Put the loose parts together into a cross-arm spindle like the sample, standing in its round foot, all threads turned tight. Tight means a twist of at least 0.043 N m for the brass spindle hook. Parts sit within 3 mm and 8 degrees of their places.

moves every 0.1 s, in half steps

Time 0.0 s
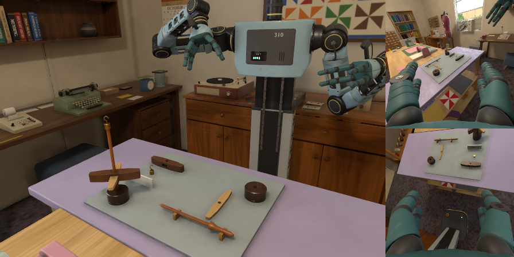C521 R509530503506582442409528531112t519434631i519566631m481566631r481434631e462522585 L610542460404517476479517596112t519566631i519434631m481434631r481566631e657583531

R502500502 L502500502
hold
hold
hold
R500498502 L500498502
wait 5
B503500499
B511501496
B523503492
B534505488
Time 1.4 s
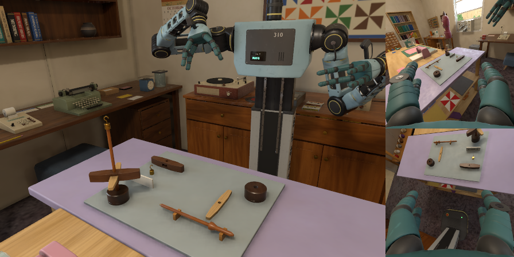C521 R506530500505581442410528532112t519434631i519566631m481566631r481434631e461522582 L607542456404516477480518596112t519566631i519434631m481434631r481566631e655583527

B544505485
B551506482
B556506480
B558507479
B559506479
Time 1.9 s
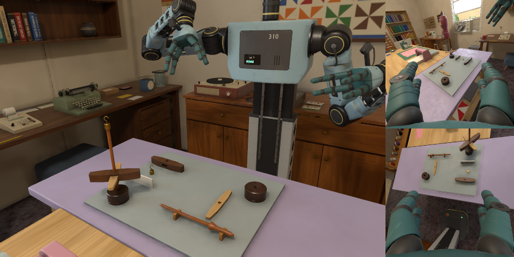C521 R492530478501582442412528538112t519434631i519566631m481566631r481434631e453522566 L590542427403517484487517598112t519566631i519434631m481434631r481566631e644583498

B557506480
B552506482
B544505484
B535504487
B525503491
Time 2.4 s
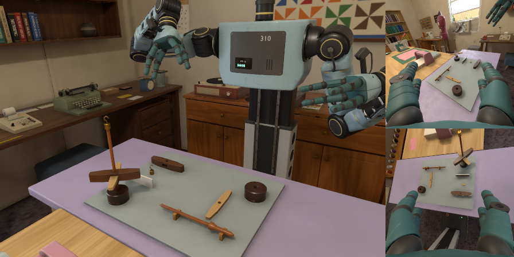C521 R478531462498582442414528543112t519434631i519566631m481566631r481434631e445522551 L573543405402517489492517598112t519566631i519434631m481434631r481566631e630583471

B514502496
hold
hold
hold
hold
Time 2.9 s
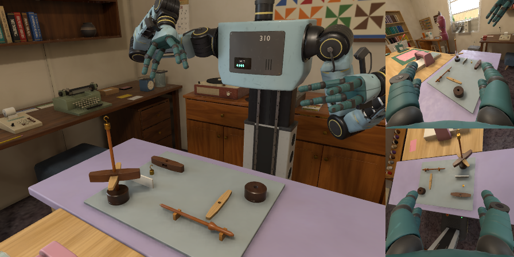C521 R478530461497581442415528544112t519434631i519566631m481566631r481434631e443522549 L572542405402516490493518598112t519566631i519434631m481434631r481566631e628583468

hold
R498504498502506496500 L497500494498500496500t500493500i500507500m500507500r500493500
R500510500503512490500 L495498492495498492500t500488500i500512500m500512500r500488500
R498522500508524481500 L486498485490496483500t500488500i500512500m500512500r500488500
R494534499513534473500 L476500476485496473500t500489500i500511500m500511500r500489500
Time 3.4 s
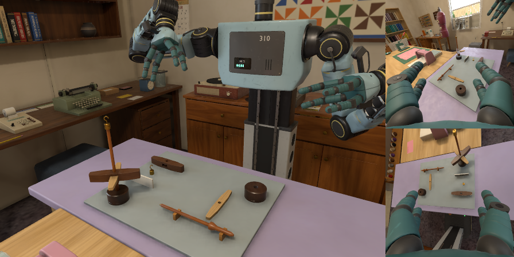C521 R477533460498583445420532551112t519434631i519566631m481566631r481434631e443523549 L570542402403522488493521598092t519554631i519445631m481445631r481555631e630582465

R489548495516544464500 L461504468478496464500t500489499i500511500m500511500r500489500
R485562491520552460500 L450510461475496456500t500489494i500511496m500511496r500489496
R483572492522556460500 L438516464473496450500t500488488i500511491m500511491r500489491
R483578492522558462500 L428522467473496446500t500484483i500515484m500515484r500485484
R481582494522558464500 L423528476473498446500t500487486i500515484m500515484r500485484e517450394
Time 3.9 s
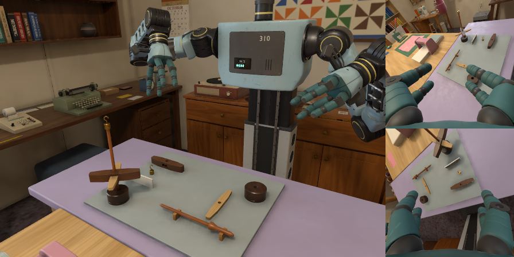C521 R474547458504590457456540580112t519434631i519566631m481566631r481434631e443527547 L558546394415549481501538592052t519532617i519464621m481464621r481536621e637576448

R481586492523560466500 L420534480475500448500t500490490i500512487m500512487r500488487e501446393
R479590492525560467500 L418540486477500450500t500492494i500509491m500509491r500491491e484448397
R479590490527562469500 L416544488479502452500t500492497i500508495m500508495r500492495e464450401
R481588492527562471500 L417548492481504454500t500497499i500507497m500507497r500493497e443456409
R481586492527562473500 L415550494481506454500t500497500i500503499m500503499r500497499e422464419
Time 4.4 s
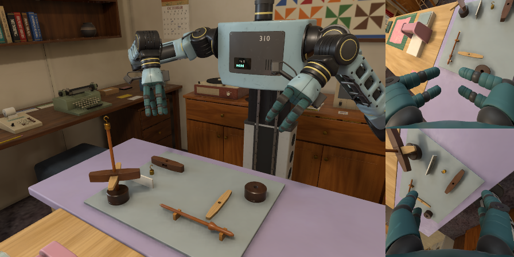C521 R470565456511595471504528596112t519434631i519566631m481566631r481434631e444533544 L541556391437572473518548586027t519521609i519478609m481478609r481522609e633566427

R483580492528562475500 L413552499483506453500i500502499m500502499r500498499e405472433
R483574494528562477500 L410554503485508453500t500497499i500504498m500504498r500496498
R485564493528560481500 L408558505487508453500t500499499i500502499m500502499r500498499e392464449
R489554495527554485500 L408560505489510455500t500501500i500501500m500501500r500499500e397452452
R494538497521542490500 L410562503490508459500t500501501e403444455
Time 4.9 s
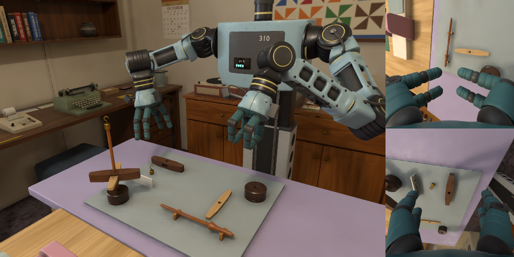C521 R466580455516598486547505588112t519434631i519566631m481566631r481434631e445539538 L523568390462587468539546580023t519519609i519481608m481481608r481519608e612559414

R498524498513530493500 L414564501492508463500i500500501m500500501e406446467
R500510500508518497500 L418564502495506470500r500500501e408462483
L420566502496506478500e415470494
L422566502e424478504
L423568498497502494500
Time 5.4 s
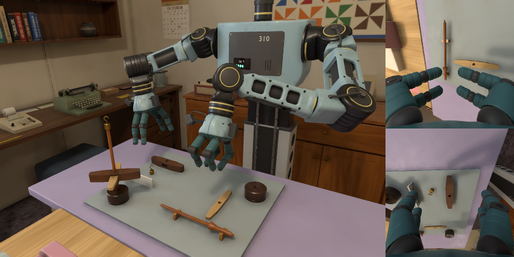C521 R466582455517598489556500583112t519434631i519566631m481566631r481434631e446540536 L506582390478591466550540577023t519520609i519481609m481481609r481519609e594551410

L427568495
R502500502 L431570493
L439568492500502502500
L447564491
L461554490
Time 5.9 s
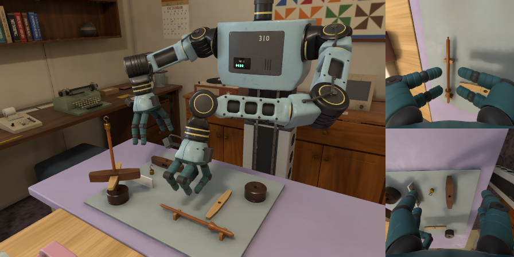C521 R466582455517598489556500583112t519434631i519566631m481566631r481434631e446540536 L492596387479592466550540577023t519520609i519481609m481481609r481519609e581550415

L471544491
L483530494
L492520497
hold
hold
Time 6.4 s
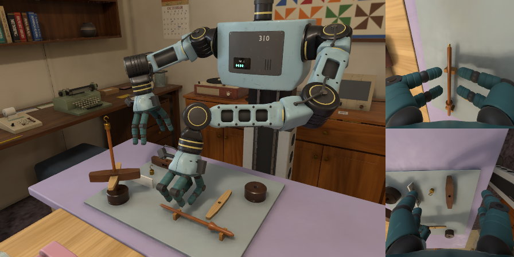C521 R466582455517598488556500583112t519434631i519566631m481566631r481434631e446540536 L489602386478592466551540576023t519520609i519481609m481481609r481519609e577550417

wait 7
R506496501 L504498502
L506496501
hold
L504498502
hold
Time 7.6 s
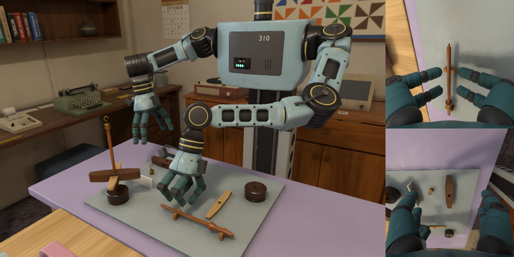C521 R466582455517598488556500583112t519434631i519566631m481566631r481434631e446540536 L489602386478591466550540576023t519520609i519481609m481481609r481519609e578551417

hold
R502500500 L500504498
L498510496
L495522490
L495532488
L495532488
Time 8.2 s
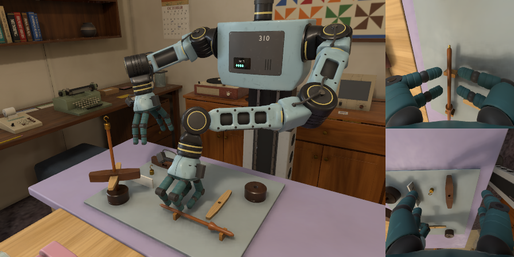C521 R466582455517598488556500583112t519434631i519566631m481566631r481434631e446540536 L488605385478592466551540576023t519520609i519481609m481481609r481519609e576551418

L497524490498498500500e486494505
L498514496e490492501
hold
L502500500
hold
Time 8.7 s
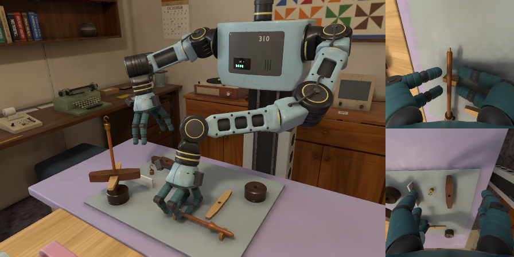C521 R466582455517598488556500583112t519434631i519566631m481566631r481434631e446540536 L487609384478591465550541576023t519520609i519481609m481481609r481519609e574550419

hold
Lt500495500i500505500m500505500r500495500
hold
Lt500495500i500505500m500505500r500495500
Lt500495500i500505500m500505500r500495500
Lt500495500i500505500m500505500r500495500
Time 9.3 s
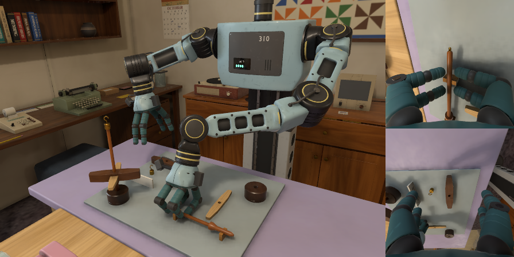C521 R466582455517598488556500583112t519434631i519566631m481566631r481434631e446540536 L487609383478591465550541576011t519514609i519486609m481486609r481514609e574550419

Lt500495500i500505500m500505500r500495500
Lt500495500i500505500m500505500r500495500
Lt500500499i500499500m500499500r500497500
Lt500497497i500504497m500504497r500496497
Lt500495495i500509493m500509493r500493493
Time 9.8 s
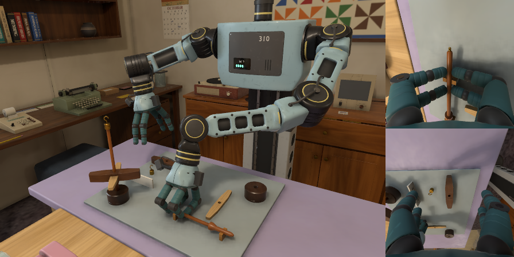C521 R466582455517598488556500583112t519434631i519566631m481566631r481434631e446540536 L487608384478591465550541576006t519510610i519489610m481489610r481510610e574550419

Lt500493494i500512490m500512490r500490491
Li500511492m500511492
Lt500494496r500491493
Li500510493
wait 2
R504494502 L504494502
R504482502e500484498 L504482502e498484502
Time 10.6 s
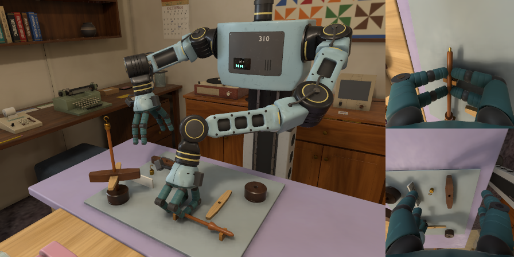C521 R466582455517598489556500583112t519434631i519566631m481566631r481434631e446540536 L487609383478591466550541576002t519509608i519490608m481490608r481509608e574550419

R502466502e500466498 L504466502e498466502
R502448502e500450496 L504448502e498450500
R502438502e500446496 L504436502e498444498
R504434500e499446494 L504434500e498444498
R504440500e500448496 L502440500e498444500
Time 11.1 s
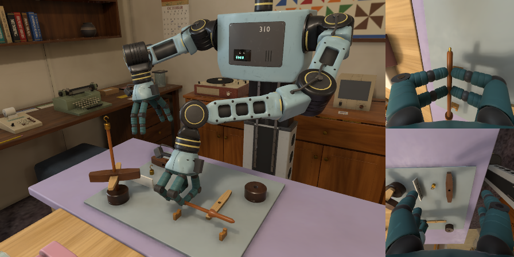C521 R466572455517598488556500583112t519434631i519566631m481566631r481434631e445531536 L487599384478591465550541576002t519509608i519491608m481490608r481509608e575541418

R504446500e502450496 L502446500e496446502
R502446502e502448498 L502446502e496446502
R502446502e502448498 L502446502e498446502
R502446502e500448498 L502446502e498446502
R504456502e502452498 L504454502e496450502
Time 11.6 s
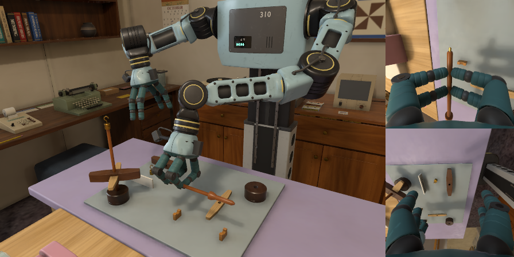C521 R466561455517598488556500583112t519434631i519566631m481566631r481434631e445520536 L487588384478591465550541576002t519509608i519491608m481490608r481509608e574530418

R504470500e502462498 L504468500e496460504
hold
hold
hold
L502498502
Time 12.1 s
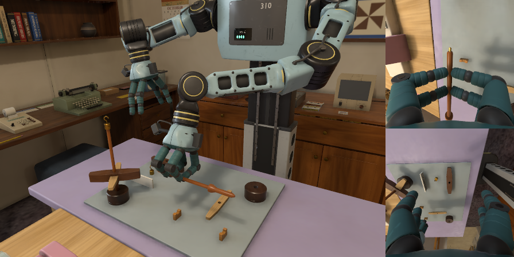C521 R466557455517598489556500583112t519434631i519566631m481566631r481434631e445516536 L487584383478591466550541576002t519509608i519491608m481490608r481509608e574525419

hold
Lt500495497m500510492
L504496502502498502500
L506494501506490501500
L508490503512478503500
L510482503523458506500
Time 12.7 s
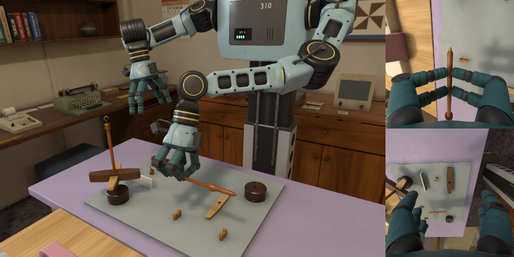C521 R466557455517598488556500583112t519434631i519566631m481566631r481434631e445516536 L488583384479592467546539580002t519509608i519491608m481490608r481509608e574525419

L515476505531440507500
L519472506537426506500
L521468508541418504500
L523468510540414502500
L525468510540412500500
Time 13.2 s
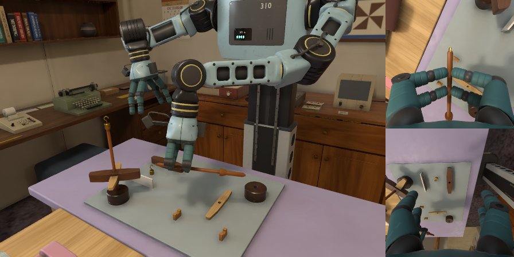C521 R466557455517598488556500583112t519434631i519566631m481566631r481434631e445516536 L491578385488598483498517599002t519509608i519491608m481490608r481509608e570522419

L527468511538410498500
L529468511538410494500
L529468511535410490500
L529470513535412488500e479478508
R502498502 L531470513535412484500
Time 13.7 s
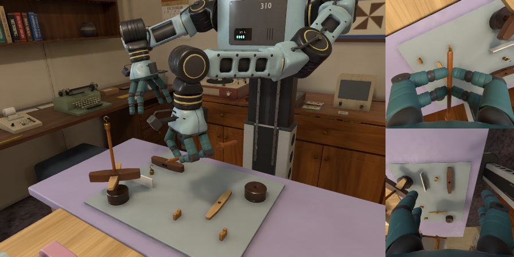C521 R466557455517598488556500583112t519434631i519566631m481566631r481434631e445515536 L495573387495600502444495583002t519509608i519491608m481490608r481509608e567518419

L534472515532414483500
L534472515532414481500
L534474515532416477500
L534474515532418475500
L536474515531418473500
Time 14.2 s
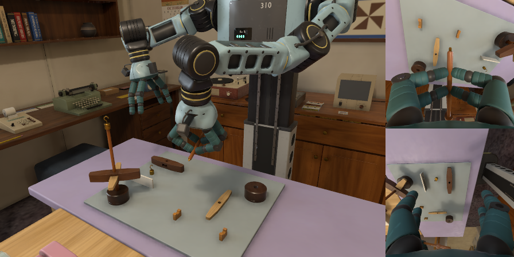C521 R466557455517598488556500583112t519434631i519566631m481566631r481434631e445515536 L502567390499596527404492526002t519509608i519491608m481490608r481509608e566514419

L536474515529420471500
L538476514531420469500
L538478516531422465500
L540480516532422463500
L540480516532422461500
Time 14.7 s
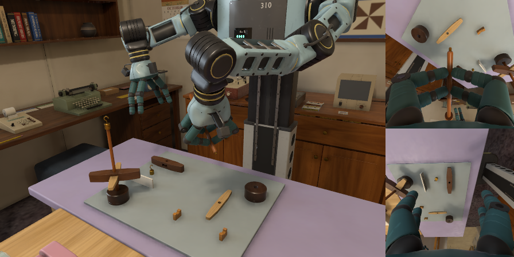C521 R466557455517598488556500583112t519434631i519566631m481566631r481434631e445515536 L507562393499589545404511475002t519509608i519491608m481490608r481509608e568514417

L540480516532424459500
L540480518534424454500e528506483
L540482518535426452500e536502476
L540482518537426450500e544502474
L542484516539426448500e546506475
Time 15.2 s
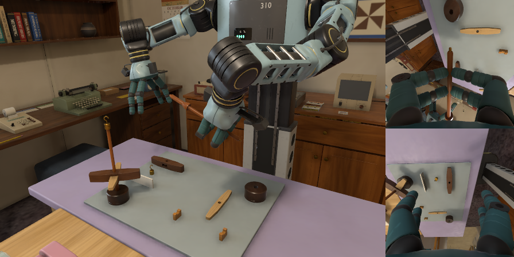C521 R466557455517598488556500583112t519434631i519566631m481566631r481434631e445515536 L515558397494576565444551435002t519509608i519491608m481490608r481509608e576517413

L542484518541428446500e548512479
L540486518543430445500e549516483
L540488518543434443500e549520487
L538490516545436443500e551516487
L538492516546438441500e555512486
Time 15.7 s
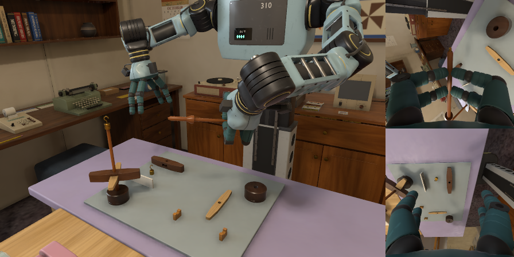C521 R466557455517598488556500583112t519434631i519566631m481566631r481434631e445515536 L522555400485559579503580441002t519509608i519491608m481490608r481509608e587521410

L536494516548440441500e559508486
L536496516550444439500
L536498516552446438500
L534498517554450438500
L534500515556452440500
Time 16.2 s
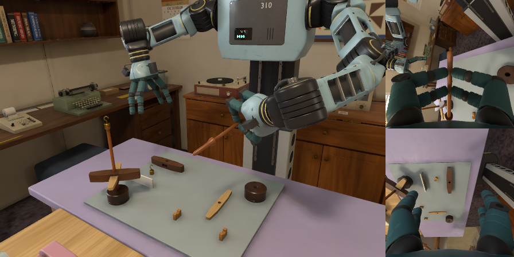C521 R466557455517598489556500583112t519434631i519566631m481566631r481434631e445515536 L529554404471539588557581483002t519509608i519491608m481491608r481509608e600525408

L532502515556456440500
L530506515558458440500
L527508513560460440500
L525510514562462441500
L525512512564466441500
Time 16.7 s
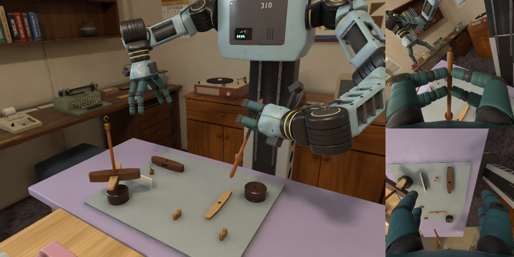C521 R466557455517598489556500583112t519434631i519566631m481566631r481434631e445515536 L534554406456517588583546532002t519509608i519491608m481491608r481509608e612530411

L523516512563470445500
L519524510556476454500
L513532509545482465500
L509532507528488479500
L504528504
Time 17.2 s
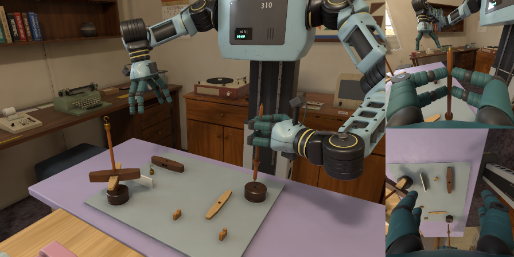C521 R466557455517598489556500583112t519434631i519566631m481566631r481434631e445515536 L537559408444501583583503556002t519509608i519491608m481491608r481509608e618534415

L502516504
hold
L502502504500500500500
hold
L502498502
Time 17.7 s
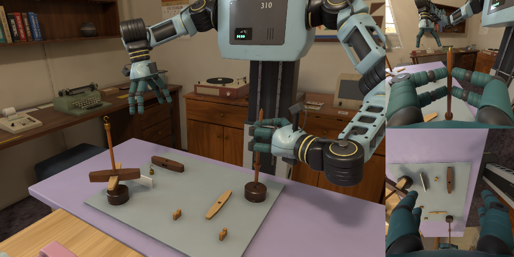C521 R466557455517598489556500583112t519434631i519566631m481566631r481434631e445515536 L537562408443500582582500557002t519509608i519491608m481491608r481509608e618535416

Lt500495498i500510492
hold
L500498502
L498498502
hold
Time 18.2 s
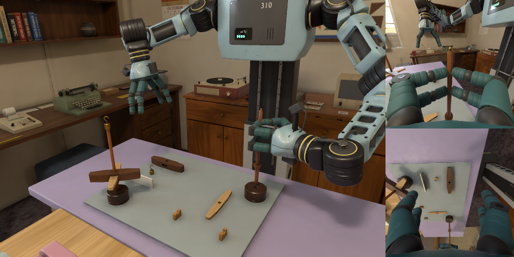C521 R466557455517598489556500583112t519434631i519566631m481566631r481434631e445515536 L537561408443500582582500557002t519509609i519491608m481491608r481509608e617535415

hold
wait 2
L502502502
L500506502502500498500
L500510500
L500512500
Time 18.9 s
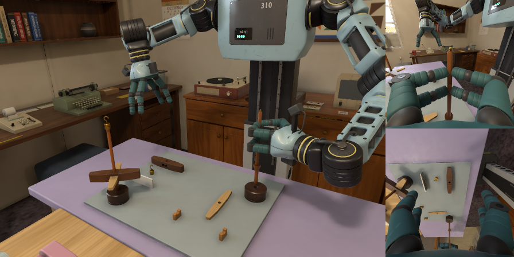C521 R466557455517598489556500583112t519434631i519566631m481566631r481434631e445515536 L537562408443499582582499557002t519509609i519491608m481491608r481509608e616535415

L500514500
L500514502
L502514504
L502514504
L502514502
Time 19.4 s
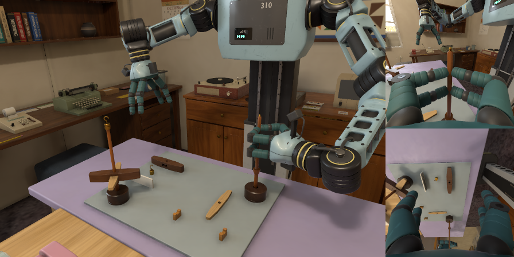C521 R466557455517598489556500583112t519434631i519566631m481566631r481434631e445515536 L537565407443499582582499557002t519509609i519491608m481491608r481509608e615536416

L502514502
L500512502
L500514502
L502512502
L502514502
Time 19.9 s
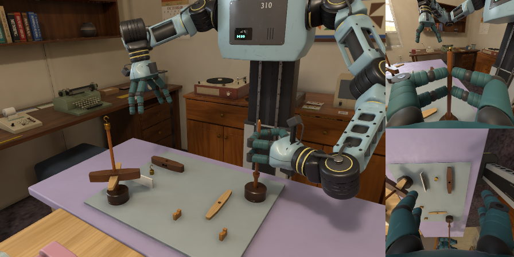C521 R466557455517598489556500583112t519434631i519566631m481566631r481434631e445515536 L537569407443499582582499557002t519509609i519491608m481491608r481509608e612536416

L502512504
L502512504t500494496
hold
hold
L502498502
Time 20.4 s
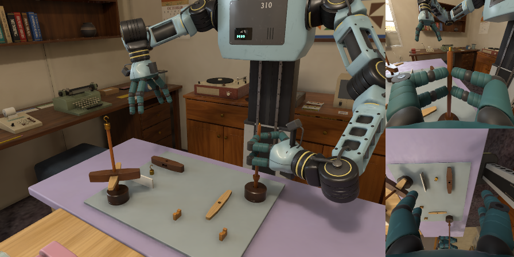C521 R466557455517598488556500583112t519434631i519566631m481566631r481434631e445515536 L537570408443499582582499557002t519509609i519491608m481491608r481509608e611537416

hold
hold
hold
hold
hold
L500498502
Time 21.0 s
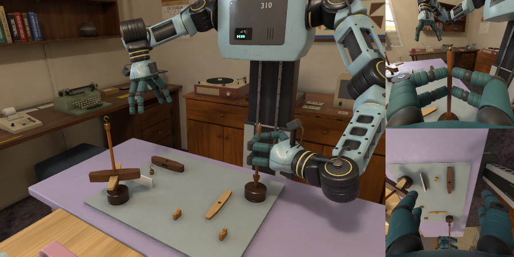C521 R466557455517598488556500583112t519434631i519566631m481566631r481434631e445515536 L537570408443500582582499557002t519509609i519491608m481491608r481509608e611537416

L498498504
L495498511
L492498519
L485496532
L480498542
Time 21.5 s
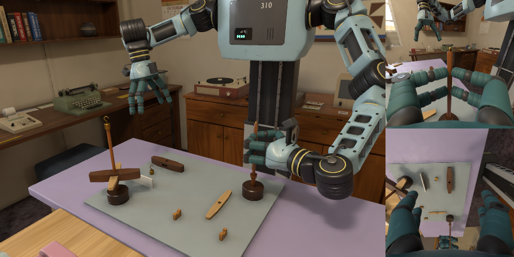C521 R466557455517598489556500583112t519434631i519566631m481566631r481434631e445515536 L535570411443500582582499557002t519509609i519491608m481491608r481509608e612537417

L475498551
L471498555
L470498557
L470498557
L470498557
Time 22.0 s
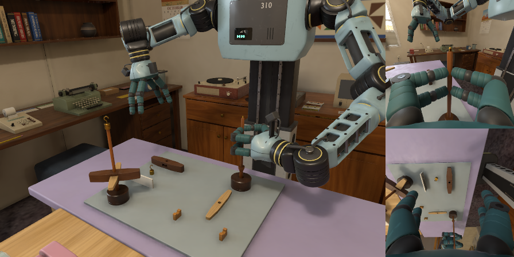C521 R466557455517598489556500583112t519434631i519566631m481566631r481434631e445515536 L528570422443500582582499557002t519509609i519491608m481491608r481509608e615540419

L470498557
L470498557
L472500557
L473500555
L475500551
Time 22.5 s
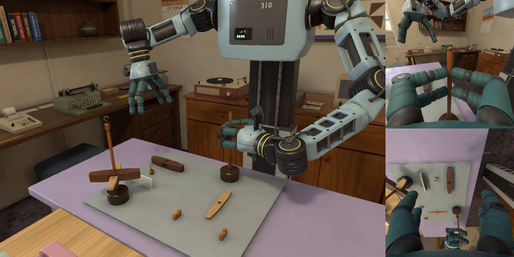C521 R466557455517598489556500583112t519434631i519566631m481566631r481434631e445515536 L522570433443500582582499557002t519509609i519491608m481491608r481509608e616542422

L480498540
L485498530
hold
L497500510
hold
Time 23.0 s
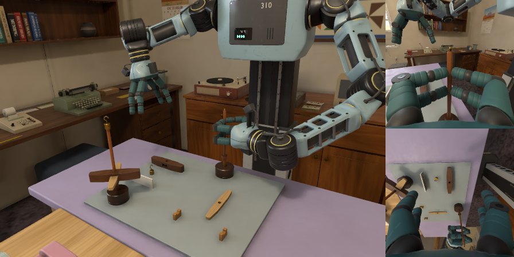C521 R466557455517598489556500583112t519434631i519566631m481566631r481434631e445515536 L519570438443500582582499557002t519509609i519491608m481491608r481509608e615543423

Lt500494496m500509494r500491494
L502500502
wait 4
L504500502
hold
hold
hold
R502502502t500506500i500494500m500494500r500506500 Lt500495496i500507494m500507495r500493495
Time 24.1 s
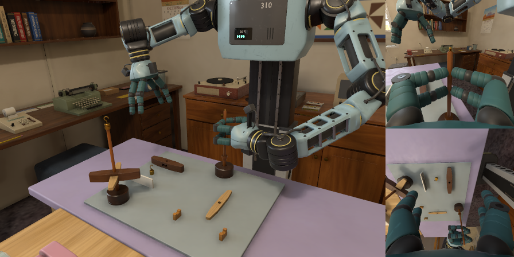C521 R466557455517598489556500583112t519434631i519566631m481566631r481434631e445515536 L519570438443500582582499557002t519509609i519491608m481490608r481509608e616544423

R502508502t500512500i500488500m500488500r500512500 Lt500498499i500503498m500503498r500498498
R500518502t500511500i500489500m500489500r500511500 L502500500t500501500i500499500m500499500r500501500
R500528502t500511500i500489500m500489500r500511500 L504500498t500503500i500497500m500497500r500503500
R498542504t500511500i500489500m500489500r500511500 L511500489t500505500i500495500m500495500r500505500
R500554504t500511500i500489500m500489500r500511500 L518500478t500513500i500486500m500486500r500514500
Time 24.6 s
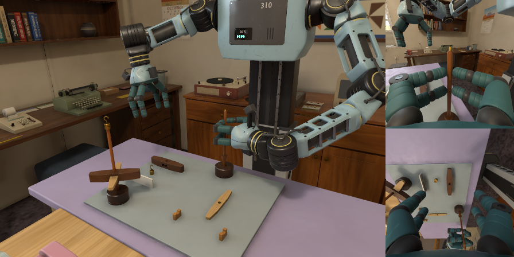C521 R466561455517598489556500583083t519451631i519550632m481550632r481450632e446516537 L520570437443500582582499557009t519512609i519488609m481487608r481512609e616543423

R500566504t500511500i500490500m500489500r500510500 L526500463496502500500i500489500m500489500r500512500
R498574502t500511500i500490500m500490500r500510500 L531500451490506499500t500507500m500493500r500508500
R500580502t500511500i500489500m500489500r500511500 L531504445476514500500
R500582502t500506500i500489500m500489500r500511500 L524508443462520500500
R502582502t500505499i500495499m500496499r500505499 L516512444448528499500
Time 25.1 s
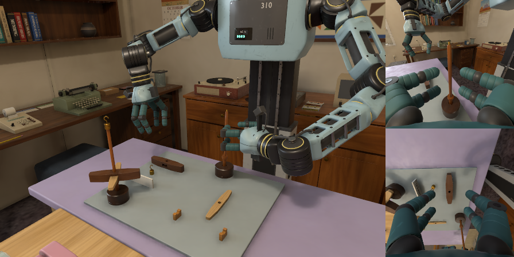C521 R465577455517598489556500583051t519467631i519535632m481535632r481465632e448521538 L525572428448509585586505552030t519523609i519477609m481477609r481523609e615540419

R502580502t500504499i500495499m500495499r500505499 L509516447440534498500
R504574502i500496499m500495499r500504499 L503518449434536499500
R506566499t500508499i500487498m500487498r500513498 L497520454432538499500
R508554499t500502500i500496500m500496500r500504500 L494522458430538499500
R508542499t500499501i500501501m500501501r500499501 L490526461429538497500
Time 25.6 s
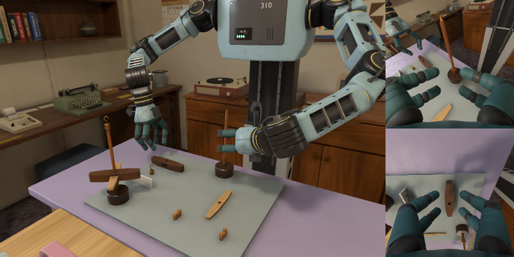C521 R466592455517598489556500583034t519474630i519525630m481524630r481475630e450526537 L526577417470548583595521522030t519523609i519477609m481477609r481523609e606530411

R506530499 L486528463429536497500
R504520502 L484532465429536497500
Rt500499500m500502500 L483534470432536499500
L483538474432538499500
R502500500 L483542476432538499500
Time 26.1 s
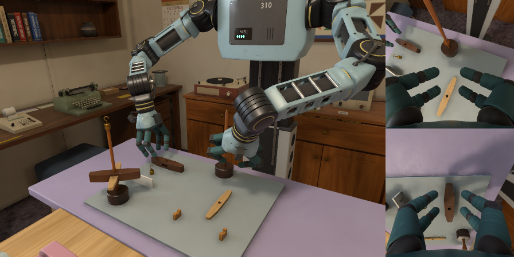C521 R466596455517598489556500583041t519471631i519529631m481529631r481471631e451527536 L523585409490582556596522486030t519523609i519477609m481477609r481523609e598524408

L486546479430538499500
L486550481432536499500
L488554483434534501500
R502498502 L491554489444530500500
L495552492456524500500
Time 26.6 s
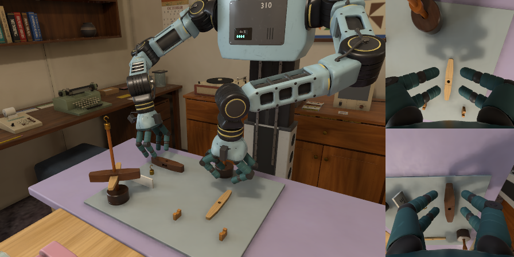C521 R466596454517598489556500583041t519471631i519529631m481529631r481471631e451528536 L520596404500599513589506454031t519523609i519477609m481477609r481523609e594522408

L500544496472514501500
L502532498484508502500
L502518500
hold
hold
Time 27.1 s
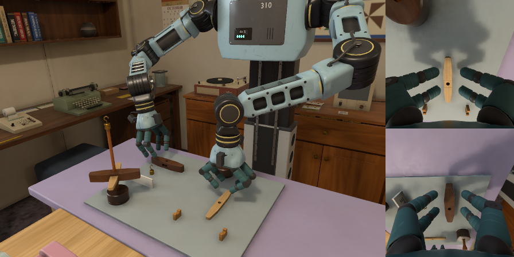C521 R466596454517598488556500583041t519471631i519529631m481529631r481471631e451528536 L520602403500600500585500448031t519523609i519477609m481477609r481523609e593524409

hold
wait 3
R502506502 L500506504
R502514500 L499516506
R502526500 L499528506500498500500
R504534498 L498536504
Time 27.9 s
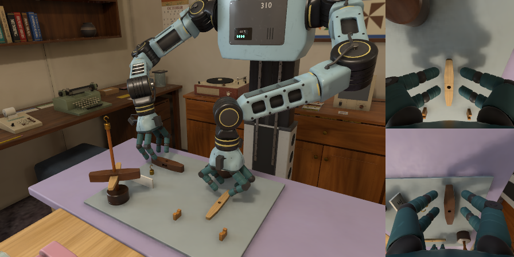C521 R466599454517598489556500583041t519471631i519529631m481529631r481471631e452528536 L520605403500600500586500448031t519523609i519477609m481477609r481523609e592525410

R504534498 L500536504
R506528497498500500500 L500530504
L502518502
R504506502 L502506500498500500500
R504500502500500500500 L502500502
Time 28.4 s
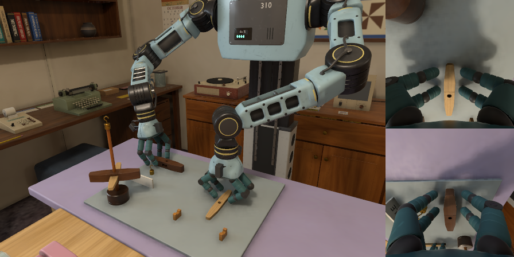C521 R467604454517598488556500583041t519471631i519529631m481529631r481471631e453530535 L519610403500600500586500449031t519523609i519477609m481477609r481523609e590527412

hold
hold
hold
Lt500495500i500505500m500505500r500495500
hold
Lt500495500r500495500
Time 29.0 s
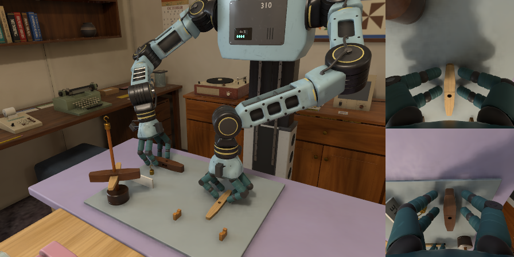C521 R467604454517598488556500583041t519471631i519529631m481529631r481471631e453530534 L519610404500600500586500449022t519519609i519480609m481481609r481519609e590527412

Lt500495500i500505500m500505500r500495500
Lt500495500m500505500r500495500
Lt500495500i500505500m500505500r500495500
Lt500495500i500504500m500505500r500495500
Lt500495500i500504500m500499500r500501500
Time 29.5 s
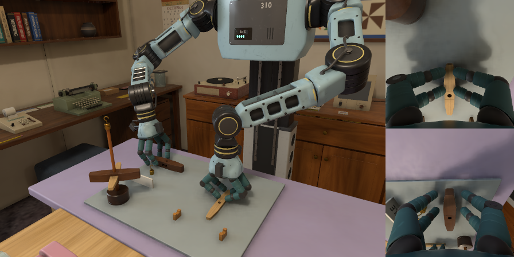C521 R467604454517598488556500583041t519471631i519529631m481529631r481471631e453530534 L519610404500600500586500449009t519511609i519486609m481486609r481514609e590527412

Lt500499500i500504501m500499500r500501500
Lt500501500i500504501
Lt500499499i500501499m500502499r500497499
Lt500496498i500502498m500505498r500494498
hold
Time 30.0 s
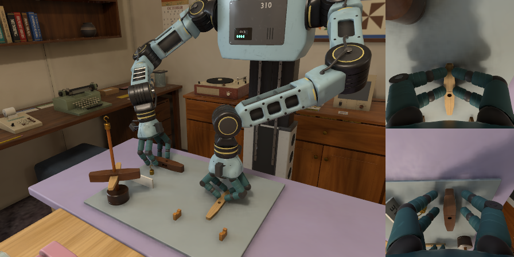C521 R467604454517598488556500583041t519471631i519529631m481529631r481471631e453530534 L519610404500600500586500449006t519510609i519488608m481487608r481513608e590527412

Li500503498r500496498
Lt500497498m500505498
Li500504497m500505497r500496497
Lt500496498i500505497m500506497r500495497
hold
Rt500505500i500494500m500495500r500506500
hold
Rt500505500i500494500m500495500r500506500
Rt500505500i500494500m500495500r500506500
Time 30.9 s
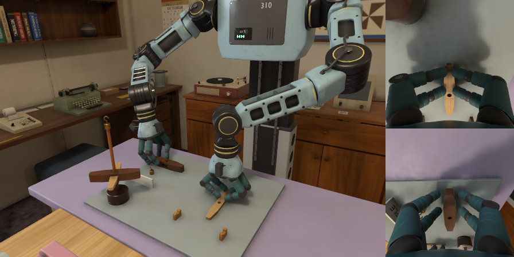C521 R467604454517598488556500583031t519476631i519524631m481525631r481476631e453530534 L519610404500600500586500448005t519510609i519488608m481487608r481512608e590527412

Rt500505500i500494500m500495500r500506500
Rt500505500i500494500m500495500r500506500
Rt500505500i500494500m500495500r500506500
Rt500505500i500494500m500499500r500501500
Rt500505500i500499500
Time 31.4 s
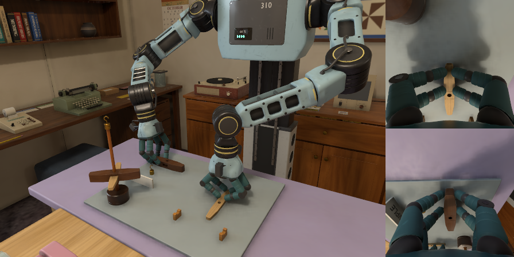C521 R467604454517598488556500583016t519483631i519516632m481521632r481481632e453530534 L519610404500600500586500448005t519510609i519488608m481487608r481512608e590527412

Rt500505500
Rt500504498i500491496m500491497r500511496
Rt500511495i500477490m500478492r500523491
Rt500518490i500467482m500468484r500532483
Rt500519490i500467481m500467483r500533482
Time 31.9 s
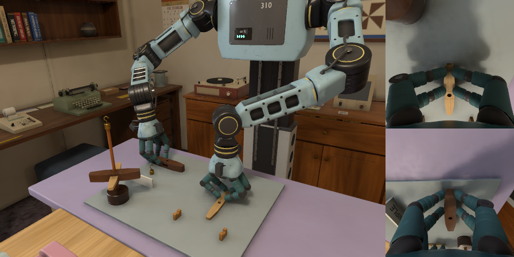C521 R467604454517598488556500583011t519487630i519514631m481519631r481483631e453530534 L519610404500600500586500448005t519510609i519488608m481487608r481512608e590527412

Ri500468482
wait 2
R500492502 L502496500
R500484502 L502486500
R502468500500502500500 L500466502500502500500
R504450500500504500500 L498444504500504502500
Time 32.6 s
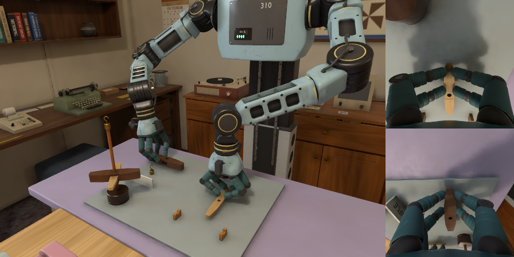C521 R467601454517598488556500583011t519487630i519514631m481519631r481483631e452530535 L519607404500600500585500448005t519510609i519488609m481486609r481512609e591526411

R510428499500510500500 L495420507498508504500
R512410497500516500500 L489402511499512506500
R518396494502526502500 L484384518499520508500
R523388492502532502500 L480372524499524508500
R527384487502536502500 L481364530497530510500
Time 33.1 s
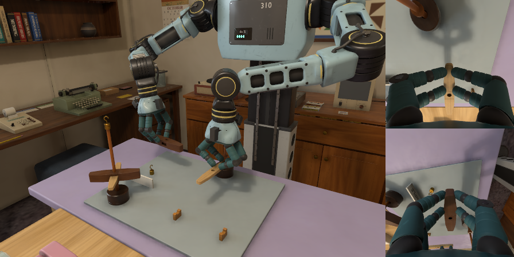C521 R469581453514598486568501573011t519487630i519514631m481519631r481483631e450525536 L516585406495600499579503438005t519510609i519488609m481486609r481512609e594519407

R533382487502538500500 L484362536495534513500
R537380484500540500500 L486364544493538515500
R540380482500544500500 L491368551493540515500
R544380481500546500500 L498374560490544517500
R544382479500550498500 L505380568488548517500
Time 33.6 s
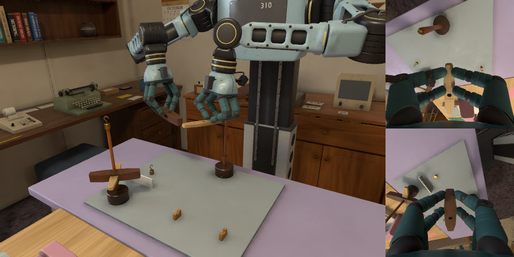C521 R477557449509598482587501549011t519487630i519514631m481519631r481483631e448521530 L513558416483598496558507419005t519510609i519488609m481487609r481512609e597509403

R542390482500550498500 L512396579486554520500
R539402484500548498500e496472442 L519412587484556520500
R529426489498540498500e495468454 L525444592484552518500
R521448492498530498500e495468468 L529474590485544516500
R512472497 L526512582489532509500
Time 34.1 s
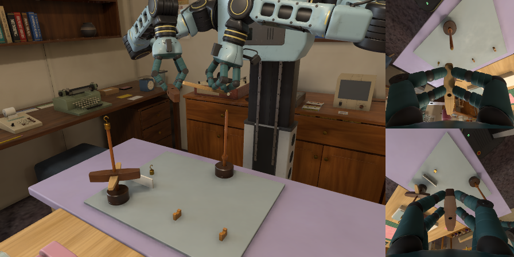C521 R483540446504598479598500521011t519487630i519514631m481519631r481483631e447516520 L516544433468594493526501403005t519510609i519488609m481487609r481512609e600504401

R506486499 L519536570495520507500
L505546552
L493542533
R502498502500500500500 L487526515
L484510506t500496497i500506496m500507496
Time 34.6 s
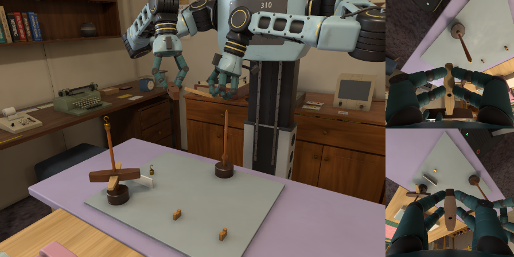C521 R483539446504598479598500520011t519487630i519514631m481519631r481483631e447515519 L516552442466594493520500402005t519509609i519488609m481487609r481512609e598508403

L490500501
hold
L500498502
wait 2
L498500502
L494500501500502502500
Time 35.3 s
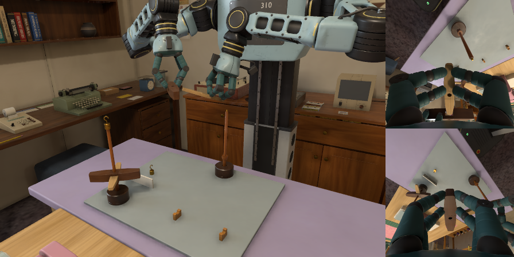C521 R483539446504598479598500520011t519487630i519514631m481519631r481483631e447515519 L515552442466594493520500402005t519510609i519488609m481487609r481512609e596509403

L490500499
L488500499500504504500
hold
L496498500
Rt500517492
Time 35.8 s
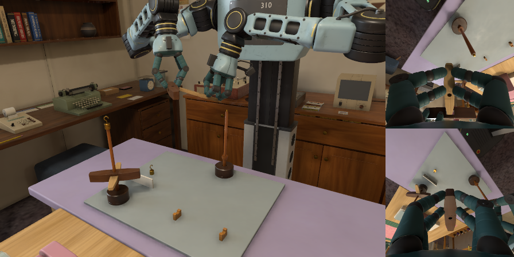C521 R483539446504598479598500520011t519487630i519514631m481519631r481483631e447515519 L512552441464593494518501402005t519510609i519488609m481487609r481512609e596509403

hold
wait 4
L498502500498498500500
L496502500
L494502499
Lm500507495r500496498
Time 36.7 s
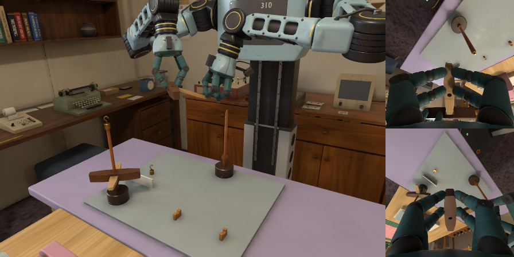C521 R483539446504598479598500520011t519487630i519514631m481519631r481483631e447515519 L511552441464593493519500402005t519510609i519488609m481487609r481512609e595509403

L498502500
hold
L502500502500500498500
L504496502501500494500
L504492502503500490500
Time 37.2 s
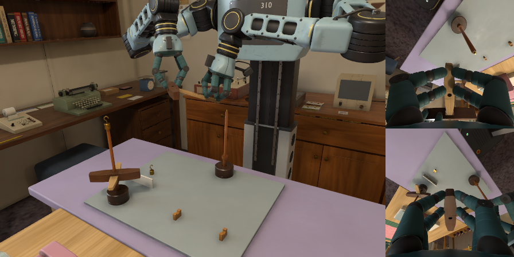C521 R483539446504598479598500520011t519487630i519514631m481519631r481483631e447515519 L511552441466594494519500402005t519510609i519488609m481487609r481512609e594509403

L504488502503500486500
L504486502504500483500
L504484502504500481500
L504484502504500481500
L504484502502500482500
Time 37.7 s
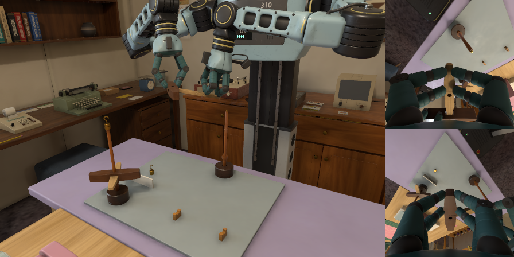C521 R483539446504598479598500520011t519487630i519514631m481519631r481483631e447515519 L512549441477597497519501402005t519510609i519489609m481487608r481512609e590507404

L502484502502500484500
L502484502502500484500
L500484502504500483500
L500484502504500483500
L500484500502500484500
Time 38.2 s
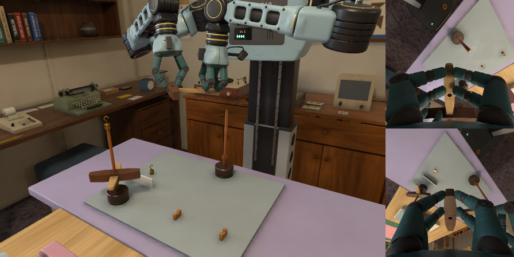C521 R483539446504598479598500520011t519487630i519514631m481519631r481483631e447515519 L512546441489599499519501402005t519510609i519489609m481487608r481513609e585504405

L500486500503500488500
L500490500501500492500
L502494502
hold
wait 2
L500498502500500498500
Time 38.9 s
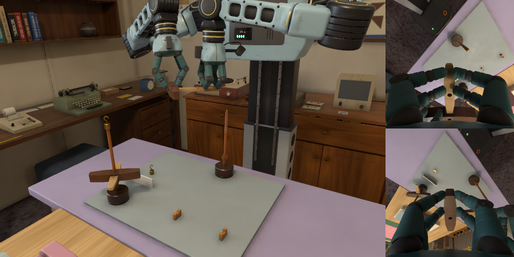C521 R483539446504598479598500520011t519487630i519514631m481519631r481483631e447515519 L512545441494600500519501402005t519510609i519489609m481487608r481513609e582503406

L496494500497500494500
L494492501497500490500
L490494499
L490496499498500496500i500505496m500506496r500496498
L488498499
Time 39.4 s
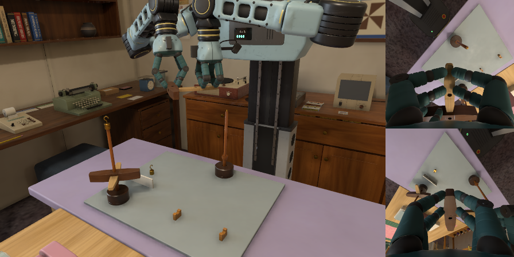C521 R483539446504598479598500520011t519487630i519514631m481519631r481483631e447515519 L510544441498600499519499402005t519510609i519489608m481487608r481513609e578501407

L490498497
L488500497i500504497
L488500497
L488500497
L490498499
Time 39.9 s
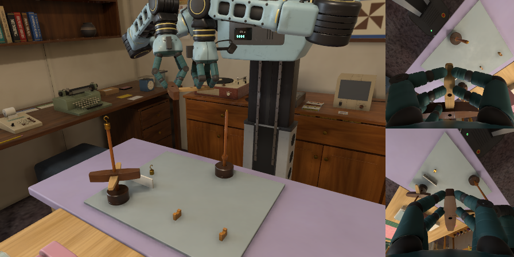C521 R483539446504598479598500520011t519487630i519514631m481519631r481483631e447515519 L507544440498600498519499402005t519510609i519489608m481487608r481513609e576501408

Ri500468481m500467482
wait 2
Lt500496497m500505497
Lt500498499i500502499m500502499r500498499
L502500500t500501500i500499500m500499500r500501500
Lt500503500i500497500m500497500r500503500
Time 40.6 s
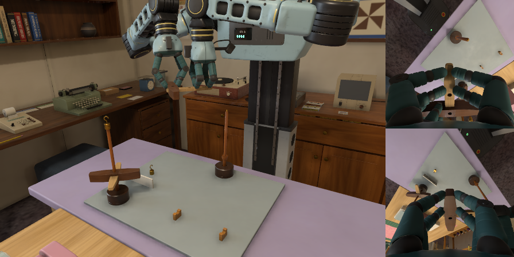C521 R483539446504598479598500520011t519487630i519514631m481519631r481483631e447515519 L506544440498600498519498402006t519510609i519488608m481487609r481513609e575501409

Lt500505500i500495500m500495500r500505500
Lt500510500i500492500m500492500r500508500
Lm500495500
Lr500504500
Li500497501
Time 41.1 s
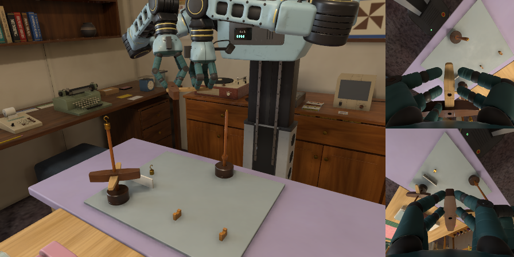C521 R483539446504598479598500520011t519487630i519514631m481519631r481483631e447515519 L506544440498600498519498402025t519521609i519480609m481480609r481521609e575501409

Lt500501500
hold
L506498501
L510498503
L527500505
L547500509
L566504513
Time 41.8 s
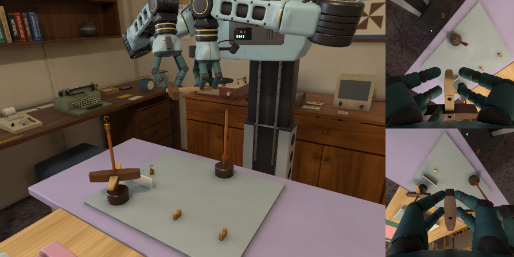C521 R483539446504598479598500520011t519487630i519514631m481519631r481483631e447515519 L510544441498600498519498402026t519521609i519479609m481480609r481521609e578501408

L576506516
L566514513
L547518511
L525518508
hold
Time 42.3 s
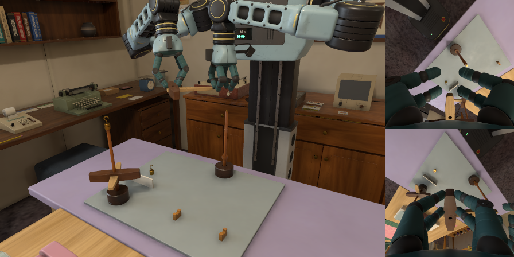C521 R483539446504598479598500520011t519487630i519514631m481519631r481483631e447515519 L520547443498600498519498402026t519521609i519479609m481480609r481521609e586503405

hold
hold
hold
Lt500497500i500503500m500502501r500497500
L504500500t500495500i500505500m500505501r500495500
L504500500t500495500i500505500r500495500
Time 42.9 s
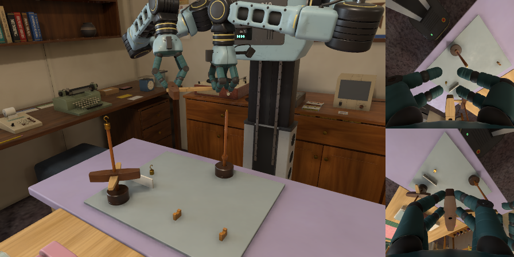C521 R483539446504598479598500520011t519487630i519514631m481519631r481483631e447515519 L520547443498600498519498402020t519518609i519482609m481482609r481518609e586504405

Lt500495500i500505500m500505500r500495500
L504500502t500495500i500505500m500505500r500495500
L502500502t500495500i500505500m500505500r500495500
L498500500t500495500i500505500m500505500r500495500
L492498499t500495500i500505500m500505500r500495500
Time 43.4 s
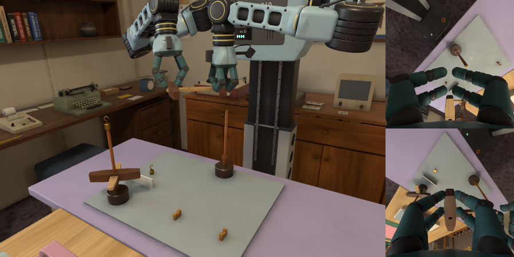C521 R483539446504598479598500520011t519487630i519514631m481519631r481483631e447515519 L520547443498600498519499402005t519510609i519489609m481489609r481511609e586504405

L490498499t500495500i500505500m500505500r500495500
L488498497t500495500i500505500m500505500r500495500
L488500499t500499499i500501499m500501499r500499499
Rt500516493m500467481r500532483 L488500497t500498498i500504497m500504497r500497497
L488500497i500504498m500503498r500497498
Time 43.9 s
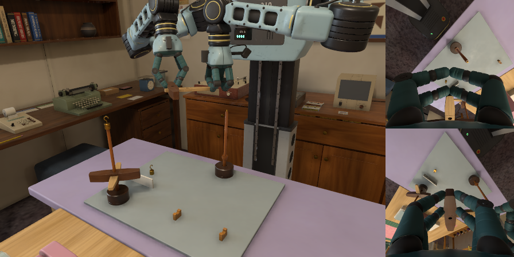C521 R483539446504598479598500520011t519487630i519514631m481518631r481483631e447515519 L517547442498600498519499402000t519506609i519493609m481494609r481507608e584504405

L488498497t500497499i500504498m500504498r500496498
L488498499t500498499i500503499m500502499r500497499
L488498499
L488498499
L488498497t500499499i500502498r500498499
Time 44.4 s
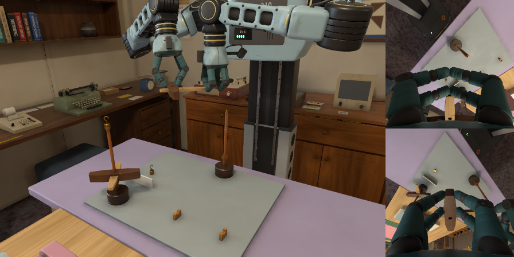C521 R483539446504598479598500520011t519486630i519514631m481518631r481483631e447515519 L514547442498600498519499402000t519506609i519493609m481494609r481506609e582503406

L490498499
L494500499
L496500500
hold
L500498500t500499499
hold
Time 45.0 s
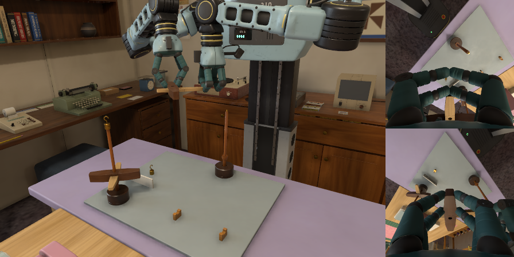C521 R483539446504598479598500520011t519486630i519514631m481518631r481483631e447515519 L512547441498600498519498402000t519506609i519493609m481494609r481506609e580503407

Li500501498
Lr500499498
Li500501499m500501499r500499499
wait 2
L500500502i500502499
L498500500
L492500499
L486498497
L484498498r500498499
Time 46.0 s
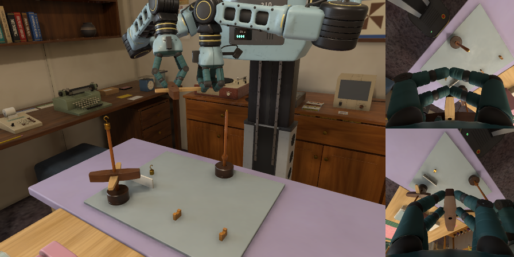C521 R483539446504598479598500520011t519486630i519514631m481518631r481483631e447515519 L511547441498600498519499402000t519506608i519493609m481493609r481507609e579503407

L484498498
L488500497m500502499
hold
L498498500
L500498500
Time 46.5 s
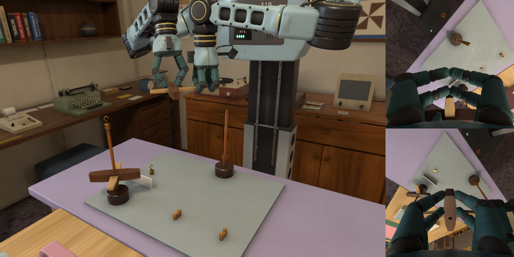C521 R483539446504598479598500520011t519486630i519514631m481518631r481483631e447515519 L508547440498600498519499402000t519506608i519493609m481494609r481507609e577502408

hold
hold
hold
L506500501
L510500503t500504501i500497500m500497500r500503500
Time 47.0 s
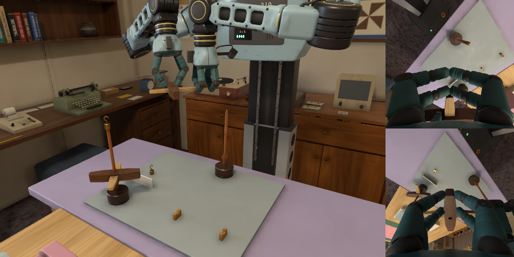C521 R483539446504598479598500520011t519486630i519514631m481518631r481483631e447515519 L508547440498600498519498402000t519506609i519493609m481494609r481507609e577502408

L523500506502500500500t500511501i500489501m500489501r500511501
L535500507504498500500t500514500i500484500m500485500r500515500
R506500499500496500500 L549500503512490495500t500514500m500486500r500514500
R508500497500490500500 L556502498521480490500i500492500
R510500497500484500500 L559504488535466484500t500504500r500504500
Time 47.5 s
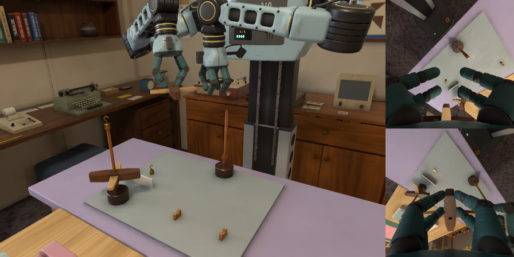C521 R483539446505598479597500523011t519486630i519514631m481518631r481483631e447515519 L515547441501600505525505403030t519523609i519477609m481477609r481523609e582504406

R512500495500478500500 L556508478546456479500i500499500m500499500r500501500
R516500494500474500500 L551510469552450477500t500499500
R518500494500470500500 L547512463556446476500
R519498494500468500500 L542514458558446476500
R521498494500468500500 L538514454558444476500
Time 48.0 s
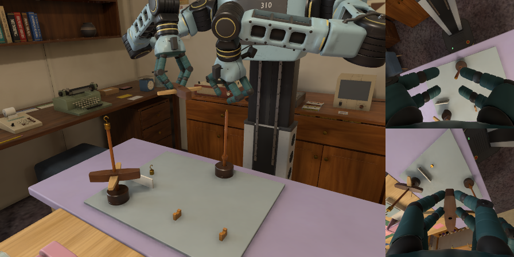C521 R486540444509598481591500542011t519486630i519514631m481518631r481483631e448515517 L525550435507590544560531426030t519523609i519477609m481477609r481523609e596511404

R523498492500468500500 L535514452558444474500
R523498492500468500500 L533516450556444474500
R523498492500466500500 L531516449556446476500
R525498491500466500500 L527518447556446476500
R527500491500466500500e504488478 L527518447558446476500
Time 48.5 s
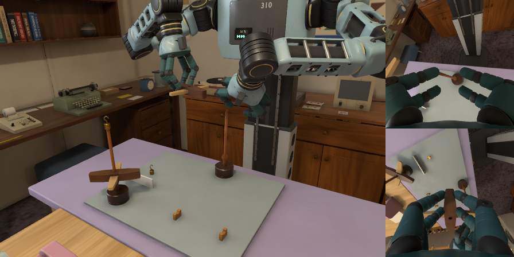C521 R491540442513598484579499562011t519486630i519514631m481518631r481483631e449515513 L531552425496564577587540472030t519523609i519477609m481477609r481523609e606517405

R527500489500468500500e502478476 L525518449558444476500
R527498489500468500500 L523516451556444476500
R527498489500466498500 L521516454556444476500
R529500491500466498500 L522516458556446476500
R529500491498466498500 L520516462556446476500
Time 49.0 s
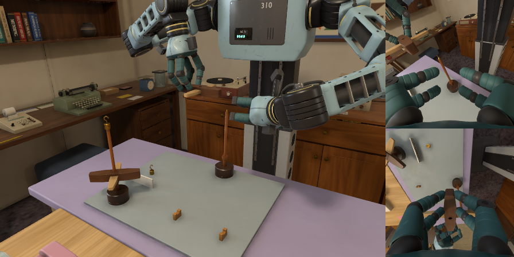C521 R497540440517598488561499579011t519486630i519514631m481518631r481483631e450512508 L535555415470531590594525523030t519523609i519477609m481477609r481523609e613523407

R527502491498468500500 L519512468554448476500
R527502491500468500500 L517510474550452479500
R527504491500468500500 L514508482541462484500
R527504489500466498500 L509506491529472489500
R525506489500468498500 L506502497
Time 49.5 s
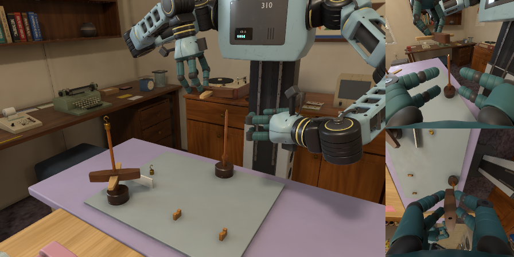C521 R503541437520598493541499591011t519486630i519514631m481518631r481483631e453513503 L537557410447509584585502553030t519523609i519477609m481477609r481523609e621527411

R523506492500468500500
R521508494498470500500
R519508494498470500500
R519510494498470498500 L498498504500500500500
R519512494500470498500
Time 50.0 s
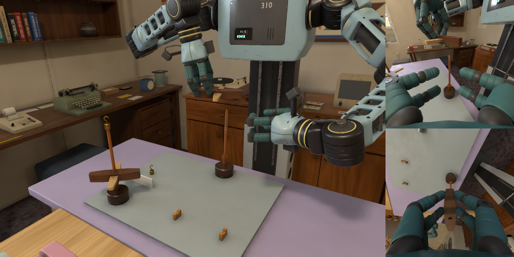C521 R507543435521598497520499598011t519486630i519514631m481518631r481483631e455513498 L538557409446508584584500555030t519523609i519477609m481477609r481523609e623528411

R518514494500470500500
R518514494500470500500 L500498502
R514516497500472500500
R514518497500474498500
R510518499500478498500
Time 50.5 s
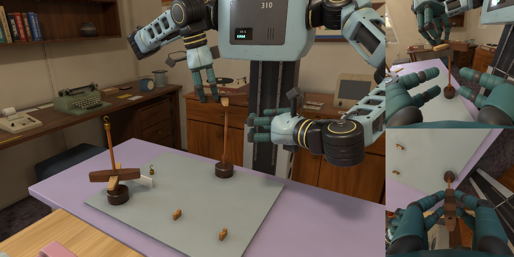C521 R510546434522598502500498600011t519486630i519514631m481518631r481483631e458513495 L538557409446508584584500555030t519523609i519477609m481477609r481523609e623528411

R506516499498484500500
R504512502498490500500
R502508502
R500504504500498500500
hold
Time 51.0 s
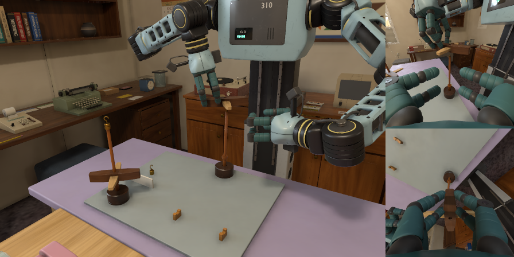C521 R511549434522598503494498600011t519486630i519514631m481518631r481483631e459514494 L538557409446508584584500554030t519523609i519477609m481477609r481523609e623528411

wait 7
R498500504 L499498506
hold
hold
R498498504
hold
hold
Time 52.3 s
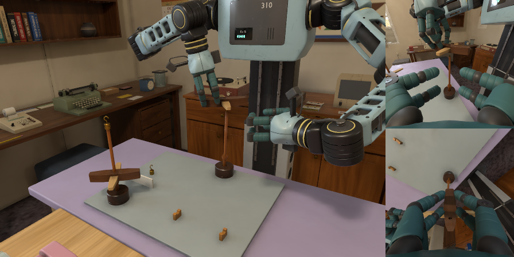C521 R510549434522598503494498600011t519486630i519514631m481518631r481483631e459514495 L537557410446508584584500554030t519523609i519477609m481477609r481523609e623528411

hold
R498498500500502500500 L500496504492500501500t500495500i500505500m500505500r500495500
R494494497500508500500 L502492504482502504500
R489490491500514500500 L507484505465506510500t500495500i500505500m500505500r500495500
R482486486500522500500 L511480507449510515500t500495500i500505500m500505500r500495500
R480486480500528500500 L517476508436514521500t500495500i500505500m500505500r500495500
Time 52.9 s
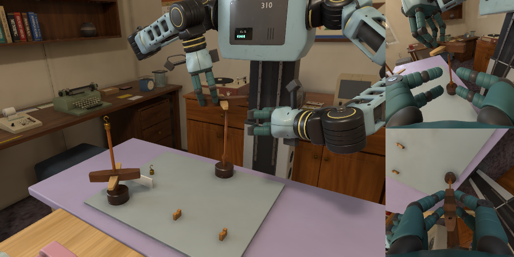C521 R509547432522598502500498600011t519486630i519514631m481518631r481483631e458514494 L538555410447519583585512551018t519517609i519482609m481483609r481518609e626525411

R479484476498534500500 L521478508430518523500t500495500i500505500m500505500r500495500
R481486474498536500500 L523480508426522524500t500495500i500505500m500505500r500495500
R483486474498536500500 L525484510426528520500t500495500i500505500m500505500r500495500
R487490473498536500500 L525488512425532518500t500495500i500505500m500505500r500495500
R491494475498534500500 L527492513427536515500t500495500i500505500m500505500r500495500
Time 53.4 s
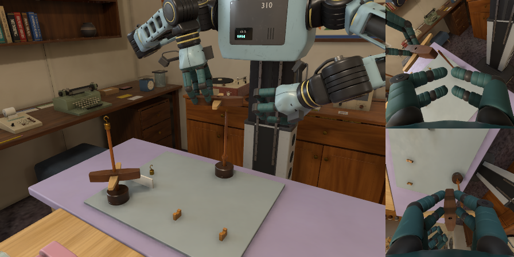C521 R505545426521598496525499597011t519486630i519514631m481518631r481483631e459512493 L543552411454553572586545522003t519509609i519490609m481490609r481510609e635516410

R496496476500534500500 L527498513429540515500t500496500i500505500m500505500r500495500
R498498478500532500500 L527502513431544511500t500497500i500505500m500505500r500495500
R502500480498532500500 L527506511433548509500t500498498i500502498m500502498r500498498
R504504480498532500500 L525508512434550505500t500497498i500503498m500503498r500497498
R506504481498530498500 L523512512438554500500
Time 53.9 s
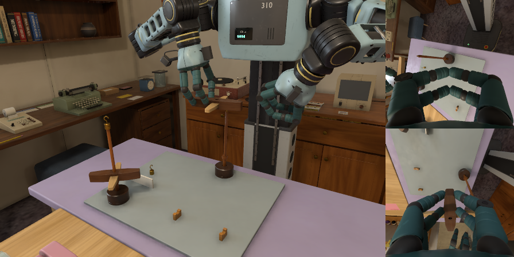C521 R505545421520598491545499590011t519486630i519514631m481518631r481483631e460512491 L548554413466578552582552475000t519505609i519493609m481494610r481507609e639511410

R506506483500530498500 L521516512440556498500m500503498
R509506485498528500500 L517522512441558494500
R511508487498528500500 L513524511443560492500
R513508489498526500500 L509526509446562487500
R515510488500526498500 L503528506450560483500t500499498i500502498
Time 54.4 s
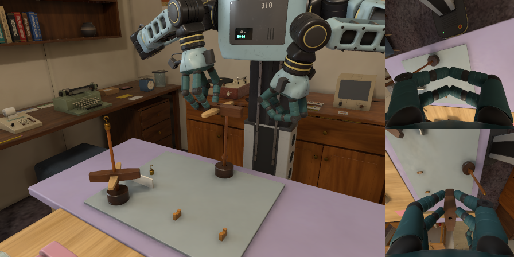C521 R507547417518597486564499577011t519486630i519514631m481518631r481483631e462513490 L553559414487597522559525423000t519505609i519493609m481494609r481506609e636510408

R515510490500526500500 L492526505458554482500r500498498
R517512490498524500500 L484522502466544485500t500499499m500502498
R517512492498524500500 L480514498477530490500
R519512494498524498500 L480508498485516493500
R520512496500524498500
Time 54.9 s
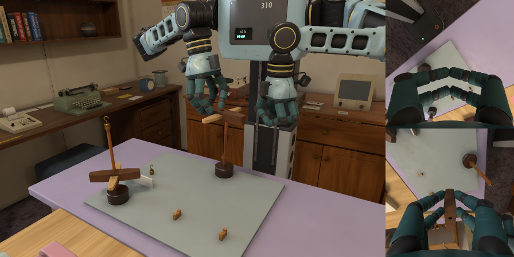C521 R510549414515597483576499564011t519486630i519514631m481518631r481483631e465514488 L551563413500600501535501406000t519505609i519493609m481494609r481506609e627513406

R522514498500524500500
R522514498500522500500 Lt500499499
R522516500498522500500
R522516502498522498500 Lr500499499
R522516502498522498500 Li500501499
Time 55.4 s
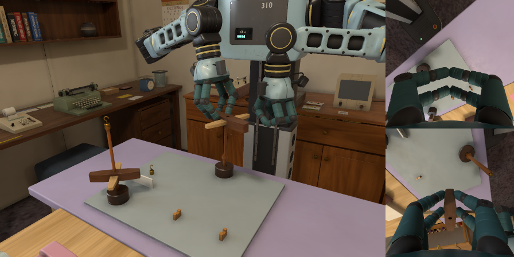C521 R515553413513597481586499551011t519486630i519514631m481518631r481483631e467516486 L550564413500600500534500406000t519506609i519493609m481494609r481507609e626513405

R522516504500522500500 L498500504
R524516504500522500500
R523514506500520500500 Lm500501499
R520512504500516500500
R515508505500512500500
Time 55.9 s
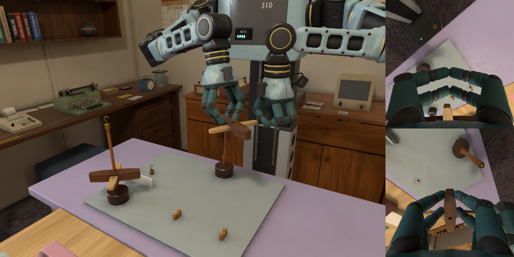C521 R519556413510597479593499538011t519486630i519514631m481518631r481483631e470518485 L550564413500600500534500406000t519505609i519492609m481494609r481507609e625513405

R511506505
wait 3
Lm500502499
Lr500498499
hold
R498498502500502500500
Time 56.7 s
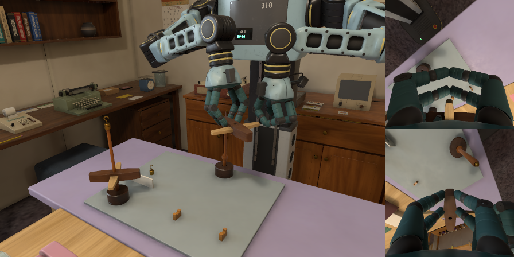C521 R521557413509597479594499535011t519486630i519514631m481518631r481483631e470519485 L550564413500600500534500406000t519505609i519492609m481494609r481507609e625513405

hold
hold
hold
R500500504 L496498500
L490496499502502500500
L486496497
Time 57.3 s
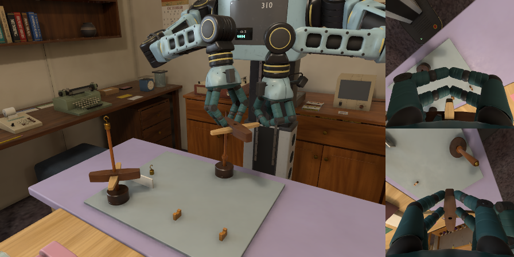C521 R521557413509597479594499534011t519486630i519514631m481518631r481483631e470519485 L549564412500600500534500406000t519505609i519492609m481494609r481507609e625513405

L486496497
L490498499
L494498503
hold
hold
hold
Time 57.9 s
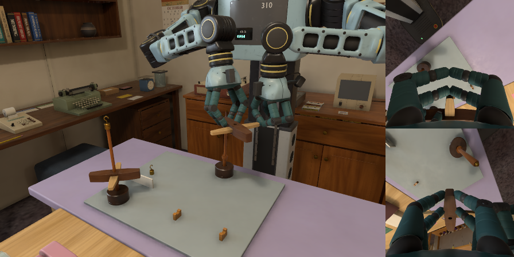C521 R521557413509597479594499534011t519486630i519514631m481518631r481483631e470519485 L547563412500600501534501406000t519505609i519492609m481494609r481507609e623513405

L498498502
L496498500
L494498501
L494500501
hold
L496500502
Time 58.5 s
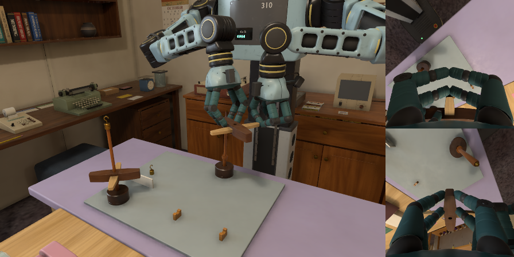C521 R521557413509597479594499534011t519486630i519514631m481518631r481483631e470519485 L547563412500600501534501406000t519505609i519492609m481494609r481507609e622514405

L496498502
Li500502499
hold
hold
L504498504
L509498505
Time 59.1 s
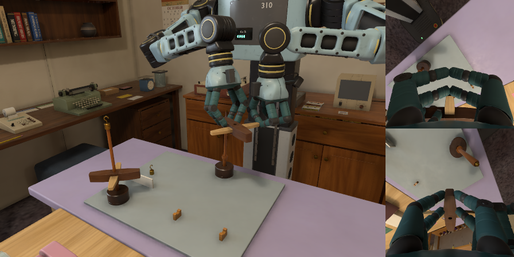C521 R521557413509597479594499534011t519486630i519514631m481518631r481483631e470519485 L546563411500600501534501406000t519505609i519492609m481494609r481507609e622514405

L515500509
L519500510
L519500510
L513498509
L507498505
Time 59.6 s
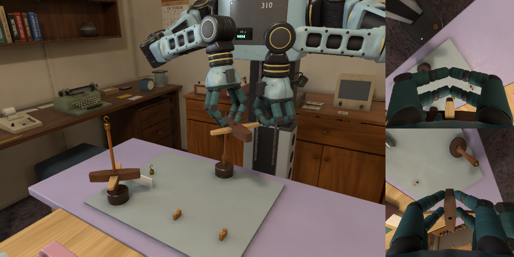C521 R521557413509597479594499534011t519486630i519514631m481518631r481483631e470519485 L549563413500600501534501406000t519505609i519492609m481494609r481507609e625513405

hold
hold
hold
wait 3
R498496502498498500500 Lt500501499i500500499m500500499r500500499
R494494503498496500500i501469482m501468482r501533482 Lt500508500i500493500m500493500r500507500
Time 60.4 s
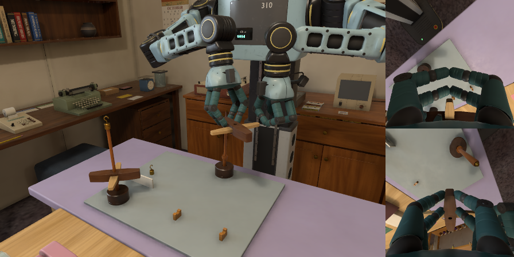C521 R521557413509597479594499534011t519486630i519514631m481518631r481483631e470519485 L550563413500600501534501406000t519506608i519492609m481493609r481507609e625513405

R488490501498492500500 Lt500513500i500485500m500485500r500515500
R484486502500488500500 Lt500515501i500484501m500484501r500516501
R478480500500484500500 Lt500512500i500489500m500488500
R476478500500482500500 Lt500506500i500495500m500494500
R474478503500480500500 Lr500502500
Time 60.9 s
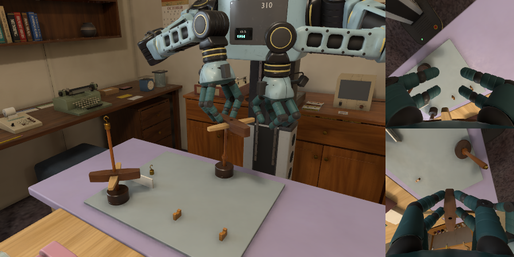C521 R517554413511597479590499543011t519486630i519514631m481518631r481483631e468517486 L550563413500600501534501406032t519524609i519476609m481477609r481524609e625513405

R474478505500478500500 L500498502500498502500
R477478506500476500500 L502486498504494504500i500501500m500501500r500499500
R479478506498476500500 L503470492509488505500
R481480508498476500500 L504444481517476508500
R485480512498474500500 L503424472527464511500
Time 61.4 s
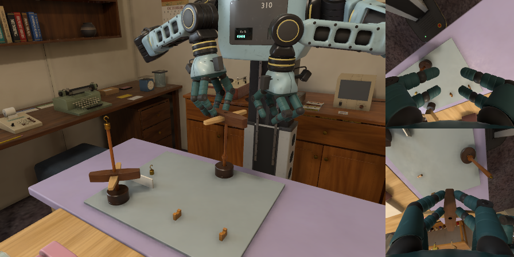C521 R512550414514597481581499558011t519486630i519514631m481518631r481483631e465515487 L550558411497600507541508409031t519524609i519477609m481477609r481523609e627512405

R487480513500474500500 L502412464536452515500
R487482515500474500500 L500410464544446514500
R490484517500472500500 L497424468550442513500
R492484519500472500500 L494440477553442511500
R494486521500470502500 L490462483555442507500
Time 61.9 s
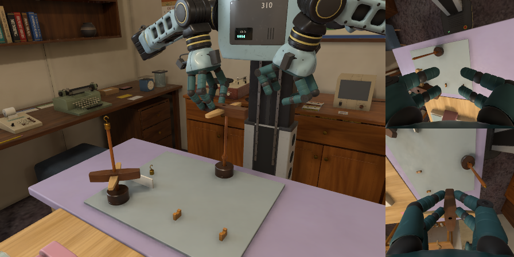C521 R510547416517597484570499572011t519486630i519514631m481518631r481483631e463513489 L550543405481593531567535435031t519524609i519477609m481477609r481523609e632507406

R496486522500470502500 L487480491557444504500
R498490524500468500500 L486498497558446500500
R503490526500468500500 L482512504562450498500
R505492528500466500500 L481524508564452496500
R505494530500466500500 L479532510565456491500
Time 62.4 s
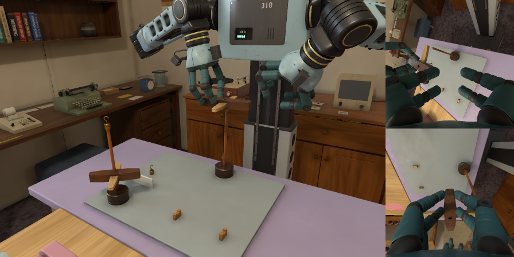C521 R511544421520597488550500587011t519486630i519514631m481518631r481483631e461512490 L546543404463572559584553489031t519524609i519477609m481477609r481523609e634511407

R505496530500466500500 L479540514565458489500
R507498529500466500500 L478546516567462487500
R507500529498466500500 L480548518569464485500
R507502527500466500500 L480548518571468483500
R507504527500466502500 L482544518572474481500
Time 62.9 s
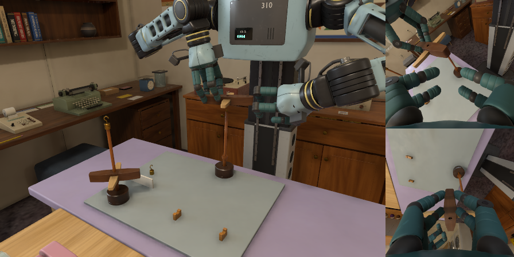C521 R512544426522597493527501596011t519486630i519514631m481518631r481483631e460512492 L541551407451542576586537535031t519524609i519477609m481477609r481523609e631519409

R507504525500466502500 L482540516572478479500
R506506523500466500500 L485532512568482479500
R504506520500468500500 L487524509562486480500
R504508518500470500500 L491514509549490485500
R502510516500472500500 L495508507535494488500
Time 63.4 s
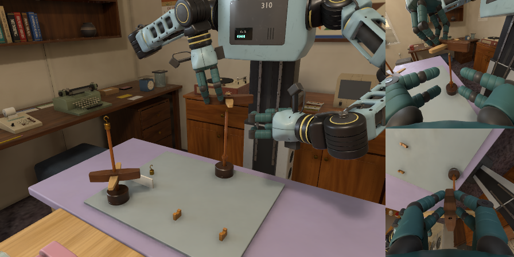C521 R513546430522597498504501600011t519486630i519514631m481518631r481483631e459513493 L538556409446512583584505554031t519524609i519477609m481477609r481523609e624527411

R501510514500476500500
R501510510500482500500
R501510506500488500500 L500498504502500500500
R500508504
hold
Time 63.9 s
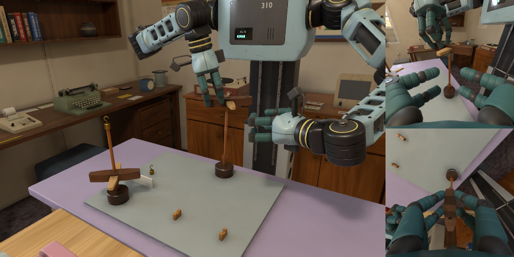C521 R513548431522597501493501600011t519486630i519514631m481518631r481483631e460513493 L538557409445508583584500555031t519524609i519477609m481477609r481523609e623528412

hold
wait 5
R498502504498500500500
R494504505
R492508505496500502500
R492510505
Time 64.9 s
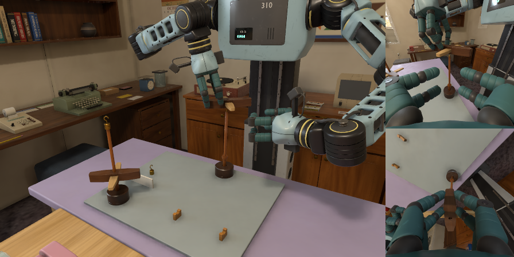C521 R512549432522598500493502600011t519486630i519514631m481518631r481483631e459514494 L538557409445508583584500555031t519524609i519477609m481477609r481523609e623528412

R494512505
R496514504
R498514502
R500514502
R500512502
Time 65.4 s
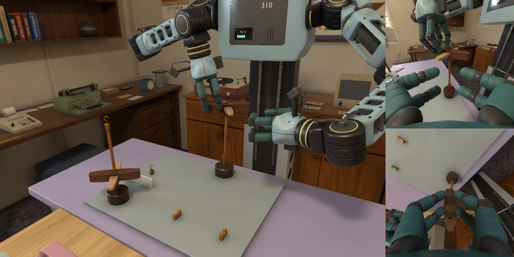C521 R512552432521598499493502600011t519486630i519514631m481518631r481483631e459515495 L538557409445508583584500555031t519524609i519477609m481477609r481523609e623528412

R500510502
R500510500
R500510502
R500512502
R498512504
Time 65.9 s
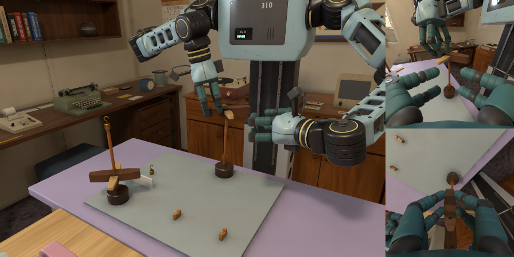C521 R512555431521598499493502600011t519486630i519514631m481518631r481483631e459516495 L538557409445508583584500555031t519524609i519477609m481477609r481523609e623528412

hold
R498504504
hold
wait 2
R500502504
R499504506500498500500
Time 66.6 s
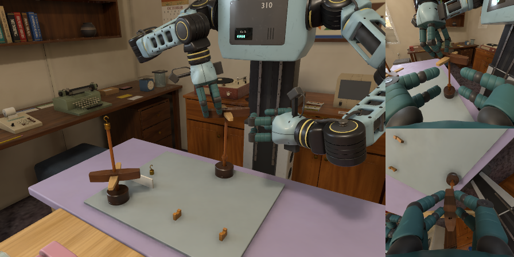C521 R512556431521598499493502600011t519486630i519514631m481518631r481483631e459516495 L538557409445508583584500555031t519524609i519477609m481477609r481523609e623528412

R497512510
R497520512
R497534512502500500500
R497548510
R497564508
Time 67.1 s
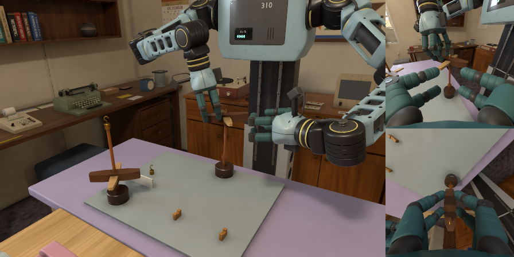C521 R511561433521598500493501600011t519486630i519514631m481518631r481483631e459518497 L538557409445508583584500555031t519524609i519477609m481477609r481523609e623528412

R497574506e508534515
R499580506
R500582504
R500580504
R500574504
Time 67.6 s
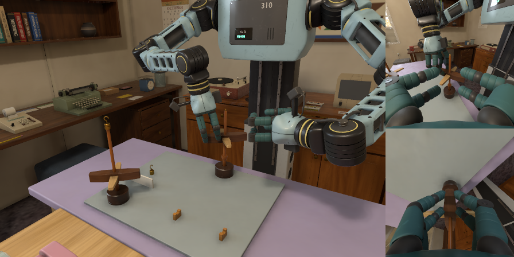C521 R511577433521598501493501600011t519486630i519514631m481518631r481483631e461525499 L538557409445508583584500555031t519524609i519477609m481477609r481523609e623528412

R500562504
R498548504
R500530504
R500518502
R500508502
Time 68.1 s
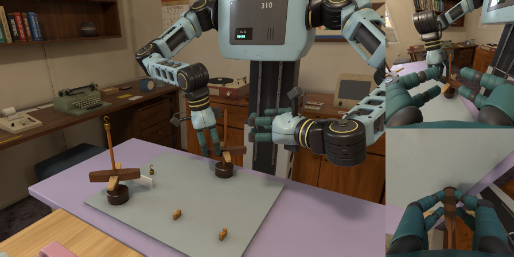C521 R511587434521598501493501600011t519486630i519514631m481518631r481483631e462528500 L538557409445508583584500555031t519524609i519477609m481477609r481523609e623528412

hold
hold
Rt499514494i501473485m501472485r501529485
Rt499507498i501481491m501480491r501521491
Rt500488504i501504503m501501502r501498502
Rt500468506i500535505m500527505r500468504
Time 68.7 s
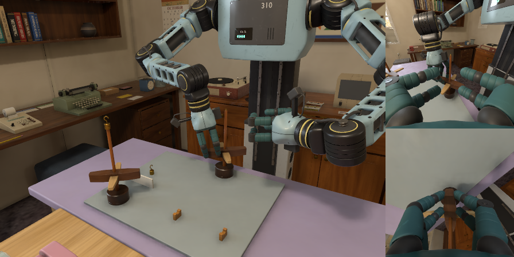C521 R511588433521598500493501600014t518484632i519514631m481519631r481481632e462528500 L538557409445508583584500555031t519524609i519477609m481477609r481523609e623528412

Rt501458502i500545502m500540502r500457501
Rt500467498i500539499m500542498r500462498
Rt500477495i500528495r500475495
Ri500515496
Rm500506498
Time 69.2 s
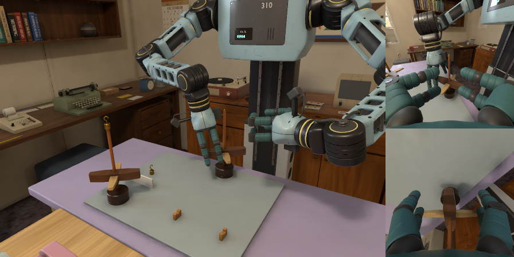C521 R511588434521598500493501600110t518436632i519563632m481563632r481437632e462528500 L538557409445508583584500555031t519524609i519477609m481477609r481523609e623528412

Rt500504499i500497499m500496499r500504499
R498494502t500511499i500489499m500489499r500511499
R498490502m500489500r500511500
R494480503498498500500t500511500i500490500m500489500r500511500
R490472505498496500500t500512499i500489500m500488500r500512500
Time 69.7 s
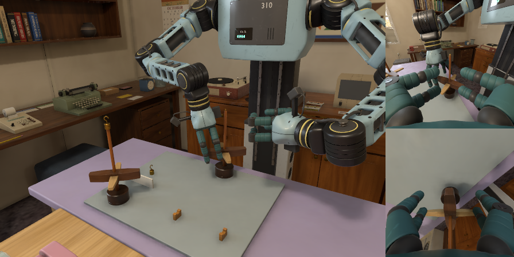C521 R511586433521598500492501600091t518447631i519554631m481553631r481447631e462528500 L538557409445508583584500555031t519524609i519477609m481477609r481523609e623528412

R481462506498490502500t500512494i500488496m500488496r500511495
R471456507496482502500t500512488i500489492m500489490r500511490
R459458508494474505500t500516483i500485484m500483482r500517482
R449464511495466507500t500514486i500485484m500486484r500515484
R437474512493458509500t500510490i500488487m500489488r500511488
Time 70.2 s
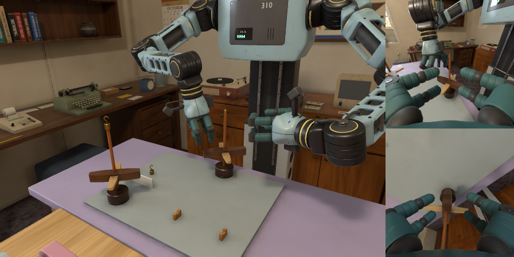C521 R504579434519598500479504598046t519470614i519533618m481532617r481469617e458523502 L538557409445508583584500555031t519524609i519477609m481477609r481523609e623528412

R429484515493454509500t500508495i500491491m500491493r500508493
R423498518493450511500t500502498i500492495m500492496r500507496
R419508518493450511500t500503499i500498498m500498498r500502498
R418520520493450511500t500502500i500498499m500499499r500502499
R418530520495450511500t500502499i500498499m500498499r500502499
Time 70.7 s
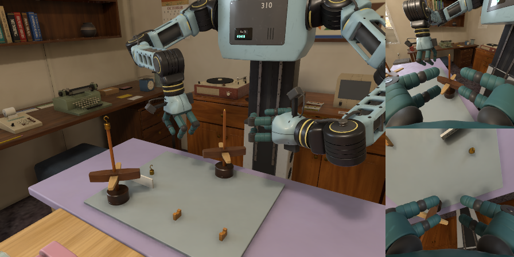C521 R490578437513599500450506586031t519477610i519524610m481523610r481477610e453519508 L538557409445508583584500555031t519524609i519477609m481477609r481523609e623528412

R420540520495450511500t500503498i500494497m500494497r500505497
R423546518495450511500t500502499i500498499m500498499r500502499
R429554517495450511500t500500501r500500501
R437560516497452510500t500499501i500501501m500501501r500499501
R447562513497458510500
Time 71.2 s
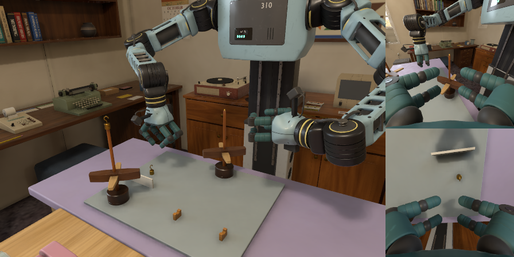C521 R474587440506600500422505563025t519479609i519521608m481520608r481479609e450519513 L538557409445508583584500555031t519524609i519477609m481477609r481523609e623528412

R459562512499464508500
R471552509499472506500
R482544506498480504500
R490530503
R496520502
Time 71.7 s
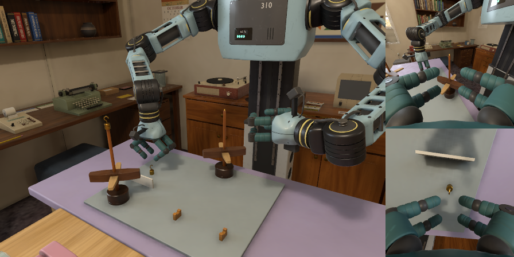C521 R466599442501600500410501543026t519479609i519521609m481521609r481479609e451521514 L538557409445508583584500555031t519524609i519477609m481477609r481523609e623528412

hold
hold
hold
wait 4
R502506502500500502500
R502514502
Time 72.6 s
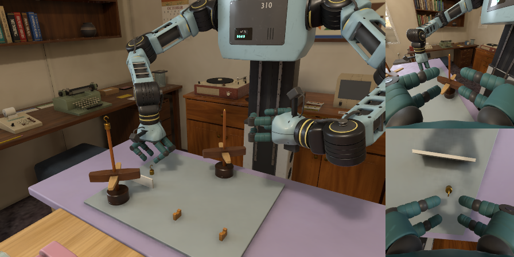C521 R466600442501600500410501543026t519479609i519521609m481521609r481479609e452522514 L538557409445508583584500555031t519524609i519477609m481477609r481523609e623528412

R502526502
R502534500
R502540500
R502540502
R500532502
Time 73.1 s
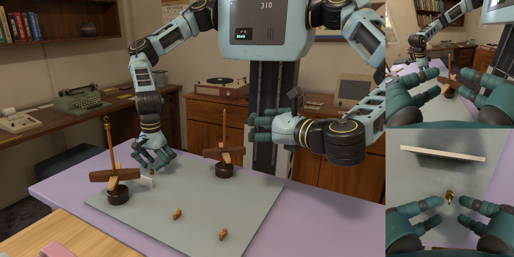C521 R466607441500600500410500543026t519479609i519521609m481521609r481479609e454525512 L538557409445508583584500555031t519524609i519477609m481477609r481523609e623528412

R502522502
R502512502
hold
hold
hold
Rt500505500i500495500m500495500r500505500
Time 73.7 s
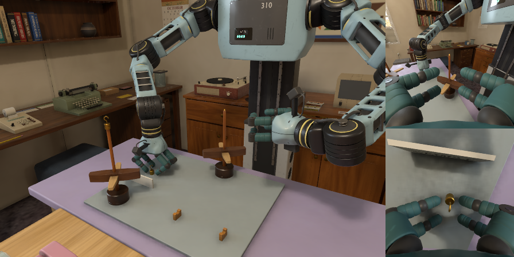C521 R467611441500600500410500543026t519479609i519521609m481521609r481479609e455526511 L538557409445508583584500555031t519524609i519477609m481477609r481523609e623528412

hold
Rt500505500i500495500m500495500r500505500
Rt500505500i500495500m500495500r500505500
Rt500505500i500495500m500495500r500505500
Rt500505500i500495500m500495500r500505500
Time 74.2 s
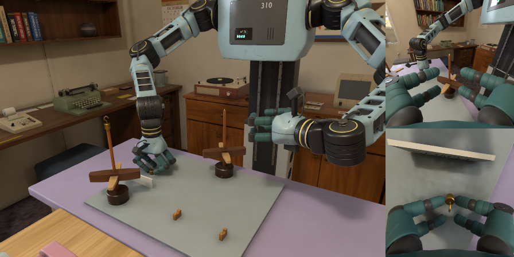C521 R467611441500600500410500543011t519486609i519514609m481514609r481486609e455526511 L538557409445508583584500555031t519524609i519477609m481477609r481523609e623528412

Rt500500499i500500499m500495500r500505500
Rt500499499i500501499m500495500r500505500
Rm500495500r500505500
Rm500495500r500505500
Rt500501500i500499500m500500499r500500499
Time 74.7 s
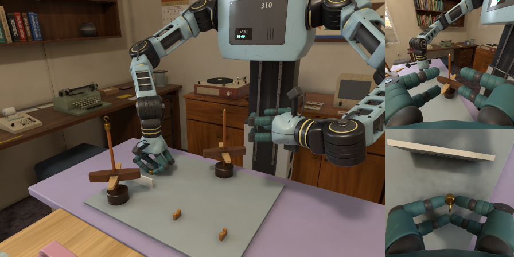C521 R467611441500600500410500543012t519486609i519515609m481507609r481492609e455526511 L538557409445508583584500555031t519524609i519477609m481477609r481523609e623528412

Rt500502499i500496498m500498498r500501498
Rt500504498i500494497m500496496r500504496
Rt500504497i500493496m500495496r500505496
Rt500504498m500495497r500505497
Rt500504498
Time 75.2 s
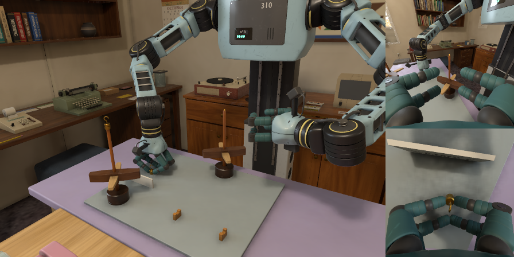C521 R467611441500600500410500543009t519488608i519513608m481506608r481494607e455526511 L538557409445508583584500555031t519524609i519477609m481477609r481523609e623528412

hold
hold
R500492502 L495504507
R500482502500498502500 L489512513
R502468502500494502500 L478528524498506498500
R506458501500486500500 L467544535494514497500
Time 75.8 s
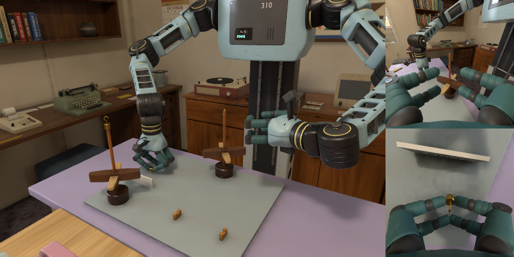C521 R467607441499600500409499541009t519488608i519513608m481506608r481494607e454525512 L536559411447509584584500554031t519524609i519477609m481477609r481523609e622529412

R516454500500470500500 L453560549485528495500
R524454498500452500500 L444570560479540494500
R536456496500436500500 L441572570475550492500
R546452493500422498500 L444570578475552490500
R556442492502416498500 L454560581477548490500
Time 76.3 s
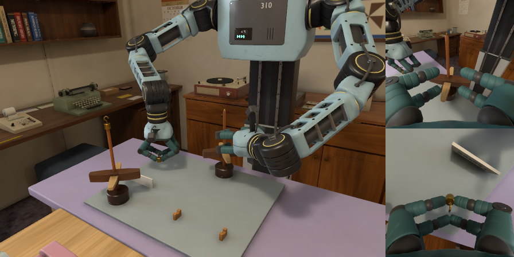C521 R473598440500600499400500503009t519488608i519513608m481506608r481494607e452521511 L525574424475522594597502526031t519524609i519477609m481477609r481523609e600532413

R561430492500412500500 L464548582479540492500
R567418491502412500500 L478534577485528495500
R573408491500412500500 L487524568490516497500
R577400488502412500500 L493516551494508499500
R579396486502412500500 L497510534
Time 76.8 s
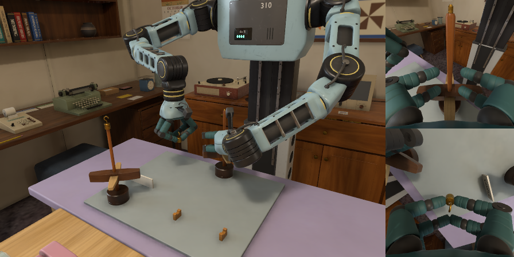C521 R487580438499600499418499443009t519488608i519513608m481506608r481494607e451514506 L521581438491531595600500509031t519524609i519477609m481477609r481523609e589533417

R579394486502412500500 L500504520
R579396486502412498500
R577400488500412498500
R575404488500412498500 L502498502
R573412489500412500500
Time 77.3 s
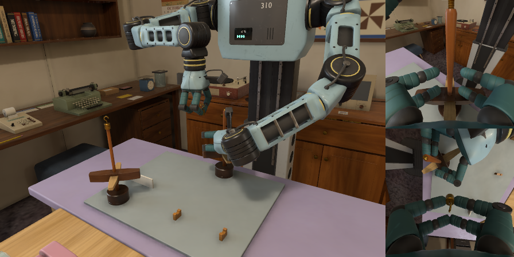C521 R502560435500600499468499405009t519488608i519513608m481506608r481494607e454506497 L521581440492531595600500509031t519524609i519477609m481477609r481523609e589534417

R569422489502412500500
R563438490502414500500
R558454492500414500500
R548474495500422500500
R538488496500432500500
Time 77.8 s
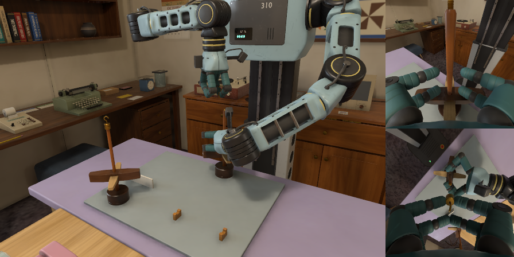C521 R515549433500600500527500404009t519488608i519513608m481506608r481494607e460500488 L521581439491531595600500509031t519524609i519477609m481477609r481523609e589534417

R526502497500452498500
R514508501500470498500
R506508501
hold
hold
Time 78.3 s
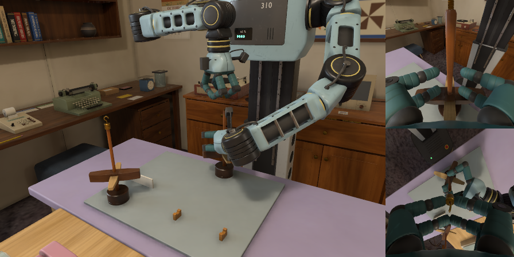C521 R517550433501600500544500410009t519488608i519513608m481506608r481494607e462500486 L521581439491531595600500509031t519524609i519477609m481477609r481523609e590534417

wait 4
R500502502500498500500
R500506502500494500500
R500510500500492500500
R500512500500490502500
R500514500500490502500
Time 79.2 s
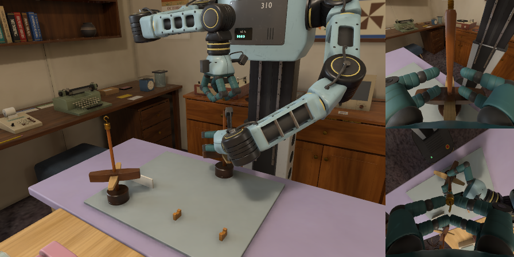C521 R517552432500600500548500412009t519488608i519513608m481506608r481494607e462500486 L521581439491531595600500509031t519524609i519477609m481477609r481523609e590534417

R500514500500490502500
R500514500500490500500
R500514500498490500500
R502514502498490500500
R502514502500490500500
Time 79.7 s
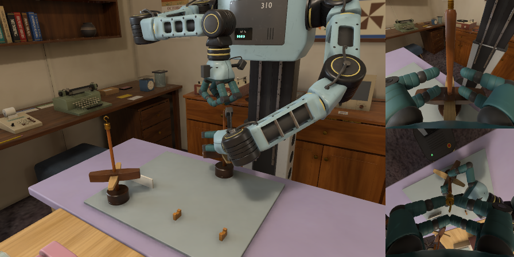C521 R517555432500600500554500416009t519488608i519513608m481506608r481494607e462501486 L521581439491531595600500509031t519524609i519477609m481477609r481523609e590534417

R502512502500490500500
R502512500500492500500
R502514502
R500514502
R500514504
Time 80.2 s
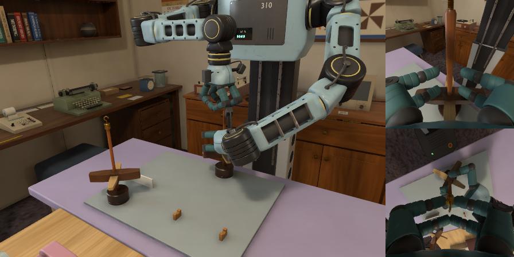C521 R517558432500600500558500418009t519488608i519513608m481506608r481494607e463503486 L521581439491531595600500509031t519524609i519477609m481477609r481523609e590534417

hold
hold
R500498502
hold
hold
hold
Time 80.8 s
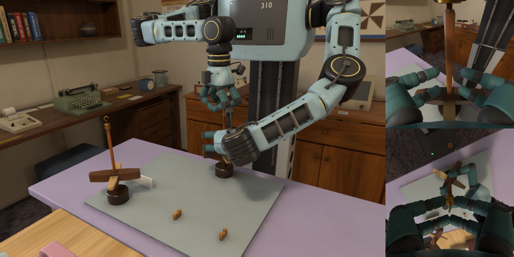C521 R517559432500600500558500418009t519488608i519513608m481506608r481494607e463503486 L521581439491531595600500509031t519524609i519477609m481477609r481523609e589534417

hold
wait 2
L502502502
R502500502 L502506502
L500508502
L500508504
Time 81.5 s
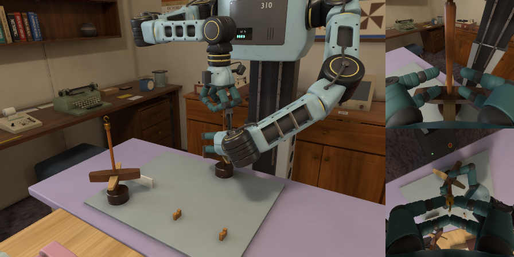C521 R517559432500600500558500418009t519488608i519513608m481506608r481494607e463503486 L521582439491531595600500509031t519524609i519477609m481477609r481523609e589534417

L500508504
L502508504
L502508502
L502508502m500499500
hold
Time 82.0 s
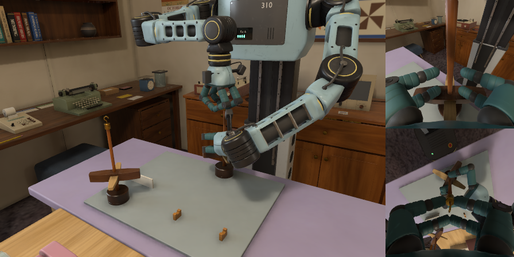C521 R517559432500600500558500418009t519488608i519513608m481506608r481494607e463503486 L521583440491531595600500509031t519524609i519477609m481477609r481523609e588534418

hold
L502506500r500501500
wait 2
R497500508500544500500 L502504502m500499501
R494500517500590500500
R494500523500628500500
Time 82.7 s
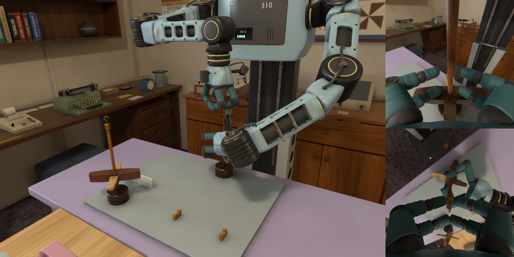C521 R517559433500600500532500405009t519488608i519513608m481506608r481494607e462504486 L521583440491531595600500509031t519524609i519477609m481478609r481523609e588534418

R496500524500640500500 Lm500498501
R502500524500644500500
R508500523500644500500 Lr500500501
R512500521500644500500 L504506500
R516500518500644500500 Lm500498502
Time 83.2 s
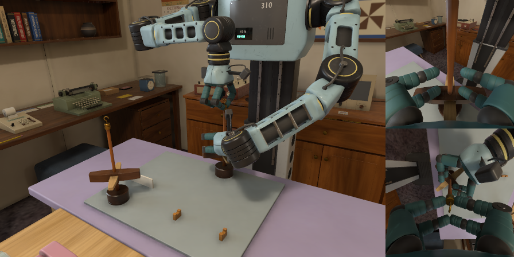C521 R518559438500600500436500423009t519488608i519513608m481506608r481494607e461506489 L521583439491531595600500509031t519524609i519477609m481477609r481523609e588534418

R520500514500644500500 L502506502
R521500510500644500500
R523500506500644500500e516528494 Lr500501501
R524500502500644500500
R524500498500644500500 Lm500498501
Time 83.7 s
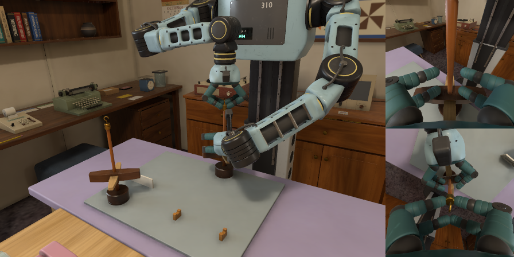C521 R522559439500600500400500505009t519488608i519513608m481506608r481494607e463511488 L521583439491531595600500509031t519524609i519477609m481477609r481523609e588534418

R521500492500644500500 L502504502
R519500488500644500500 Lm500497501
R517500484500644500500e519510486
R512500483500644500500e517500484 L502506502
R508500479500644500500
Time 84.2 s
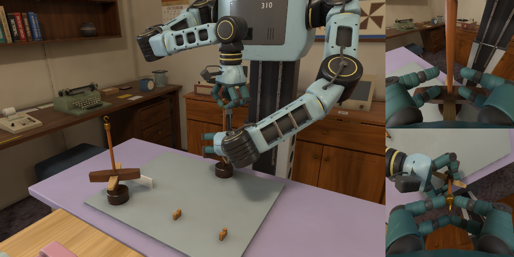C521 R525559436500600500462500593009t519488608i519513608m481506608r481494607e467514485 L521583439491531595600500509031t519524609i519477609m481477609r481523609e588534418

R504500480500642500500
R500500478500642500500e511500491
R494500479500644500500e505494493
R488500481500644500500 Lm500498501r500502501
R486500483500644500500
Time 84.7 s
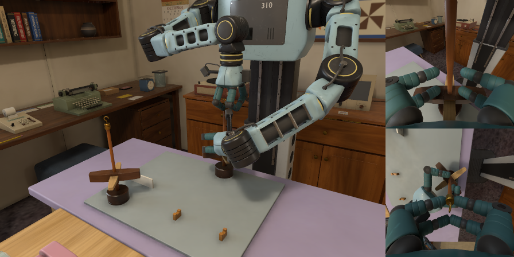C521 R525559432500600500560500580009t519488608i519513608m481506608r481494607e469514483 L521583439491531595600500509031t519524609i519477609m481477609r481523609e588534418

R483500488500644500500
R479498490500644500500e494500505 Lr500502502
R477498494500644500500e491498507 Lm500498501
R476498500500644500500
R478498504500636500500
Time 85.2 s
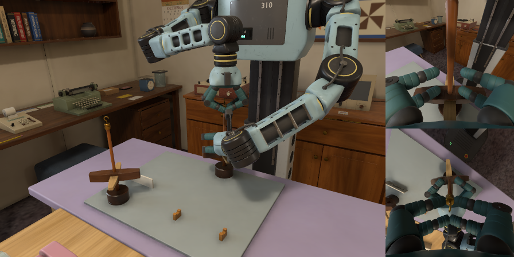C521 R521559430500600500600500490009t519488609i519513608m481506608r481494607e469515484 L521583439491531595600500509031t519524609i519477609m481477609r481523609e588534418

R482498506500598500500
R490498505500554500500
R498496502 L502504502
Lr500502501
Lm500499501
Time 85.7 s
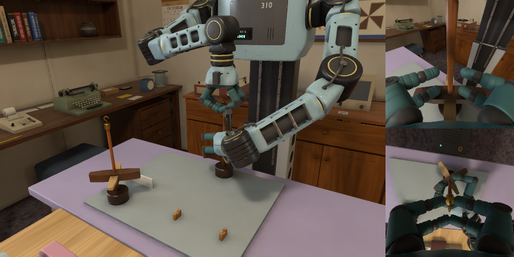C521 R519559430500600500591500458009t519488609i519513609m481506608r481494607e468517486 L520583439491531595600500509031t519524609i519477609m481477609r481523609e588534418

hold
L504506504
R500498502t500503498i500496498m500497498r500503498
R500498502500498500500t500501499i500499499m500499499r500501499
R500498502500494500500t500499500i500501500m500501500r500499500
R502498500500486500500t500497500i500503500m500503500r500497500
R504500500500470500500t500495500i500505500m500505500r500495500
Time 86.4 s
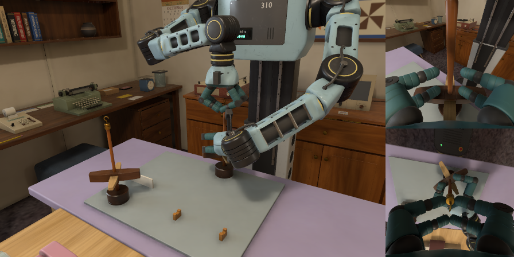C521 R519558430500600500592500460012t519487609i519515609m481507608r481493608e468517486 L521583439491531595600500509031t519524609i519477609m481477609r481523609e588534418

R512500497500432500500t500493500i500507499m500511500r500490500 L502506502m500499501
R518500498500394500500t500497500i500504500m500510501r500491501
R522500500500366500500t500499500i500500499
R523500506500354500500i500498500
R523500510500350500500
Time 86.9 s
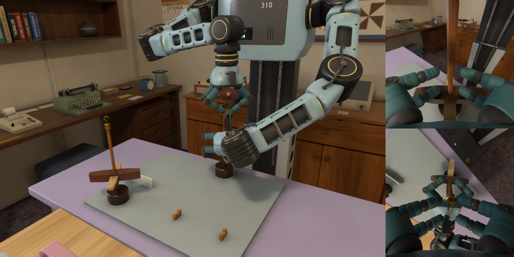C521 R522558430500600500595500530022t519481609i519519609m481518609r481483609e469513484 L521583439491531595600500509031t519524609i519477609m481477609r481523609e588534418

R522500516500350500500
R518500518500350500500
R514502521500350500500
R506500523500350500500
R503500526500350500500
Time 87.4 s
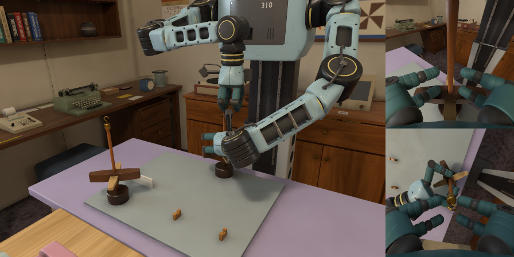C521 R526559433500600500519500598021t519481609i519518609m481518609r481482609e468509483 L521583439491531595600500509031t519524609i519477609m481477609r481523609e588534418

R497500526500350500500
R492500525500350500500
R488500521500348500500
R484500518500348500500 Lr500501501
R481500514500350500500
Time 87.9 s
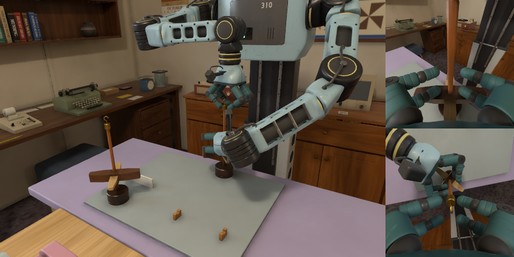C521 R524559438500600500422500563021t519481609i519518609m481518609r481482609e464505485 L521583439491531595600500509031t519524609i519477609m481477609r481523609e588534418

R477500510500350500500
R477500506500350500500
R476500500500350500500
R477498494500350500500
R479500490500350500500
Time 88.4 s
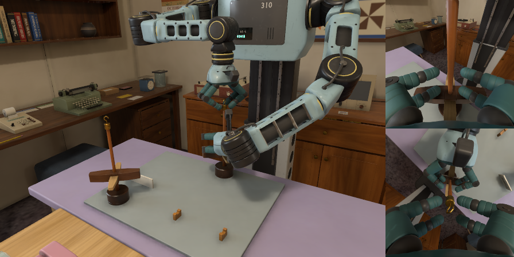C521 R520559439500600499404500471021t519481609i519518609m481518609r481482609e461502488 L520583439491531595600500509031t519524609i519477609m481477609r481523609e588534418

R480500486500350500500
R484500482500348500500
R490500479500348500500
R496500478500348500500 Lm500499501
R500498478500350500500
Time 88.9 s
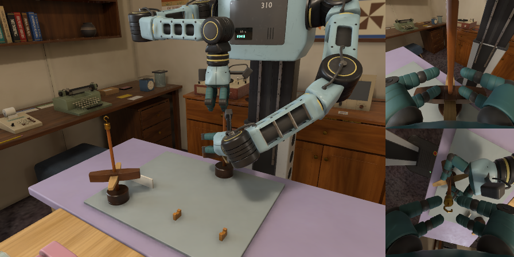C521 R517559435501600500491500400021t519481609i519518609m481518609r481482609e461500487 L520583439491531595600500509031t519524609i519477609m481477609r481523609e588534418

R504498478498358500500
R505498485498398500500
R503500494500444500500
hold
hold
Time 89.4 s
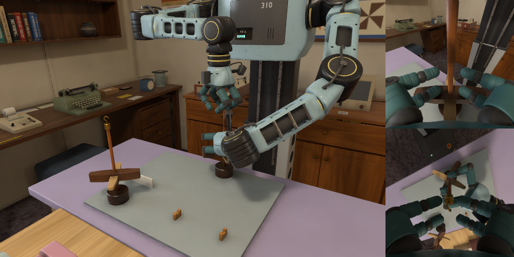C521 R517559432500600500554500416021t519481609i519518609m481518609r481482609e462498485 L521583439491531595600500509031t519524609i519477609m481477609r481523609e588534418

hold
hold
Lr500500501
hold
R502500500
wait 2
R500500500
Lr500501500
hold
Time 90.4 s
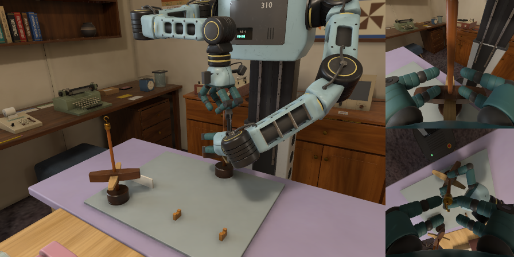C521 R517559432500600500554500416021t519481609i519518609m481518609r481482609e463498485 L521583439491531595600500509031t519524609i519477609m481477609r481523609e588534418

hold
Rt500505500i500495500m500495500r500505500
hold
Rt500505500i500495500m500495500
Rt500499500i500495500m500495500r500505500 Lm500499500r500500501
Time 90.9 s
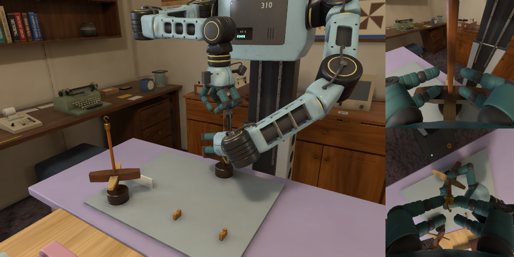C521 R517559432500600500554500416012t519486609i519514609m481514609r481486609e463498485 L521583439491531595600500509031t519524609i519477609m481477609r481523609e588534418

Ri500499500m500495500r500505500
Ri500501500m500495500
Rm500495500r500505500
Rm500495500r500505500
Rm500496500 Lm500500501
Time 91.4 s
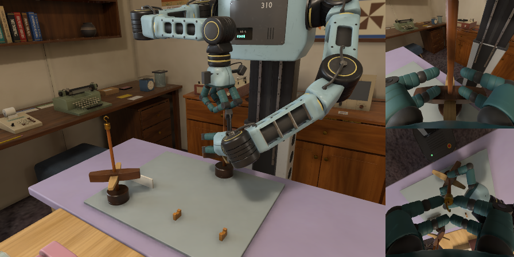C521 R517559432500600500554500416014t519484609i519514609m481507609r481493609e463498485 L521583439491531595600500509031t519524609i519477609m481477609r481523609e588534418

Rt500502499i500497498m500498498r500501499
Rt500505500i500495500m500497500r500503500
hold
Rt500500499i500500499m500499499r500501499
Rt500501498i500497497m500496496r500504497
Rt500503497i500495495m500494494r500506495
Ri500494496m500493495r500506495
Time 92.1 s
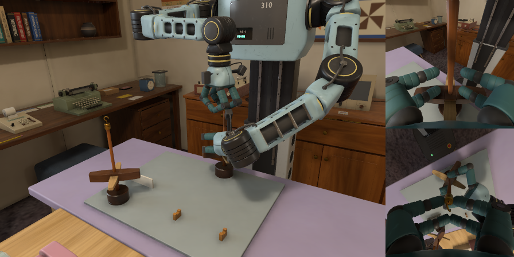C521 R517559432500600500554500416010t519486609i519512608m481506609r481494609e463498485 L521583439491531595600500509031t519524609i519477609m481477609r481523609e588534418

R498500504498526500500t500504498m500493495r500507495
R495500513500572500500
R494498521500616500500
R497498526500642500500
R503498528500652500500
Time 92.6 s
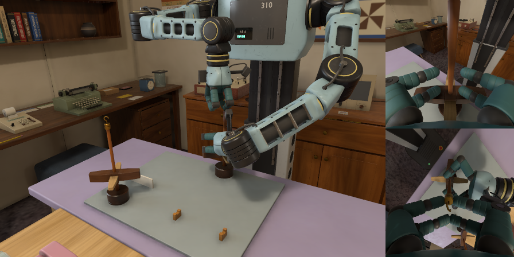C521 R517559434500600500516500401009t519486608i519511608m481505609r481494609e461499487 L521583439491531595600500509031t519524609i519477609m481477609r481523609e588534418

R509500525500654500500
R512500523500654500500
R516500520502654500500
R520498518502654500500 Lr500499500
R525498512500654500500
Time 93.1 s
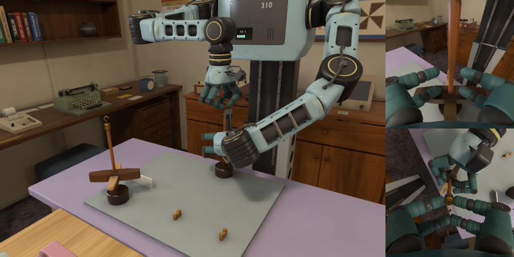C521 R519559439500600500413500450009t519486609i519511608m481505609r481494609e460502488 L521583439491531595600500509031t519524609i519477609m481477609r481524609e588534418

R527500505500654500500
R528500499500654500500
R526500495500654500500
R523498490500654500500
R521500486500654500500
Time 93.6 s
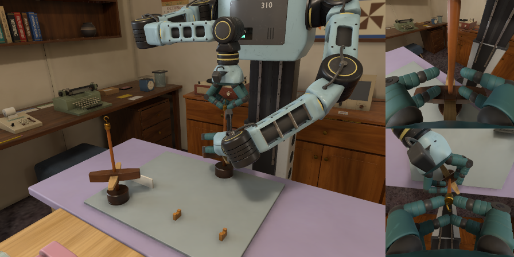C521 R524559439500600500416500555009t519486609i519512608m481505609r481494609e464505485 L521583439491531595600500509031t519524609i519477609m481477609r481523609e588534418

R516500480500654500500e523524486 Lm500499500
R512500477500654500500e521522488 Lr500499500
R506500475500654500500e521526490
R502498476500654500500e517520492
R496500476500654500500 Lm500500501
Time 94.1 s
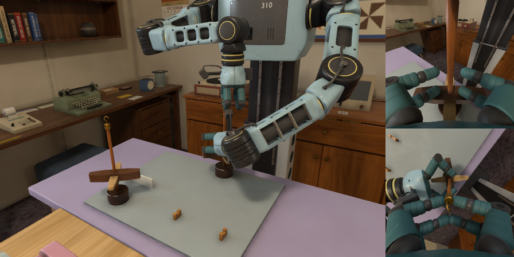C521 R526559434500600500500500600009t519486609i519512608m481505609r481494609e468510483 L521583439491531595600500509031t519524609i519477609m481476609r481523609e588534418

R488500479500654502500
R484500482500652500500
R480498486500652500500
R477500488500654500500 Lr500500501
R475500494500654500500
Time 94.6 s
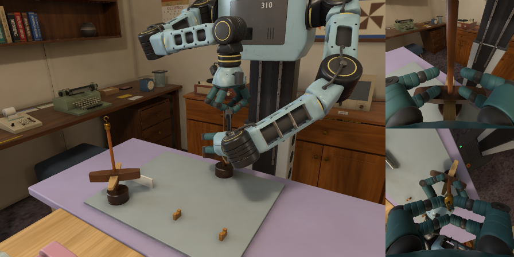C521 R523559430501600500593500536009t519486609i519512608m481506609r481494609e469513483 L521583439491531595600500509031t519524609i519477609m481477609r481523609e588534418

R474500501500654502500
R478500504500628500500
R486500505500580500500
R492500503500536500500
R498498502
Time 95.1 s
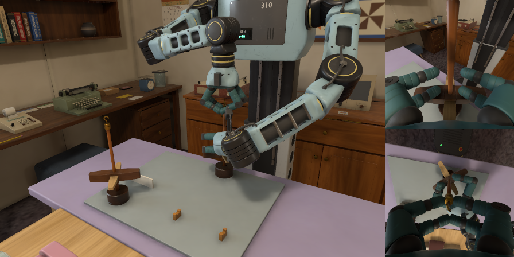C521 R519559430500600500591500459009t519486609i519512608m481506609r481494609e468516486 L521583439491531595600500509031t519524609i519477609m481477609r481523609e588534418

hold
R500498502500500500500
Ri500495498m500495497r500505497
R500500500500498500500t500501499i500498499m500498499r500502499
R502500500500494500500t500499500i500501500m500501500r500499500 Lm500501500
R504500500500484500500t500497500i500503500m500503500r500497500
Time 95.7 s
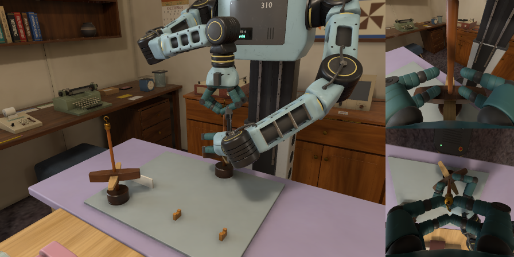C521 R519559430500600500592500460011t519485609i519513609m481507610r481493610e468516485 L521583439491531595600500509031t519524609i519477609m481477609r481523609e588534418

R506500499500470500500t500495500i500505499m500505499r500495499
R512500499500432500500t500493500i500508500m500511499r500489499
R518500500500394500500t500497500i500504500r500490500
R522498504500366500500t500501500m500507500
R525498508500354500500t500502500
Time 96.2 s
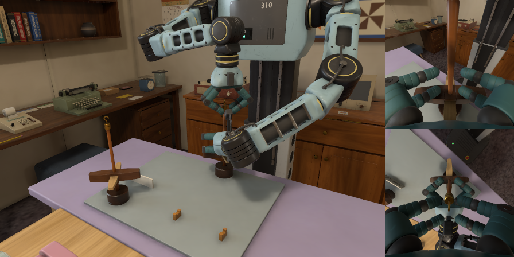C521 R522559430500600500598500520021t519481609i519519609m481518609r481482609e469514484 L521583439491531595600500509031t519524609i519477609m481477609r481523609e588534418

R523498514500350500500
R522500518500350500500
R516500522500350500500
R512500523500350500500
R507500525500350500500
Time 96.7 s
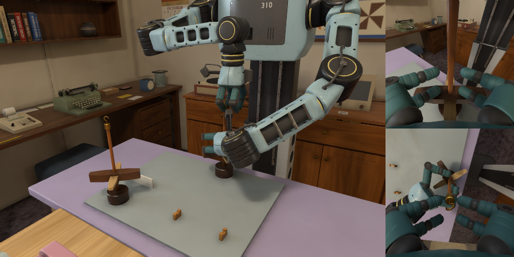C521 R526559433500600500529500596021t519481609i519519609m481518609r481482609e468510483 L521583439491531595600500509031t519524609i519477609m481477609r481523609e588534418

R503500528500350500500
R497500528500350500500
R491500527500350500500
R486500523500348500500
R480500520500348500500
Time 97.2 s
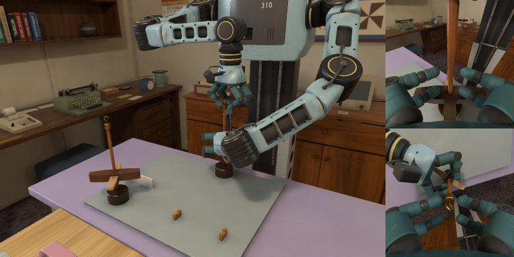C521 R525559439500600499429500570021t519481609i519518609m481518609r481482609e465506485 L521583439491531595600500509031t519524609i519477609m481477609r481523609e588534418

R479498514500350500500
R475498511500350500500
R476500504500350500500
R474500499500350500500 Lr500499500
R475500494500350502500
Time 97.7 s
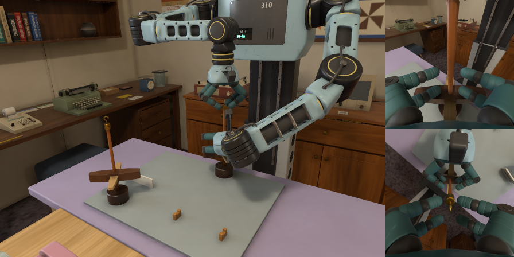C521 R520559440500600500404500471021t519481609i519518609m481518609r481482609e461502488 L520583439491531595600500509031t519524609i519477609m481477609r481523609e588534418

R477500490500350502500
R482500484500350500500
R486498479500350500500
R490500477500348500500 Lr500500499
R496500476500348500500
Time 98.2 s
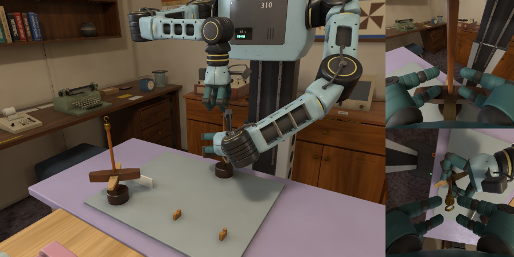C521 R516559436500600500480500402021t519481609i519518609m481518609r481482609e460500488 L520583439491531595600500509031t519524609i519477609m481477609r481523609e588534418

R502500476500348500500
R506498477500358500500
R507498485500398500500
R503498492498444500500 Lr500499501
R502500498
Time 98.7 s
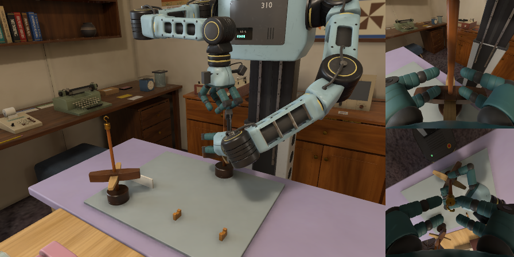C521 R517559432500600500554500416021t519481609i519518609m481518609r481482609e462498485 L520583439491531595600500509031t519524609i519477609m481477609r481523609e588534418

hold
R500500502500500500500
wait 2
Rt500505500i500495500m500495500r500505500
hold
Rt500505500m500495500r500505500
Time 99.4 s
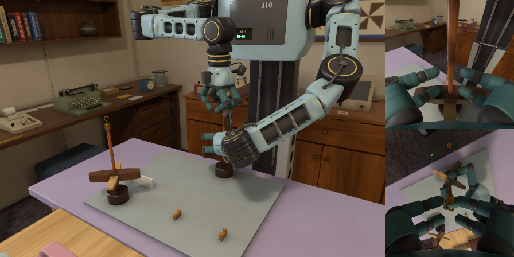C521 R517559432500600500555500416014t519485609i519515609m481515609r481485609e462498485 L520583439491531595600500509031t519524609i519477609m481477609r481523609e588534418

Rt500505500i500495500m500495500r500505500
Rt500500501i500500501m500495500r500505500
Rt500499500i500501500m500495500r500505500
Rm500495500r500505500 Lr500499500
Rm500495500r500505500
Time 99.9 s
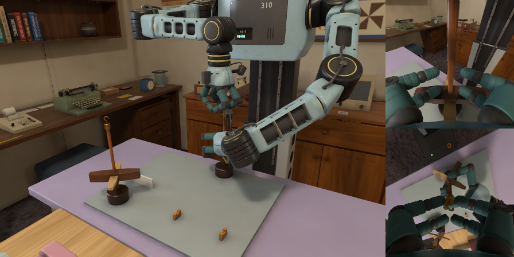C521 R517559432500600500555500416012t519486609i519515609m481508609r481492609e462498485 L520583439491531595600500509031t519524609i519477609m481477609r481523609e588534418

Rt500501499i500498499m500499499r500501499
Rt500503498i500495497m500498497r500502497
Rt500505497i500493496m500496495r500504495
Ri500493496m500495496r500505496
R498500504500526500500
R495500513500572500500
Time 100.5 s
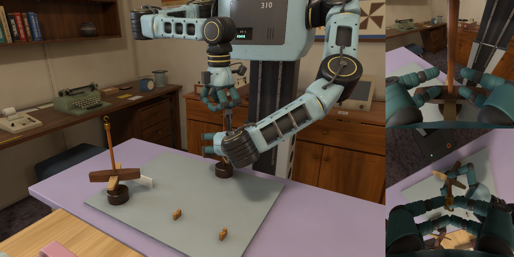C521 R517559433500600500549500413009t519488608i519513608m481506607r481494607e462498485 L520583439491531595600500509031t519524609i519477609m481477609r481523609e588534418

R494500521500616500500
R497500526500642500500
R503500528500652500500
R509498525500654500500
R512498523500654500500
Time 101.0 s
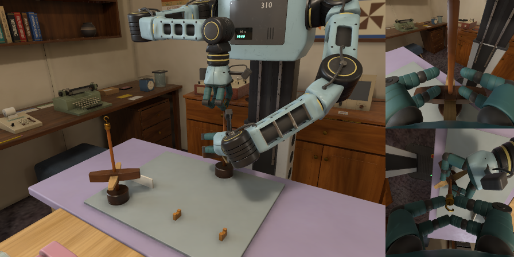C521 R517559437500600499453499412009t519488608i519513608m481506607r481494607e460500488 L520583439491531595600500509031t519524609i519477609m481477609r481523609e588534418

R516500520500654500500
R520500516500654500500
R525500512500654498500
R527500505500654498500 Lr500498500
R526500499500654500500
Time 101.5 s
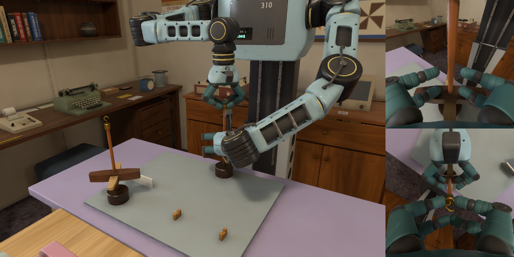C521 R521559440500600500400500502009t519488608i519513608m481506607r481494607e461503487 L520583439491531595600500509031t519524609i519477609m481477609r481523609e588534418

R526500495502654500500
R523498490500654500500
R520498484500654500500
R516500482500654500500e523524486
R512500479500654500500
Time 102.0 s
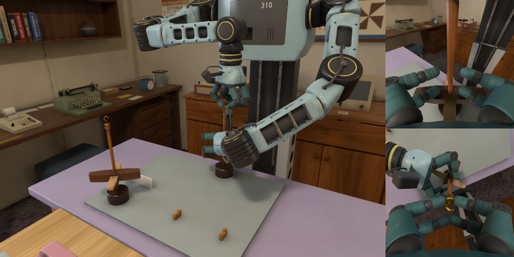C521 R526559437500600500457500590009t519488608i519513608m481506607r481494607e465506484 L521583439491531595600500509031t519524609i519477609m481477609r481523609e588534418

R506500477500652500500 Lr500499500
R500500476500652500500
R496500476500654500500
R490500479500654500500
R484500482500654502500
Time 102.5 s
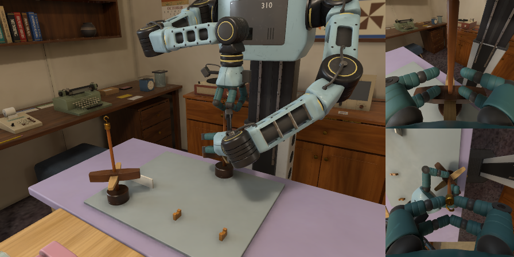C521 R525559432501600500561500580009t519488608i519513608m481506607r481494607e468510483 L521583439491531595600500509031t519524609i519477609m481477609r481523609e588534418

R480500486500654500500
R477498490500654502500
R475500494500654500500
R474500501500654500500
R478500504500628500500
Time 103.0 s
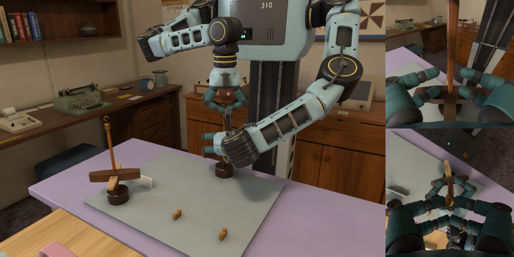C521 R520559430500600500598500482009t519488608i519513608m481506607r481494607e468514485 L521583439491531595600500509031t519524609i519477609m481477609r481523609e588534418

R486498505500580500500
Lm500501499
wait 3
Lm500501500
Rt500503498i500496497m500497498r500503498
R502500500500498500500t500501499i500498499m500499499r500501499
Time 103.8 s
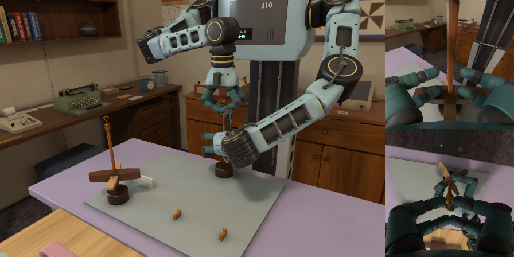C521 R519559431500600500591500459009t519488608i519513608m481506607r481494607e467516486 L521583439491531595600500509031t519524609i519477609m481477609r481523609e588534418

R502500500500494500500t500499500i500501500m500501500r500499500
R504500500500486500500t500497500i500503500m500503500r500497500
R504500500500470500500t500495500i500505500m500505500r500495500
R512500499500432500500t500493500i500507500m500510501r500490501 Lm500501501
R518500500500394500500t500497500i500503500m500509501r500491501
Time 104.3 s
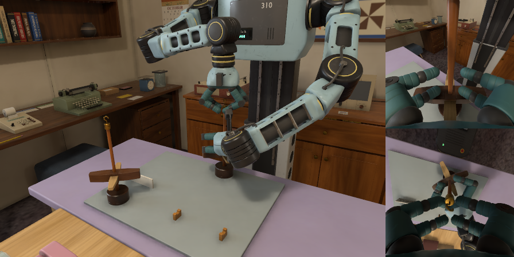C521 R520559430500600500597500474019t519482608i519518609m481511608r481489608e468515485 L521583439491531595600500509031t519524609i519477609m481477609r481523609e588534418

R524498502500366500500m500507501r500493501
R525498506500354500500t500501501
R523500512500350500500
R520500516498350500500
R516500520500350500500
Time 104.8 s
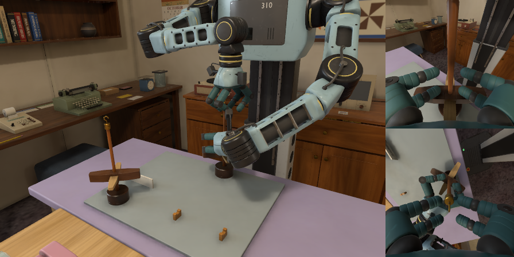C521 R524559431500600500580500560021t519481609i519519609m481518609r481482609e469511483 L521583439491531595600500509031t519524609i519477609m481477609r481523609e588534418

R512498523500350500500
R509500525500348500500
R503500526500348500500 Lr500500499
R496500524500350500500
R490498523500350500500
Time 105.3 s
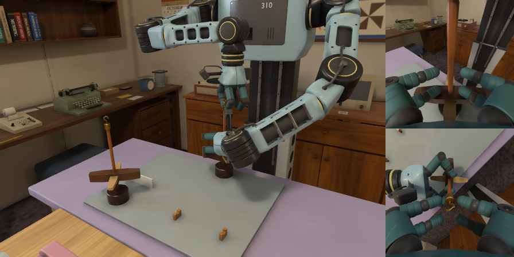C521 R526559436500600500474500597021t519482609i519519609m481518609r481482609e466507483 L520583439491531595600500509031t519524609i519477609m481477609r481523609e588534418

R486498523500350500500 Lm500500499
R482500520500350500500 Lr500499500
R480500516500350500500
R477500510502350500500 Lm500500501
R476500504500350500500 Lm500500501r500499501
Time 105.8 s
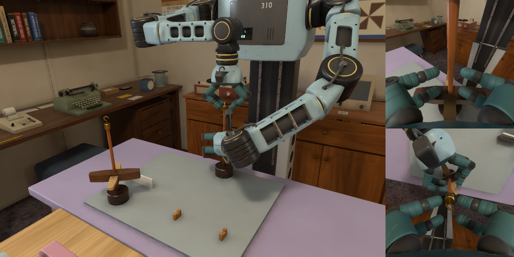C521 R523559440500600500403500524021t519482609i519519609m481518609r481482609e462503486 L521583439491531595600500509031t519524609i519477609m481477608r481523608e588534418

R476500498500350500500
R477500494500348500500
R479498488500348500500
R480498484500348500500 Lm500500501
R484500480500350500500
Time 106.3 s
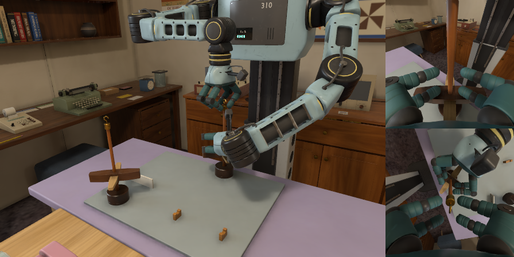C521 R518559438500600500433500425021t519482609i519519609m481518609r481482609e460500488 L521583439491531595600500509031t519524609i519477609m481477609r481523609e588534418

R490500479500350500500
R496500476500350500500
R502498476498350500500
R506500477498358500500
R507500485498396500500
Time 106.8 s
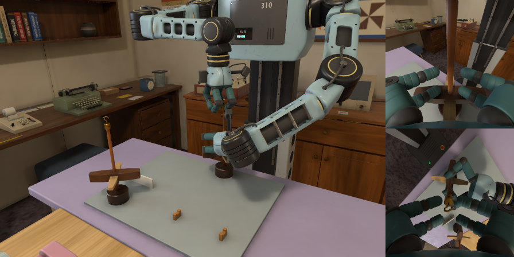C521 R517559434500600500523500403021t519482609i519519609m481518609r481482609e462498486 L520583439491531595600500509031t519524609i519477609m481477609r481523609e588534418

hold
Lr500500501
hold
hold
hold
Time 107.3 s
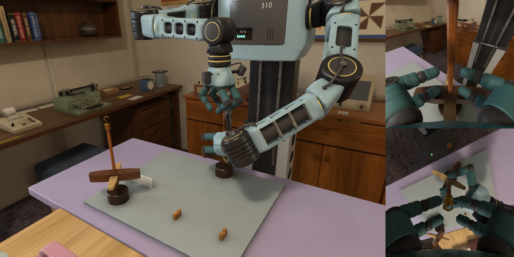C521 R517559432500600500555499417021t519482609i519519609m481518609r481482609e462498485 L521583439491531595600500509031t519524609i519477609m481477609r481523609e588534418

hold
Rt500505500i500495501m500495501r500504501
hold
Rt500505499i500495500m500495500r500505500
Rt500500499i500495500m500495500r500505500
Rt500499500i500495500m500495500r500505500
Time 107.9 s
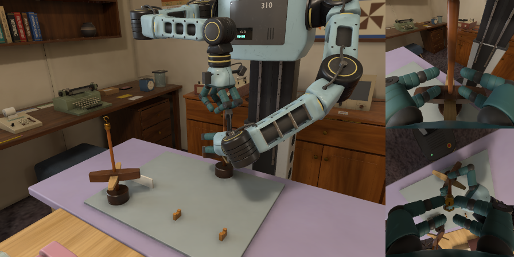C521 R517559432500600500555499417012t519485609i519513610m481512609r481488609e462498485 L521583439491531595600500509031t519524609i519477609m481477609r481523609e588534418

Ri500500499m500495500r500505500
Ri500501499m500495500r500505500 Lr500501500
Rm500495500r500505500
Ri500499500m500498500r500503500 Lm500499500
Rt500502498i500496498m500499498r500501498
Rt500504497i500494496m500497496r500503496 Lm500499500
Rt500505497i500493496m500495495r500505495
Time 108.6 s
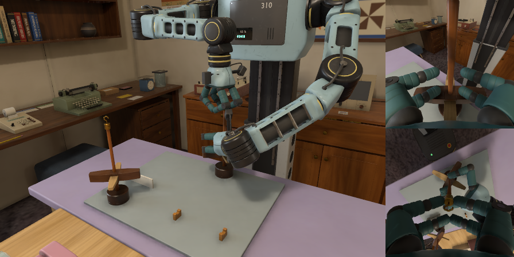C521 R517559432500600500555500417010t519486608i519512609m481506608r481493608e462498485 L520583439491531595600500509031t519524609i519477609m481477609r481523609e588534418

R498498504500526500500t500504498
R495498511500572500500
R496498519500616500500 Lr500500501
R496498524500642500500t500504498i500494496
R501498526502650500500m500495497
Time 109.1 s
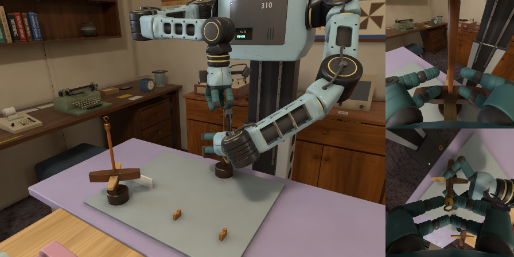C521 R517559435500600499506499400009t519486608i519512609m481506607r481494607e461499487 L521583439491531595600500509031t519524609i519477609m481477609r481523609e588534418

R507498525500654500500 Lm500499501
R512500521500654500500
R516500518500654500500
R520500516500654498500
R523498512500654498500
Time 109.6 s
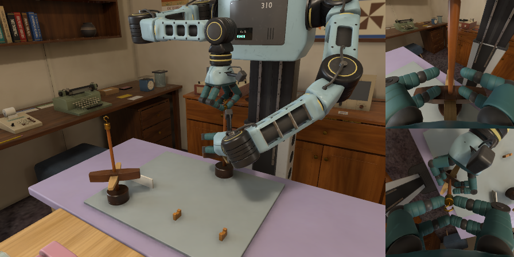C521 R519559439500600500414500449009t519486609i519512609m481505607r481494607e460501488 L521583439491531595600500509031t519524609i519477609m481477609r481523609e588534418

R525498506500654500500
R524498500500654500500
R524500496500654500500
R523500492500654500500
R519498486500654500500
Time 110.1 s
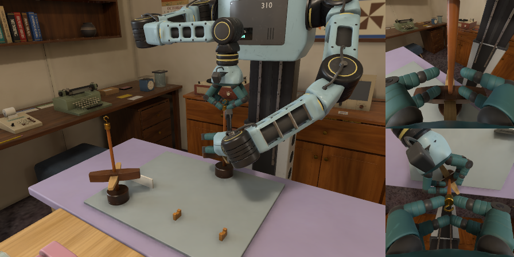C521 R523559439500600500410500544009t519486609i519512609m481505607r481494607e463505485 L521583439491531595600500509031t519524609i519477609m481477609r481523609e588534418

R516498482500654500500e521526488
R510498481500654500500e519524490 Lm500499502
R506500479500654500500
R500500478500654500500
R496500478500654500500 Lm500499501
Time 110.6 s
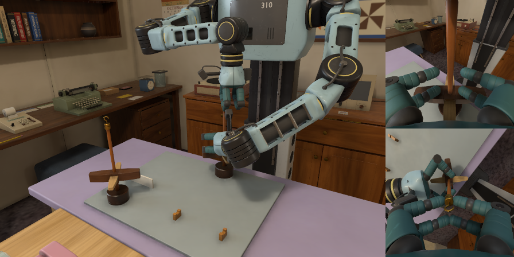C521 R526559434501600500510500600009t519487609i519512609m481505607r481494607e467509483 L521583439491531595600500509031t519524609i519477609m481477610r481523609e588534418

R490498479500654502500 Lr500501500
R486498481500654502500
R482500486500654500500
R479500490500654500500
R478500496500654500500
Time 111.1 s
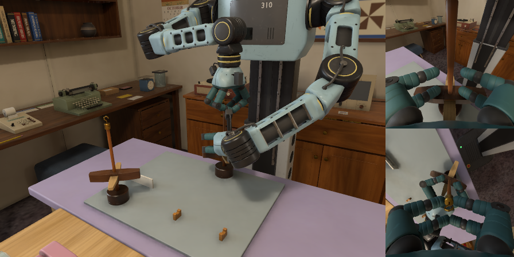C521 R523559430500600500593500536009t519487609i519512609m481505607r481494607e469513484 L520583439491531595600500509031t519524609i519477609m481477609r481523609e588534418

R476498500500652500500
R480498504500626500500
R486498505500580500500
Lm500499500
Lr500501501
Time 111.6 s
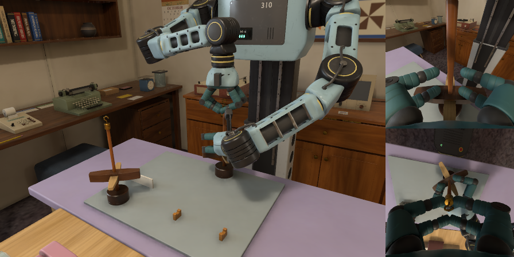C521 R519559431500600500592499460009t519486609i519512609m481505607r481494607e468516486 L520583439491531595600500509031t519524609i519477609m481477609r481523609e588534418

hold
L504504502
hold
L504506502m500499501
Rt500503499i500495497m500497498r500503498
R502498502500498500500t500501500i500498499m500499500r500501500 Lr500501502
R502500500500494500500t500499500i500501500m500501500r500499500
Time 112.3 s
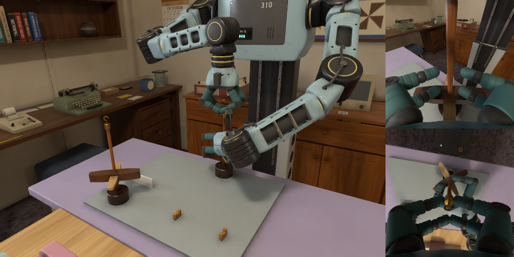C521 R519559431500600500592500460010t519486609i519512609m481506608r481493608e468516486 L521583439491531595600500509031t519524609i519477609m481477609r481523609e588534418

R504500500500486500500t500497500i500503500m500503500r500497500
R506500499500470500500t500495499i500505499m500505499r500495499 L502506502
R512500499500434500500t500493499i500507499m500510500r500490500
R516500500500398500500t500498500i500504500m500510501r500491501
R520500502500370500500
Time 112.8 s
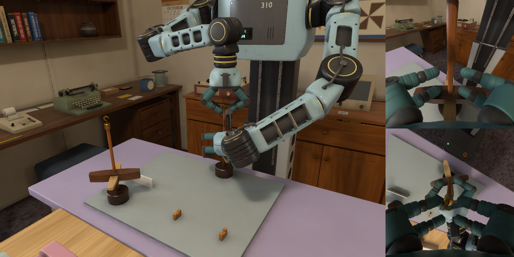C521 R521559430500600500600500500022t519480609i519519609m481516608r481484608e468514485 L521583439491531595600500509031t519524609i519477609m481477609r481523609e588534418

R522498504500360500500 Lr500502501
R521500510500356500500
R519498512500356500500 L502504502
R516500518500356500500
R512498521500354500500r500499501
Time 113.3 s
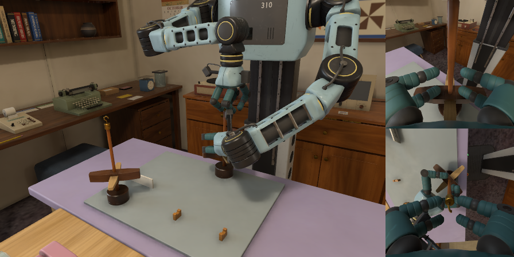C521 R525559432500600500552500585021t519481609i519519609m481518609r481482608e468510483 L521583439491531595600500509031t519524609i519477609m481477609r481523609e588534418

R508500523500354500500 L502506504
R504498524500354500500
R498500524500356500500 Lr500502500
R494500523500356500500
R488500521500356500500
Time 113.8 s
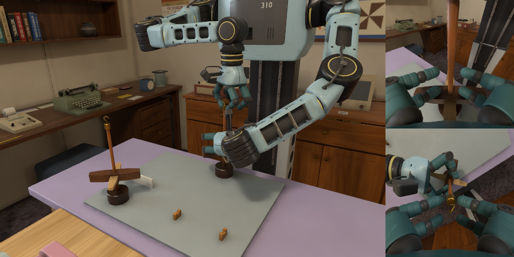C521 R526559437500600500453500588021t519481609i519519609m481518609r481481609e466506484 L521583440491531595600500509031t519524609i519477609m481477609r481523609e588534418

R486500518500364500500
R489500513500402500500
R495500507502446500500 Lr500501501
hold
hold
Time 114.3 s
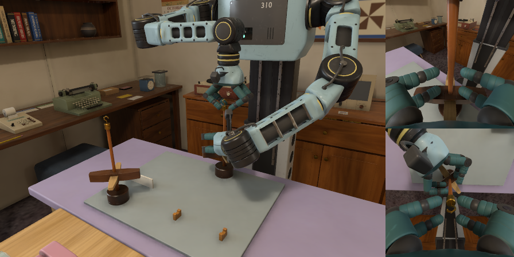C521 R524559439500600500414500551021t519481609i519519609m481518609r481481609e464504485 L520583440491531595600500509031t519524609i519477609m481477609r481523609e588534418

hold
Lr500501502
hold
Rt500505500i500495500m500495500r500505500
hold
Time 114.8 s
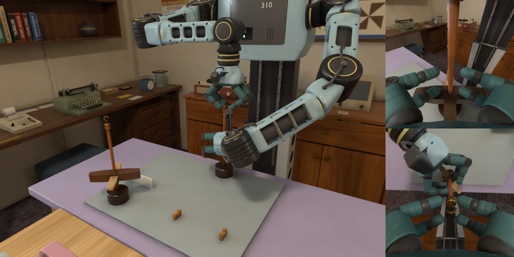C521 R524559439500600500414500551017t519484609i519517609m481516609r481483609e464504485 L521583440491531595600500509031t519524609i519477609m481477609r481523609e588534418

Rt500505500i500495500r500505500
Rt500505500i500500499m500495500r500505500 L502508502
Rt500505500i500501500m500495500r500505500
Rt500499500m500495500r500505500 L502506502
Rt500498500m500495501r500505500 Lm500498501r500501500
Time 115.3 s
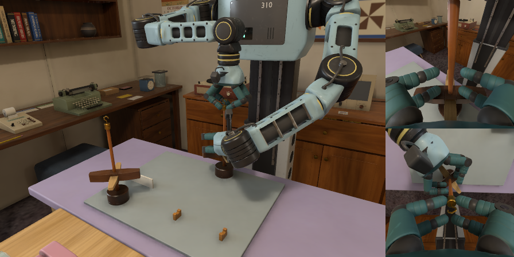C521 R524559439500600500414500551012t519488609i519516609m481509609r481491609e464504485 L521583440491531595600500509031t519524609i519477609m481477609r481523610e588534418

Rm500495501r500505500
Rt500501500m500497500r500503500
Rt500505497i500493496m500495496r500505496
Rt500509494i500486491m500490490r500511490
Rt500511492i500483487m500486486r500514486
R500498502i500485488m500487488r500513488
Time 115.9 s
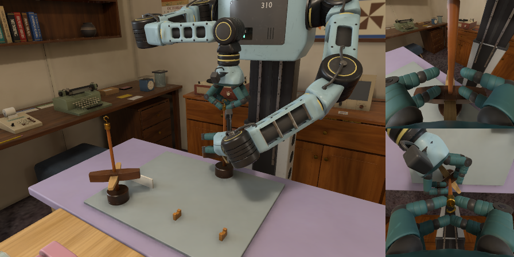C521 R524560439500600500414500551007t519490608i519513608m481505607r481495607e464504485 L520583439491531595600500509031t519524609i519477609m481477609r481523609e588534418

Ri500485488r500513489
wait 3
Lr500501501
R500496502
hold
hold
R506496497498540500500
R509496493498580500500
R513498487498614500500
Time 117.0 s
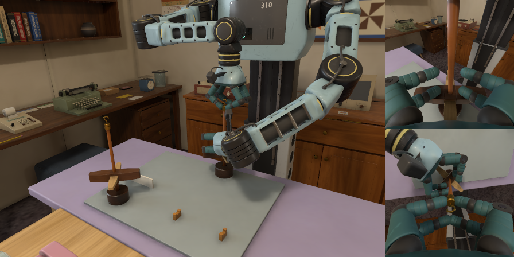C521 R525559438500600500424500565007t519490608i519514608m481505607r481495607e464505485 L520583439491531595600500509031t519524609i519477609m481477609r481523609e588534418

R511498485500624500500
R508496483500628500500e517520490 Lm500498502
R504496483500628500500
R502496482500628500500
R498498484500628502500
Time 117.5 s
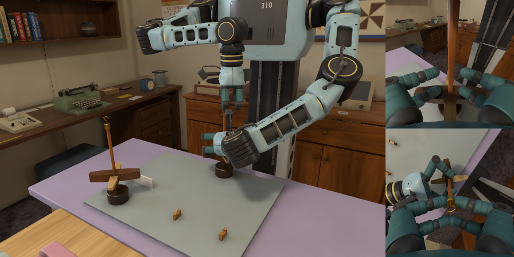C521 R526559435501600500505500600007t519490608i519514608m481505607r481495607e467509483 L520583439491531595600500509031t519524609i519477609m481477609r481523609e588534418

R494498484500628502500 Lm500497501
R493498487500622502500
R493496491500588500500
hold
hold
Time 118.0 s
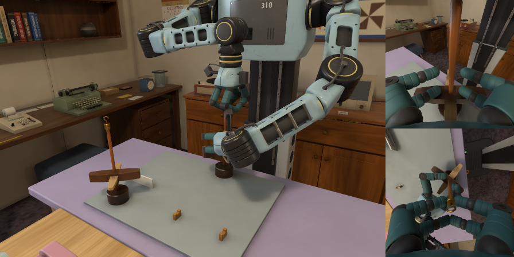C521 R525560432501600500571500570007t519490608i519513608m481505607r481495607e468511483 L521583439491531595600500509031t519524609i519477609m481477609r481524609e588534418

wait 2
R500496502500500502500
Lm500496502r500500501
R498496500500512502500 Lr500499500
R498496498500530500500
R496496496500548500500
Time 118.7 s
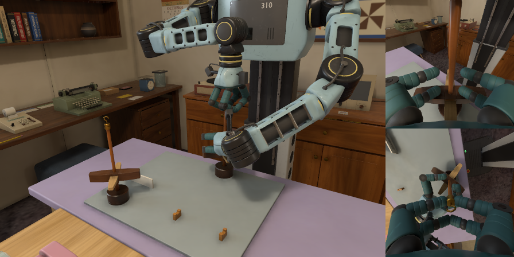C521 R525560432500600500574500568007t519490608i519513608m481505607r481495607e468511483 L521583439491531595600500509031t519524609i519477609m481477609r481523609e588534418

R494496497500560500500
R492496497500564500500
R490498499500564500500
R492498499502552500500
R494498501502534500500
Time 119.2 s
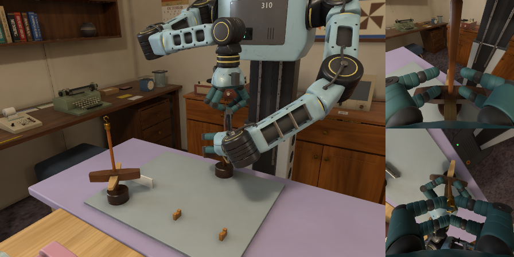C521 R523560431500600500596500528007t519490608i519513608m481505607r481495607e468513484 L521583439491531595600500509031t519524609i519477609m481477609r481523609e588534418

Rt500508495i500486490m500489491r500511491
Rt500509494i500486489m500488490r500512490
Ri500485488m500487489r500513489
Rt500510493
R500496502500502502500 Lm500496503
R498496500500516502500
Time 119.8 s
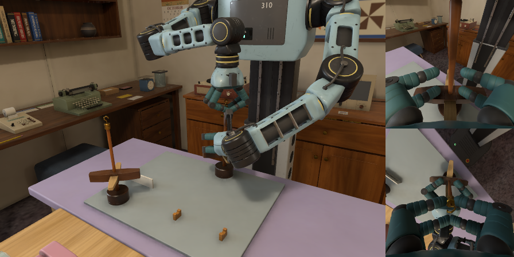C521 R522560431500600500598500522007t519490608i519513609m481505607r481495607e468513484 L521583439491531595600500509031t519524609i519477609m481477609r481523609e588534418

R498496500500528500500
R496498500500528500500
hold
Lm500496502
hold
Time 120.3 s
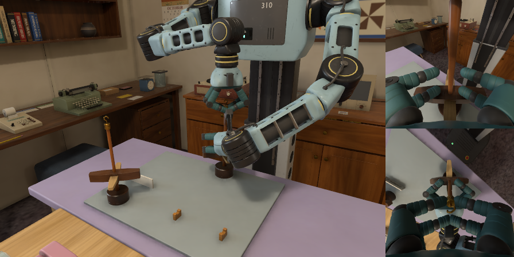C521 R522560430500600500600500508007t519490608i519513609m481505607r481495607e468513484 L521583439491531595600500509031t519524609i519477609m481477609r481523609e588534418

L502504504
hold
L502506504
R500496502500508500500 Lr500501500
R498496502500524500500
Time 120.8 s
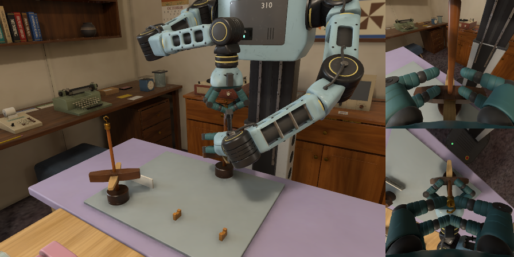C521 R522560430500600500600500507007t519490608i519513609m481505607r481495607e468514484 L521583439491531595600500509031t519524609i519477609m481477609r481523609e589534417

R496498502500530500500 Lm500497502
hold
hold
hold
hold
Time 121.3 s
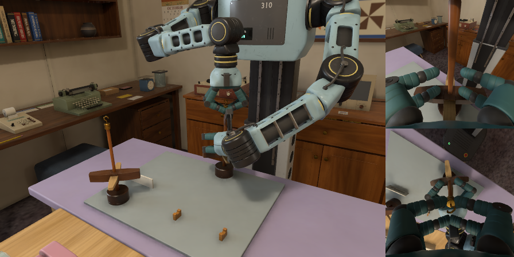C521 R521560430500600500600500495007t519490608i519513609m481505607r481495607e468514485 L521583439491531595600500509031t519524609i519477609m481477609r481523608e589534417

R498496502500518500500 Lm500497501
R496496502500534500500 Lr500501501
R496498502500534500500
hold
hold
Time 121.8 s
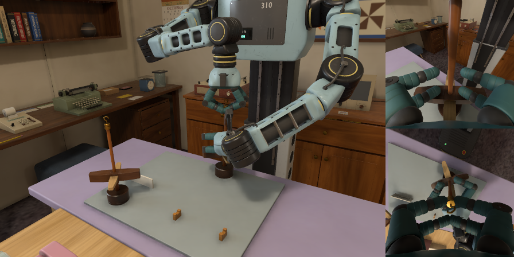C521 R521560431500600500598500479007t519490608i519513609m481505607r481495607e468515485 L521583439491531595600500509031t519524609i519477609m481477609r481523608e588534418

Rt500508494i500486489m500489491r500511491 Lr500501502
Rt500509493i500485487m500487489r500513489
hold
R498496502500512500500
R494496503500534500500
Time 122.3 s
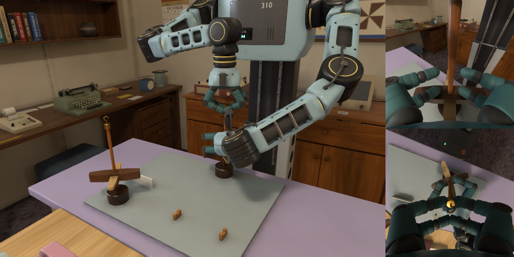C521 R521560431500600500597500477007t519490608i519513609m481505607r481495607e468515485 L521583439491531595600500509031t519524609i519477609m481477609r481523609e588534418

R492498503500542500500
R494498503500532500500 Lm500498501
hold
Rt500508495i500487489m500489491r500511491
Rt500505498i500491494m500493495r500507495 L502506504m500498502
Rt500503499i500494496m500495497r500505497
Ri500495496m500496497r500504497 Lm500499502
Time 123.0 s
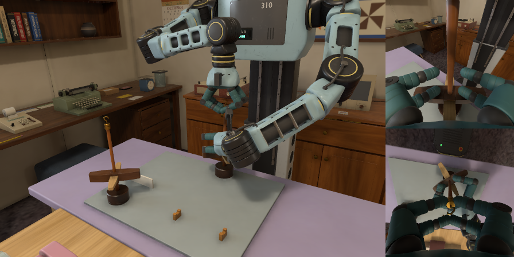C521 R520559431500600499591500459007t519490609i519513609m481506608r481495608e468516486 L521583439491531595600500509031t519524609i519477609m481476609r481523609e588534418

R500498502t500501499i500498499m500498499r500502499 Lr500502501
Rt500499499i500500499m500501499r500499499
Rt500497499i500502499m500503499r500497499
Rt500496499i500504499m500504499r500495499
Rt500489499i500512500m500514500r500486500
Rt500487500i500510500m500514501r500486501
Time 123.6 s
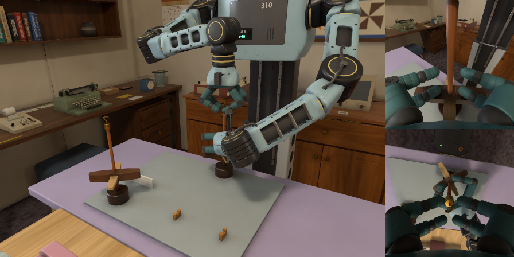C521 R520559431500600500591500459024t519481608i519521609m481515608r481485608e468516486 L521583439491531595600500509031t519524609i519477609m481477610r481523609e588534418

Rt500493501i500504500m500511501r500489501
Lm500499500
hold
Rt500501500
R502498502
hold
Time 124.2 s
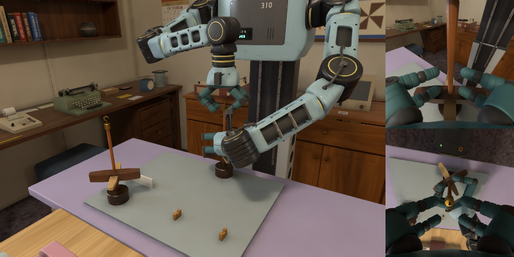C521 R520559431500600500591500459030t519477609i519523609m481522609r481478609e468516486 L521583439491531595600500509031t519524609i519477609m481477609r481523609e588534418

hold
R500498500
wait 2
R500500502500498500500
R502500502500494500500
R502500502500486500500
R506500499500472500500
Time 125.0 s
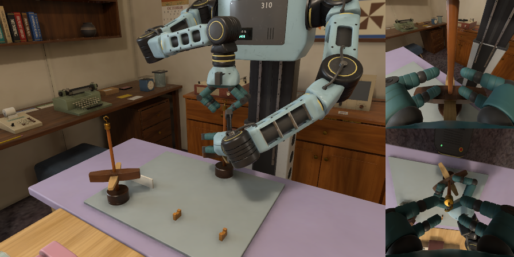C521 R520559431500600500592500461030t519477609i519523609m481523609r481478609e468515485 L521583439491531595600500509031t519524609i519477609m481477609r481523609e588534418

R512500499500440500500
R518502500500408500500
R520500502500386500500
R520500504500378500500
R519500508500376500500
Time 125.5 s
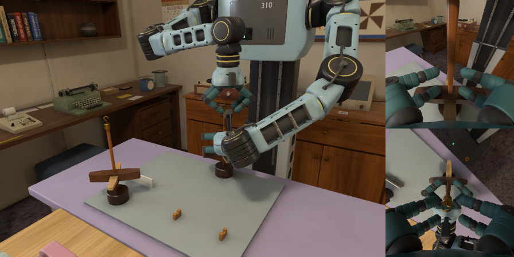C521 R523559431500600500598500522030t519477609i519523609m481523609r481477609e469513484 L521583439491531595600500509031t519524609i519477609m481477609r481523609e588534418

R517500510500380500500
R511500509500414500500
hold
R502500502500484500500
hold
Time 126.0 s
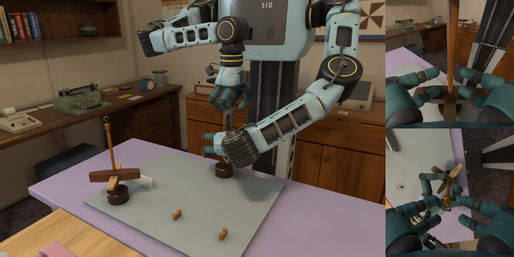C521 R525559432500600500571500570030t519477609i519523609m481523609r481478609e468510483 L521583439491531595600500509031t519524609i519477609m481477609r481523609e588534418

hold
Rr500499501
hold
hold
R500502502r500499501
hold
Rr500499501
R500502500
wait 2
R498500498
R496500496
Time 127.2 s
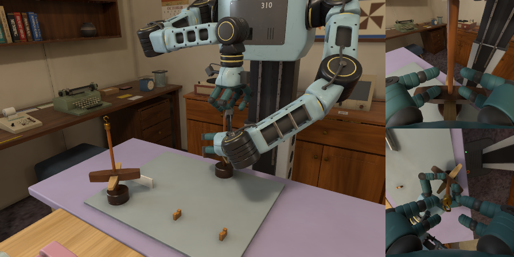C521 R525559432500600500571500570030t519477609i519523609m481523609r481477609e469511483 L521583439491530595600500509031t519524609i519477609m481477609r481523609e588534418

hold
hold
hold
Rr500497500
hold
Rr500497501
L502508504
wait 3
Rt500505500i500495500m500495500r500504500
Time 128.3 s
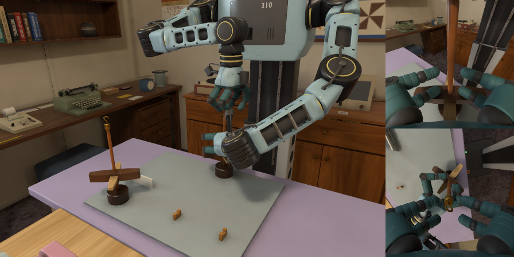C521 R525559432500600500571500571030t519477609i519523609m481523609r481477609e468510483 L521583439491530595600500509031t519524609i519477609m481477609r481523609e588534418

hold
Rt500505500i500495500r500505500 L502506502
Rt500505500i500495500m500495500r500504500 L502506502
Rt500505500i500495500m500495500r500504500
Rt500505500i500495500r500504501 Lm500500501
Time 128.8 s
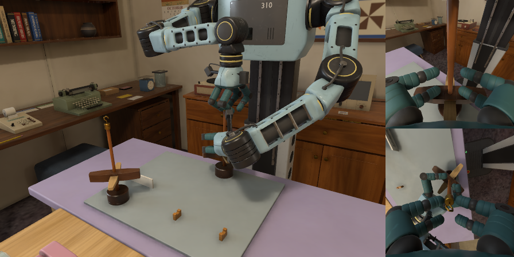C521 R525559431500600500571500570014t519485609i519516609m481516609r481483608e468510483 L521583439491531595600500509031t519524609i519477609m481477609r481523609e588534418

Rt500505500i500495500m500495500r500504501
Rt500499500i500500501m500495500r500504501
Rt500499500i500501500r500505501
Rm500495500r500505500
Rm500495500r500505500
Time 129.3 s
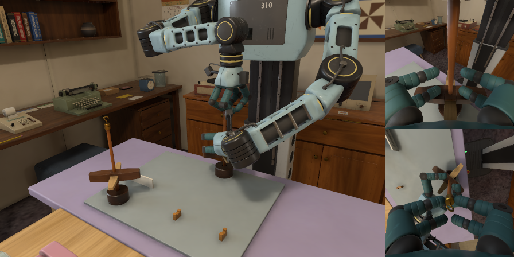C521 R525559431500600500571500570012t519486609i519515610m481509609r481490609e469510483 L521583439491531595600500509031t519524609i519477609m481477609r481523609e588534418

Rr500505500
Rm500496500r500505500
Rt500504498i500494497m500497497r500504497 Lm500499500
Rt500506496i500491494m500494494r500506494
Ri500491494m500493494r500506493
Rt500506496i500491494m500492494r500507494
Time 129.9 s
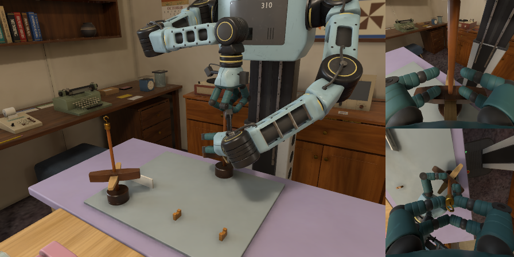C521 R525560431500600500571500570009t519488608i519513609m481505608r481494608e469511483 L521583439491531595600500509031t519524609i519477609m481477609r481523609e588534418

Rt500506495i500490493m500491493r500508493 Lm500499501
hold
Rt500507495i500489492m500490493r500509493 Lr500500501
Rr500510493 Lm500498501
Rt500508495i500488491m500490492
hold
Rr500511492
Ri500487490
Rt500508494m500489491
Rr500511491
Rt500509494i500486490
Ri500486489m500488490r500512491
Lm500499502
Rt500509493r500512490
R498498500500502500500i500485488m500488489
R498498500500516500500r500513490 Lm500499501
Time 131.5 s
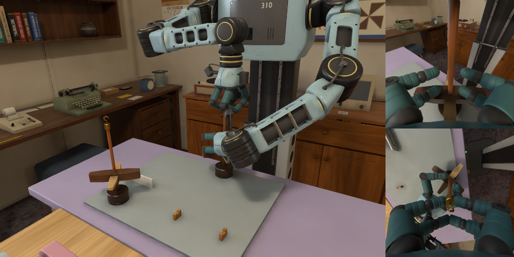C521 R525560431500600500571500570007t519488608i519512608m481504607r481494608e468511483 L521583439491531595600500509031t519524609i519477609m481477609r481523609e588534418

R496498498500528500500
R498498498500526500500t500510493r500513488
R498498500500516500500
Lr500501500
hold
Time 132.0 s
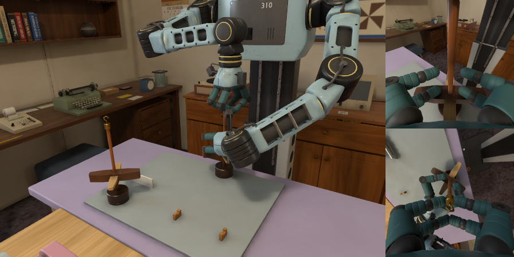C521 R524560431500600500580500560007t519488608i519512608m481504607r481495608e468511483 L521583439491531595600500509031t519524609i519477609m481477610r481523609e588534418

hold
hold
Rt500505497i500492495m500493495r500507495
Rt500499500i500499500m500499500r500500501 Lm500499500
Rt500498500i500502500m500502500r500498500
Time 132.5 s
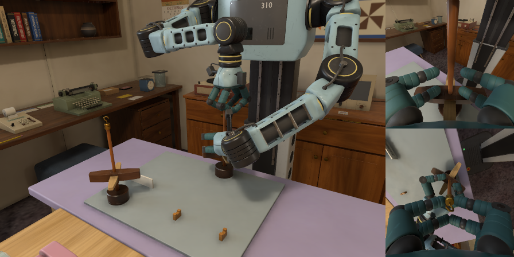C521 R524559431500600500580500560010t519487609i519513609m481505608r481493609e468511483 L521583439491531595600500509031t519524609i519477609m481477609r481523609e588534418

R500498500t500496499i500504499m500504499r500496499
Rt500490499i500511499m500514499r500487499 Lr500500501
Rt500488500i500512500m500515500r500486500
Rt500494501i500507501m500513501r500488501
Ri500502501
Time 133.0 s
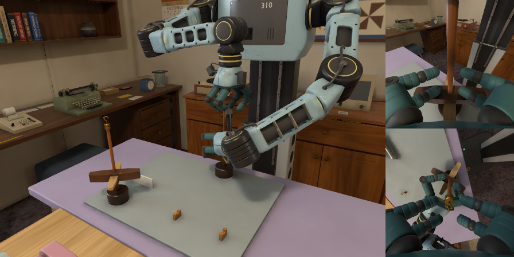C521 R524559431500600500580500560032t519476609i519524609m481521608r481480609e468511483 L521583439491531595600500509031t519524609i519477609m481477609r481523609e588534418

hold
R500498502i500499500r500497501 Lr500501501
hold
Rr500497501
hold
Rr500498500
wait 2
R500494500500498500500
R500490502500490500500
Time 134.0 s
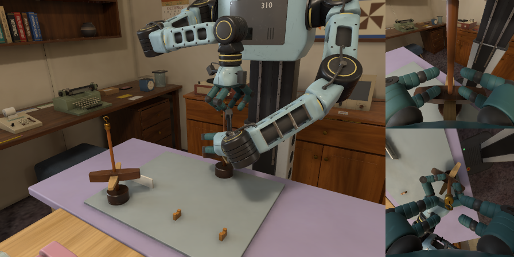C521 R524559431500600500580500561030t519477609i519523609m481523609r481476609e468511483 L521583439491531595600500509031t519524609i519477609m481477609r481523609e588534418

R503488506500464500500
R505488510500434500500r500500501
R507492513500408500500r500501500 Lm500500501r500501502
R508494515500394500500
R506498518500386500500
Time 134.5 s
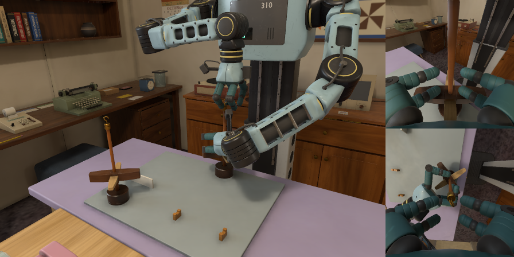C521 R525557433500600500538500593030t519477609i519523609m481523609r481476609e468508483 L521583439491531595600500509031t519524609i519477609m481477609r481523610e588534418

R504500520500384500500r500501500 Lr500501501
R502502520500384500500
R498504520500384500500
R496506519500384500500 Lr500501500
R492508519500382500500
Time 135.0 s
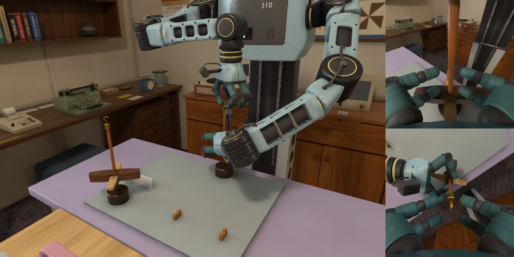C521 R525557437500600500457500590030t519477609i519523609m481523609r481477609e465506484 L521583439491531595600500509031t519524609i519477609m481477609r481523610e588534418

R490508517500382500500
R487508515500384500500
R489506511500402500500
R491506507500424500500
R494504505500454500500
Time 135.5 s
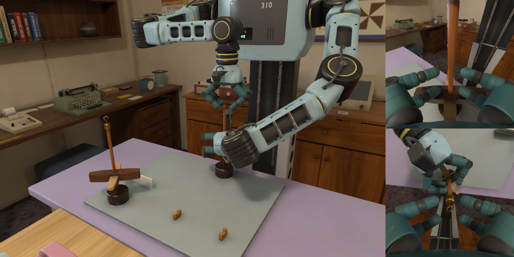C521 R523559439500600500408500540030t519477609i519523609m481523609r481477609e463504486 L520583439491531595600500509031t519524609i519477609m481477609r481523609e588534418

Lm500499500
hold
hold
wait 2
R500500502t500505500i500495500m500496500r500505500
R500500504 Lm500499501
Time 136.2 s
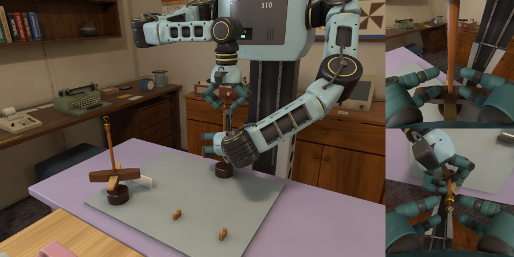C521 R523559439500600500406500534028t519478609i519522609m481522609r481478609e462504486 L521583439491531595600500509031t519524609i519477609m481477609r481523609e588534418

Rt500505500i500495500m500496500r500505500 Lr500501500
Rt500505500i500495500m500496500r500505500 Lr500501500
Rt500505500i500495500m500496501r500505500 Lr500500501
Rt500505500i500495500m500496501r500505500 Lr500500501
Rt500505500i500495500m500495500r500505500
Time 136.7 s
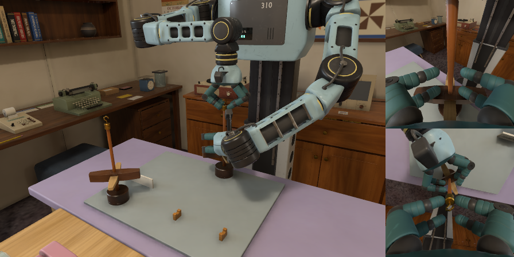C521 R523559440500600500406500534012t519486609i519515609m481516609r481486609e462504486 L521583439491531595600500509031t519524609i519477609m481477609r481523609e588534418

Rt500501500i500497500m500495500r500505500
Rt500499500i500500499m500495500r500505500
Rm500495500r500505500
Rm500495500r500505500
Rm500495500r500505500
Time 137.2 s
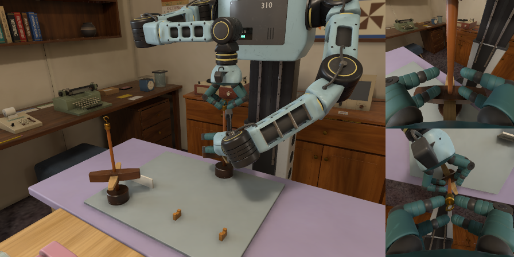C521 R523559440500600500406500534012t519486609i519514609m481509609r481493609e462504486 L521583439491531595600500509031t519524609i519477609m481477609r481523609e588534418

Rm500499500r500500499
Rt500505497i500493496m500495495r500505495
Rt500509494i500487491m500490490r500510490
Rt500511492i500484488m500486487r500514487 Lm500500501r500501501
R500498502t500509493m500488489r500512489
Rt500509493m500487490r500513490
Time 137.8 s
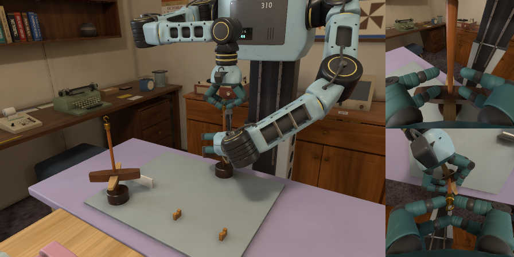C521 R523559440500600500406500534007t519488608i519512608m481506607r481496607e462504486 L520583439491531595600500509031t519524609i519477609m481477609r481523609e588534418

hold
hold
R502498500500512500500
R504498500500524500500t500508494i500487490m500489491r500511491
R506498499500534500500t500505497i500491494m500493495r500507495
R506498499500534500500i500492494
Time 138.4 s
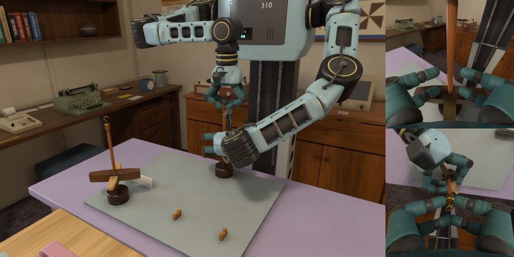C521 R523559439500600500410500544008t519488608i519512608m481506608r481496607e463504486 L520583439491531595600500509031t519524609i519477609m481477610r481523609e588534418

R504498500500526500500 Lm500500499
Ri500491494
hold
Rt500507496i500490493m500491493r500509493
Rt500508495i500488491m500490492r500510492
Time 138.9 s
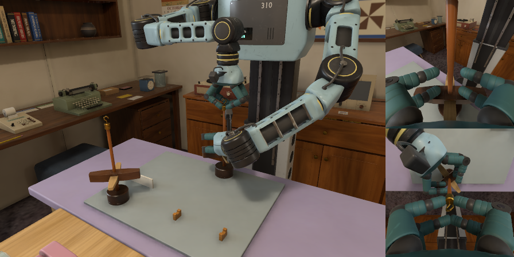C521 R524559439501600500416500554008t519488608i519512609m481506608r481496608e463505486 L521583439492531595600500509031t519524609i519477609m481477609r481523609e588534418

Rt500509494i500487489m500488490r500511490
Rt500509493i500485488m500487489r500512489 Lm500500501
Rr500513489
Rt500509493
hold
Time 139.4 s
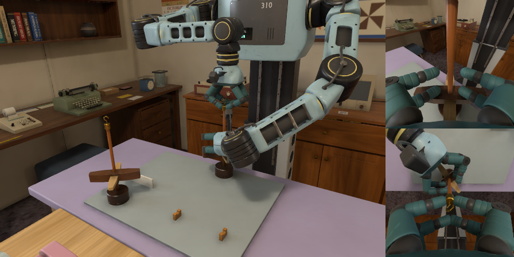C521 R524559439501600500416500554007t519488608i519512608m481506608r481496607e463505486 L521583439492531595600500509031t519524609i519477609m481477609r481523609e588534418

hold
R502498500498512502500
R504498500500524502500
R506498497500534500500
R506498497500536500500
R504498498500528500500
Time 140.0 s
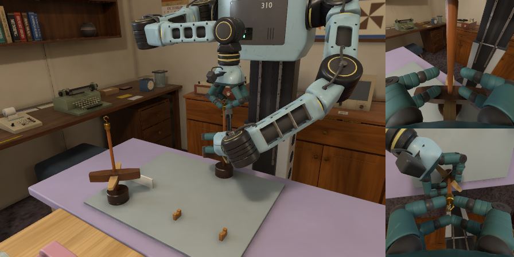C521 R524559439500600500425500566007t519488608i519512608m481506608r481496607e464505485 L521583439492531595600500509031t519524609i519477609m481477609r481523609e588534418

hold
hold
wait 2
Rt500505497i500492495m500493495r500507495
Rt500500501i500501500m500501500r500500499 Lm500500499
Rt500498500i500502500m500502500r500498500 Lr500501502
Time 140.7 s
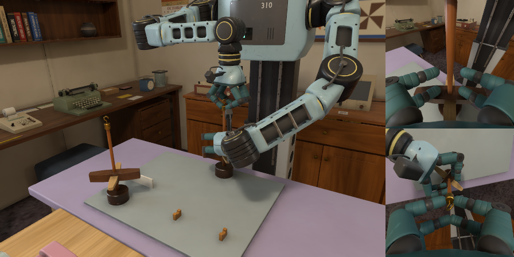C521 R525559439500600500430500571008t519488608i519512609m481506608r481496608e464505485 L521583439491531595600500509031t519524609i519477609m481477609r481523609e588534418

Rt500496499i500504499m500504499r500496499
Rt500490499i500510499m500513500r500486500
Rt500487500i500512500m500514501r500484501
Rt500493501i500506500 Lm500500501r500501501
Rt500499501
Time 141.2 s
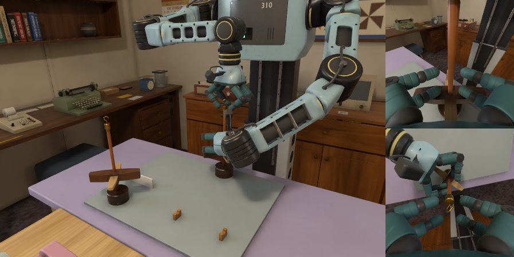C521 R525559439500600500430500571032t519475609i519524609m481520609r481480609e464505485 L521583439492531595600500509031t519524609i519477609m481477608r481523610e588534418

Ri500499500m500503500
Rt500501500 Lm500500501
Rr500499500
hold
R500498502
Lr500501500
Lr500501500
Lr500500499
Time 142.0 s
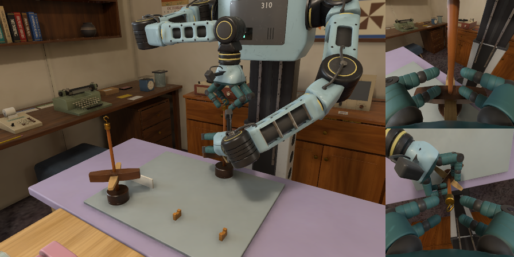C521 R525559439500600500430500571030t519477609i519523609m481523609r481477609e464505485 L520583439491531595600500509031t519524609i519477609m481477609r481524609e588534418

Lm500499501r500499500
hold
Lr500500501
hold
hold
Rt500505500i500495500m500495500r500505500
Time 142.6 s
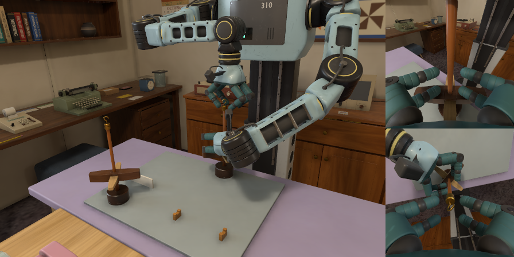C521 R525559439500600500430500571029t519477609i519523609m481523609r481477609e464505485 L521583439491531595600500509031t519524609i519477609m481477609r481523609e588534418

R498502500
Rt500505500m500495500r500505500
Rt500505500i500495500m500495500r500505500
R500500502t500505500m500495500r500505500
Rt500505500i500495500m500495500r500505500
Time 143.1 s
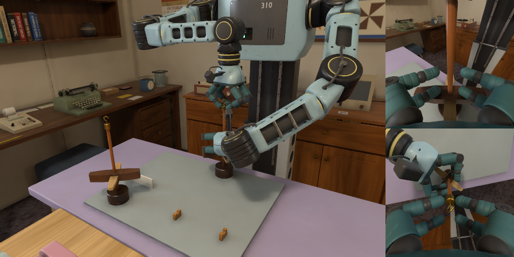C521 R524559439500600500430500571013t519486609i519516609m481515609r481485609e464505485 L521583439491531595600500509031t519524609i519477609m481477609r481523609e588534418

Rt500505500i500495500m500495500r500505500 Lm500499500
Rt500501500i500498500m500495500r500505500
Rt500499500i500501500m500495500r500505500
Rm500495500r500505500
Rm500495500r500505500
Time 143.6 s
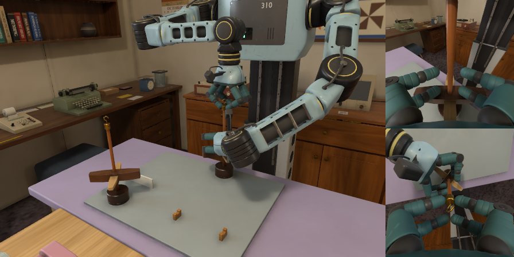C521 R524559439500600500430500571013t519486610i519515609m481508609r481492609e464505485 L521583439491531595600500509031t519524609i519477609m481477609r481523609e588534418

Rt500501499i500499500m500497500r500503500
Rt500505497i500493496m500495496r500505496
Rt500509494i500487491m500490491r500510491
Rt500511492i500484488m500487487r500513487
Rr500512489
Rt500510493m500487490r500512490
Rt500507495i500489492m500491493r500509493
Rt500504498i500493496m500495497r500505497
Lm500500501
hold
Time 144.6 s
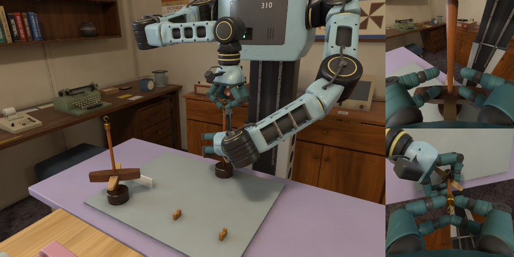C521 R524559439500600500430500571008t519488609i519513609m481506608r481495608e464505485 L521583440491531595600500509031t519524609i519477609m481477609r481523609e588534418

R500500500498508500500
R506500495498546500500
R507500489500584500500
R507500489500580500500
R505500493500550500500t500506496i500491494m500493495r500507495
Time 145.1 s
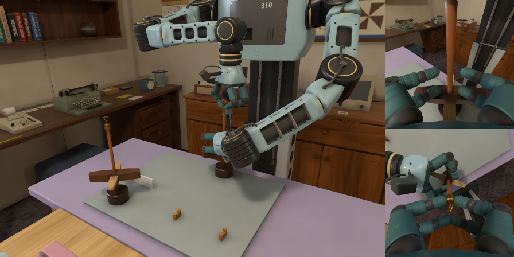C521 R525559437500600500461500592008t519488609i519513609m481506608r481495608e465506484 L521583439491531595600500509031t519524609i519477609m481477609r481523609e588534418

Ri500490493m500492494r500508494
Ri500492494m500494495r500506495 Lr500499500
Rt500504497i500493495m500495496r500505496
Rt500505497i500491494m500493495r500507495 Lm500499500
Rt500503498i500495497m500496497r500503497
Rt500501500i500499500m500499500r500501500
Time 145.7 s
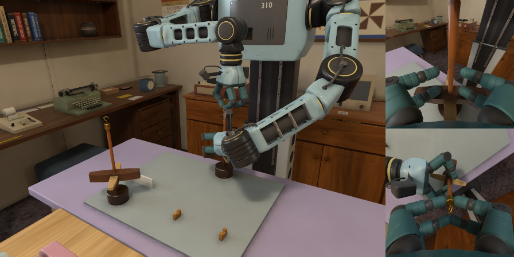C521 R526559437500600500465500593008t519488609i519513609m481506608r481494608e465507484 L521583440491531595600500509031t519524609i519477609m481477609r481523609e588534418

Rt500498500i500502500m500502500r500498500
Rt500496500i500504500m500504500r500496500
Rt500490500i500510500m500514500r500487500
Rt500487500i500512500m500515500r500485500 Lm500499501
Rt500493500i500506500r500488501
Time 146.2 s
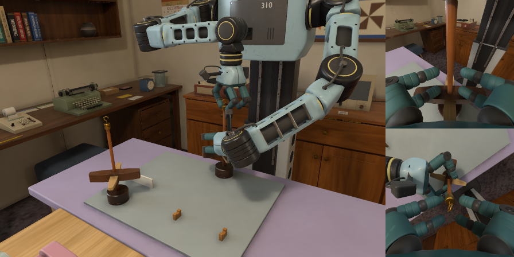C521 R526559437500600500465500593030t519477609i519523609m481519609r481481608e465507484 L521583439491531595600500509031t519524609i519477609m481477609r481523609e588534418

Rm500506500
Rt500501500
hold
Ri500499500r500499500
hold
R500498500
R500496500
R498492502500494500500
R498486504500484500500
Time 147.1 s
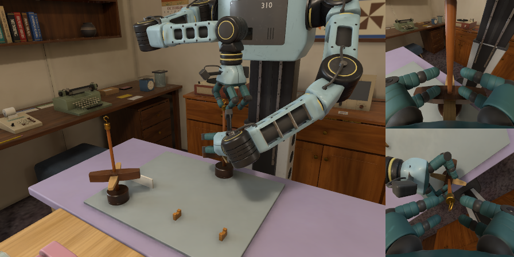C521 R526559437500600500464500593030t519477609i519523609m481522609r481477609e465506484 L521583439491531595600500509031t519524609i519477609m481477609r481523609e588534418

R497482506500464500500
R495478511500438500500 Lr500501500
R491480513500414500500
R489482513500400500500 Lm500500501
R487486511500394500500
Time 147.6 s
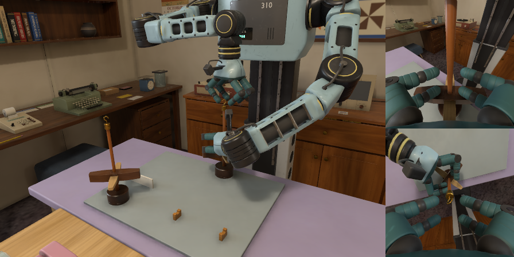C521 R524555439500600500427500569030t519477609i519523609m481523609r481477609e464503485 L521583439491531595600500509031t519524609i519477609m481477609r481523609e588534418

R485490510500394500500 Lm500500501
R487494507500402500500 Lm500500501
R488496505500420500500 Lm500499500
R492498503500444500500 Lm500499500
R496498502 Lm500499500r500500501
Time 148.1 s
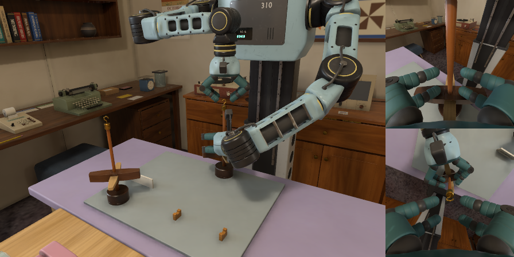C521 R522554440500600500401500511030t519477609i519523609m481523609r481477609e461501487 L520583439491531595600500509031t519524609i519477609m481477609r481523609e588534418

Lm500500501
Lm500500501
hold
R500500500500500500500
Lm500500499
Lm500500499
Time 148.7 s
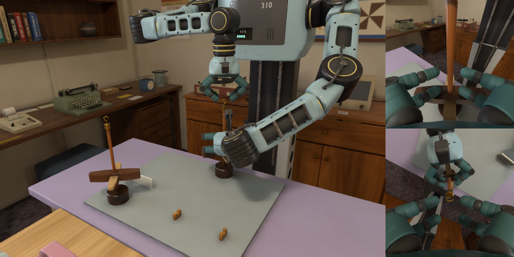C521 R521553440500600500400500506030t519477609i519523609m481523609r481477609e461501487 L520583439491531595600500509031t519524609i519477609m481477609r481523609e588534418

Rm500501501
Rt500495507i500505507m500506507r500495507 Lm500500501
Rt500483518i500518518m500519518r500482518 Lm500500501
Rt500469521i500533521m500533521r500467521
Rt500466514i500533515m500533515r500467515 Lr500500501
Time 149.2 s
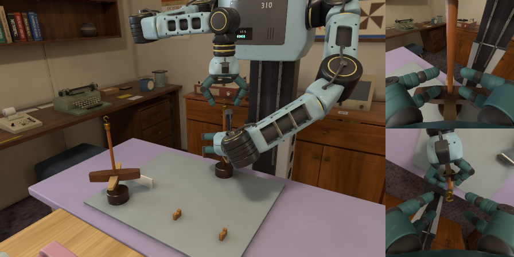C521 R521554440500600500400500506064t518459627i519539626m481540625r481461625e461501487 L521583439491531595600500509031t519524609i519477609m481477609r481523609e588534418

Rt500478505i500527506m500526506r500473506
hold
Rt500495499i500507499
hold
Rt500504500i500494500m500494500r500506500
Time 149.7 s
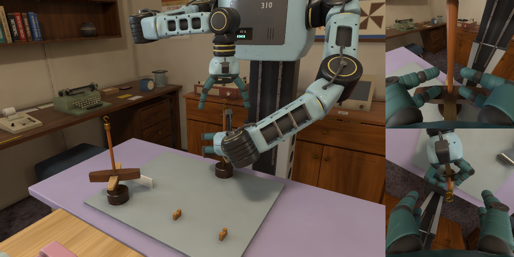C521 R521554440500600500400500506112t518435631i519566631m481565631r481434631e461501487 L521583439491531595600500509031t519524609i519477609m481477609r481523609e588534418

Rt500512500i500488500m500488500r500512500
Rt500512500i500488500m500489500
Rt500511499i500490499m500489499r500510499
Rt500511500i500490500m500489500r500510500
Rt500512500i500489500m500489500r500511500
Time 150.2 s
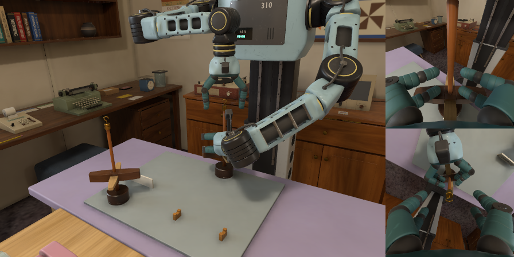C521 R521554440500600500400500506079t518454631i519549631m481548631r481450631e461501487 L521583439491531595600500509031t519524609i519477609m481477609r481523609e588534418

Rt500512500i500488500m500488500r500511500
Rt500512500i500489500m500489500r500511500
Rt500512500i500489500m500489500r500511500
Rt500512500i500488500m500488500r500511500 Lm500500501
Rt500512500i500488500m500488500r500512500
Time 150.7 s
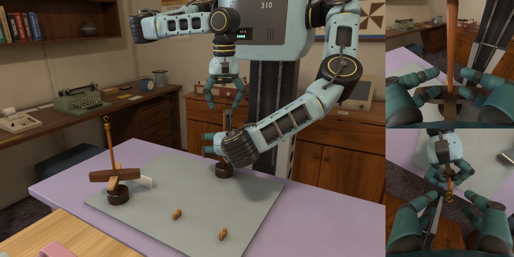C521 R521554440500600500400500506044t518473631i519532632m481532631r481466632e461501487 L521583439491531595600500509031t519524609i519477609m481477609r481523609e588534418

Rt500505500i500488500m500488500r500512500
Rt500504500i500494500m500494500r500511500 Lr500499500
Rt500502500i500494500m500494500r500506500 Lr500500499
Rt500503499i500496499m500496499r500503499
Rt500507498i500490497m500490497r500508497
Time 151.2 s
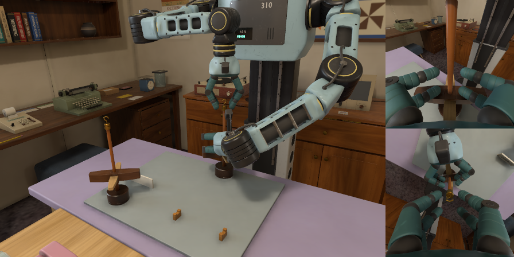C521 R521554440500600500400500506026t518479631i519522631m481521631r481478631e461501487 L520583439491531595600500509031t519524609i519477609m481477609r481523609e588534418

Rt500501500i500498500m500499500r500501500
Rt500498501
Rt500497501i500503501r500498501 Lr500500501
Lm500499500
hold
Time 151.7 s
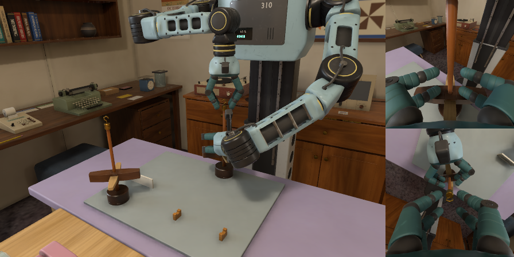C521 R521554440500600500400500506025t518479631i519521631m481520631r481479631e461501487 L520583439491531595600500509031t519524609i519477609m481477609r481523609e588534418

hold
hold
Lr500500501
hold
hold
Lm500500501
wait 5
R500500502t500505500i500495500m500495500r500505500
R500502504
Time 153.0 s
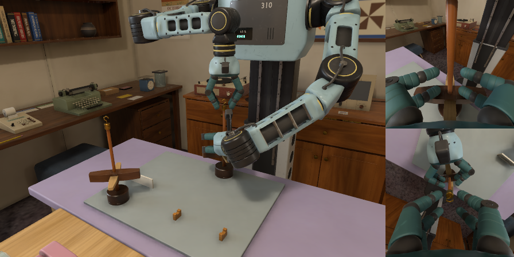C521 R521554440500600500400500506024t518480631i519520631m481520631r481480631e461501487 L521583439491531595600500509031t519524609i519477609m481477609r481523609e588534418

Rt500505500i500495500m500495500r500505500
Rt500505500i500495500m500495500r500505500
Rt500505500i500495500m500495500r500505500
Rt500505500i500495500m500495500r500505500
Rt500500499i500499500m500495500r500505500
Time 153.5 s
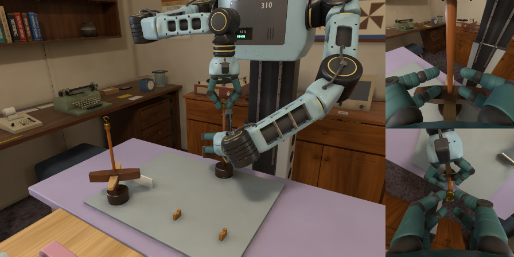C521 R521554440500600500400500506011t518487632i519514632m481512631r481488631e461501487 L521583439491531595600500509031t519524609i519477609m481477609r481523609e588534418

Rt500499500m500495500r500505500
Ri500500499m500495500r500505500
Rm500495500r500505500
Rt500509497i500487495m500489495r500510495
Rt500516492i500475488m500479487r500521487
Rt500522488i500467481m500471479r500529479
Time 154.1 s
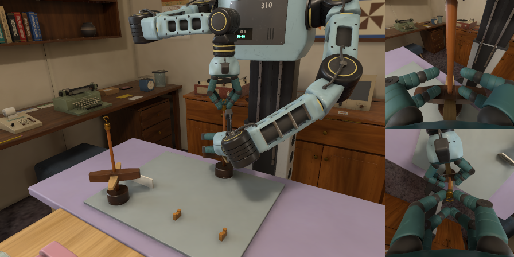C521 R521554440500600500400500506008t518488630i519512631m481505630r481495630e461501487 L521583439491531595600500509031t519524609i519477609m481477609r481523609e588534418

hold
Rm500472480
Rt500520490i500468481
Rt500515493i500475487m500479487r500521487 Lm500500499
Rt500508497i500484493m500488493r500512494 Lr500501500
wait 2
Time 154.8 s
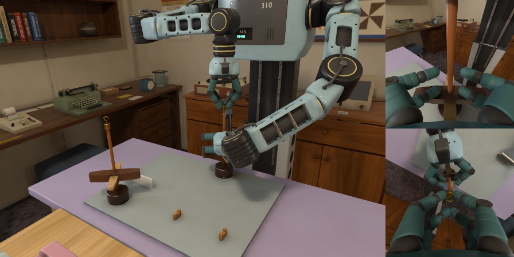C521 R521554440500600500400500506008t518488631i519512631m481505630r481495630e461501487 L521583440491531595600500509031t519524609i519477609m481477609r481523609e588534418

R500500500500504500500t500510496
R502500500500510500500 Lm500500501
R502500502500516500500i500483493m500486493r500513493
R504500502500518500500t500511495i500482492m500485492r500514492
R504500502500518500500 Lr500500501
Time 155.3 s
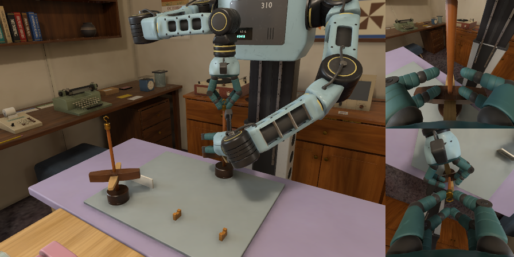C521 R522554440500600500401500514008t518488631i519512631m481506630r481495630e461501487 L520583440491531595600500509031t519524609i519477609m481477609r481523609e588534418

R504500500500518500500r500515492
R504500500500518500500i500481491m500484491
R502500500500516500500t500512495i500480491m500483491r500516491
hold
R500500502500506500500i500479490m500482490r500517491
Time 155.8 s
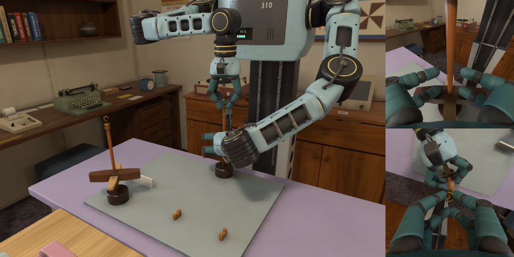C521 R522554440500600500403500525008t518488630i519512631m481505630r481495630e462502487 L521583439491531595600500509031t519524609i519477609m481477609r481523609e588534418

Rt501513495r500518490
Rt501513494i500478489m500481489
Rt501514494r500519489
Rt500516493i500475487m500478487r500522487
Rt500508497i500486494m500488494r500511494
R502498500t500499500i500501500m500501500r500499500
Rt500498500i500502500m500502500r500498500
Rt500496500i500504500m500504500r500496500
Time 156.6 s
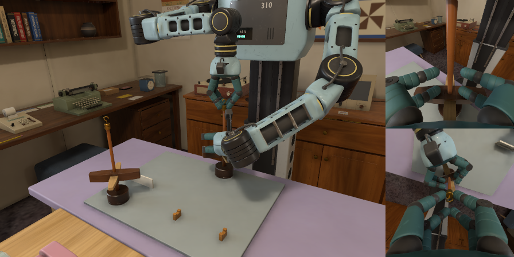C521 R522554440500600500403500526012t518486631i519514631m481507630r481493630e462502487 L521583439491531595600500509031t519524609i519477609m481477609r481523609e588534418

Rt500490500i500510500m500514500r500487500
Rt500490500i500511500m500514501r500486501
Rt500495500i500506500m500512501r500488501
hold
Rm500503500
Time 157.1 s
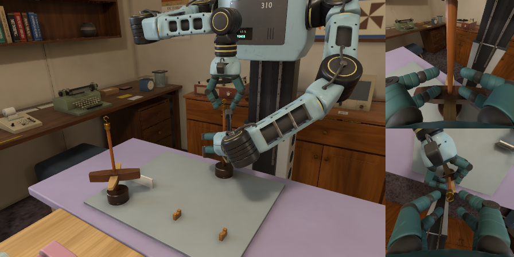C521 R522554440500600500403500526030t518477631i519523631m481521631r481479631e462502486 L521583439491531595600500509031t519524609i519477609m481477609r481523609e588534418

hold
Rr500499500
R500498502
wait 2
R500492502t500488500i500512500m500512500r500488500 L502504502t500507505i500493505m500492506r500509506
R500484502t500485500i500515500m500515500r500485500 Lm500491507r500510507
R498470502 L504500502m500489507r500512507
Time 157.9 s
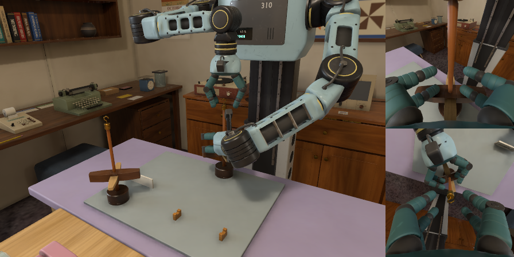C521 R522552440500600500403500526052t518466631i519534631m481533631r481467631e462501487 L520583439491531595600500509042t519529613i519472613m481474613r481527613e588534418

R496456502498500498500 L504498502m500490505r500511505
R492442503493500495500 L504496498m500491504
R487434507487500489500 L503492492m500493502r500507502
R475432513480500484500 L504488478r500504501
R466436518476500478500 L506484463m500498499
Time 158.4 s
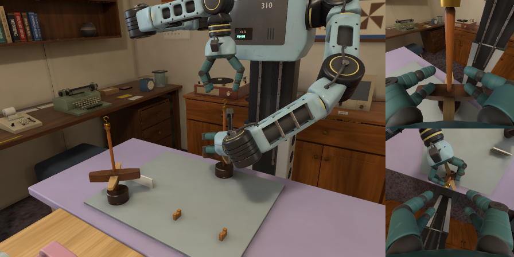C521 R520541441505600493403507525059t518462631i519538631m481537631r481463631e457497490 L521582437491531595600500509044t519530614i519470614m481466617r481534617e589533417

R460444520473500475500 L513480446496496500500m500503498r500498498
R456452521471500473500 L521478434492490503500m500504497r500496497
R460460518473500475500 L544478421484480506500
R467468515476500476500 L568476413477472508500
R479478510482500482500 L591476410471464509500
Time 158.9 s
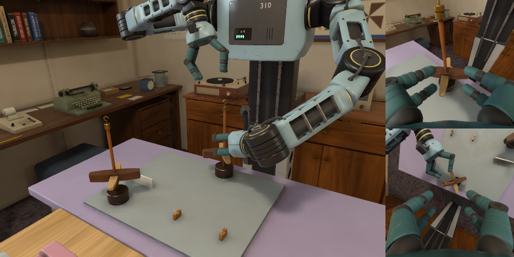C521 R511531444525593473407531521059t518462631i519538631m481538631r481463631e447499509 L528577421480540589598504520044t519530614i519470614m481470614r481531614e597529412

R488486505487500487500 L606476415467458511500
R494494505 L607480429467458511500
L597482444467460511500
L571488465475468509500
R498500502 L546492479482478506500
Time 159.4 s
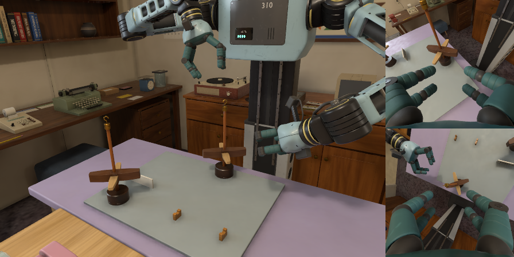C521 R511530444528591469409535520059t518462631i519538631m481538631r481463631e445500516 L547574408454556569588519544044t519530614i519470614m481470614r481531614e631521410

L523496490490488503500
hold
hold
hold
hold
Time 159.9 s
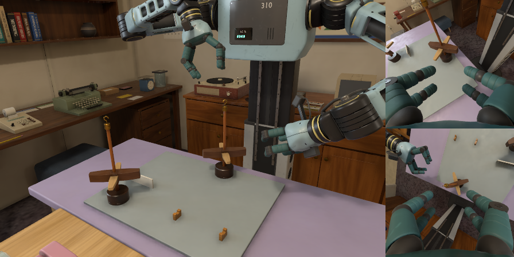C521 R510530444528591469409535520059t518462631i519538631m481538631r481463631e445500515 L548574407451557566586521547044t519530614i519470614m481470614r481531614e636519412

hold
hold
R500500504
hold
hold
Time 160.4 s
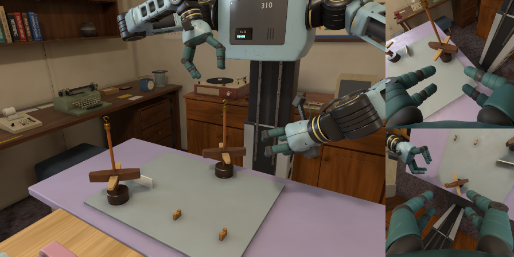C521 R510530444528591469409535520059t518462631i519538631m481538631r481463631e445500515 L549574407451557566586520547044t519530614i519470614m481470614r481531614e636519412

done
